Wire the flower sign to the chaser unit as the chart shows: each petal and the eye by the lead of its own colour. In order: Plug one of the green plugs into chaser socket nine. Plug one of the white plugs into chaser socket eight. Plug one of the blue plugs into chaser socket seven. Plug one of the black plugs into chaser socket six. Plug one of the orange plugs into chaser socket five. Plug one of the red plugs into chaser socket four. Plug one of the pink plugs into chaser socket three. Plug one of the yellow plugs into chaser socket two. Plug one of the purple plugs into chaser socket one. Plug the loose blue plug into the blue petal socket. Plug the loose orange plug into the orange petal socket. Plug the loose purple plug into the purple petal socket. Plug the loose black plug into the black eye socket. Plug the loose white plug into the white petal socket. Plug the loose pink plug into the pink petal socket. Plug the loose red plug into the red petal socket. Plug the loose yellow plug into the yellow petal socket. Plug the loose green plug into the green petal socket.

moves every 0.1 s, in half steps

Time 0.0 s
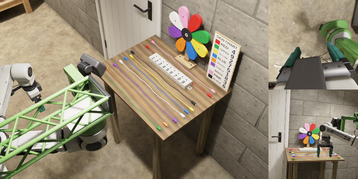C549 R365786476500600500562500421094e354751398

hold
R500494500
R500482500e500484500
R500468500e500468500
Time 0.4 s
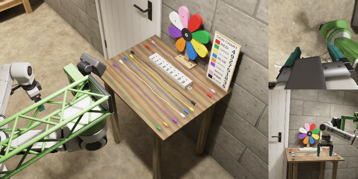C549 R365784476500600500562500421094e354749398

R500454500e500456500
R500450500e500454500
R500454500e500458500
R500462500e500464500
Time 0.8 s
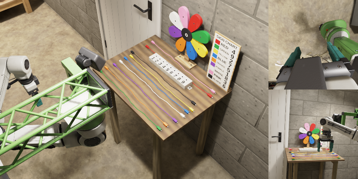C549 R365774476500600500562500421094e354740398

R500470500e500468498
R500466500e500466500
R502466500e500466500
R502466500e500468500
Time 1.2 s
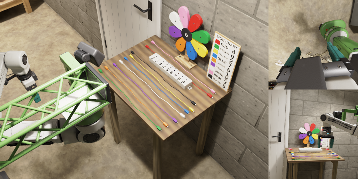C549 R365767476500600500562500421094e354733398

R500468500e498470500
R500466498e500466498
R500472500e500466498
R500486500
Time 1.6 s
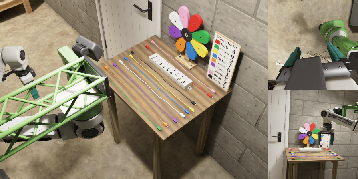C549 R365760476500600500562500421094e354726398

hold
hold
hold
hold
hold
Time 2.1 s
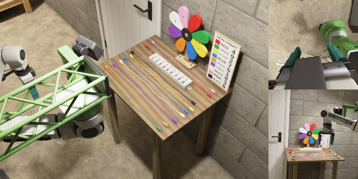C549 R365761476500600500562500421094e354725398

R519502507502500500500e500486502
R541504519504498497500e501472510
R565508529503498495500e497484525
R582510539505496493500e496500543
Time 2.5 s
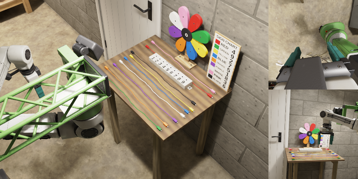C549 R373762480502600502563500422094e354722401

R597510545507496493500e496508557
R601514545507496493500e499510565
R601512547507496493500e502508572
R601512547507496493500e504508576
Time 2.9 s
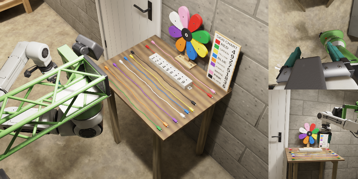C549 R393764489506600506565501424094e353723414

R601512545507496493500e506508576
R601512543507496493500e511508579
R602512540507496493500e515504581
R606512538507496493500e517512582
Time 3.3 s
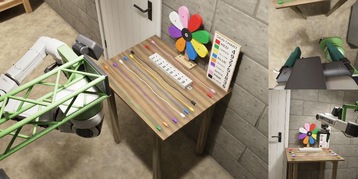C549 R415767499510599511567502426094e355724431

R607512532509496491500e526526585
R607514528509496491500e530524583
R608514521509496493500e531512580
R609514515507496493500e537506582
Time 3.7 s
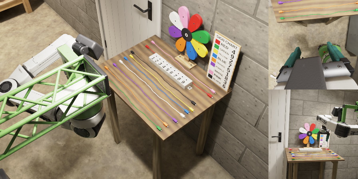C549 R437770505515597517570502429094e361728449

R610512509507496493500e541502581
R610514505509496491500e547502576
R609512497509496491500
R608512491509496491500
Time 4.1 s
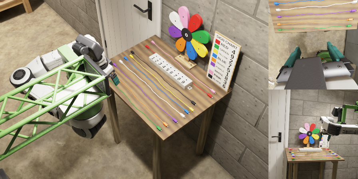C549 R460773506520595523572502431094e371728466

R609512487509496493500
R608514481507496493500
R607514473507496491500
R605512467507496491500e592558570
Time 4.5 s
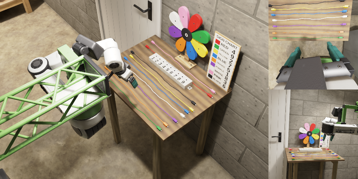C549 R483776502524593529575502433094e387730482

R602512462509496493500e604580566
R601514460509494493500e615566561
R599512454507494493500e614532553
R596512450507496493500e613510547
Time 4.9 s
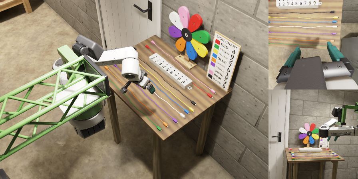C549 R504779494527590535577502436094e410742495

R594512447507496493500e618502538
R593514443507496493500e625490531
R593510443507496493500e630486522
R593510443507496493500e629494515
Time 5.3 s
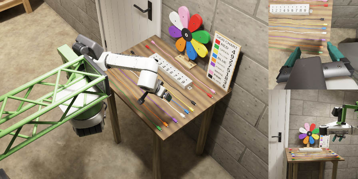C549 R524782483530586541579501439094e436741502

R589512445507496493500e629506500
R584510448507496493500e618506494
R565508459505498493500e589500490
R545504472e559486492
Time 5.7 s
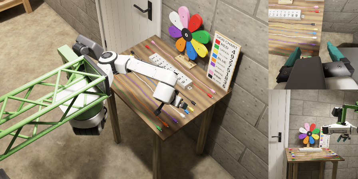C549 R541784473533583546581500441094e461741501

R522502487502500498500
R507500495
hold
hold
hold
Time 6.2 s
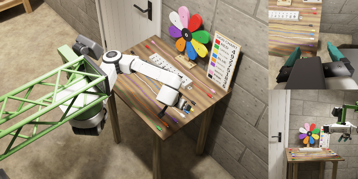C549 R544784471534582546581500441094e464740501

B501501501
B505505504
B511510508
B517516513
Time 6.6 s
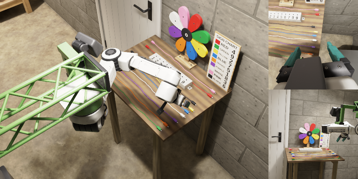C549 R543784478533582547582500443094e463740505

B522521517
B526524520
B530528523
B533531525
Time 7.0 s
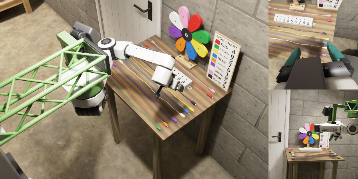C549 R537784505530582549586500448094e456740525

B535533526
B536534527
B536534527
B535533527
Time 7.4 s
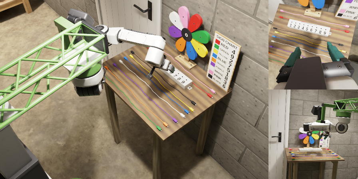C549 R527784539526582551590500455094e445740552

B533531525
B530528522
B525524519
B521520516
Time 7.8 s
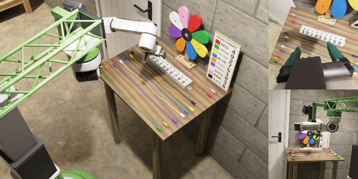C549 R517784564522582553592500461094e434740574

B516515512
B510509508
B504504503
hold
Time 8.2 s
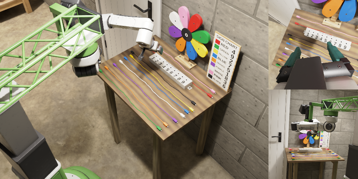C549 R514784572521582553593500463094e430740581

hold
hold
hold
R484506504500494500460
R467514509500486500460e478488501
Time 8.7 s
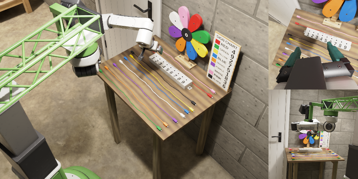C549 R513785572520582554593500464094e429740581

R446522516500476500460e468478500
R430526520500468500460e457492498
R418532523500464500460e447514493
R414536524500464500460e444524488
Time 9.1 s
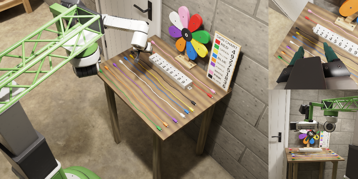C549 R500790576509582557599500485065e420739580

R412538522500462500460e446512487
R410540518500462500500e442510486
R407542515500464502500e440502486
R407544511500464500500e441510480
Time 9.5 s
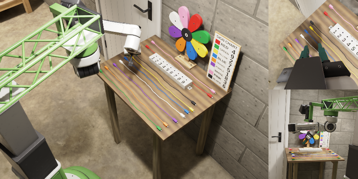C549 R481799580494582557599500511029e408741577

R408544507500466500500e440508478
R409546502498468500500e440506476
R409548498500470500500e442510472
R408550494500470500500e441510470
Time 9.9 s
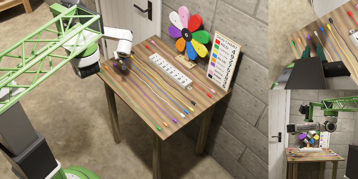C549 R461809581481582554594499534025e395743572

R408552490500470500500e443510467
R410550490500472502500
R414550490498474500500
R420546491498476500500
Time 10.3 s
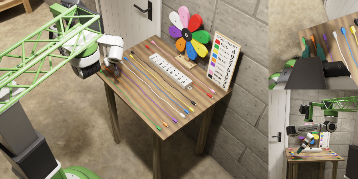C549 R443820579470582549585500553025e382746564

R436534493500480500500
R457524494500486500500
R477512497
hold
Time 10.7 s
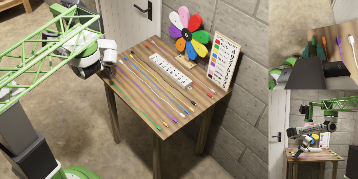C549 R433825577465582545579500562025e375749558

hold
hold
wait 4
R492514513500498500500e500498500
R485532524
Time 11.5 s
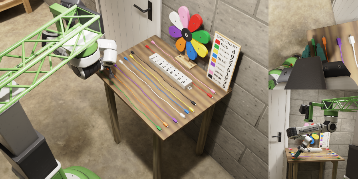C549 R433826578465582545579500562025e375749558

R483538527
R485534520
R489522512
hold
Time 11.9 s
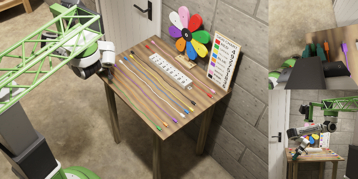C549 R429833583464582545578500562025e374751556

R500500500
hold
hold
R500500500500500500474
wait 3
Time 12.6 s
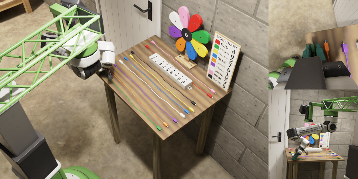C549 R429834583465582545578500562019e374751556

hold
hold
hold
hold
R502488498
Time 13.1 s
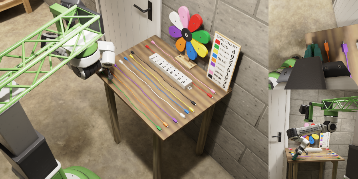C549 R429834583465582545578500562012e374751556

R504470499
R514448502497498496500e501470508
R535432505493496491500e504466514
R559428506488494484500e512478516
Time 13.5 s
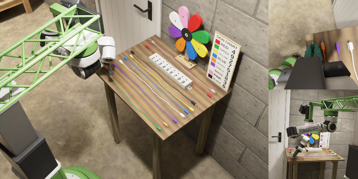C549 R431826583466583543578499563012e374746558

R576432508485492478500e523488521
R586436510483492476500
R588436512482492474500
R590438510482492474500
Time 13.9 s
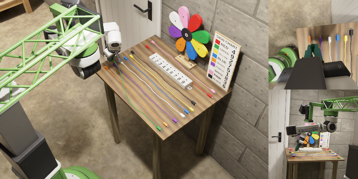C549 R450810585479593530573494568012e380745563

R590440508482492474500e540502527
R594444505480492472500e542504527
R595448501480490472500e544508526
R596456495480490472500e552516525
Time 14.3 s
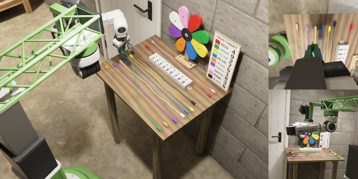C549 R469798586496599516567491574012e389745569

R599462488482490472500e549524521
R601470482482490470500e551528517
R600478476480492470500e553528515
R599488472480492472500
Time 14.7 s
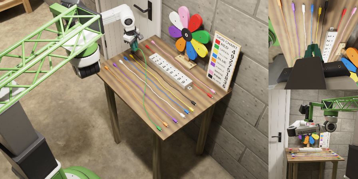C549 R490791583516599502559489580012e400750573

R598496466482490472500
R598502462482490472500
R595508459482492472500e546548498
R593510457482492474500
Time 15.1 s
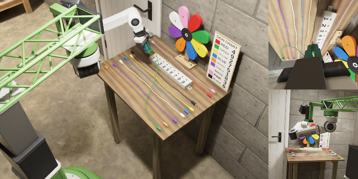C549 R511792576535593491552489585012e411760574

R593512457482492474500
R595512457482492474500
R593512457482492474500e546552484
R593512457482490474500e544550480
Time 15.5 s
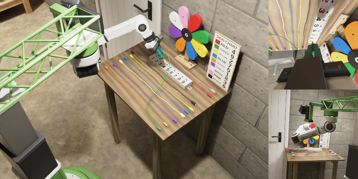C549 R530794567552584481545492589012e422771571

R593512455482490472500e545552476
R593514455482492472500e547554471
R593516457482492474500
R587528460485492476500
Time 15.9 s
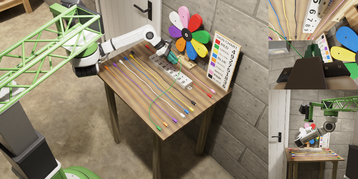C549 R550797558567569475538496592012e432781566

R580546463485492478500
R561568473489494481500e523560450
R536584483494496489500e510552454
R515582492497498494500e501542462
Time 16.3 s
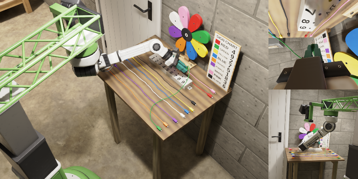C549 R563810552577558472534500594012e438793556

R504564497
R500540500
hold
hold
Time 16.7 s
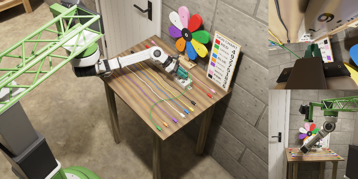C549 R564819552577557472534500594012e438798552

hold
R498500500
R500504498
R502508498
R502512498
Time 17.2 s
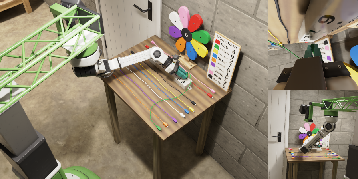C549 R564820551577557472534500594012e438798552

R500512500
R500510500
R498512500
R498514500
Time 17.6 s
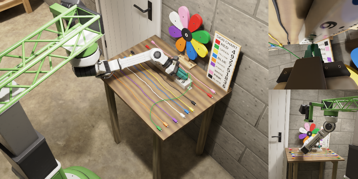C549 R564822551578557472534500594012e438799550

R498516500
R498520500
R500522500
R500526500
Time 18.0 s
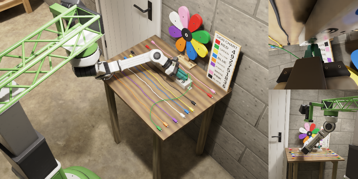C549 R564824551578556472534500594012e438800549

R498524500
R498528500
R500500502501500504500
hold
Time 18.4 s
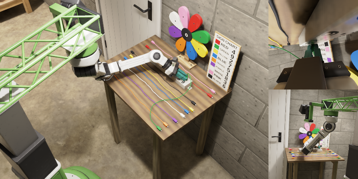C549 R564824551579554472534500594012e438801548

hold
hold
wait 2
R498498502502498502500
hold
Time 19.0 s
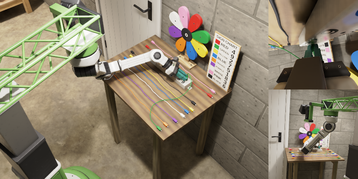C549 R564824551578557472534500594012e439800549

hold
hold
hold
R498498502500500502513
hold
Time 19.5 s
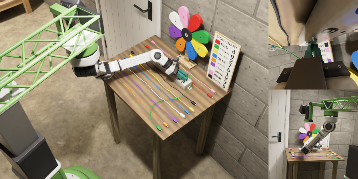C549 R564824551577557472534500594012e439800550

hold
hold
hold
hold
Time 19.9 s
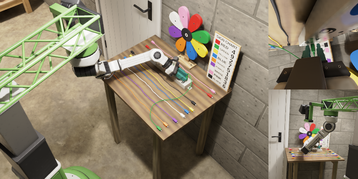C549 R564824552577558473533500594025e438800550

R492494501
R477482507
R456470518503502504500
R437462527508504511500e457474528
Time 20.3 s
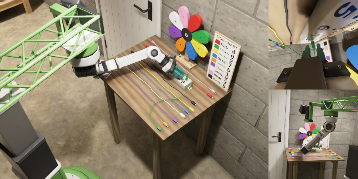C549 R557819554576559473534499594025e435799551

R428464534515506518500e456456544
R428470536520508526500e465444553
R430474536520510530500e475436554
R431476538520510532500e479432551
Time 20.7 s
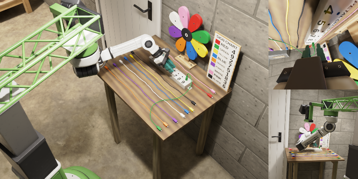C549 R544814561564573477539494592025e427789560

R431478538520512532500e480432547
R432478536520512532500e482432545
R430478536520510530500e483434539
R431478538522510529500e483434535
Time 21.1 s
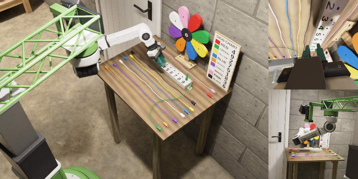C549 R528809569543589487548490587025e423775569

R431482538522510531500e486436530
R430488536520510532500e487440526
R430494534520510532500e485444520
R428498536520510532500e484450516
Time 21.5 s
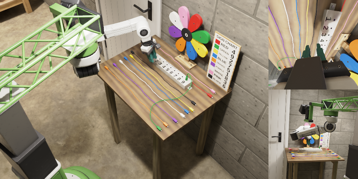C549 R513807577522598499557488581025e419763574

R428504536520510530500e484454512
R428510534522510529500e481458511
R428516532522510531500e483462508
R426522532520510532500e485468506
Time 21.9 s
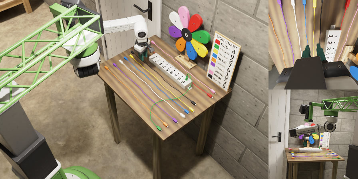C549 R498810584500599513565490575025e415754576

R424528533520510530500e482472502
R424532533522510529500e484474502
R424536533522508529500
R424538533520510532500
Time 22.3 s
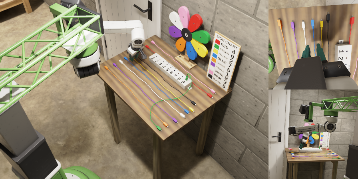C549 R481817591481594529572493569025e411749577

R426536532520510530500
R427536530520508528500e494486501
R437532527517508524500
R454522520513506518500
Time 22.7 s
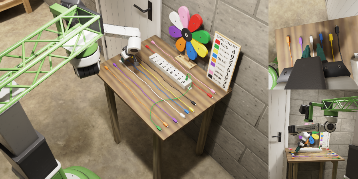C549 R467824597467584542577499563025e409747577

R473512512508504511500
R488506504
hold
hold
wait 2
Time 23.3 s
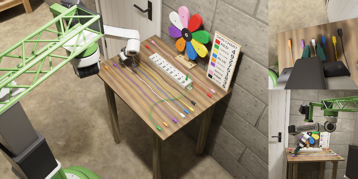C549 R465825598464582545578500563025e409747577

hold
R502500498
hold
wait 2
R493516509
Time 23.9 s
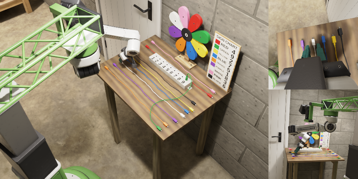C549 R465825598464582545578500563025e409747577

R488532518500498502500
R485538522
R487532520
R489520512
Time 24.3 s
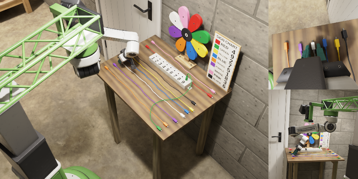C549 R462832602463582544577500563025e408751576

hold
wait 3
R500500500500500500475
hold
hold
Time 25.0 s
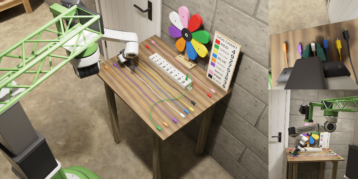C549 R462833602463582544577500563025e408751575

hold
hold
hold
R500496500e500492502
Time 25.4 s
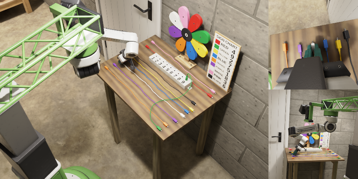C549 R462834602463582544577500563012e408751575

R502478500500500498500e496482503
R506456497499500496500e492474503
R517434492492496489500e484468502
R528418486488494484500e480466501
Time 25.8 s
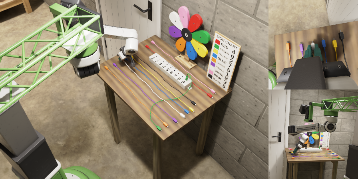C549 R464825602466584543577499564012e406746576

R540416482483492476500e482470498
R548422479480490472500
R551430477478490469500
R553434475478490469500
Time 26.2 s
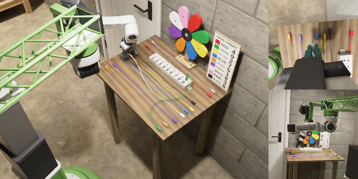C549 R473809597481594529572493569012e402742575

R557440474478490469500
R561446473478490471500e506508501
R565454471478490471500e510510503
R566460469480490468500
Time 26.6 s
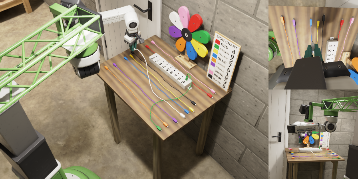C549 R486797592501599512565490576012e403744575

R572468466480490468500
R576474465478490469500
R582484463478490469500e530538500
R585492460480490468500
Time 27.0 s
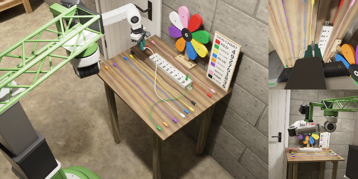C549 R502792585523597498556489582012e408751575

R589502457480490468500
R593510457478490469500
R595512457480490468500e541558488
R597512454480490470500
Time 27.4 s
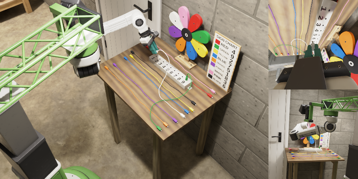C549 R521793576544589486548490587012e416763574

R595514455480490470500
R595516455480490468500
R595516455480490468500e542566468
R595520455480490468500e542564466
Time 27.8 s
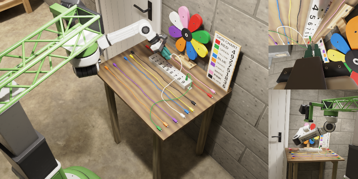C549 R541796566563574477540495592012e426776569

R587536458482492470500e539568458
R576556463484492474500
R553576475490494483500
R530588486495496491500
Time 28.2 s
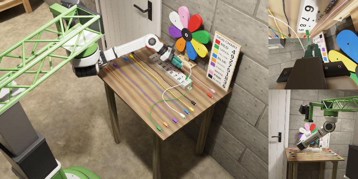C549 R557807559576559473534499594012e434791559

R511576494
R504554497500500498500
R500528500e499506492
hold
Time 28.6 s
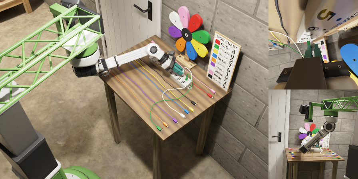C549 R559819558577557473534500594012e434797553

hold
hold
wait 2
R498498500
hold
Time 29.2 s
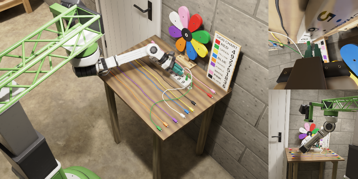C549 R558819559577557473534499594012e434796554

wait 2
R500502500
R502506498
R501510496
R502510498
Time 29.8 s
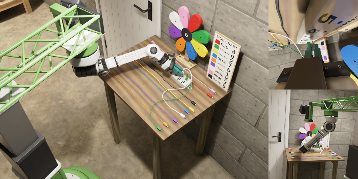C549 R559820558577557473534500594012e434797553

R500510500
R500512500
R500514500
R500516500
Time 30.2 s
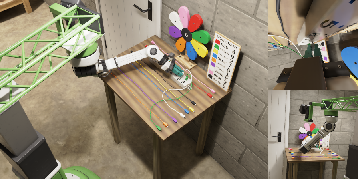C549 R558822558578557473534499594012e434798552

R502520500
R502522500
R502526500
R502522500
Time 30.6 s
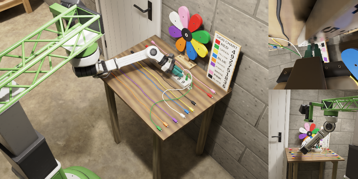C549 R558823558578556472534500594012e434799551

R502528500
R500500500501500504500
hold
hold
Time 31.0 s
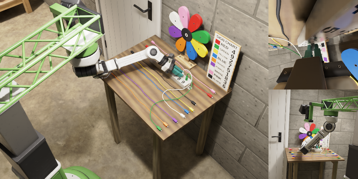C549 R559823558578556472534500594012e434799551

hold
R500500500
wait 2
R500498500502500502500
hold
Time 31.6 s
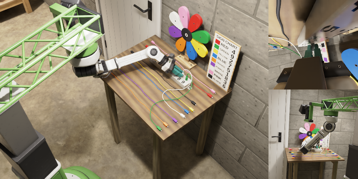C549 R559823558577557472534500594012e434799551

hold
hold
hold
R500498500500500500513
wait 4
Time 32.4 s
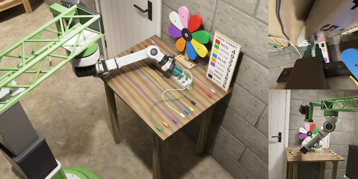C549 R559823558577557473534499594021e435798551

hold
R492494501
R477484507
R458472518503500504500
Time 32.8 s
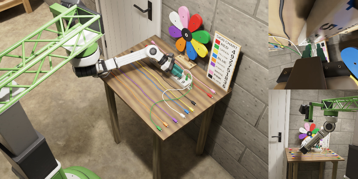C549 R557822559577557473534499594025e433798551

R439464529508504513500e460468530
R432462536513506520500e460448548
R435468539518508526500
R438476537520510530500
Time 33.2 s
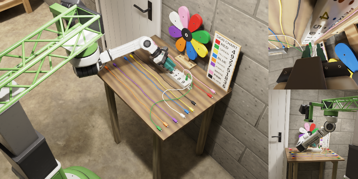C549 R544814566568569476537496593025e425790559

R440478536522512531500
R440478536520512530500e488430546
R443478538520510530500e488428544
R441480538520510532500e491430538
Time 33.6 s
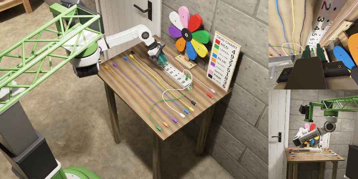C549 R531810573550585483546491588025e422775569

R440482536522510531500e492432533
R440486536522510529500
R440492536520510530500
R440496536520510530500
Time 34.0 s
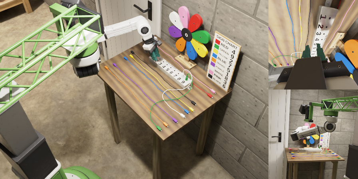C549 R518807581530595494554488583025e420763574

R438500537522510531500e494448517
R438506535522510531500e494450515
R438510535520510530500e493458511
R436516533520510530500e493462509
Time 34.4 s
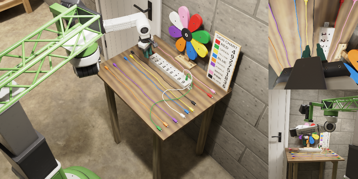C549 R507808588511599506562488578025e418753577

R436520535520510530500
R436526535522510531500
R436530533522510531500
R436534533522510529500e498484502
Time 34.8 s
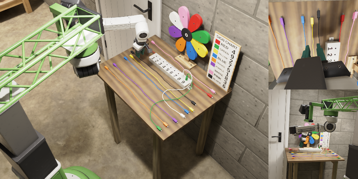C549 R492814596488596523570492570025e417748578

R436538533520510530500e498486502
R438538531520508530500e505486503
R440536531520508528500
R449530527517508524500
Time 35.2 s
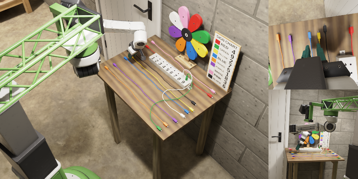C549 R479822603471588538576497565025e417745579

R460524520513506518500
R475514511508504511500
hold
hold
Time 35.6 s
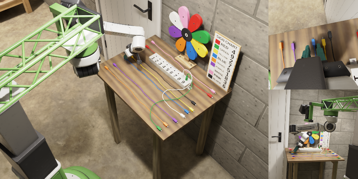C549 R473826606464582545578500562025e417746579

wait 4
R502500498
hold
hold
hold
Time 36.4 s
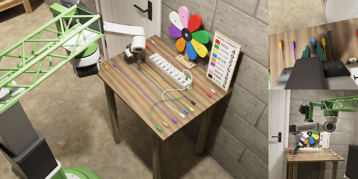C549 R473826605465582545578500562025e417746579

R493516511
R487532520
R481538523e495512497
R485532520502500500500
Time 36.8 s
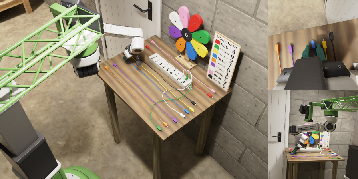C549 R471831608464582544578500562025e416748578

R490520514
hold
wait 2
R500500500500500500475
hold
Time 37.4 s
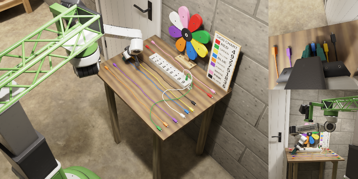C549 R470834610464582545578500562025e416749578

hold
hold
hold
hold
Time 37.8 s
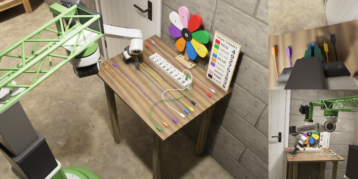C549 R470834610464582545578500562012e416749578

hold
hold
R502488498
R502468498
R509444495495498495500
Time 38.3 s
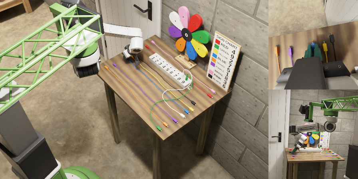C549 R470829610465582545578500562012e416748578

R521424489490496485500e480460503
R530416484485492478500
R538418481480490474500
R543426478478490471500
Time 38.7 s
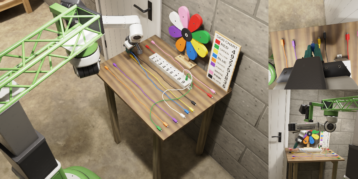C549 R477813606477592533574495567012e411741578

R545432476478490471500
R547438473478490471500e490496497
R551444473478490471500e496502499
R554450470478490469500e498508498
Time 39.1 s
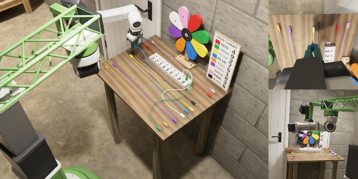C549 R487800601496599517567491573012e408741577

R556458470478490469500
R560464468480490470500
R564472465480490470500
R568480462478490469500
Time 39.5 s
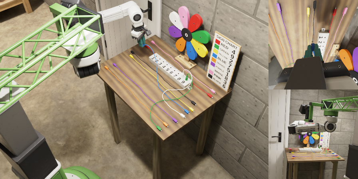C549 R500793594517599502559488580012e410746577

R569486462478490469500e518542496
R573494460478490471500e517544494
R577502457480490470500e523552491
R581508455480490468500e524560487
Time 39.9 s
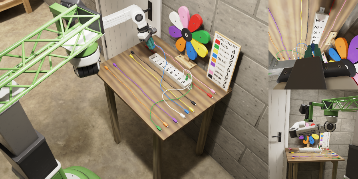C549 R516792586538592489551490586012e414755576

R583512454480490468500e526564484
R583514454478490469500e530566480
R582514452478490469500e531568476
R582514452480490468500e532568471
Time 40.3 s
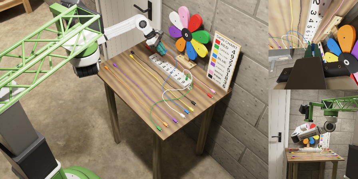C549 R533795576558579479542493590012e421768572

R583516454480490470500e532570467
R579528457480490470500e533574461
R573548458480490472500e532580451
R560570466485492478500e525578446
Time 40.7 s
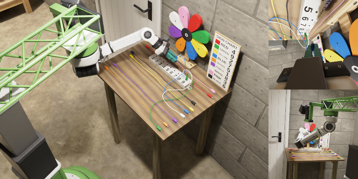C549 R550803567574562473535499594012e428784564

R537586479492496485500e517566447
R519584489497498492500
R505566495
R502542498
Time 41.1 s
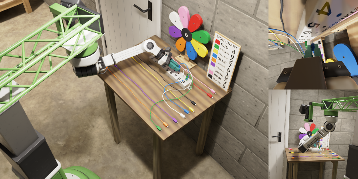C549 R553818565577557472534500594012e431795555

hold
hold
hold
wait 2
R498502498
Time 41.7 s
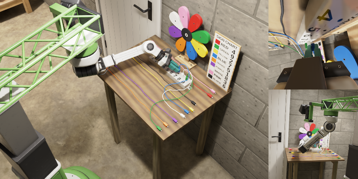C549 R553819565577557473534500594012e431795554

R498506498
R500510498
R500512500
R500512500
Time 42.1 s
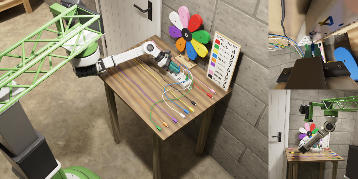C549 R553821565577557473534499594012e431796553

R500514498
R500514500
R500518500
R500520498
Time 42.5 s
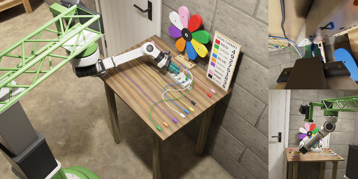C549 R553822565578556472534500594012e431797552

R500524498
R502526498
R500524498
R500500500500500500500
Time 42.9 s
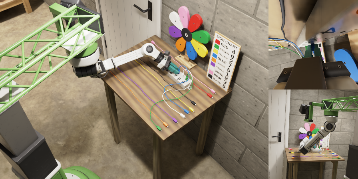C549 R553823565579555472534499594012e431798551

R500500500501500504500
hold
hold
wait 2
R500500498500500502500
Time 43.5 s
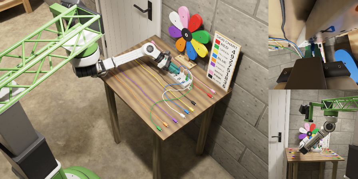C549 R553823565578556472534500594012e431798551

R500498498
R500498498500500502500
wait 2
R500498498500500500513
hold
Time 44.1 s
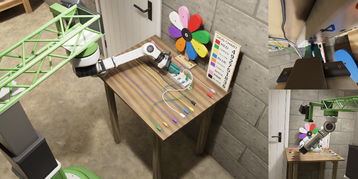C549 R553823565577557473533500594012e431798552

hold
hold
hold
hold
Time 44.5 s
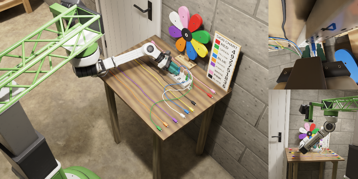C549 R553823565577557473533500594025e431798552

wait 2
R490494503
R477484509
R460472520503502504500
R444462532508504513500e464464533
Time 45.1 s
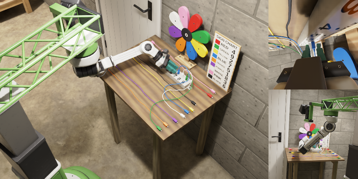C549 R549820567577558473534499594025e428797553

R439462541515508520500e466444549
R443468544520510526500e477432556
R451474543520510530500
R453478543520510530500
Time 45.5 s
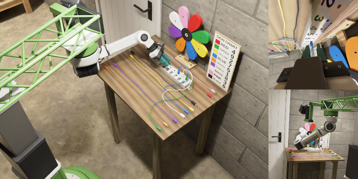C549 R537813575564574477540494592025e422784563

R453478543520510530500
R454478545522510529500
R453480543522510531500e501426540
R453484543520510532500e503426536
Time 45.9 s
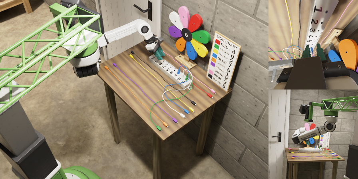C549 R527809584545588486548490587025e422770572

R453488543520510530500
R453492543522510529500
R451498541522510529500
R451500541522510529500
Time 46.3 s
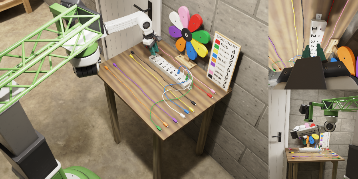C549 R517808593524597498557488582025e423758577

R451506543520510530500e508452515
R453510541520510532500
R451514541522510531500
R451520541522510529500
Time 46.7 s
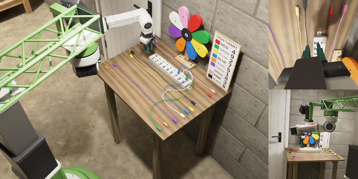C549 R507810602503599512565489575025e424749579

R449524541522510529500
R451530541520510530500e509478505
R451532539520510530500
R451536541522510529500
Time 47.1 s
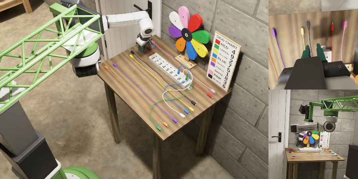C549 R496816611484595527572493569025e426745580

R451538539522510529500
R453536537520510528500
R460530532517508524500e516496502
R469522524513506518500
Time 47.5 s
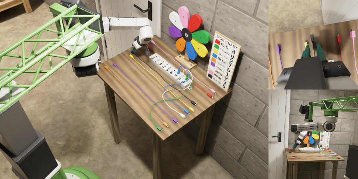C549 R487823618470586540577498563025e429745580

R482514515508504511500
hold
R498500502
R500498500
hold
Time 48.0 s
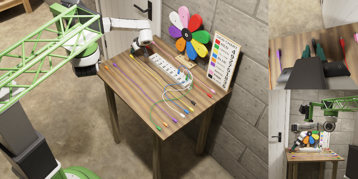C549 R484825621465582545579500561025e430745580

R498502500
R493516511502500500500
R487530520
R483538523
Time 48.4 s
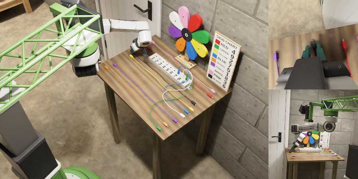C549 R482830623465582545579500562025e429747580

R485534520
R491520511
R497508505
hold
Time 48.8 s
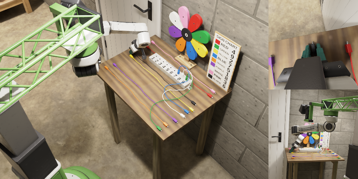C549 R481834626465582545579500562025e429750579

hold
hold
R500498500500500500475
hold
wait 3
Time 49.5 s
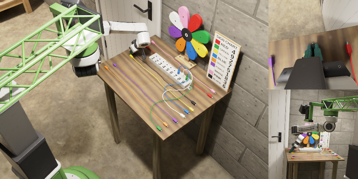C549 R481834626465582545579500562013e429750579

hold
hold
hold
R502488498
R502470498e497478505
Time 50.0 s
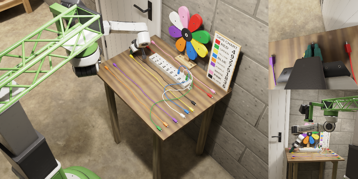C549 R481832626465582546579500561012e429750579

R507444495495498495500e485462506
R516424488488494486500e476460505
R526416480483492478500e468466502
R529420476480490474500e468472500
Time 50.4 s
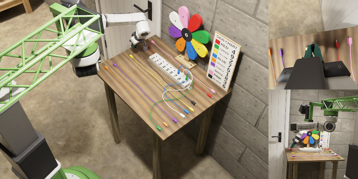C549 R485817623473589537576496565012e424742580

R534428471480490472500e474480500
R536432471478490471500
R540440468478490471500
R540446468478490471500
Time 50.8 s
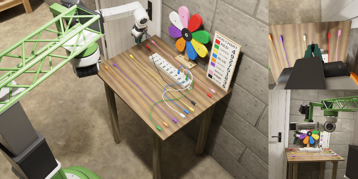C549 R493803616491597521570491571012e420740580

R544452466478490471500
R545458463478490469500e492512497
R547466461478490469500
R549470459480490470500
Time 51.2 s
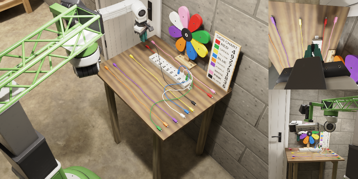C549 R502794609511599505562489578012e418742579

R553478456478490471500
R557484456478490471500
R558492454478490469500e505544491
R560498449480490468500e500548488
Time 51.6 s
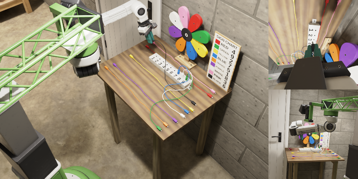C549 R513792601530595493555489583012e418750578

R561506447480490468500e506556485
R565510447478490471500e509566481
R567512446478490471500e513566478
R565514445478490471500e513568474
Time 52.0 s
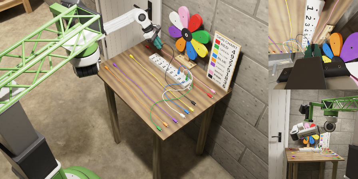C549 R528794588553583481545492589012e421763574

R565516445478490469500e512572470
R565518445478490469500
R565528447480490470500
R562546449482490472500
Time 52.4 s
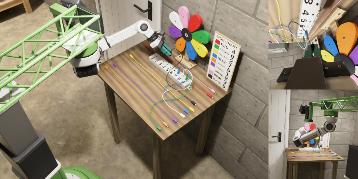C549 R542799577570566474537497593012e424778567

R549568459485492478500
R532584471490494485500e511566448
R516582486495496493500
R505566495
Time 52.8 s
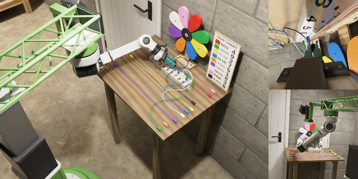C549 R548815572577557473533500594012e427793557

R502540498500500500500
R500516498
hold
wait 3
R500502500
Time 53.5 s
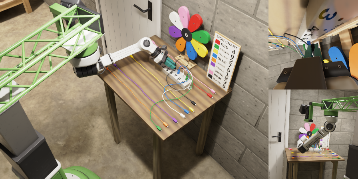C549 R548819572577557473533500594012e428795555

R498506502
R498510502
R500512500
R500512500
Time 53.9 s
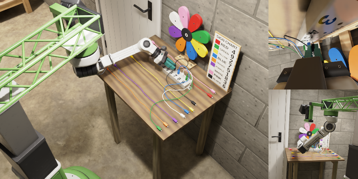C549 R548821572577557473533500594012e428796554

R500512500
R500512500
R500514500
R500516500
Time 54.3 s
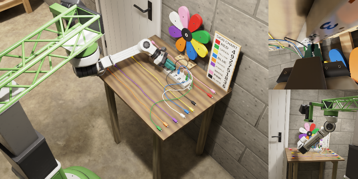C549 R548822572578557472534500594012e428797553

R502520500
R502522500
R502524500
R500522500
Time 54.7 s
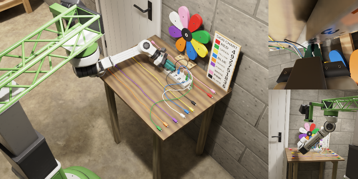C549 R548824572578556472534500594012e428797552

R502528500
R502500500500500502500
hold
hold
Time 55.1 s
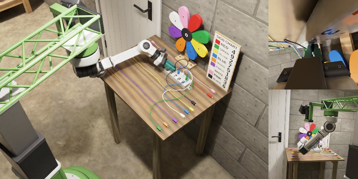C549 R548824572578556472534500594012e428798552

R500500500
hold
hold
R500498500500500502500
R500496500
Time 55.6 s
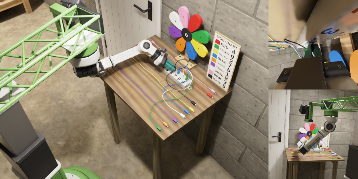C549 R548824572577557472534500594012e428798552

R500498500502500502500
hold
hold
R500498500500500500513
hold
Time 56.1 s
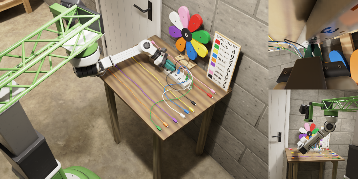C549 R548824572577558472534500594012e428797552

hold
hold
hold
hold
R498498500
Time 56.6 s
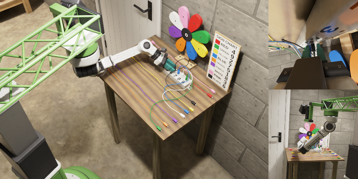C549 R548824572577557473534500594025e428797552

R484488504
R467476511
R444466518505502507500
R428462520510506517500e449464527
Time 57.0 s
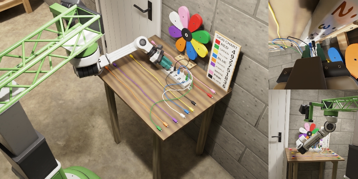C549 R541819574576559473534499594025e424796553

R422466519517508524500e447448538
R423474513520510528500e453444539
R425476512520510530500e459442538
R425476512520510530500e464440535
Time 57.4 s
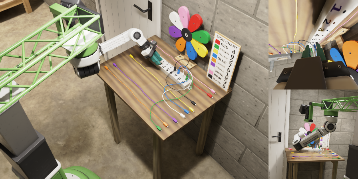C549 R523813578560577479541493591025e413785560

R425476512520512532500e466436533
R427478510522512531500e470436530
R427482512522510531500e469438526
R425482512520510530500e471440522
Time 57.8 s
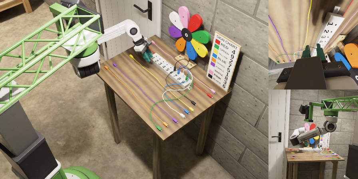C549 R510809580543590487549489587025e406772566

R425486510520512530500e472444518
R422492509520512530500e472446514
R424498508520510532500
R422502509522510531500
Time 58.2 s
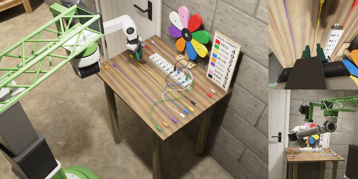C549 R492807582519598501559488580025e400761569

R422506507522510529500
R420512505520510530500
R420518505520510530500e474460500
R420524505522510531500
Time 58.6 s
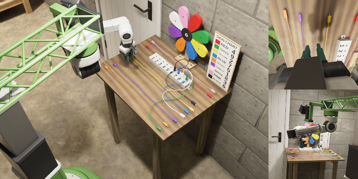C549 R475810583499599516567489573025e394753569

R420530505522510531500
R420534503520510530500
R417538501520510530500
R415538502520510530500e481482493
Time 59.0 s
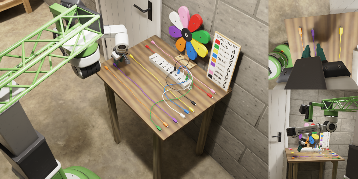C549 R458818584480593531574494567025e389749567

R420538503520510530500e485482496
R426534502520508528500e490488497
R441526500515508520500e494492497
R460518500510506515500
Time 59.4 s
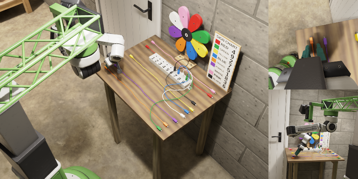C549 R443825584467584544579499561025e386746566

R480508501
R494502501503500504500
hold
hold
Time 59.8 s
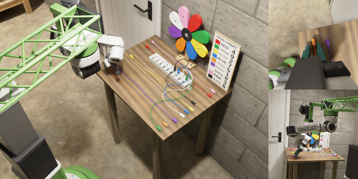C549 R442825584465582546579500561025e386746566

hold
R493516511500498500500
R487532520
R483538525500498500500
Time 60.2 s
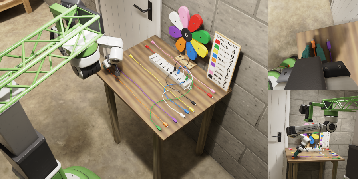C549 R440830587464582545579500562025e385748566

R485534520
R489522512
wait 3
R500498500500500500475
hold
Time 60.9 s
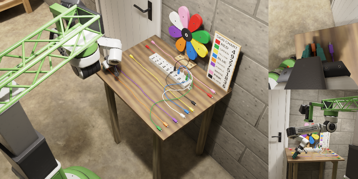C549 R438834589464582545578500562025e384750564

hold
hold
hold
hold
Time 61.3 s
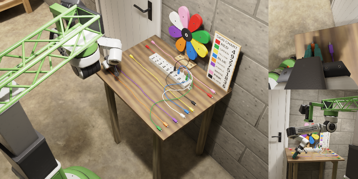C549 R438833589464582545578500562012e384750564

hold
hold
R502490500500500498500
R504470499e499476504
R514446502495498495500
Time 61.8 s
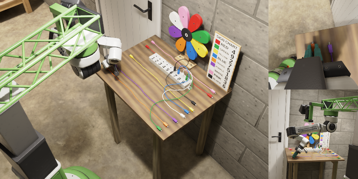C549 R439831589465582545578500562012e384748565

R533426506490494487500e492476499
R550420509485492480500e492486497
R564422511482492474500
R572426512480490470500
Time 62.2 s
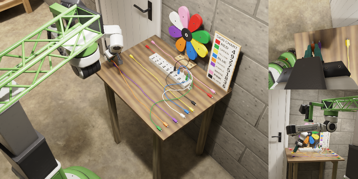C549 R448815591474590535575496566012e383743565

R576428512478490471500
R578432509478490471500
R580440507480490468500e524502515
R579448503480490468500
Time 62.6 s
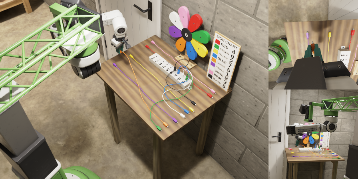C549 R464801593493598519568491572012e387744568

R579456499478490471500
R580466497478490471500
R582472495480490468500
R583480491480490468500e531532508
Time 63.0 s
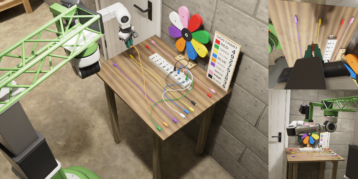C549 R481793592513599503561489579012e395749571

R585488488480490468500e537542505
R587494486478490469500e542558500
R588502482478490469500
R588508480480490470500
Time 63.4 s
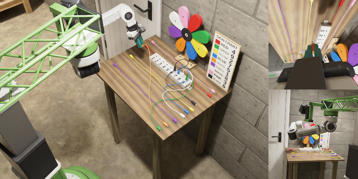C549 R497791590533594491553489584012e403759571

R588512478480490470500
R590512476480490468500
R590514478480488468500e540560482
R590514478480488468500e540556480
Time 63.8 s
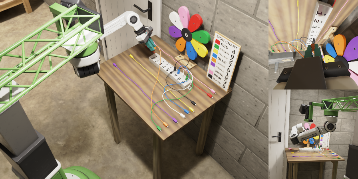C549 R518794585555581480543493590012e412771569

R588516476478490469500e541558476
R586528476480490470500
R582548479482490472500
R566568483485492478500
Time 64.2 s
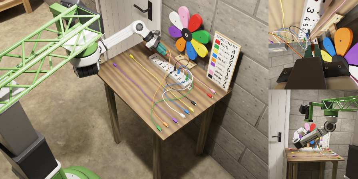C549 R536800581572564473536498593012e422784563

R543584488490494485500
R521582493
R507566495500500498500e507528477
R502542498e503512490
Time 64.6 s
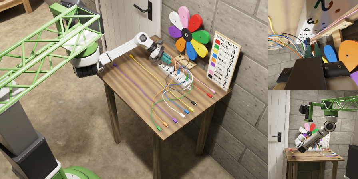C549 R543816579577557472534500594012e426794555

Re499504496
hold
hold
hold
R500500500
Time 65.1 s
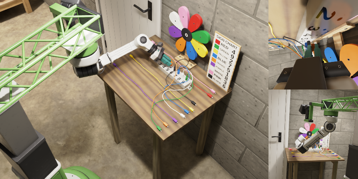C549 R543819579577558472534500594012e426795554

R500502500
R498506500
R498510500
R498512500
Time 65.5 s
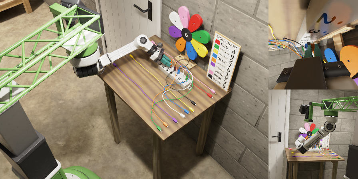C549 R542820579577558472534500594012e426795554

R500512500
R500510500
R500512500
R500514500
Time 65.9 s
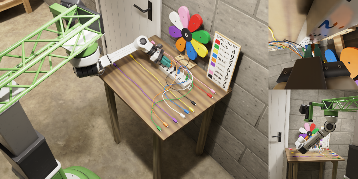C549 R542822579577557472534500594012e427796553

R500518500
R502520500
R502522500
R502524500
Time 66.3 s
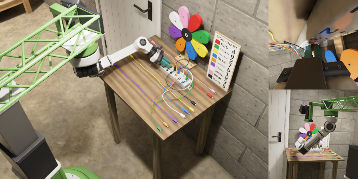C549 R542824579578556472534500594012e427797552

R502524500
R500500500500500500500
R500500500501500504500
hold
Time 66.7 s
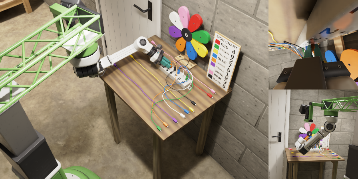C549 R542824579577557472534500594012e427798552

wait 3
R500498500
R500496500500498502500
hold
R500498500
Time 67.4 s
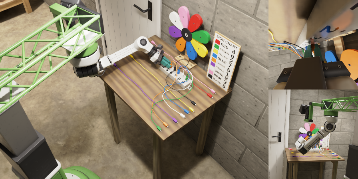C549 R542823579577558472533500594012e427797552

hold
hold
R500498500500500498513
hold
hold
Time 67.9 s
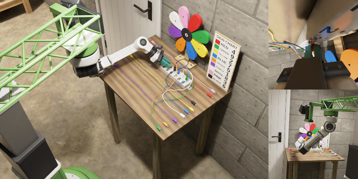C549 R542823579577557472533501594012e427797552

hold
hold
hold
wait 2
R492494503
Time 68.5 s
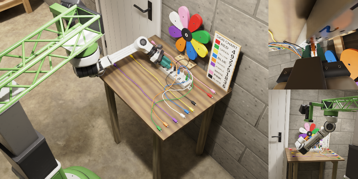C549 R542823579577557472533500594025e427797552

R477482509
R460470520505502505500
R448462529512506514500
R446462536517508524500e471440550
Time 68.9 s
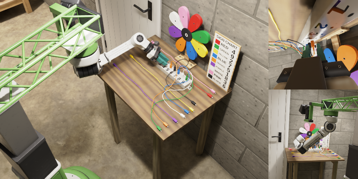C549 R535818583574561473535498594025e422794555

R457466538518508528500
R465474537520510530500
R468478535520510532500
R468478535522510531500
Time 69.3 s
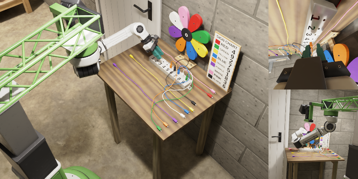C549 R528813589560577478541494591025e420780566

R470480534522510531500
R471484536522510531500
R471486538520510532500e515430534
R473488538520510532500
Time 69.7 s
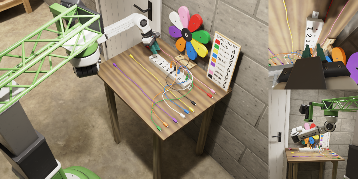C549 R520809598537592489550490586025e423766574

R475492540522510531500
R477496539522510529500
R477498541522510529500
R479500541522510531500
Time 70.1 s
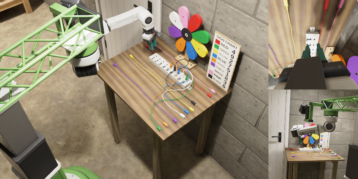C549 R515808606516599502559489580025e428755578

R479504541520510532500
R482506543520510532500e540458511
R484510545522510531500e544462508
R486512544522510531500e545470504
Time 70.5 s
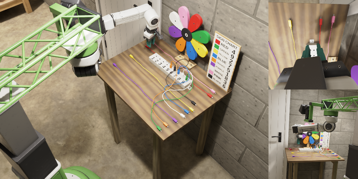C549 R511810616494598517567491574025e436747580

R486514544522510529500e547478502
R486518546522510529500
R488522548522510531500
R494532547522508529500
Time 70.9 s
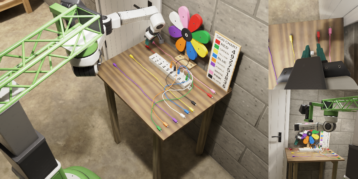C549 R508814625475591533574496568025e447743580

R501546548520508528500
R506554542515508520500
R510550527
R510534513504502501500
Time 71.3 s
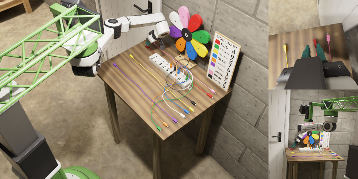C549 R509823634464582543577500564025e459748577

R505516503502500500500
hold
R500500500
hold
R500502500
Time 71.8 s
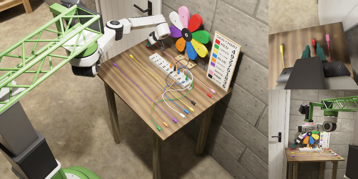C549 R510826635464582544577500564025e460749576

R495514509500502500500
R488530518500504500500
R485538522500504500500
R484534518
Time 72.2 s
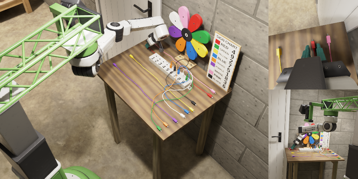C549 R508830637464582545578500562025e461752575

R491520511500502500500
hold
hold
hold
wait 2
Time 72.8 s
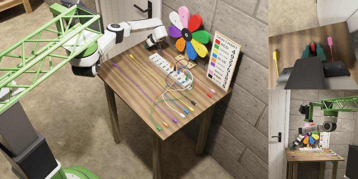C549 R507834639465582545579500562025e461754575

R500498500500500500475
hold
hold
hold
hold
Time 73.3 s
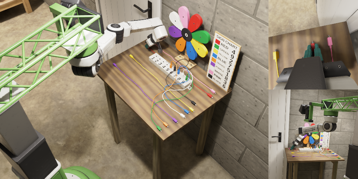C549 R507834639465582545579500562013e461754575

hold
R498498498
R493482495e485482508
R490460489498498498500
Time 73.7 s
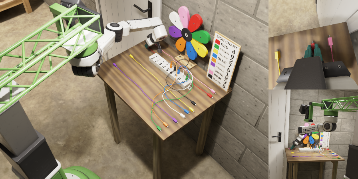C549 R506831638465582545579500561012e459753575

R491434481493496491500
R496420474488494484500
R505416475483492476500
R515424474478490473500e455468512
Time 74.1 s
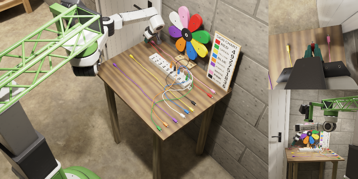C549 R506815633475590535576496565012e448745579

R519432473478490471500e461472509
R520440471478490471500
R522446469478488471500
R524452466478490471500
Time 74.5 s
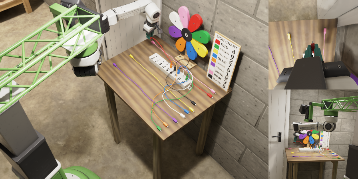C549 R511803627493598519569491572012e441741581

R524458466478490471500
R523464464478490471500
R523470463478490471500
R525474460478490469500
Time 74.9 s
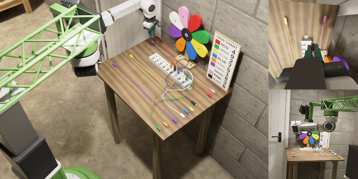C549 R516796620513599504561489578012e435744581

R525480458478490469500e469528494
R527486458480490470500
R526490456480490470500
R528494454478490471500
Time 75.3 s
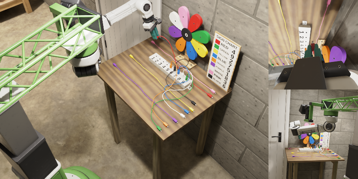C549 R521793611534594491553489584012e430752579

R528500454478490471500
R530506452478490471500
R529510450478490471500
R529512450478490471500
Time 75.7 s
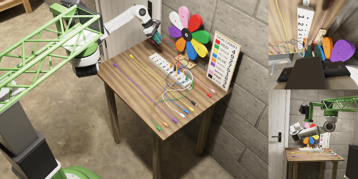C549 R527794601554582481544492589012e426765575

R531516449480490468500e483570466
R531522447480490470500
R529540448478490471500
R529558450480492472500
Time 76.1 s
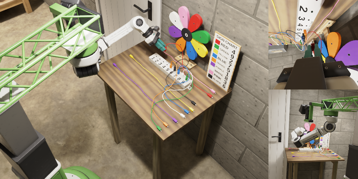C549 R534801590571565474536498593012e423780566

R523576463485494480500
R515584478490496487500
R507574489
R503552495500498498500e502518482
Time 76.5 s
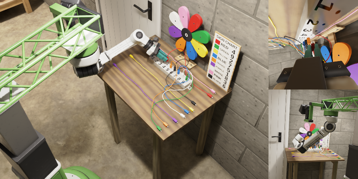C549 R537816586577557472534500594012e425794555

R500526500e499504494
hold
hold
hold
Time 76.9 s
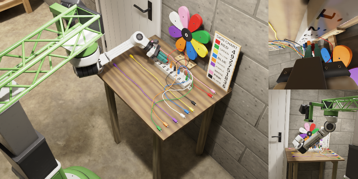C549 R537819586577557473533500594012e425795554

hold
hold
hold
hold
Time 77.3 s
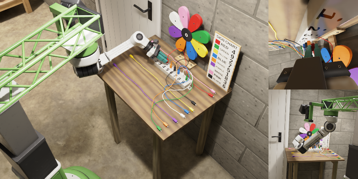C549 R537819586577557473533500594012e425795554

hold
R502502500
R502506500
R502510498
R500512498
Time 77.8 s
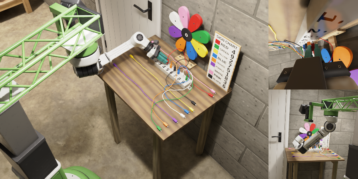C549 R537820586577557473533500594012e425795554

R500512500
R500512500
R500514500
R500514500
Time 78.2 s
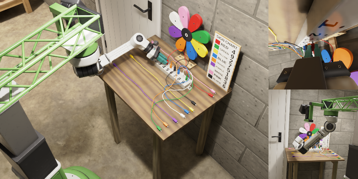C549 R537822586578556472533500594012e425796553

R502518500
R502520500
R502524500
R502524500
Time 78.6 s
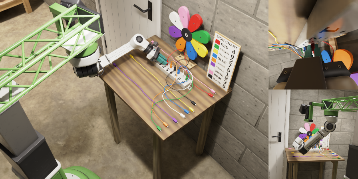C549 R537823586578555472534500594012e426797552

R502524500
R500500500500500502500
R502500500
hold
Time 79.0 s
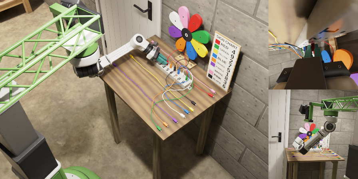C549 R537823586578556472534500594012e426797552

R502502500502500502500
hold
hold
R502500500501500504500
R502498500
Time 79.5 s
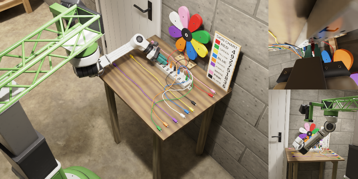C549 R537823586578556472534500594012e426797552

hold
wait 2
R500500500500500500513
hold
hold
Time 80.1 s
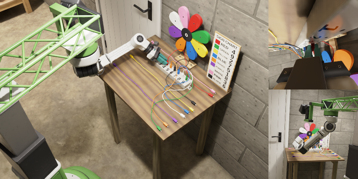C549 R537823586577557472534500594012e426796553

hold
hold
hold
R492492501
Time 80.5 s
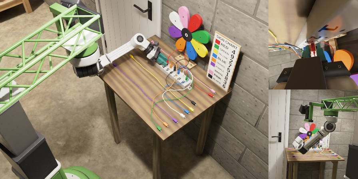C549 R537823586577557472534501594025e426796553

R477480507
R460470518505502503500
R448462529514504512500
R448462535521508519500e468448543
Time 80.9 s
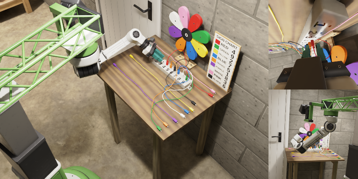C549 R528817590573563475535496593025e421794555

R458468534524510525500
R466474531526512527500
R470478530528512526500
R470480532526512527500
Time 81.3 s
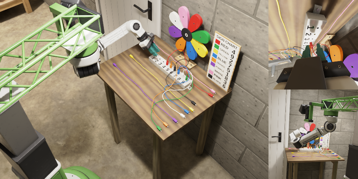C549 R521812597558580483545487588025e418781564

R472482534526512527500
R477482536526510527500
R479486535528510526500
R479488537528512526500e510440531
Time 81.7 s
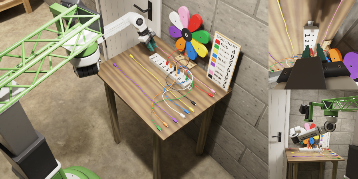C549 R516809604540591496555480581025e419770571

R481492539526512527500e514440528
R485494540526510527500
R488498542526510527500
R492500544528512526500
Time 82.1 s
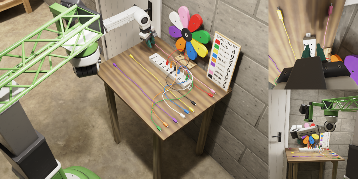C549 R513808613522597511565477572025e422759576

R492502547528510526500
R497504549528510526500
R499508551526510527500
R503514550526512527500e548468510
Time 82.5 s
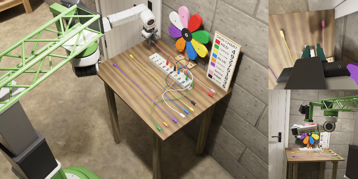C549 R512809624505596528575478562025e430751579

R505516554528512526500
R508518557528512526500
R510522557526510527500
R514532559526510525500
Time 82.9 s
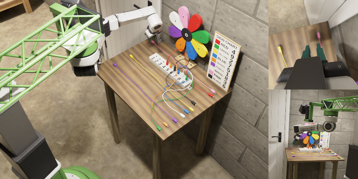C549 R514814636490588546584483552025e442747580

R520544558525510523500
R521552548519508518500
R520550530509504509500
R512536514
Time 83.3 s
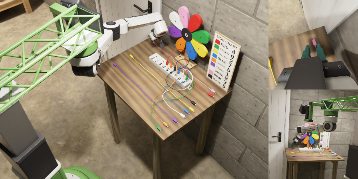C549 R518824644483581556588486546025e456751577

hold
R500504500
R500502498e500494502
hold
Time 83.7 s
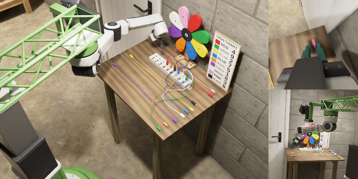C549 R518825645483581556587486546025e457752576

hold
R499514510
R497528521
R495536525
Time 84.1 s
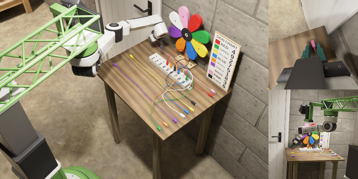C549 R518829648483581556587486547025e460753575

R495532521
R498520512
hold
R500500500
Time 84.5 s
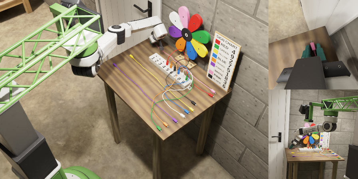C549 R518833650484581556587486546025e463755574

hold
hold
R500498500500500500475
hold
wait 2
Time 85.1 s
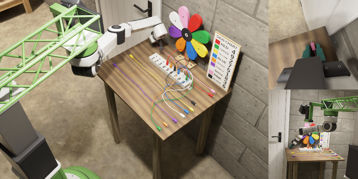C549 R517833650484581556587486546018e463755574

hold
hold
hold
hold
R495492497
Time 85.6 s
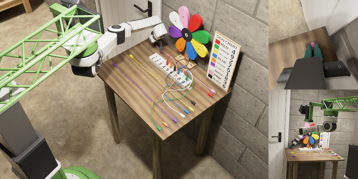C549 R517832650484581556587486546012e463755574

R491474493
R486450484497498496500
R482426472488496489500
R483418464481492482500e429462524
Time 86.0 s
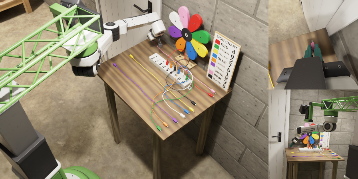C549 R515823646486584553586484548012e453751577

R486420459477490477500e434464519
R492430457474490475500
R494436458472488476500
R498444458472488476500
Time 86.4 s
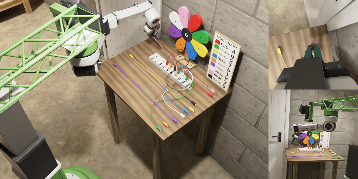C549 R513808638497593537579479557012e440746580

R502450457472488474500
R504458457474490473500
R508462458474490473500e467508498
R510468456474490473500e471512498
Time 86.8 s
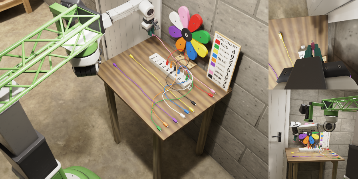C549 R514799629513597520570477567012e432747580

R510472456472488474500
R512480456472490474500
R514484458474490475500
R516488457474490475500
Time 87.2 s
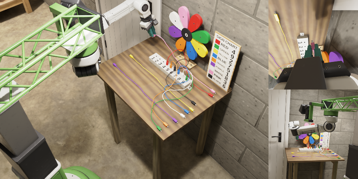C549 R516794620531595503560478577012e427753579

R518492455474490473500
R520498455474488473500
R522502455474488473500e485548482
R524504454474490475500
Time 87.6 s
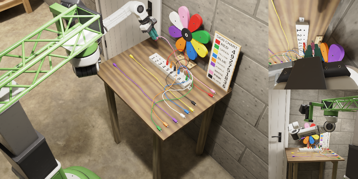C549 R520793612546588491551482584012e424763575

R524508456474490475500
R526514454474490473500
R526520454474490473500
R526532454474490473500
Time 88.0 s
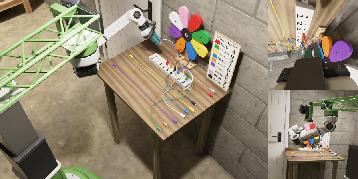C549 R526796601564573479541491591012e423775569

R526548454474490475500
R521566463479490479500e501574445
R515582474486494484500e503562451
R506580487491496491500
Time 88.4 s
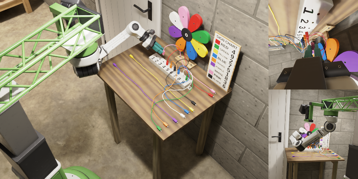C549 R530809594576559473534499594012e423790558

R501564494
R500538500
R500518500
hold
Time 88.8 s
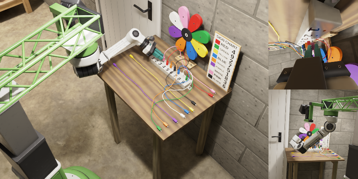C549 R531819593577557473533500594012e424795554

hold
hold
hold
hold
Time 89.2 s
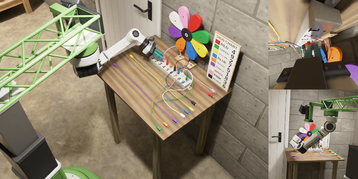C549 R531819593577557473533500594012e424795554

hold
hold
hold
hold
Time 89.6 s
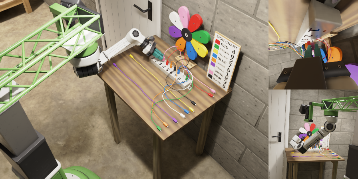C549 R531819593577557473533500594012e424795554

hold
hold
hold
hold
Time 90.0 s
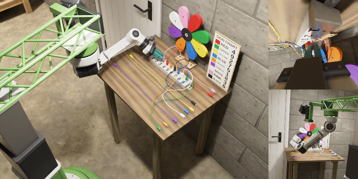C549 R531819593577557473533500594012e424795554

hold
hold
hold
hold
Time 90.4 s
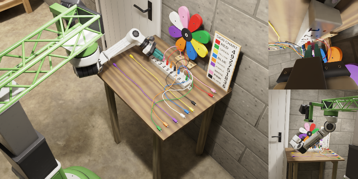C549 R531819593577557473533500594012e424795554

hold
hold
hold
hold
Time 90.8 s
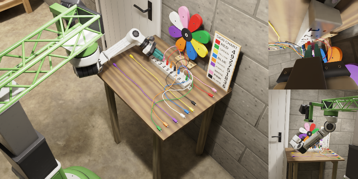C549 R531819593577557473533500594012e424795554

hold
R500504500
R500510498
R500512498
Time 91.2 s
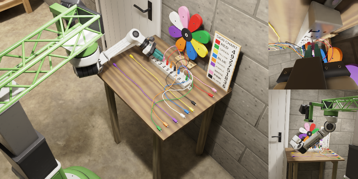C549 R531820593577557473533500594012e424795554

R500510500
R500514498
R500516498
R500520498
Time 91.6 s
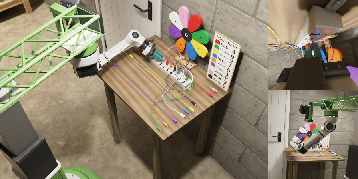C549 R531821593578556473533500594012e425796553

R502522498
R502524498
R502522498
R502526498
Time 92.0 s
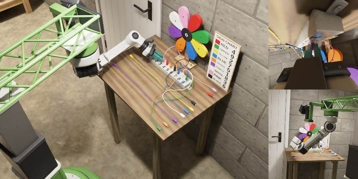C549 R530822593579555472533500594012e425796552

R500500500500500502500
R502498500
hold
hold
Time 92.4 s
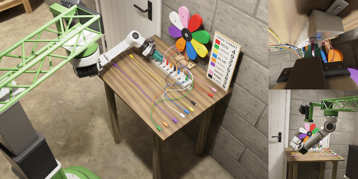C549 R531823593578556472533500594012e425796553

hold
hold
R502496498502500502500
hold
hold
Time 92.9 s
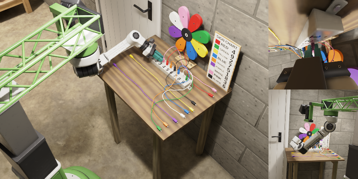C549 R531823593577558473533499594012e425796553

hold
hold
R500498500500500500500
hold
hold
hold
R500500500500500500500
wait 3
R500500500500500500513
hold
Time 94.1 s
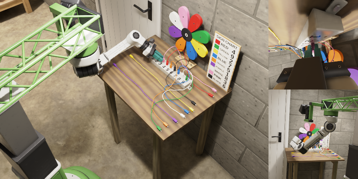C549 R531823593577558473534500594012e425796553

hold
hold
hold
hold
R496496501
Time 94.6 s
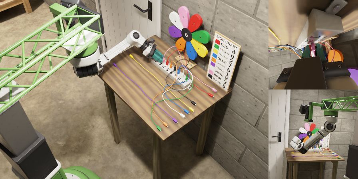C549 R531823593577558473533500594025e425796553

R484484504500500498500
R467472511500500500500
R452464519505504509500
R446462521513506518500
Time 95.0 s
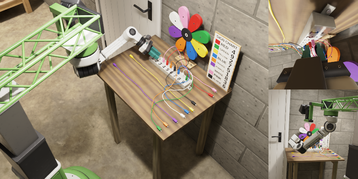C549 R523817596574562474535498594025e421794554

R454466520518508526500
R462474517520510528500
R468476517522510529500e484442543
R468480515522510529500
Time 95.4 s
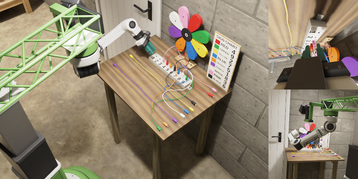C549 R515811600558579480542492591025e417784562

R468482515520510530500
R470486514520510530500
R470488514520510530500
R467492513520510530500
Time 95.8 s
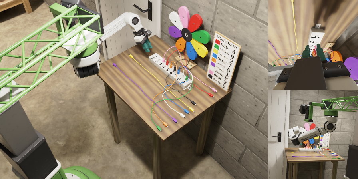C549 R508809603539591489550489586025e415773569

R467496513520510530500
R469498512522510529500e501452522
R469502512522510529500
R467506511520510530500
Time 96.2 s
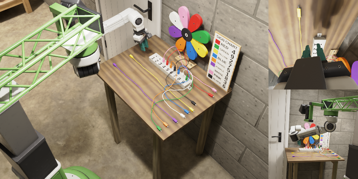C549 R502809605518598502559488580025e415764573

R469510510520510532500
R469512510522510531500
R469516508522510529500
R467520509520510530500e508474511
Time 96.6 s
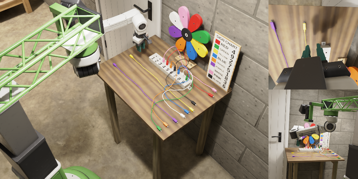C549 R495812607497599516567490574025e417759575

R469522508520510530500e512474511
R469526508520510530500e513480508
R469530508520510530500
R469534506520510530500
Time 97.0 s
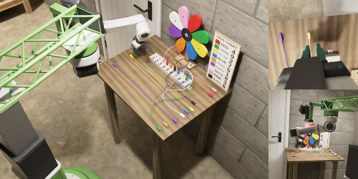C549 R488819609478592531574494567025e419754577

R469532506520510528500
R473530506520508526500
R478524505515506520500
R484518502510504515500
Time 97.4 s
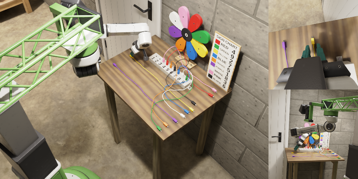C549 R483824610466583544578499563025e423755578

R492508501
R498502500502502502500
hold
hold
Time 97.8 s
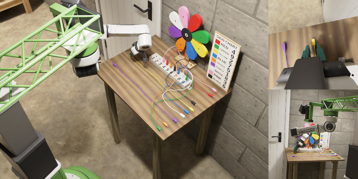C549 R482825610465582546579500562025e423755578

R498502502
R493516511
R487532520500502500500e495510497
R485538522e494510497
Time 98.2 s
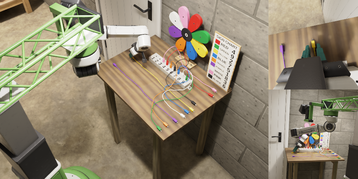C549 R481830613465582546579500561025e423756577

R485536520e495510497
R489522512
hold
R500500500
hold
hold
R500498500500500500475
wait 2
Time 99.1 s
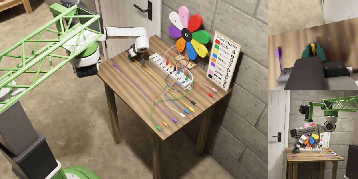C549 R479834615465582546579500561025e422757577

hold
hold
hold
hold
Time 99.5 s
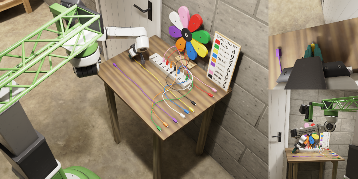C549 R479834615465582546579500561012e422757577

hold
R502490500
R502470500498500498500
R506446497495498495500
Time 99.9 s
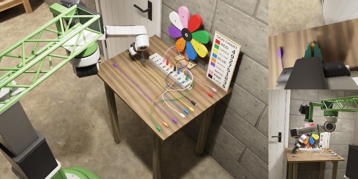C549 R479830615466583545579500561012e421756577

R509424495490494487500
R517416494485492480500e472468504
R521422493480492474500e472472502
R525432492478490471500e476482499
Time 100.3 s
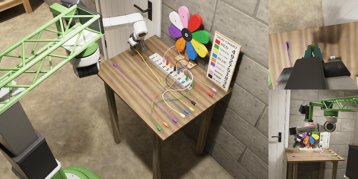C549 R483813614477591534575495565012e416750578

R527438492478490471500
R527444492478490471500
R529452490480490470500
R531458490480490470500
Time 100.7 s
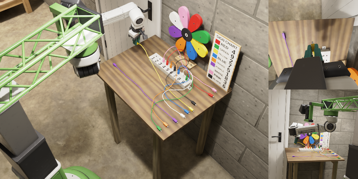C549 R489802612496598518569490572012e413750577

R533462489478490471500
R533468489478490471500
R535474487480488470500
R537478487480488470500e501522494
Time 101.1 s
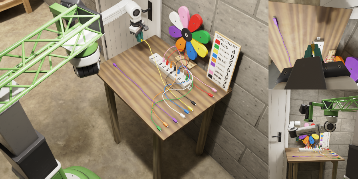C549 R496796610516599503560488579012e413754576

R539482487478490471500e503524494
R539488487478490471500
R541494486478490471500
R541496486480490470500
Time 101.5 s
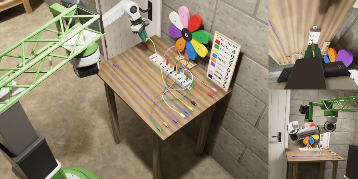C549 R505793607537592489552489585012e414761574

R542500484480490470500
R544506484480490470500
R544510484478490471500
R544514484478490471500
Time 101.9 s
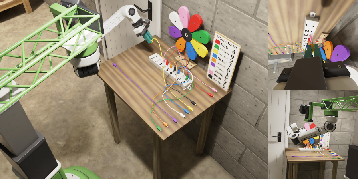C549 R514795604556580479543493590012e417771570

R544520484480490470500e512554472
R546532484480490470500e514558468
R546548484480490470500e519566459
R538568485482490474500e522568455
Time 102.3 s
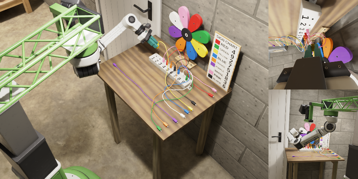C549 R523803601573563473536498593012e420783563

R527584490488494484500e520556457
R515580494493496491500e516540470
R508562497
R502538500
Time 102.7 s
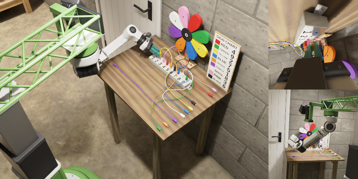C549 R526817600578557472533501594012e424792557

R500518500
hold
hold
hold
R498500498
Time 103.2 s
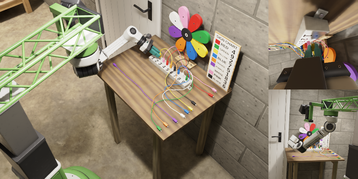C549 R526819600577557473533500594012e424793556

R498504498
R498510498
R500512500
R500512500
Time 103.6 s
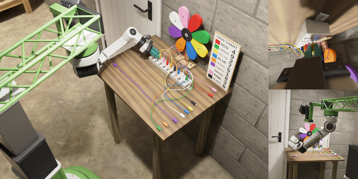C549 R526821600577557473533500594012e424794555

R500510500
R500512500
R500514500
R500518500
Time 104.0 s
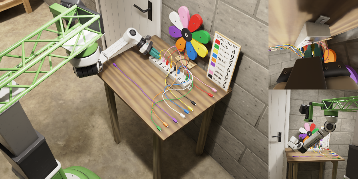C549 R526822600578556472533500594012e425794555

R500520498
R500522498503500504500
R500526500
R500524500
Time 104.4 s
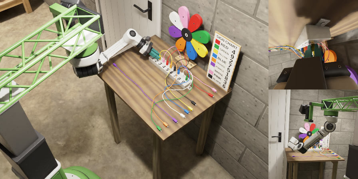C549 R526824600579555472533500594012e425795554

R500500500500500500500
R500500500501500504500
hold
hold
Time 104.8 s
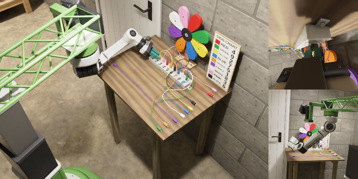C549 R526824600578556472534500594012e425795554

hold
hold
R500500500500500502500
R500498500
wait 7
R498498500500500500513
hold
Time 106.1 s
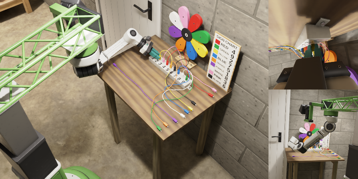C549 R526824600577557472534500594012e425794555

hold
hold
hold
hold
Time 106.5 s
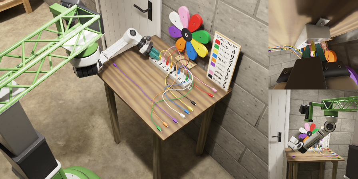C549 R526823600577557472534500594025e425794555

R492494501
R479482507
R459470512505500505500
R441460512512504513500
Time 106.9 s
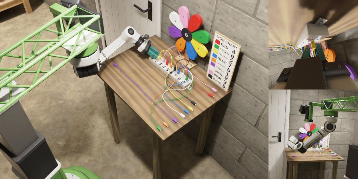C549 R521820601577558473534500594025e422794555

R436462507517508522500
R444468502520512526500e457458526
R449476497520512530500
R449478495520512530500
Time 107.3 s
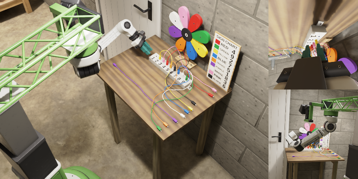C549 R509813602563574477541493591025e413786559

R451480495522512529500
R453480494522512529500
R453484494522512529500
R453488494522512529500
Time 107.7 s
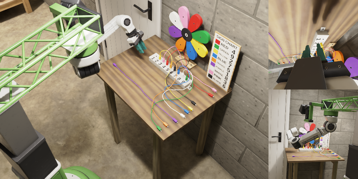C549 R499810600545588486550488586025e407778563

R451492493522512529500e474460516
R451494493522510529500e474460514
R452498490522510527500e475464509
R452500490520512528500
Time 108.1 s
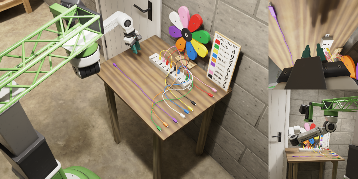C549 R489809599525597499559486580025e402771565

R450504489520512530500
R450510489522512529500
R450514487522512529500
R450518487522512529500
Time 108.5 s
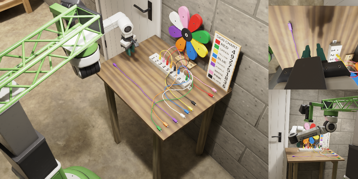C549 R478811596505599513568487572025e397765566

R450522487522510529500
R449524485522510529500e484478502
R449528485522512529500e488476504
R449534483520512530500
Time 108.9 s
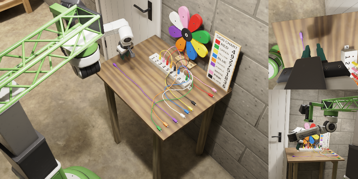C549 R468816593486594530576492564025e394761566

R449536483520510528500
R451536484520510528500
R458530488517508524500
R470522490514506516500
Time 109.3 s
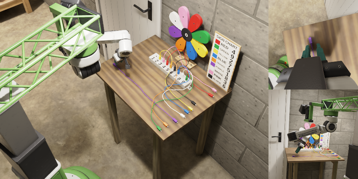C549 R458823590471585544582498558025e393760566

R483514492510504511500
R491506495
hold
hold
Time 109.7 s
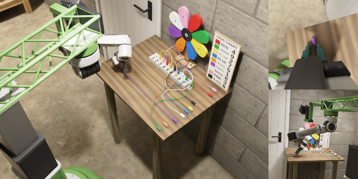C549 R455825589468582548583500556025e393760566

hold
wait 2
R502500500
R502502500
R500502500
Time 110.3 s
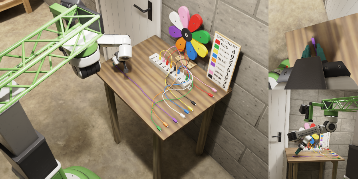C549 R455826589468582548583500556025e393761566

hold
hold
hold
R497506506500496500500
R492514515500492500500e502502500
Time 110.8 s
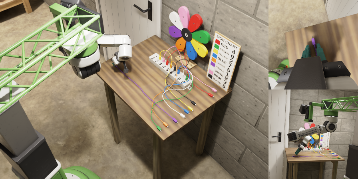C549 R455827590467582547582500558025e393761566

R489524522500490500500e502506498
R485530526500490500500e499510496
R487530522
R488522516
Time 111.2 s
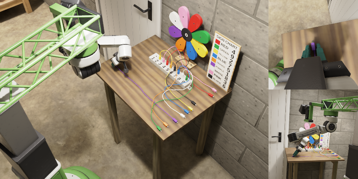C549 R452833595464582545578500562025e393763565

hold
R498504500
hold
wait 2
R500498500500498500475
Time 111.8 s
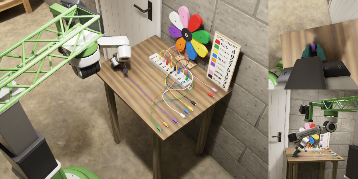C549 R452834595464582545578500562025e392763565

hold
hold
hold
hold
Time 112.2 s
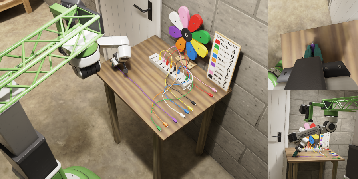C549 R452833595464582545578500563012e393763565

hold
R502490500
R502470500498500498500
R508446501495498495500
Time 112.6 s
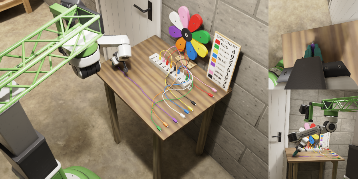C549 R452831595464582544578500563012e392762565

R517424506490496487500e491462509
R527416508485494480500e492444515
R536420509482492472500e489448512
R542430508480490470500e497472506
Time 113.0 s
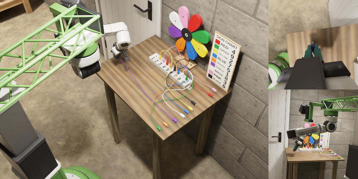C549 R457815597474590535575496566012e390753567

R544436508478490471500e498492502
R546442510478490471500e504504501
R546448510480490470500e506508501
R548456510480490470500e510510503
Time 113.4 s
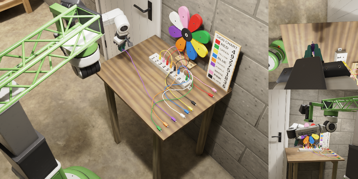C549 R467802599493598519568491573012e391753568

R550462509480490470500e515512504
R552468509480490468500e519518503
R552472509478490469500
R554478509478490471500
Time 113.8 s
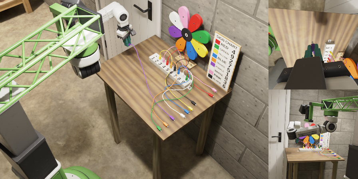C549 R476796600511599506561489578012e395756569

R556484508480490470500
R557490506480490470500
R558494508480490470500
R560500508480490470500
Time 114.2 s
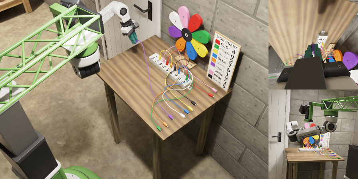C549 R489793603534594490552490585012e401763569

R562504508480490470500
R564508507480490470500
R564512507480490470500
R564516507480490468500
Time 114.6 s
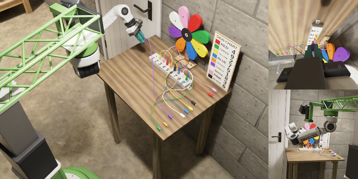C549 R502794604554582480544493589012e409771568

R564520507480490468500
R564530507480488470500
R561548506480490472500
R551568505483492476500
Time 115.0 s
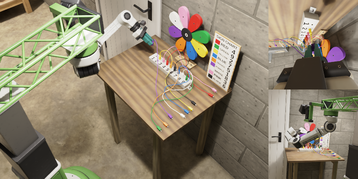C549 R514799606570567474537497593012e418782564

R535584503490494483500
R520582501495496491500
R508564499
R502538500
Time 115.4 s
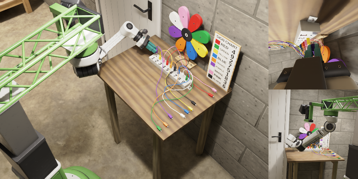C549 R521816607577557472534501594012e424790559

hold
R500502500
hold
hold
R498502498
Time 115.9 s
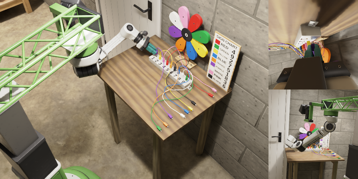C549 R521819607577557472534500594012e424790558

R498506498
R498510498
R498510500
R500510500
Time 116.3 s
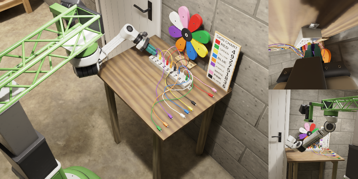C549 R520821606577557472534500594012e424791558

R500512500
R500512500
R500514500
R500516500e496500501
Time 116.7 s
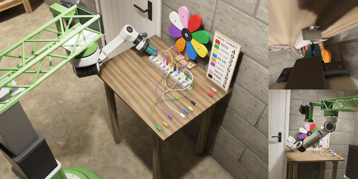C549 R520822606578556472534500594012e425792557

R500520500
R500524500
R500526500
R500524500
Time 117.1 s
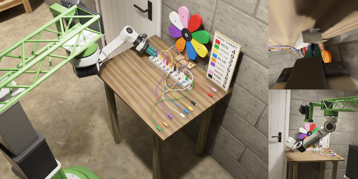C549 R520824606578555472534500594012e425792557

R500528500
R500500500500500502500
R500500500501498504500
hold
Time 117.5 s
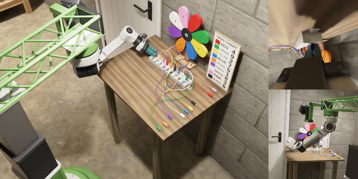C549 R520824606578556472534500594012e425792557

R500502500502500502500
hold
hold
R500500500501498504500
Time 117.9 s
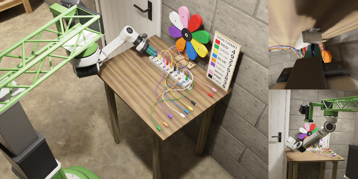C549 R520824606578556472534500594012e425792557

R500498500
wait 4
R498498500
hold
hold
R498498500500500500513
hold
hold
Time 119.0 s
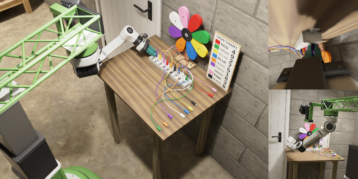C549 R521824606577557473533500594012e424792557

hold
hold
hold
R492492503
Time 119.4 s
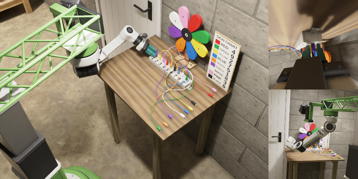C549 R520823607577557473533500594025e424792557

R477482507
R464464501504510501500
R457446484513528506500
R463436465519544509500
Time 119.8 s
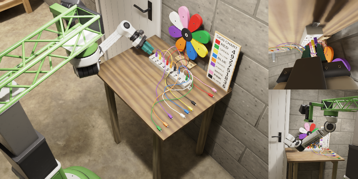C549 R513815605572561467545496589025e420789559

R475438447522554513500e489448538
R485442437524560515500e500444540
R487442433526562515500e507442539
R487444433526562515500e513444537
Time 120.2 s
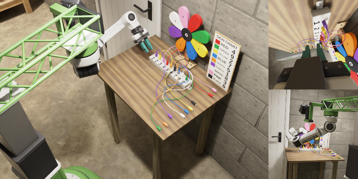C549 R509803592548575454578488562025e419778567

R487444433524562515500e517444534
R491448433526562513500e515436536
R495450432525562509500e513424537
R500456429525564507500e513416535
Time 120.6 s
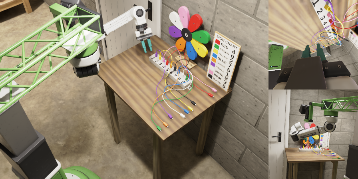C549 R508792578521587454597487520025e421765574

R506462428527564502500e517412532
R510468428526562498500e522424525
R515474429524562497500e533444518
R523482430523562493500e540468511
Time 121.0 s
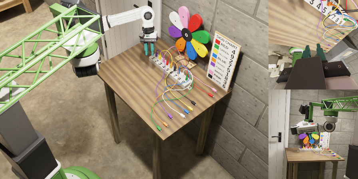C549 R510786564503594467595487472025e426749579

R529488429522562487500e543482506
R535496431520560483500e547488504
R543504431520560481500e549494501
R549510433517560477500e552504497
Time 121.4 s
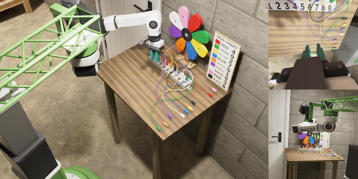C549 R517786551503598479576484437025e436746580

R554516434515560474500e544512496
R556520436512558472500e542516494
R558522436512558472500e543518492
R560524435512558472500e547526488
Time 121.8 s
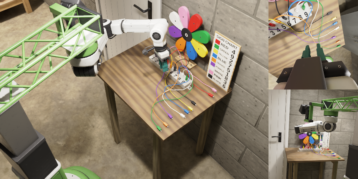C549 R530790536516598486533481407025e446749579

R562524437512560472500e546536484
R562524437512560470500
R560528437510558470500
R556538438510558470500
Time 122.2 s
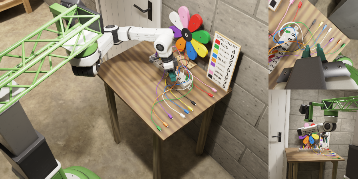C549 R543796523529594484487487402025e456756575

R554548438508560471500
R548560437504560471500e517548477
R542570438500558472500e511554474
R532580441497554476500e502562471
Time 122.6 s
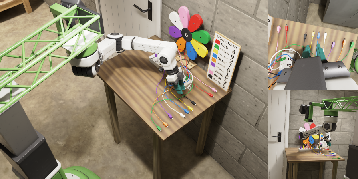C549 R553810510538588471445496416025e460766571

R523584446495548478500e496566468
R514578456494538485500e494558471
R506560469492526489500e493544477
R502538482495514495500
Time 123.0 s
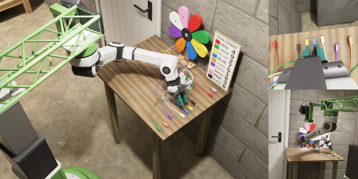C549 R555824501538582458426500433025e460777565

R499516494497506496500
hold
hold
hold
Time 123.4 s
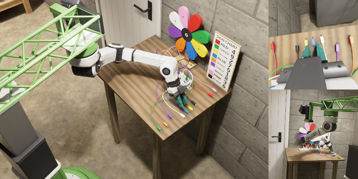C549 R555825501538582457425500434025e459779564

R509516489
R515532480500502502500
R519540475
R517536479
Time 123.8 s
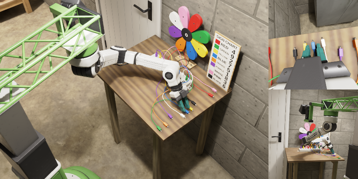C549 R559832497537582456424499435025e463781561

R510522486
hold
hold
R500500500500500500475
hold
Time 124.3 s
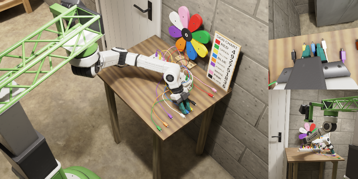C549 R559834496537582457424500435025e464783559

hold
hold
hold
hold
R500496500
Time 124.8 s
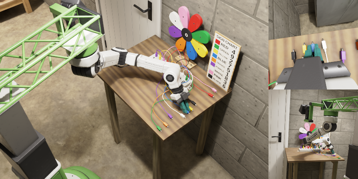C549 R559834496537582457424500435012e464783559

R498478500
R498456502500496498500
R494430515500488500500e495468523
R489412526500480500500e488456532
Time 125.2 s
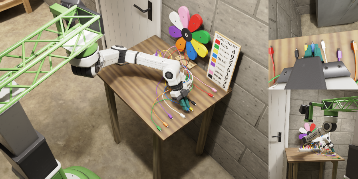C549 R559825497539582458427500432012e464779562

R487404536500470500500
R486410542500464500500
R484418549500462500500
R487428552500462500500
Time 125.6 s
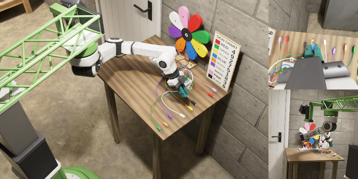C549 R556806506548582469446500416012e459771568

R490438556500462500500
R492446556500462500500e481468521
R492456560500462500500
R495464563500462500500
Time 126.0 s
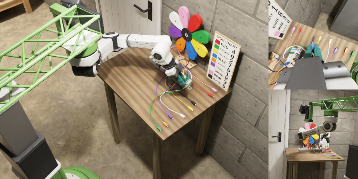C549 R554795518555582483471500404012e454765572

R497472565500460500500
R499478567500460500500
R499486569500462500500
R500492573500462502500e489488508
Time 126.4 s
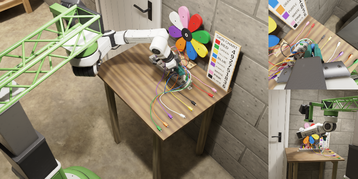C549 R553790532558582499499499400012e451763574

R502498574500462502500e491488507
R504500574502462500500
R504504574502460500500
R506506576500460500500
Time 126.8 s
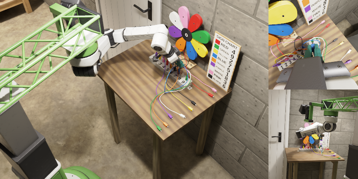C549 R554790548555582515527500404012e449762575

R507506578500462500500
R507508580500462500500e506494501
R516514585502462500500e512494500
R524524590502466500500e520500495
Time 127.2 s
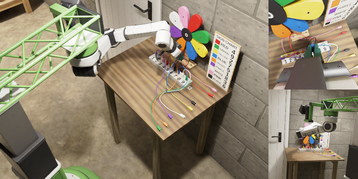C549 R555792562550582528549500413012e451761575

R536536586500476500500e523506493
R541542575500488500500e525508491
R538538557502496500500e523508491
R528526539
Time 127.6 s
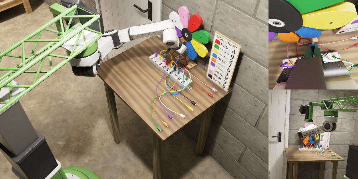C549 R563801581544582535562500422012e456762573

R515514518
hold
hold
hold
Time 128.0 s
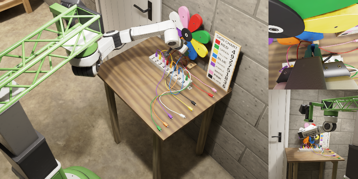C549 R565802583545582536562500422012e457763573

hold
R502498500
R506498503
R511498505
R511498507
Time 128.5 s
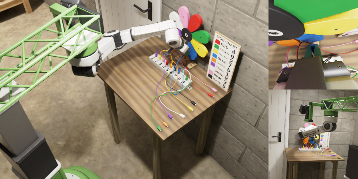C549 R567802584545582536562500422012e458763572

R511498507
R509498507
R509498507
R511498507
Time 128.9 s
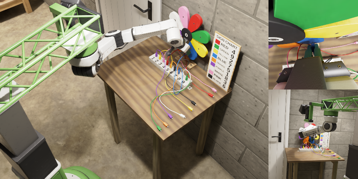C549 R568802585544583535562501422012e460762572

R511498509
R514498510
R516498512
R518498512
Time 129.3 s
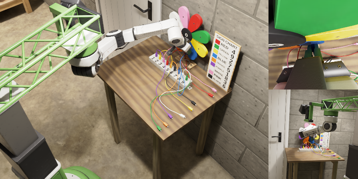C549 R569802586544583535562500422012e461762572

R500500500500500500500
R500498500502500498500
hold
hold
R502498500
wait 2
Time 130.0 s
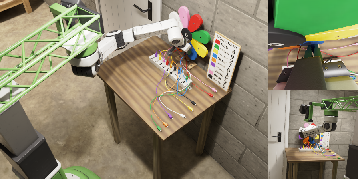C549 R569802586544583535562501422012e461762572

R500498498502500498500
hold
R500498498500500498500
hold
hold
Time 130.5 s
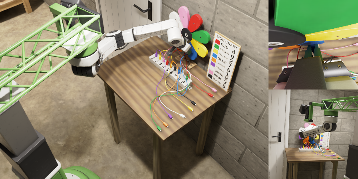C549 R569803586545582536562500422012e461762572

R500498498500500500513
hold
hold
hold
hold
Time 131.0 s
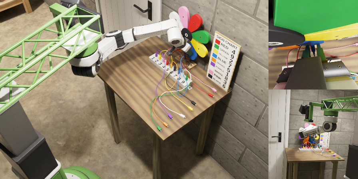C549 R570802586545582536562500422025e461762572

hold
R496494499
R488478489
R479464477500504500500
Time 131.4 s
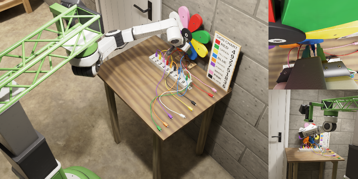C549 R568799584545582536562500422025e460762572

R467462450500514500500
R460472429500524500500e457500512
R460488413500534500500e457508508
R463500408500538500500e460514503
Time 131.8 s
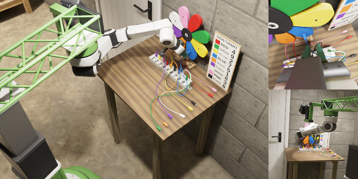C549 R560795569551582527546500411025e452762574

R467508404498540500500e465518499
R467508406498540500500e469516498
R467508406500540500500e473516498
R467508404500540502500e479514497
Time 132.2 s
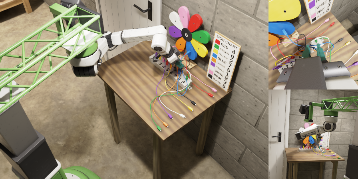C549 R553796549557582512519501402025e446765574

R467508406500540502500e483512496
R467508406498540500500e486508498
R469508407498540500500e490510497
R469506407500540500500e497510496
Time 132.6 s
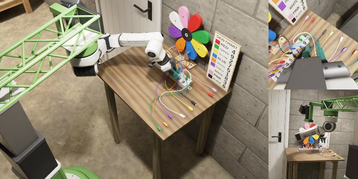C549 R547798530557582495490500400025e443767573

R469508405500540500500e501510496
R467512408498540500500
R467520410498540502500
R465528410500540500500
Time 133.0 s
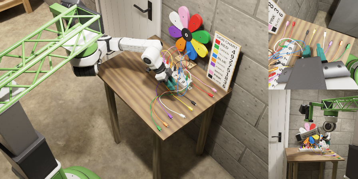C549 R540801511553582478462500407025e444770572

R464536412500540500500
R462546414500540500500e507520489
R462556416500540500500e507520489
R461562421500538500500
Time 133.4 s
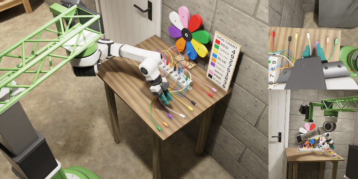C549 R532812493545582464437501422025e445775569

R462566429498536500500
R465564438498532500500
R473552453500524502500
R481534468500514502500
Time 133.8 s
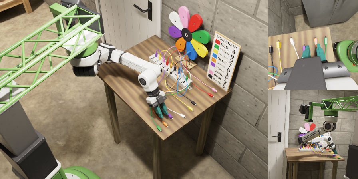C549 R526824481536582456423500436025e446780566

R492516485500506500500
hold
R500500500
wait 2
R503510494
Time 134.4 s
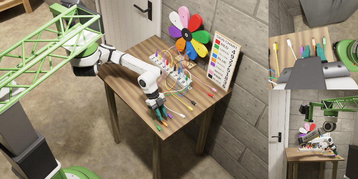C549 R525825480536582455422500437025e446781565

R508528483
R513538476
R515538478
R510526484
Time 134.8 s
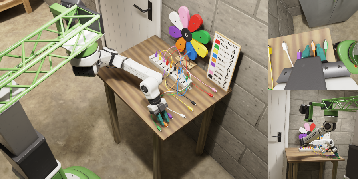C549 R528833475536582455422500437025e449785562

hold
hold
hold
R500500500500500500475
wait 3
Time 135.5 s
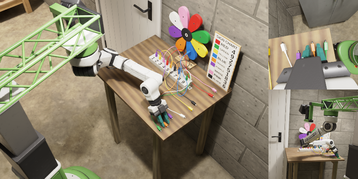C549 R528833475536582455422500437020e450786561

hold
hold
hold
hold
R500492502
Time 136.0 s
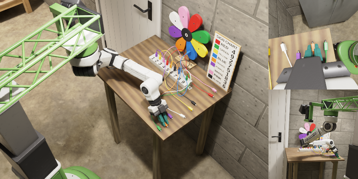C549 R528833475536582455422500437012e450786561

R502474502
R503452508500496500500
R507430521500488500500
R511416537500478500500
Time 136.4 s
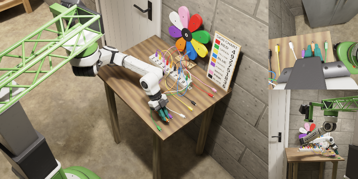C549 R529822478538582457426500433012e450783563

R517412550500470500500
R520414560500466500500e499468520
R521418568500462500500e499464522
R522424570500462500500
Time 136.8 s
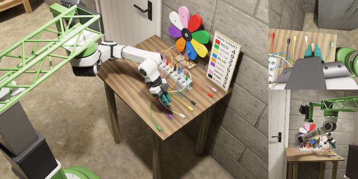C549 R533804491548582468445500416012e450777568

R520432574500462500500
R517442580500462500500
R516452587500462500500
R515460591502462500500
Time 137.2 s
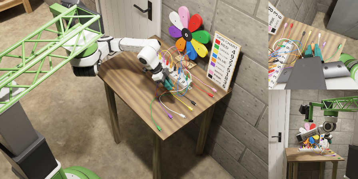C549 R536793508555582482470500405012e447771571

R513470595502460500500
R512480599500460500500e467482513
R510490602500462500500
R508498604500464500500
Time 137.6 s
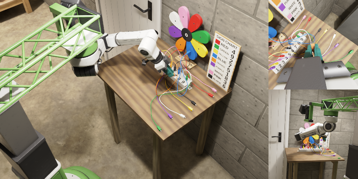C549 R538789527557582496494500400012e441767573

R506504604500464500500
R507504606502462500500
R507504606502462500500e478496503
R507506606500464500500e484492504
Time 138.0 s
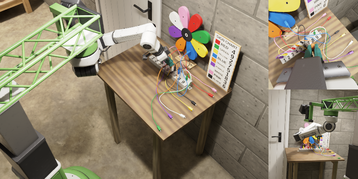C549 R540790552556582514524500403012e435768574

R507504606500464500500e490492503
R508504606502464500500e496494503
R508506606502462500500e504496501
R510510606500464500500e508494503
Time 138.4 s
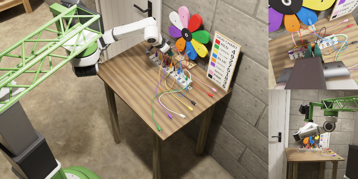C549 R541792571551582526546500411012e434766574

R518514602500470500500e517492504
R527524597502476500500e524496501
R538536588502484500500e534502497
R542540573502492500500e536502497
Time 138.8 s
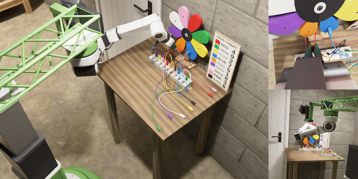C549 R547797592545582535561500421012e439765574

R535534552
R527524533
hold
R505504503
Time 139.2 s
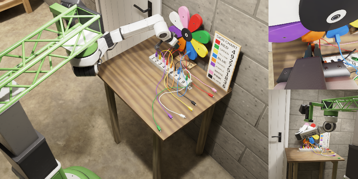C549 R552802600545582536562500422012e444766574

hold
hold
hold
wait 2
R504498501
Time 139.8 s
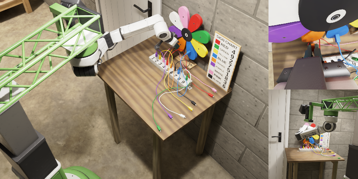C549 R552802600545582536562500422012e444766574

R509496505
R511496507
R509498507
R509500507
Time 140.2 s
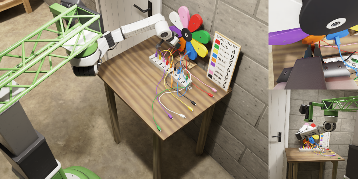C549 R554802601544582536562500422012e446765574

R511498509500500498500
R511498509
R514498510
R514498510
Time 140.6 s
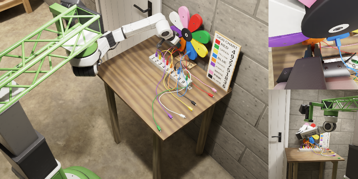C549 R555802602544583535562500422012e448765574

R516498512
R516498512
R518498514
R500500500502500498500
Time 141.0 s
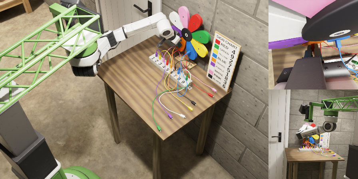C549 R556802603543584534562500422012e449764574

hold
hold
hold
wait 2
R500496498502500498500
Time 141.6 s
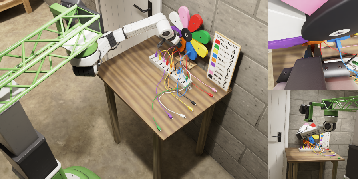C549 R556802603544583535562500422012e448765574

R497496496
hold
R500496498
hold
hold
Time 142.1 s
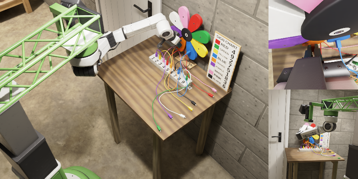C549 R556802603545582536562500422012e448765573

R500498500
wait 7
R500498500500500500513
hold
hold
hold
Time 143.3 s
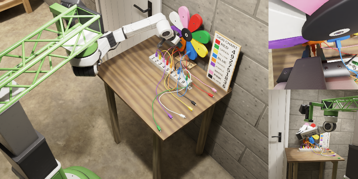C549 R556802603545582535562500422025e448765574

hold
R493490493
R484472486
R473462467500508500500
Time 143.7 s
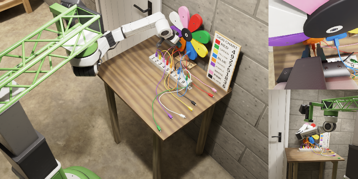C549 R555800602545582536562500422025e447765574

R469462440500518500500
R469476420500526500500e458506502
R475492409500534500500e461512497
R479504404500538500500e465516495
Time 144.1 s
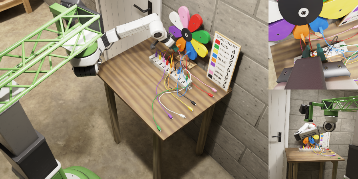C549 R548795584551582526545500411025e439766574

R480508400500540500500e471520492
R480508402500538500500e475518493
R480506402498538500500
R482506401498540500500
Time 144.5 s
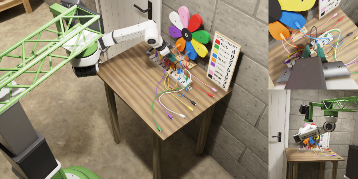C549 R544796563557582511518500402025e433770573

R483506403500540500500
R483508403500540502500
R483506403498538502500e497506496
R483506403498538500500e502504498
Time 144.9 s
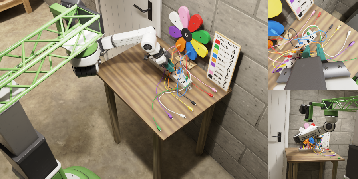C549 R541797543557582495490500400025e432772571

R483506403500538500500
R483508403500540500500
R483510407500540500500
R484518411498538500500
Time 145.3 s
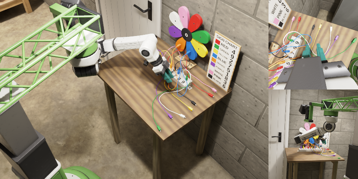C549 R537800524553582479463501407025e434774570

R487526417498538500500
R487534423500538500500
R488540427500538500500e519512491
R489548433500538500500
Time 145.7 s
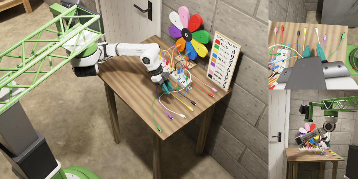C549 R535807508546582465439500421025e438778568

R490556439500540500500
R492562445500538500500
R493564450500536500500
R493558461500530502500
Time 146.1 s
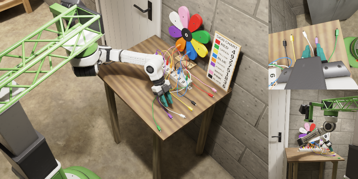C549 R533820496534582454420500440025e442782565

R494544473500522500500
R498526484500514500500
R499510494
hold
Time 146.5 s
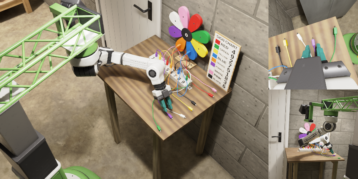C549 R533825493530582451415500447025e444784563

hold
R505516491
R509532481
R513540476
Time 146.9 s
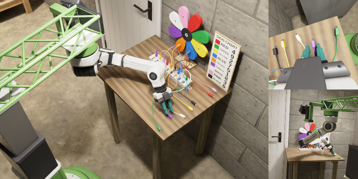C549 R534829491530582451415500447025e445786562

R511534478
R506522487
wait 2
R500498500
hold
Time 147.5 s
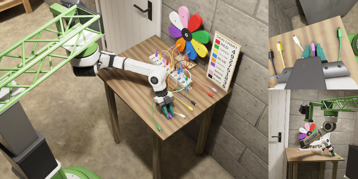C549 R535833489530582452415500447025e447789560

R500498500500500500475
hold
hold
R500500500
hold
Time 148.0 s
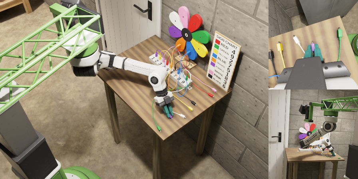C549 R535833489530582451415500447012e447789560

hold
R500490500
R500470500500498500500
R501444506500492500500
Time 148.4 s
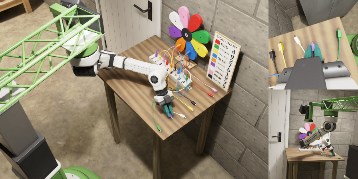C549 R535832489530582452415500447012e447788560

R500420516500484500500e501468524
R500410526500476500500
R499410535500468500500
R498416541500464500500
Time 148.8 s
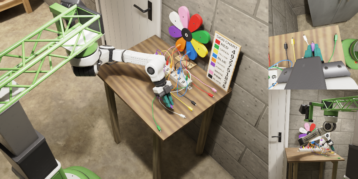C549 R535813494538582458425500433012e446781565

R498420545498462500500
R499426549500462500500
R499432555500462500500
R498438561500462500500
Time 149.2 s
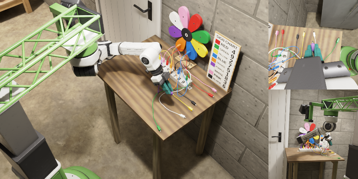C549 R535797504548582470447500415012e443776569

R499444567500462500500e481468521
R500450573500462500500e480468519
R499458581500462500500e472472516
R498466589500462500500e465478513
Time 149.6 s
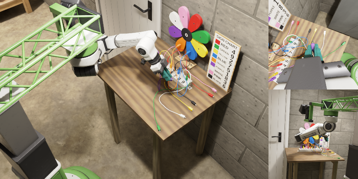C549 R534787520555582484472500404012e439770573

R497474597500462500500e463482509
R498482601500464500500e463486507
R498486603502464500500
R498488603502464500500
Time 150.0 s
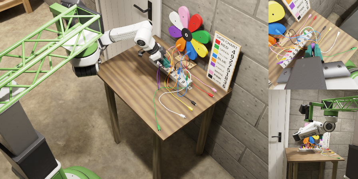C549 R534783541557582499498500400012e431766574

R498490603500464500500
R498490605500464500500
R498490605500466500500
R498488605502466500500e489480508
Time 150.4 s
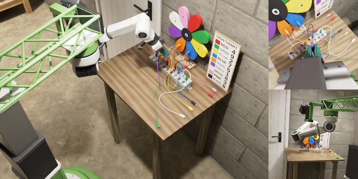C549 R533781563556582513524499403012e427765575

R498488603502464500500e493476509
R500488603502464500500e499478508
R500490605500464500500e505480507
R506496604500466500500
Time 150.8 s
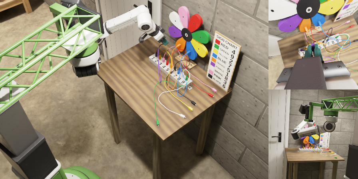C549 R533779585550582527548500412012e427760576

R514506601502472500500
R527518595502478500500
R538532586502486500500
R540538567e534504499
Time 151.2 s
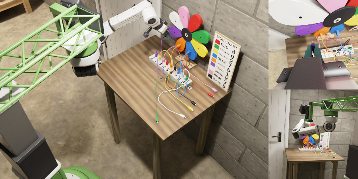C549 R538782605545582535562500421012e433759577

R533534546e528500500
R521520523
R509510509
hold
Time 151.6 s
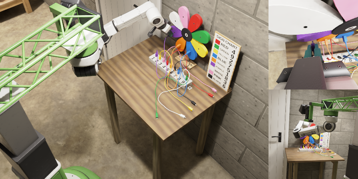C549 R543787612545582536562500422012e437759577

hold
hold
hold
hold
R504498501
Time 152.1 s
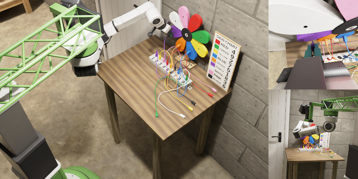C549 R543787612545582536562500422012e437759577

R509498505
R511498507
R509498507
R509498507
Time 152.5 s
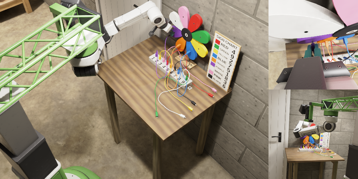C549 R545787613545582536562500422012e439759577

R509498507
R511500507
R513500508
R514500510
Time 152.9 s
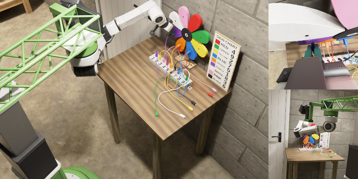C549 R546787614544583535562500422012e441758577

R516500512
R516500512
R500500500500500500500
R500500500502500498500
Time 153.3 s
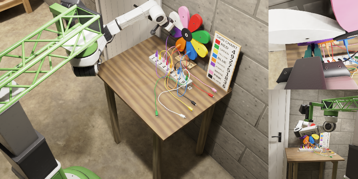C549 R546787615544583535562500422012e442757577

hold
hold
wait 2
R500500498502500498500
hold
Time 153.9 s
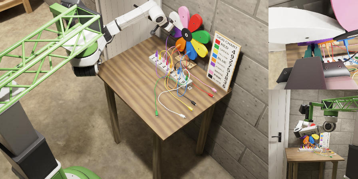C549 R546787615545582536562500422012e442758577

hold
R500500498
hold
hold
R500500498500500500513
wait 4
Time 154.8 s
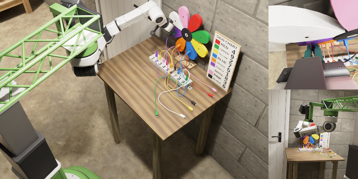C549 R546787614545582536562500422019e441758577

hold
hold
hold
R495490497
R486474490
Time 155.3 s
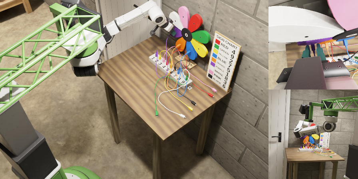C549 R546786614545582536562500422025e441758577

R482464470500506500500
R486462445500514500500
R497474422498524500500
R510490410498532500500e492504499
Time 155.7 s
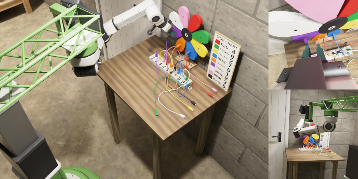C549 R544780604548582531554500416025e437758577

R519502406500538500500
R523504404500538500500
R523506404500538500500
R521506404500538500500
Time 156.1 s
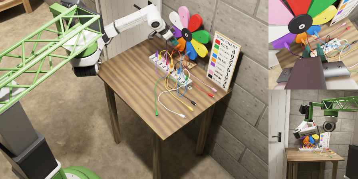C549 R549781581555582516527501404025e438760577

R521506406498538500500
R523504404498538500500e522504497
R523504404500538500500
R523506406500538500500
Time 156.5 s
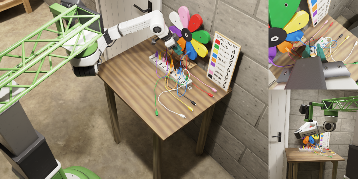C549 R553781564557582502503500400025e443762576

R525506406500538500500
R523506406500536500500
R524510408500536500500
R524518412498538500500
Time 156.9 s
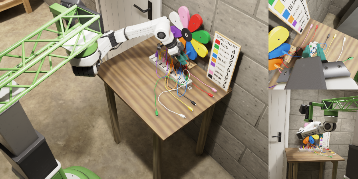C549 R559784542555582485473500404025e451764574

R523530416498538500500e538514485
R520542423500538500500
R519556431500538500500
R520572439500536500500
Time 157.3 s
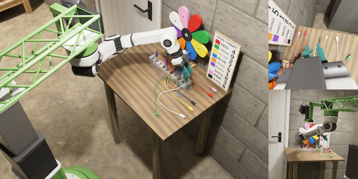C549 R563794527549582470447500415025e459768570

R517586449500534500500
R513596462500532500500e516542472
R510600470500530500500e512540472
R511596476500528500500e514538470
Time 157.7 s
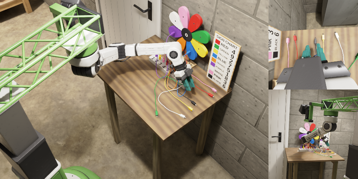C549 R566814519540582459429500429025e463777563

R509582481500522500500e512532472
R506562487500516500500e509522479
R503536492500510498500e504514487
hold
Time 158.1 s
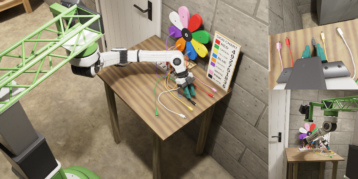C549 R567825516536582455422500437025e465782559

R500504498
hold
hold
R505514491500502502500
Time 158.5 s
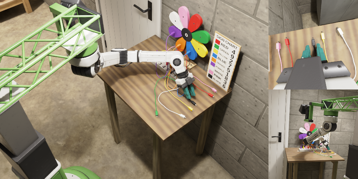C549 R568826516536582455422500437025e465783559

R510530484
R513538480500502500500
R514532482
R508518487
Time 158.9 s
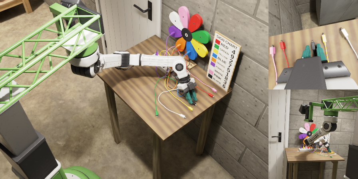C549 R570833512535582454421500438025e468785555

R503506495
hold
R500500500
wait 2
R500498500500500500475
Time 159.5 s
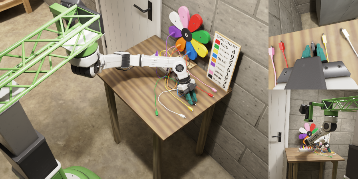C549 R570833512535582455421500438025e469785555

hold
hold
hold
hold
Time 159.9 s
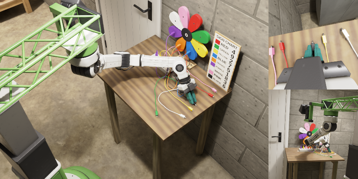C549 R570833512535582455421500438012e469785555

hold
R498496500
R498478500
R498456502500498500500
R495426509500488500500e494470527
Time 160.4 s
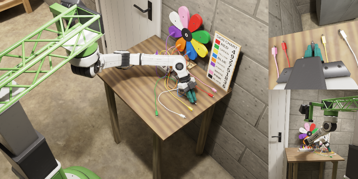C549 R570829512536582455422500438012e469784556

R490404517500478500500e487460536
R485394524500470500500e479458539
R484394528500466500500
R483400535500462500500
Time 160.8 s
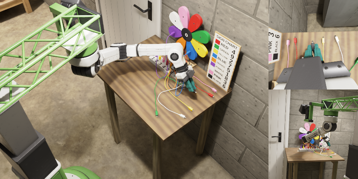C549 R567808517544582463436500423012e465776564

R481406539500460500500
R480418543500460500500
R480426545500462500500e481460527
R481434549500462500500e481460525
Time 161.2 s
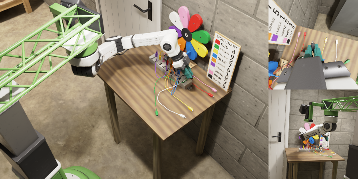C549 R564792524552582476457500410012e460768570

R481442553500460500500e483464521
R482450557498460500500e480468519
R480456559500462500500
R480462563500462500500
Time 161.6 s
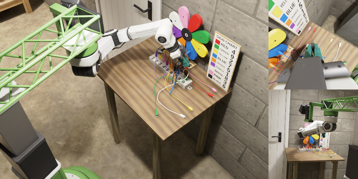C549 R559779538557582493488500401012e455761574

R481466565500460500500
R481472569500460500500
R480476571500460500500
R482480571500460500500
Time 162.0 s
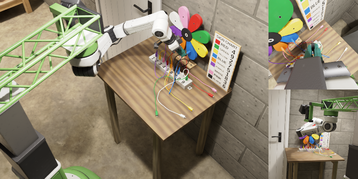C549 R555773552557582509517500401012e451757576

R482480571500460502500
R482480571502460502500e489472510
R482482575502460500500e487472510
R489490582500462500500
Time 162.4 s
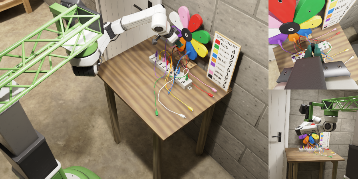C549 R551769567551582526544500410012e449752578

R500498589500464500500
R520516588500474500500
R535532580500484500500
R537536562502492500500
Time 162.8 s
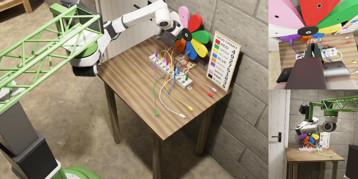C549 R554772585545582534561500421012e451752578

R528528539
R515514518e506498499
R507504505
hold
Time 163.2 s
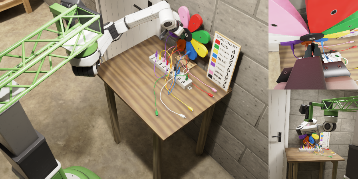C549 R558776591545582536562500422012e453752577

hold
R500500500
R504500501
R509500505
R511500505
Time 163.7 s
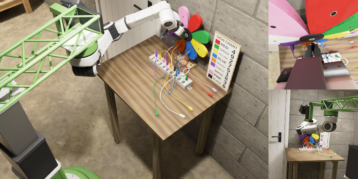C549 R559776591545582536562500422012e454752577

R509500507
R509498507
R511498509
R513502508
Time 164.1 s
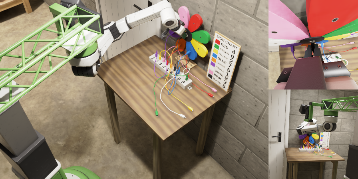C549 R560776593544582536562500422012e455752577

R514502510
R516502512
R518502512
R500500500500500500500
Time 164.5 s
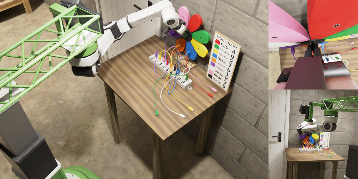C549 R561776593544583535562501422012e457751576

R500500500502500498500
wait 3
R502500500
hold
R502502498500500498500
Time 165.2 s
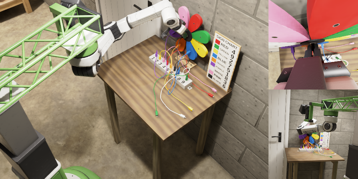C549 R561776593544582536562501422012e456752577

R499502496
hold
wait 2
R500502498500500500513
hold
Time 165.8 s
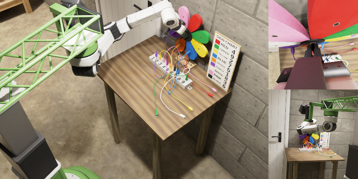C549 R561776593545582536562500422012e456752576

hold
hold
hold
hold
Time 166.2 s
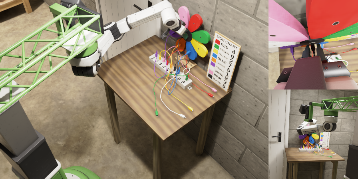C549 R562777593545582536562500422025e456752576

R497492496
R488478489
R481468476500504500500
R473470451500512500500
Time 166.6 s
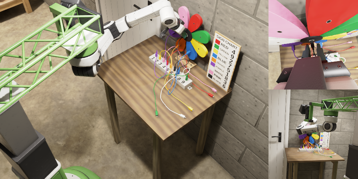C549 R559772590546582535561500421025e454751577

R472484427500520500500
R478508410500526500500e476514501
R485526403500530500500e483524496
R487532403500532502500e487530494
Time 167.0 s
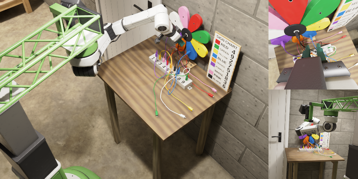C549 R554774571552581526544501410025e450754577

R488532401498532502500e495534491
R488532401498532500500e495530491
R489532403498532500500
R487530403500534500500
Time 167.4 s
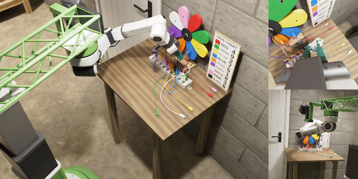C549 R552781550556582513523500403025e449761575

R486530401500534500500
R488530401500532500500
R489532403498532500500e511522488
R489534405498532500500
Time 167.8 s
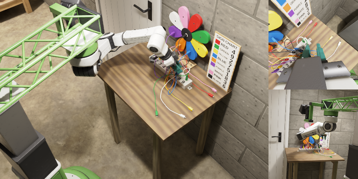C549 R550788530557582500499500400025e450767573

R489538407500532500500
R491546406500534500500
R494554412500534500500
R495562418500532500500
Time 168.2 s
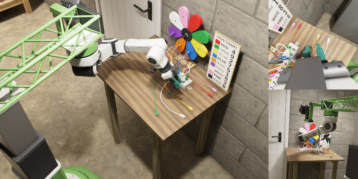C549 R548798511556582486475500403025e453773569

R496568424500532500500e507530481
R497576432500532500500
R498582442500530500500
R499584450500528500500
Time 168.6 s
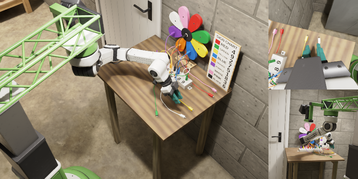C549 R548815497551582474454501411025e454780564

R500576460498524500500
R502558469498518500500
R501538480500512500500
hold
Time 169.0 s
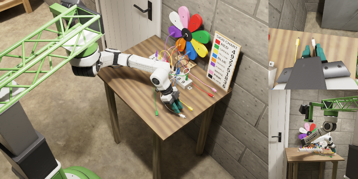C549 R548826491548582468444500417025e454785561

R498504498
hold
R500500500
hold
R507512495
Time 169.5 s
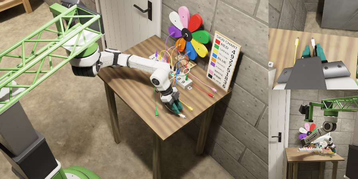C549 R548826491548582468444500417025e454785560

R515526490500502500500
R520534485
R520534487
R513524490
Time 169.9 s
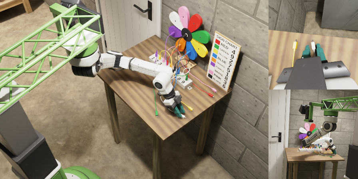C549 R552832489547582467443500418025e457788557

hold
hold
hold
R500500500500500500475
hold
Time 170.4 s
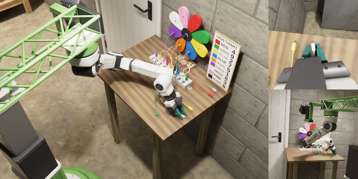C549 R552833489548582467443500418025e458789557

hold
hold
hold
hold
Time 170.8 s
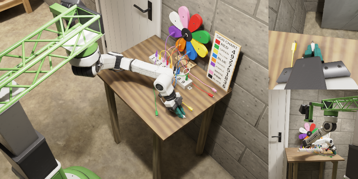C549 R552833489547582467443500418012e458789557

R500490500
R500472500e510484511
R499448504500496500500
R496424515500490500500
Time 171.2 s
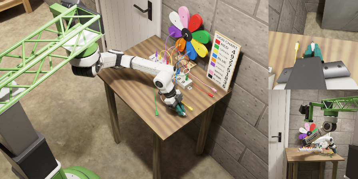C549 R552828489548582468444500417012e459786559

R493408523500484500500
R490400534500480500500
R489398538500476502500e506458527
R488398542500474502500e508452527
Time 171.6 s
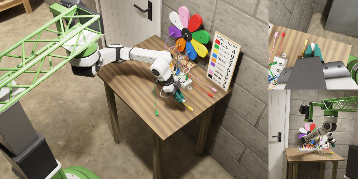C549 R550805497552582476459500409012e459779563

R488402546500472500500e506452527
R487406552500472500500e504452526
R488412558500472500500e498452527
R487418566500472500500e489452526
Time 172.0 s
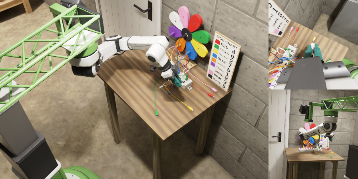C549 R547786508556582487478500402012e460769569

R486426577500470500500e479456527
R485436585500470500500
R486446589500470500500
R485454595500470500500
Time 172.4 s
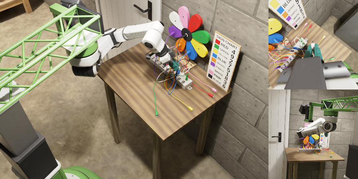C549 R544774524557582498497500400012e454761574

R483464599500472500500
R484472601500472500500
R486474603502472500500e457480512
R486476603502472500500e457476512
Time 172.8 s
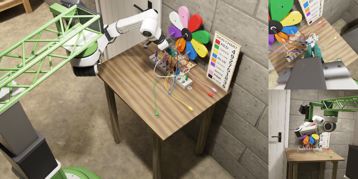C549 R541767547556582511520500402012e445757577

R486476605500472500500
R484478603500472500500
R486476603502474500500
R486476603502474500500
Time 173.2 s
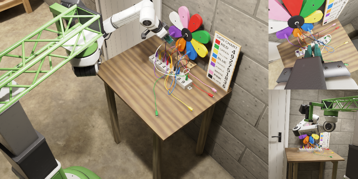C549 R537762569553582522538500408012e437753579

R486478603500472500500
R486478603500472500500e483474506
R490480604500474500500e489474506
R498490605502476500500e499480504
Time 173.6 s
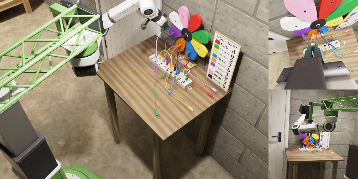C549 R535758591548582531555499417012e434749580

R514506601502480500500e510490503
R530526589502488500500e526498500
R538536573500494500500e530506498
R535534552
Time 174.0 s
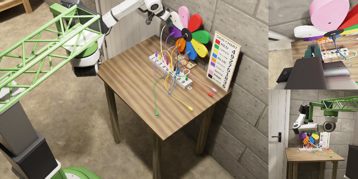C549 R541763609545582535562500422012e438748580

R524524529
R514512510
hold
hold
hold
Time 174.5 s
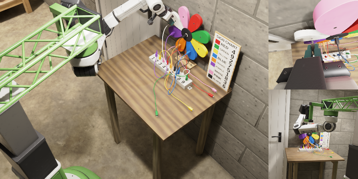C549 R543766612545582535562500421012e441749580

hold
R502500500
R505500503
R507500507
R509498509
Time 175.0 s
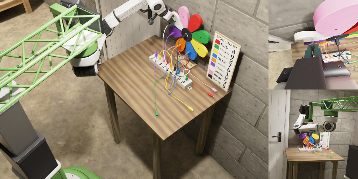C549 R544766613545582535562500421012e442749580

R509498507
R509498507
R511500507
R513500508
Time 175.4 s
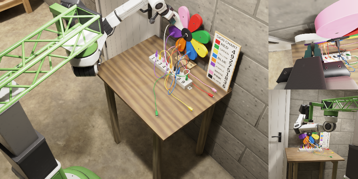C549 R545766614544583535562500422012e444748580

R514500510
R516500512
R516500512
R500500500500500500500
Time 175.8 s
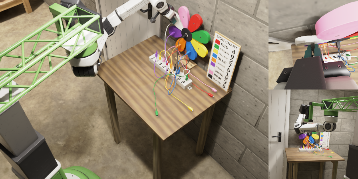C549 R546766615544583534562500421012e445747579

R500500500502500498500
hold
hold
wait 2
R502500498502500498500
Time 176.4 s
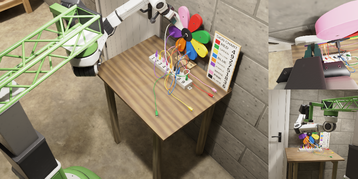C549 R546766615544583535562500422012e445748580

R500500498
hold
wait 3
R500500498500500500515
hold
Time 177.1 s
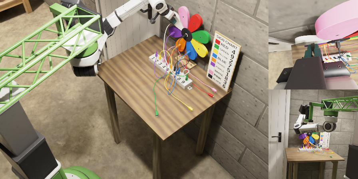C549 R546766614545582536562500422012e444748579

hold
hold
R500498500
hold
R498496498
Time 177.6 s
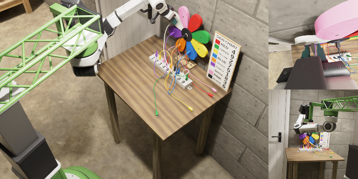C549 R546766614545582535562500422027e444748579

R491482491
R483466480500502500500
R489460453502512500500
R502468425504522499500
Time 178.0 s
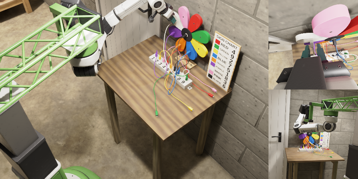C549 R544760609546582534559500420027e442747580

R517482407506530501500
R531498401506534501500e512504498
R538506398504536501500e520504497
R538506396504536499500
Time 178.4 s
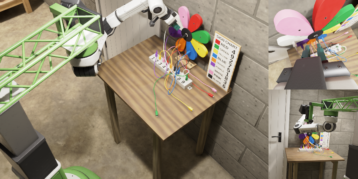C549 R550759589553581526539504408027e444747580

R538504396506538499500
R538506398506538499500
R538504398506538499500
R538504398506536499500e539498493
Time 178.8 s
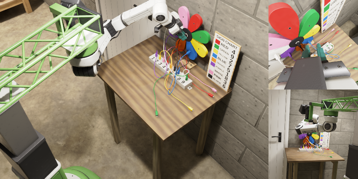C549 R557760570558580516516508402027e452750578

R538504398506536501500
R540504398506538501500
R540504398504538499500
R540506398504538499500
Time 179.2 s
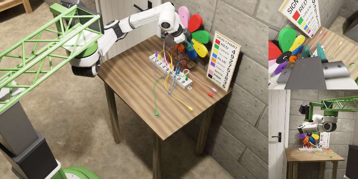C549 R565761549561579503489512401027e462749575

R540508398506538499500
R543512399506538499500e559496476
R548528409506536499500
R552548422506536499500
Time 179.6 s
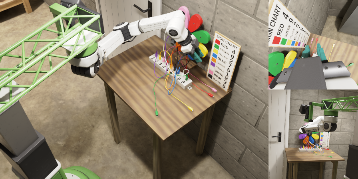C549 R576764526560579489460517410027e475750570

R551574449506532499500
R549588477504526499500
R543598504502518500500e511548476
R539602521502512500500e502546482
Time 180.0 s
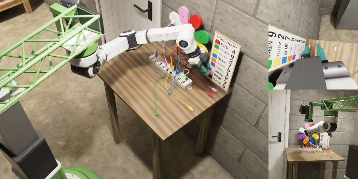C549 R586782519556580480443519420027e481758564

R535604532502510500500e499546480
R533604536502508500500e501546478
R532602540502506498500e503544475
R530600542502506498500e507540475
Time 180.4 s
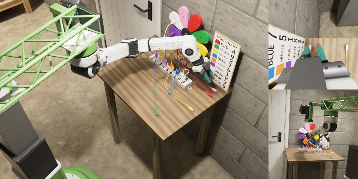C549 R594804526555580477438520424027e482768559

R527596547
R523590549500502500500
R516568544
R511546533
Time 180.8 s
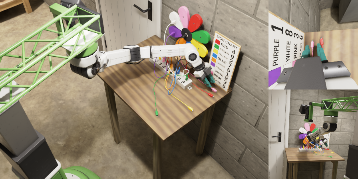C549 R599822535554580475436520426027e484774554

R505522520
hold
hold
hold
hold
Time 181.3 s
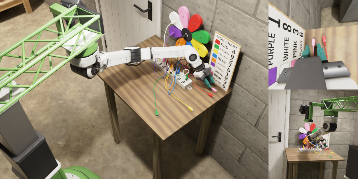C549 R599825538555580475436521426027e484775553

R511514494
R523530491500502500500
R526536486
R523530489
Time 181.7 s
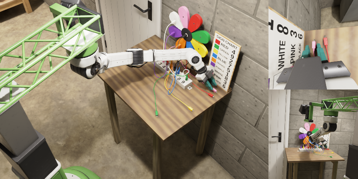C549 R603830536554580475436521426027e489776549

R513520492
hold
hold
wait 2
R500500500500500500473
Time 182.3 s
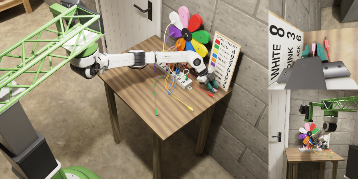C549 R605832535555580475436521426027e491776547

hold
hold
hold
hold
hold
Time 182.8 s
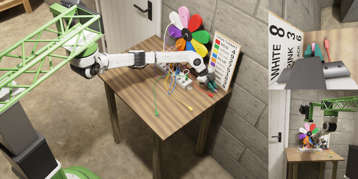C549 R605832535555580475436521426013e491776547

hold
hold
R497492494
R494474487
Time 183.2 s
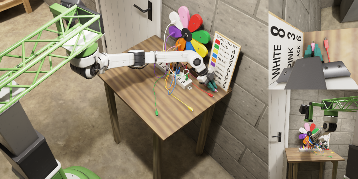C549 R604831535555580475436521426012e490776547

R487446478500496500500e484482528
R478420473500492500500
R466406472498486500500
R458402473496480501500
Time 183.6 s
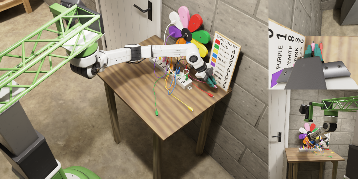C549 R599815529557580479442520421012e485772554

R455400478494476501500
R453398478494476501500e475464538
R451398481496474501500e481454537
R449398483496474503500
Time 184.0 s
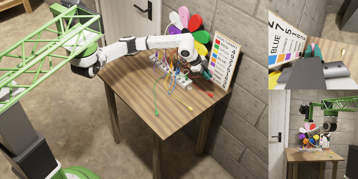C549 R589794525560579487458518411012e479765562

R448398491494472501500
R448400501494470501500
R446404518494466501500
R444410534494464501500
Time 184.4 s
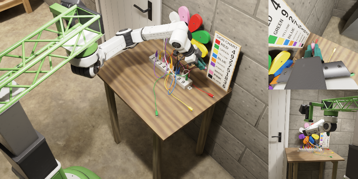C549 R578774526561579498479514403012e476757567

R442418550494464501500e472454528
R444428564494462501500e464456529
R446440576494462501500e457462528
R449452584492464501500
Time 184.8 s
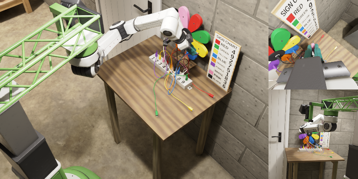C549 R566760540560579511505510401012e468749573

R452458589494464501500
R454460591494464501500
R454460593494466501500
R454462593494466501500e458474516
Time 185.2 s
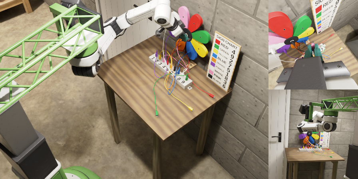C549 R556752560556580522530505405012e459745577

R454462591496464501500e458470516
R454462591496464501500e459472514
R460466594494466501500
R469474599494468501500
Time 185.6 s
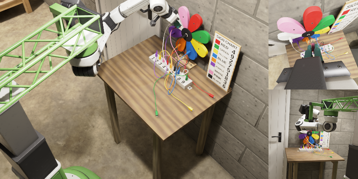C549 R548745577550581531550502414012e451739580

R489492598496474501500
R515514593498482500500
R530528575
R533528552e516506496
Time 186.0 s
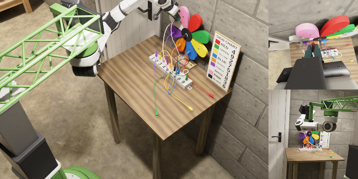C549 R550747597545582535562500421012e451739580

R522518529e508498499
R512508511502500500500e504500499
hold
hold
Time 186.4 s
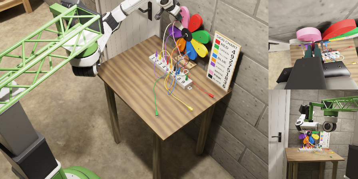C549 R552749600545582536562500421012e453739580

hold
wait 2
R502500502
R505500503
R507500507
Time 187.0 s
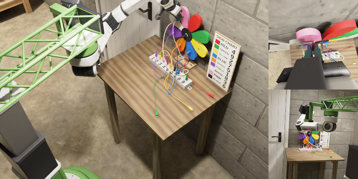C549 R553749600545582536562500421012e453739580

R509500507
R509500507
R509498507
R511498507
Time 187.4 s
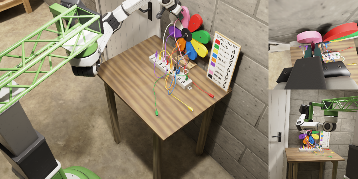C549 R554749602544582535562500421012e454739579

R513500508
R514500510
R516500512
R518500512
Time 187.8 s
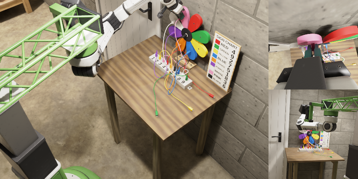C549 R556749603543583535562500421012e456738579

R500500500500500500500
R500500500501500496500
hold
hold
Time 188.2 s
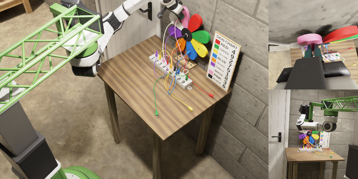C549 R556749603544583535562500421012e456738579

hold
hold
R502500498502500498500
R500500498
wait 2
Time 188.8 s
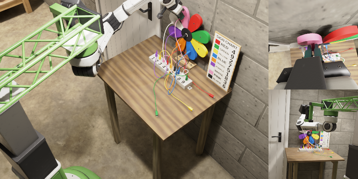C549 R556749603545582536562500422012e455739579

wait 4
R499500496
hold
hold
R500498500500500500500
hold
hold
hold
R500498498500500500513
hold
hold
hold
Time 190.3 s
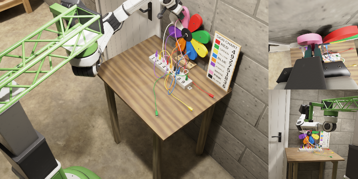C549 R556749602545582536562500422014e455739579

hold
R500500500
R496494499
R486478490
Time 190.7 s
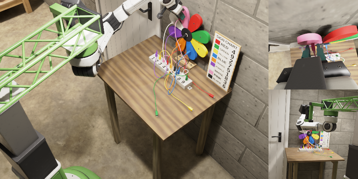C549 R556749602545582536562500422025e455739579

R482464470500504500500
R490462443500516500500
R504472423500526500500
R518488411500534500500
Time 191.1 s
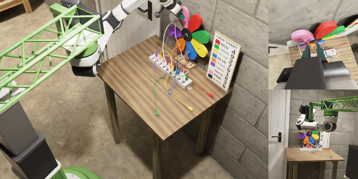C549 R554742589550581530551500414025e455737579

R527500405500538502500e518506496
R531506405498540502500
R532504407498540500500
R532504407500540500500
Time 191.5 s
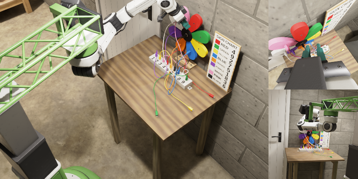C549 R561743570555582514525500403025e460739578

R531506405500540500500
R533506405500540500500
R534504407500538500500e540506484
R534504407500538500500e544500482
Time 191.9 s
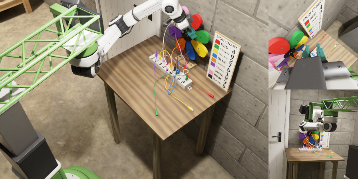C549 R568744550557582499497501400025e468741575

R534504407498540500500
R534506407498540500500
R534508407500538500500
R534512407500538500500
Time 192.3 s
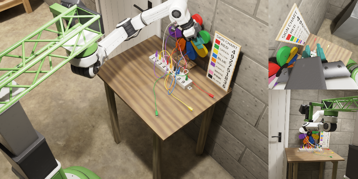C549 R575746530554582483469500405025e479742570

R536524412500540500500
R537544420500540500500
R537566434500536500500e532536469
R532588455498528498500e517548475
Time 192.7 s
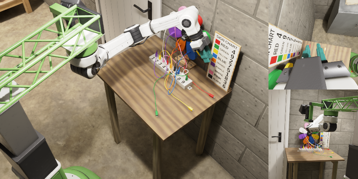C549 R583756515547582468444500417025e488747563

R525602478498520498500
R520608497500514500500
R517608510500510500500
R514610516500508500500
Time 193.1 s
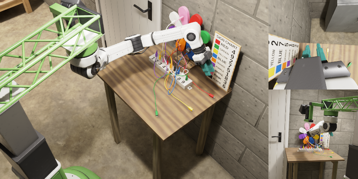C549 R587779515544582463436500423025e488760558

R515612518500506500500e484552486
R515610518502506500500
R515610520502506500500
R513608522500506500500
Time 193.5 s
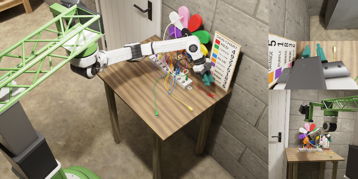C549 R590803519542582461432500426025e486770555

R514604528500504500500
R517598538
R516584540500502498500
R511562535
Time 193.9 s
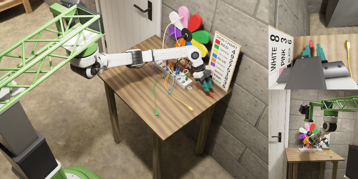C549 R593821525541582460431500428025e487777549

R508538525
R504516512
hold
R500498502
hold
R500500500
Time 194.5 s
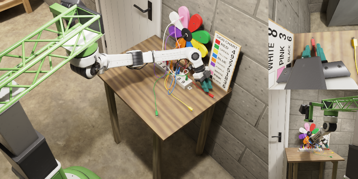C549 R594826529542582460431500428025e487778548

R507512493
R516526486e518496487
R520534481
R518532483
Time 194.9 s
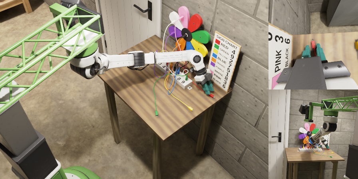C549 R597830527542582460431500428025e490778546

R511524488
hold
R500500500502500500500
hold
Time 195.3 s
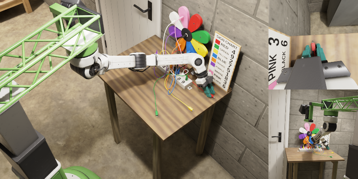C549 R598833525542582460431500428025e492778544

hold
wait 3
R500498502
hold
hold
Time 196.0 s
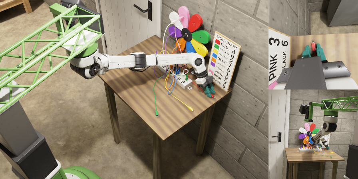C549 R598833525542582461431501428025e492778544

hold
R500500500500500500475
hold
hold
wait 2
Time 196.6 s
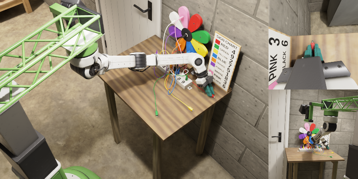C549 R599833526542582461431501428012e492778544

hold
R499492496
R496476488
R491454481500498500500
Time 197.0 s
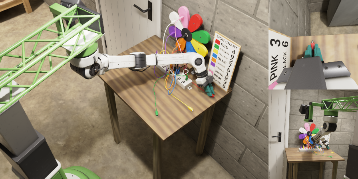C549 R598831524542582461431501428012e491778544

R485430478500494500500
R479412479498488500500
R472402484498480502500e471480540
R468398488500476502500e473474542
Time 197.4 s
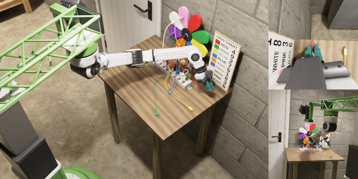C549 R594814520545582464438500422012e486776551

R468398490500476500500e479472537
R469398492498474500500e484470532
R467396494498472500500e488464530
R466398501500472500500e492458529
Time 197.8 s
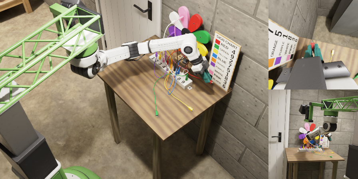C549 R587793519551582474454500411012e482769558

R465400509500468500500e492454529
R464404519500466500500
R462410529500464500500
R463420539500464502500
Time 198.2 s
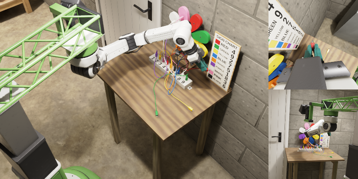C549 R580773523556582487477501403012e480760564

R464430547498464502500
R463438556500462500500
R464446561500462500500e475462526
R467452567500464500500e475462524
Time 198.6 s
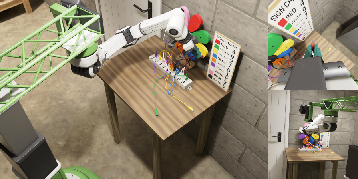C549 R572760534558582502504500400012e476752569

R467458571500464500500e473466522
R466460573500462500500
R468460575500462500500
R468462575500464502500
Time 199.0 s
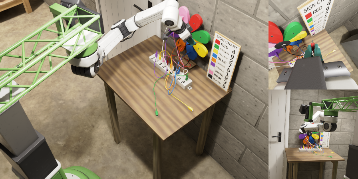C549 R565751549555582517530500405012e470746573

R468462575500464502500
R472466578500464500500e470448518
R483474585502464500500e468446519
R496490589502470500500e479466511
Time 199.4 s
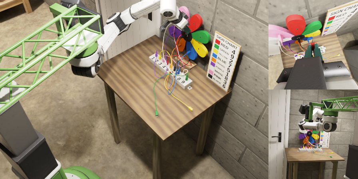C549 R559744566548582531554500416012e465736577

R520516584500480500500e494494503
R532532572500490500500e506510497
R531530550
R522522529
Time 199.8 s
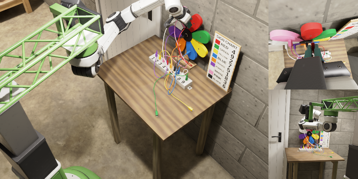C549 R564749581545582535562500422012e465737576

R512510513
hold
hold
hold
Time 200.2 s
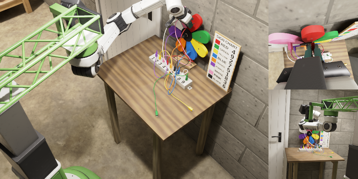C549 R566750583545582536562500421012e466738576

hold
hold
hold
hold
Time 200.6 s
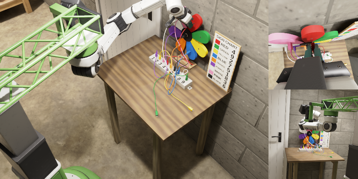C549 R566750583545582536562500421012e466738576

hold
hold
hold
hold
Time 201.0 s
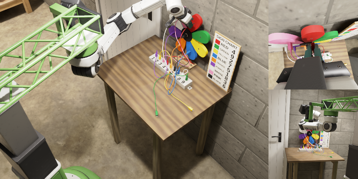C549 R566750583545582535562500421012e466738576

hold
hold
R502500502
R505500505
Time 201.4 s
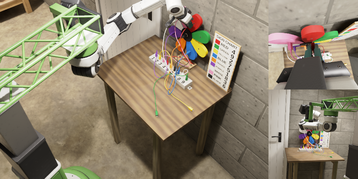C549 R566750583545582536562500421012e466738576

R507500507
R509500507
R509500507
R509498507
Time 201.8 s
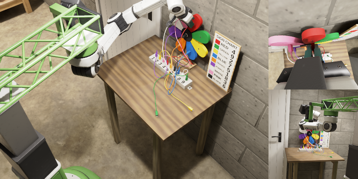C549 R567750584545582535562500421012e467737576

R513500508
R513500508
R516500510
R518502512
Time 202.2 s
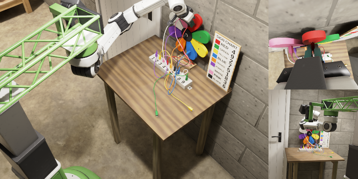C549 R568750585544583535562500421012e468737575

R516502512
R518502514
R502500500502500498500
hold
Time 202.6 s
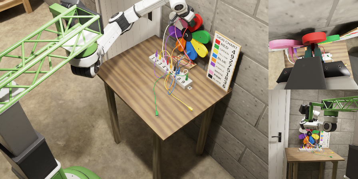C549 R569750586543583535562501421012e469736575

hold
R502500500
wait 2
R500500498501500496500
hold
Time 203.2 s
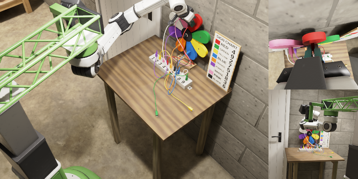C549 R569750586544582535562500422012e468737575

hold
R500500498
hold
hold
R500500498500500500513
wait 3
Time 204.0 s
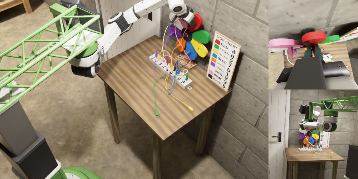C549 R569751585545582536562500422019e468737575

hold
hold
R494490497
R484474488
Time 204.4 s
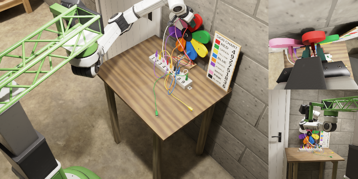C549 R568749585545582536562500422025e468737575

R478462471500506500500
R475462447500518500500
R478476430500530500500
R486492425500536500500e488506504
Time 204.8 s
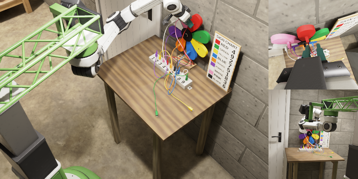C549 R563743573550582529550500413025e465736576

R492504424498538502500
R492506424498540502500
R493504422500540500500
R494506424500540500500
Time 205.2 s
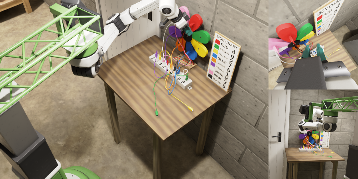C549 R562744557556582514523501403025e464739576

R494506424498540500500
R494506424498538500500
R494506424500538500500
R494506424500540500500e513514492
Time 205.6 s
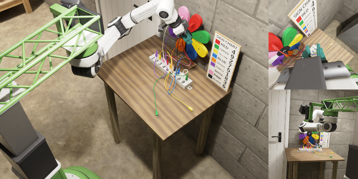C549 R561746542557582498495500400025e466744575

R494510426500540500500e513514492
R496516426500540500500e515522490
R496528428498540500500e518530485
R498538430498538500500e516532486
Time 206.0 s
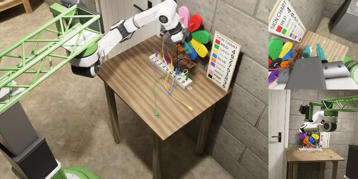C549 R560750526554582481467500406025e470748573

R499556434500538500500e514548482
R499572437500538500500e509560479
R501590449500532500500e499566478
R501602464500526500500e489568479
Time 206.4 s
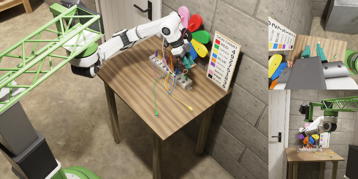C549 R560766515548582468444500417025e471759569

R503608475500520500500
R503610481500518500500
R502610484500516500500
R502610486500516500500
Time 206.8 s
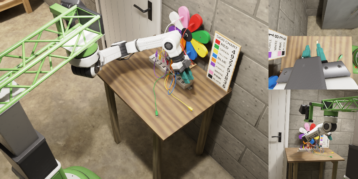C549 R561790511543582462434500425025e467774564

R502612486500516500500e478554473
R504612485500516500500
R504608485500516500500
R504604485500514500500
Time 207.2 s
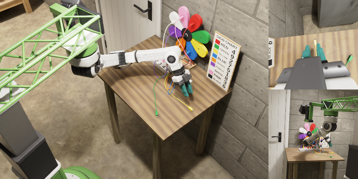C549 R562813507538582457425500433025e463786557

R502590488500512500500
R501568490502510500500
R501542494502506500500
hold
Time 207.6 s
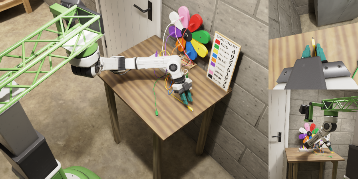C549 R562826506536582455421500438025e462792552

hold
hold
hold
R505514491e506500497
R512530482e511504490
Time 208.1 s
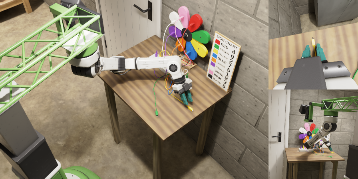C549 R562826505536582455422500438025e463792552

R515538478
R513532480500498500500
R509520489
hold
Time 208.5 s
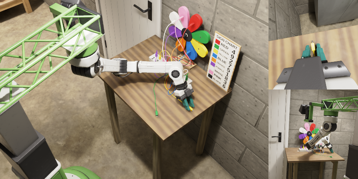C549 R565833501536582455422500437025e465794549

hold
hold
R500498498500500500475
hold
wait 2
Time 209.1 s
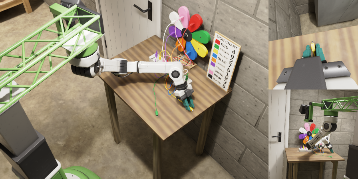C549 R565833501536582456422500437017e465794549

hold
hold
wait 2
R500488502
R498468502
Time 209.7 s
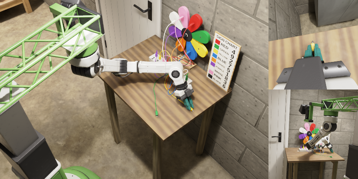C549 R565832501536582456422500437012e465793549

R495442507500492500500
R492418517502482500500
R488406528502474500500e491468536
R483404537504468499500
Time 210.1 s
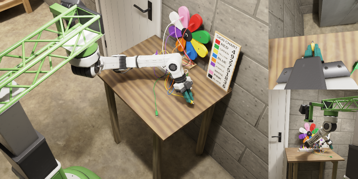C549 R564820504540582459428501431012e464789554

R483412541504464499500
R488420542504462499500
R490430544504462501500
R492436545506460501500
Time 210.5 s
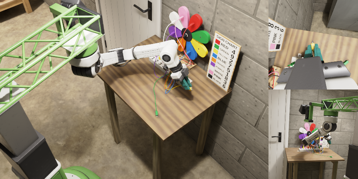C549 R561802512549583474448504414012e462782560

R496444547506460499500
R500450546504462499500
R503456548504462499500
R502460546506462499500
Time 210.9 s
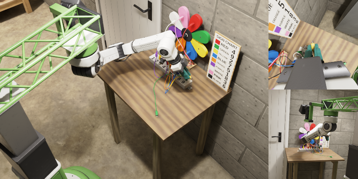C549 R560789524554584494478507403012e464776564

R505464548506462499500e512468514
R507468550506462499500e516466512
R509474549506460499500e519470507
R509476549504460499500
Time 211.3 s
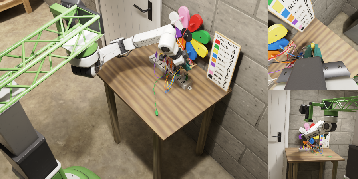C549 R561783533554584510502510401012e467770566

R511478551504462499500
R513482553506462499500
R513484553506462499500
R516486554506460499500
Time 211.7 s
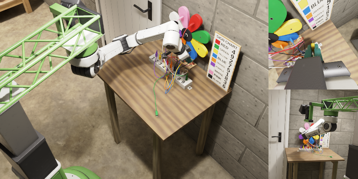C549 R564779545548582529533514407012e471766566

R518492560506460499500
R526502569504462499500e524478497
R531516577504468499500e518484498
R537534578504478499500
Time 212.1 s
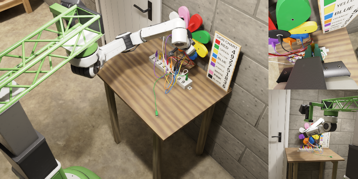C549 R569779559538581544557517420012e476761566

R533542566502488500500
R525538549
R516526530
hold
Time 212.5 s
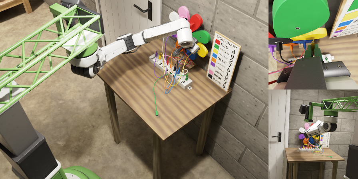C549 R575787570536581546562517423012e477763565

hold
hold
hold
R500500500
R503498504
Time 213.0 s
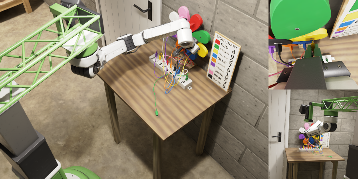C549 R575787571536581546561517423012e477763564

R507498507
R509498507
R509500507
R509498507
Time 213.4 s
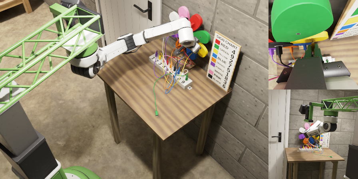C549 R577787572536581546561517423012e478763564

R509498507
R511500509
R513500508
R514502510
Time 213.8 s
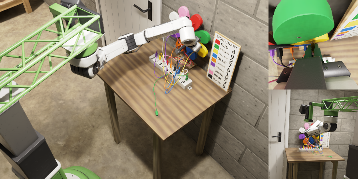C549 R578787573535582546561517423012e479762564

R516502512
R516502512
R500500500500500500500
R500500500502500498500
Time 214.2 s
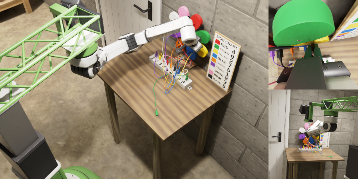C549 R578787574534582546561518423012e480761563

hold
hold
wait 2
R500502500502502498500
R498502498
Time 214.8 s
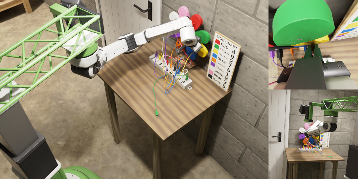C549 R578787574536581547561518423012e479762564

hold
R500500498
hold
hold
R500500498500500500513
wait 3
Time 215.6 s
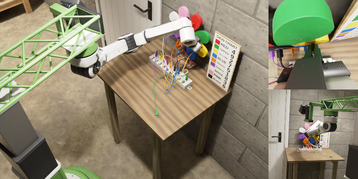C549 R578787574536581547561518423012e479762564

hold
hold
hold
hold
R495490497
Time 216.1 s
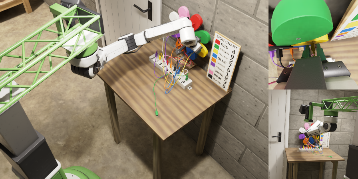C549 R578787573536581547561518423025e479762564

R488474486
R474466471498508500500
R460470457498520500500
R451486452496530501500
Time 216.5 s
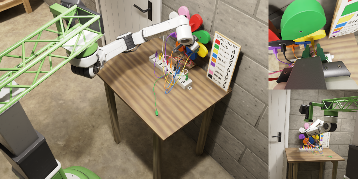C549 R573782568539581544556517419025e476762566

R451502454496536503500e446522518
R456514458496538503500e443526514
R456518458496540503500e445528510
R456520458496540503500e444530506
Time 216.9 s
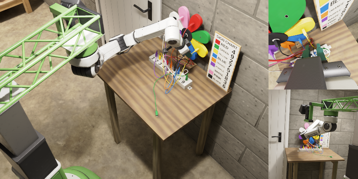C549 R564783559548582530532515407025e464768568

R456518460496540503500
R458516459496540503500
R458516459496540503500
R458518461496540503500
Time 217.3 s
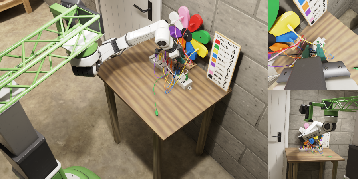C549 R555787550553584514504514401025e453774569

R458518459494540503500
R458518459494538501500
R458516459496538501500
R460518459496540503500e463514497
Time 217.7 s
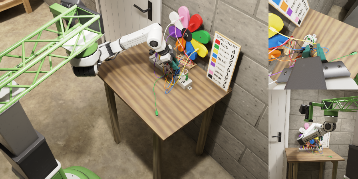C549 R547790543554584498479511403025e444779567

R460518459496540503500
R460518461496538503500
R460518459496538503500
R462522459496540503500
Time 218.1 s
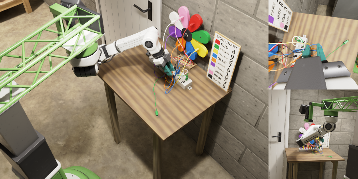C549 R538794533549585479450508414025e438782565

R464524459496540503500
R464526459496540503500
R466530456496540503500
R467532454496538503500
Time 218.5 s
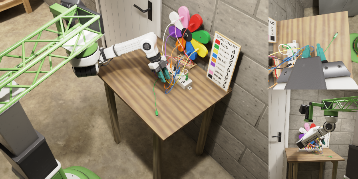C549 R530800524539584464427505432025e434786563

R467536454496538503500
R469540454496540503500
R471544453496540503500
R471546451496540503500
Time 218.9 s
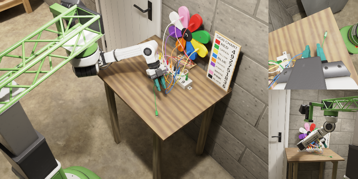C549 R524809515526584452410503456025e434790559

R473550451496538503500e504514487
R477554451496538503500e509512489
R477556451496538503500e512514486
R480550456496532501500e512514486
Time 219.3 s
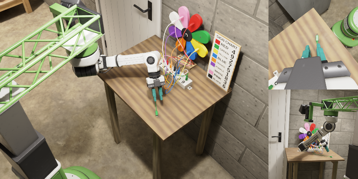C549 R519820504510583445402500482025e435793557

R485538468498524500500
R491524481498514500500
hold
hold
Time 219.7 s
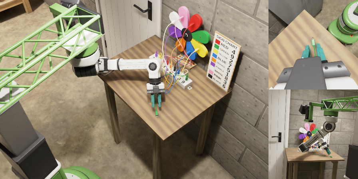C549 R517826500504582442400500494025e437795555

hold
R501514490502506502500
R499530480502510502500
R501538476500508500500
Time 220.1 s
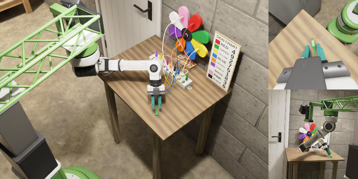C549 R517829497501582443400499498025e438795554

R501532478
R500520486500502500500
hold
R500500500
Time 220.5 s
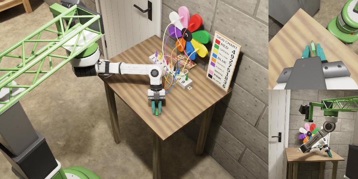C549 R517833495500582443400500499025e439797552

hold
hold
R500500500500500500475
hold
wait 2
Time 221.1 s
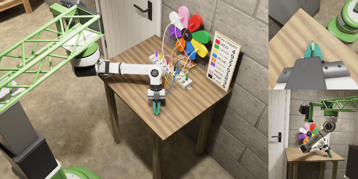C549 R517833495500582443400500500012e439797552

hold
hold
R500488500
R500468500500498500500
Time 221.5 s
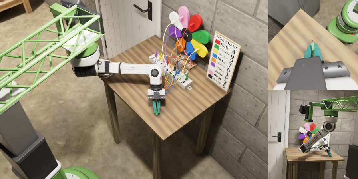C549 R517832495500582443400500499012e439797552

R503444508500492500500
R506422517502484500500
R512410527502474498500
R515410534502466498500
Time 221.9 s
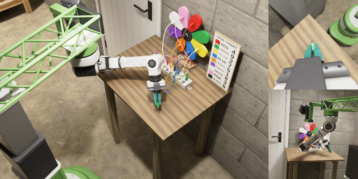C549 R519815499509583445401501485012e439794556

R517414538502462498500
R517418538504462497500e500466528
R517420538504462499500
R519422538502462500500
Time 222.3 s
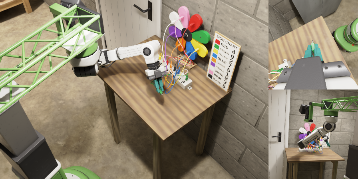C549 R522798507524584451409502458012e439787562

R521428535502462498500
R521434535504464497500
R523440537504464497500
R525446537504462497500
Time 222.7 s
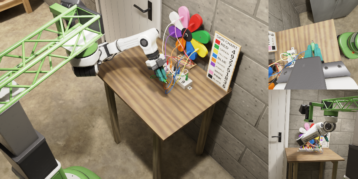C549 R527785515537585462424505436012e441780567

R527450537504462497500
R529454536504462497500
R529458536502462498500e515460520
R529462536504462497500
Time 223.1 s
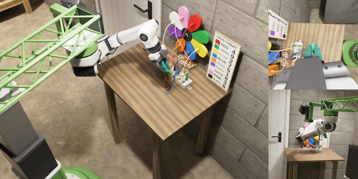C549 R533775523547585475444507417012e445772571

R531464536504462497500
R533468536504462497500
R533470536504462497500
R533472536504462497500
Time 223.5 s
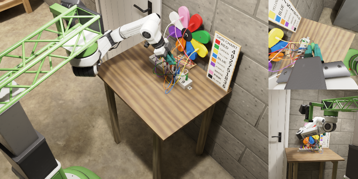C549 R540769530553584492469510405012e450764574

R533474536504462497500
R535478536504462499500
R537478535504462499500
R537480537504462497500
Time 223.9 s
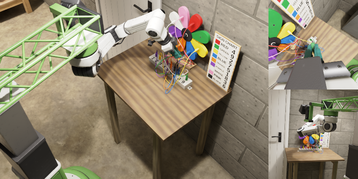C549 R546765537554584506493512401012e457757575

R537480535504462497500e535462501
R537480535504462497500
R537480535504462497500e536452499
R537480535504462497500e534444499
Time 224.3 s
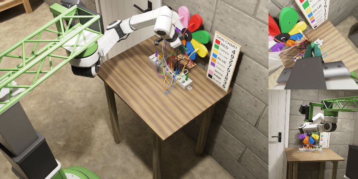C549 R555760546550583525524514404012e464749575

R539480537504462499500e534442499
R540482539504462499500e539444493
R544488544504462497500e539444489
R550494554504464497500e537454487
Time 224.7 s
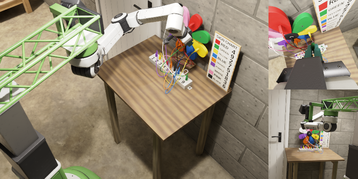C549 R564757555541582540550516415012e472737574

R551510564504470497500e532480485
R550532568502478498500e523504489
R541540563502488500500
R529536549
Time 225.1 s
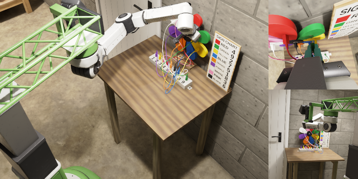C549 R574763568536581547561518423012e478735571

R516522528
R505512509
hold
hold
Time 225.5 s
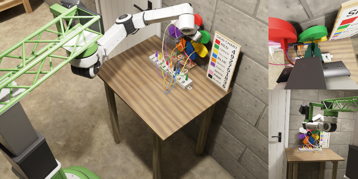C549 R575766571536581547561517423012e478737571

hold
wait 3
R502500502
R505500505
R507500507
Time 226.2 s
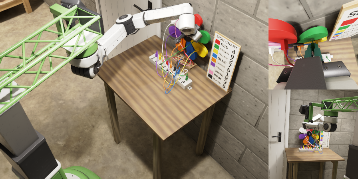C549 R576766571536581547561517423012e478737571

R509498507
R509498507
R509498507
R511500509
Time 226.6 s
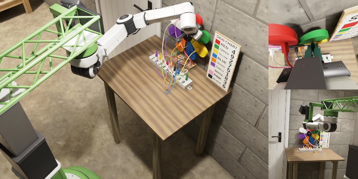C549 R577766573535581547561518423012e479737570

R513500508
R516500510
R516500512
R516500512
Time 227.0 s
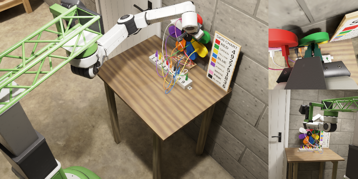C549 R578766574534582546561518423012e480736569

R518500514
R500500500500500500500
R500500500501500496500
hold
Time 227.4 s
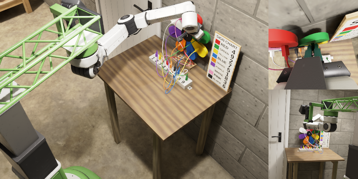C549 R578766574535581546561517423012e480737570

hold
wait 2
R500500498502502498500
hold
hold
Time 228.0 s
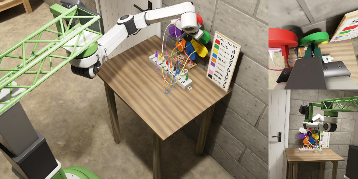C549 R578766574536581547561517423012e480737570

hold
hold
R500500498500500500538
hold
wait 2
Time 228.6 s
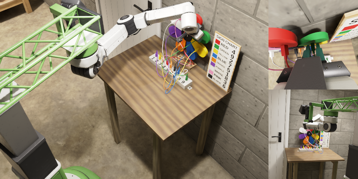C549 R578766573536581547561517423026e480737570

hold
hold
hold
hold
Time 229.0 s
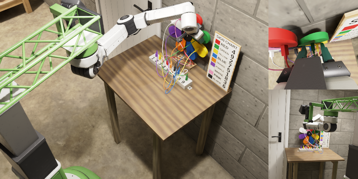C549 R578766573536581547561517423050e480737570

R495492497
R490478489
R481464476
R467452464
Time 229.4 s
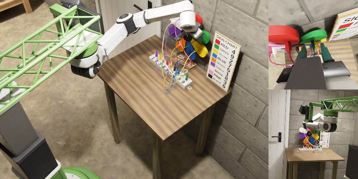C549 R575761570536581547561517423050e479735570

R453450452
R442456445e480472513
R435462440e472446514
R431464441e462420515
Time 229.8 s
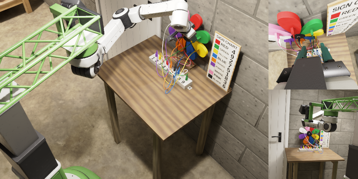C549 R563752559537580547561517423050e475729573

R431466441e463408509
R436470444e466412503
R447474453e471422498
R461482465e479434493
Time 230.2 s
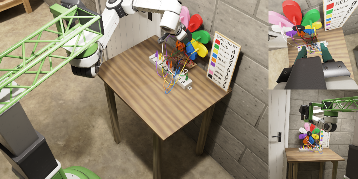C549 R551746548536580547561518423050e468711574

R475488479e483454494
Re492478497
hold
R500500500
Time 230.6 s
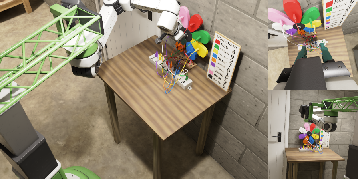C549 R549745546536581547561518423050e466705573

hold
hold
hold
hold
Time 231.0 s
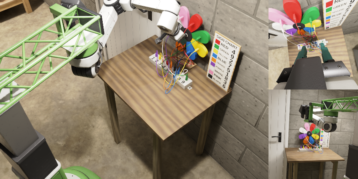C549 R549745546536581547561518423050e466705573

hold
hold
hold
hold
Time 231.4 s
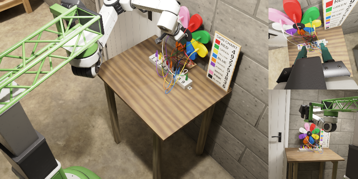C549 R549745546536581547561518423050e466705573

done
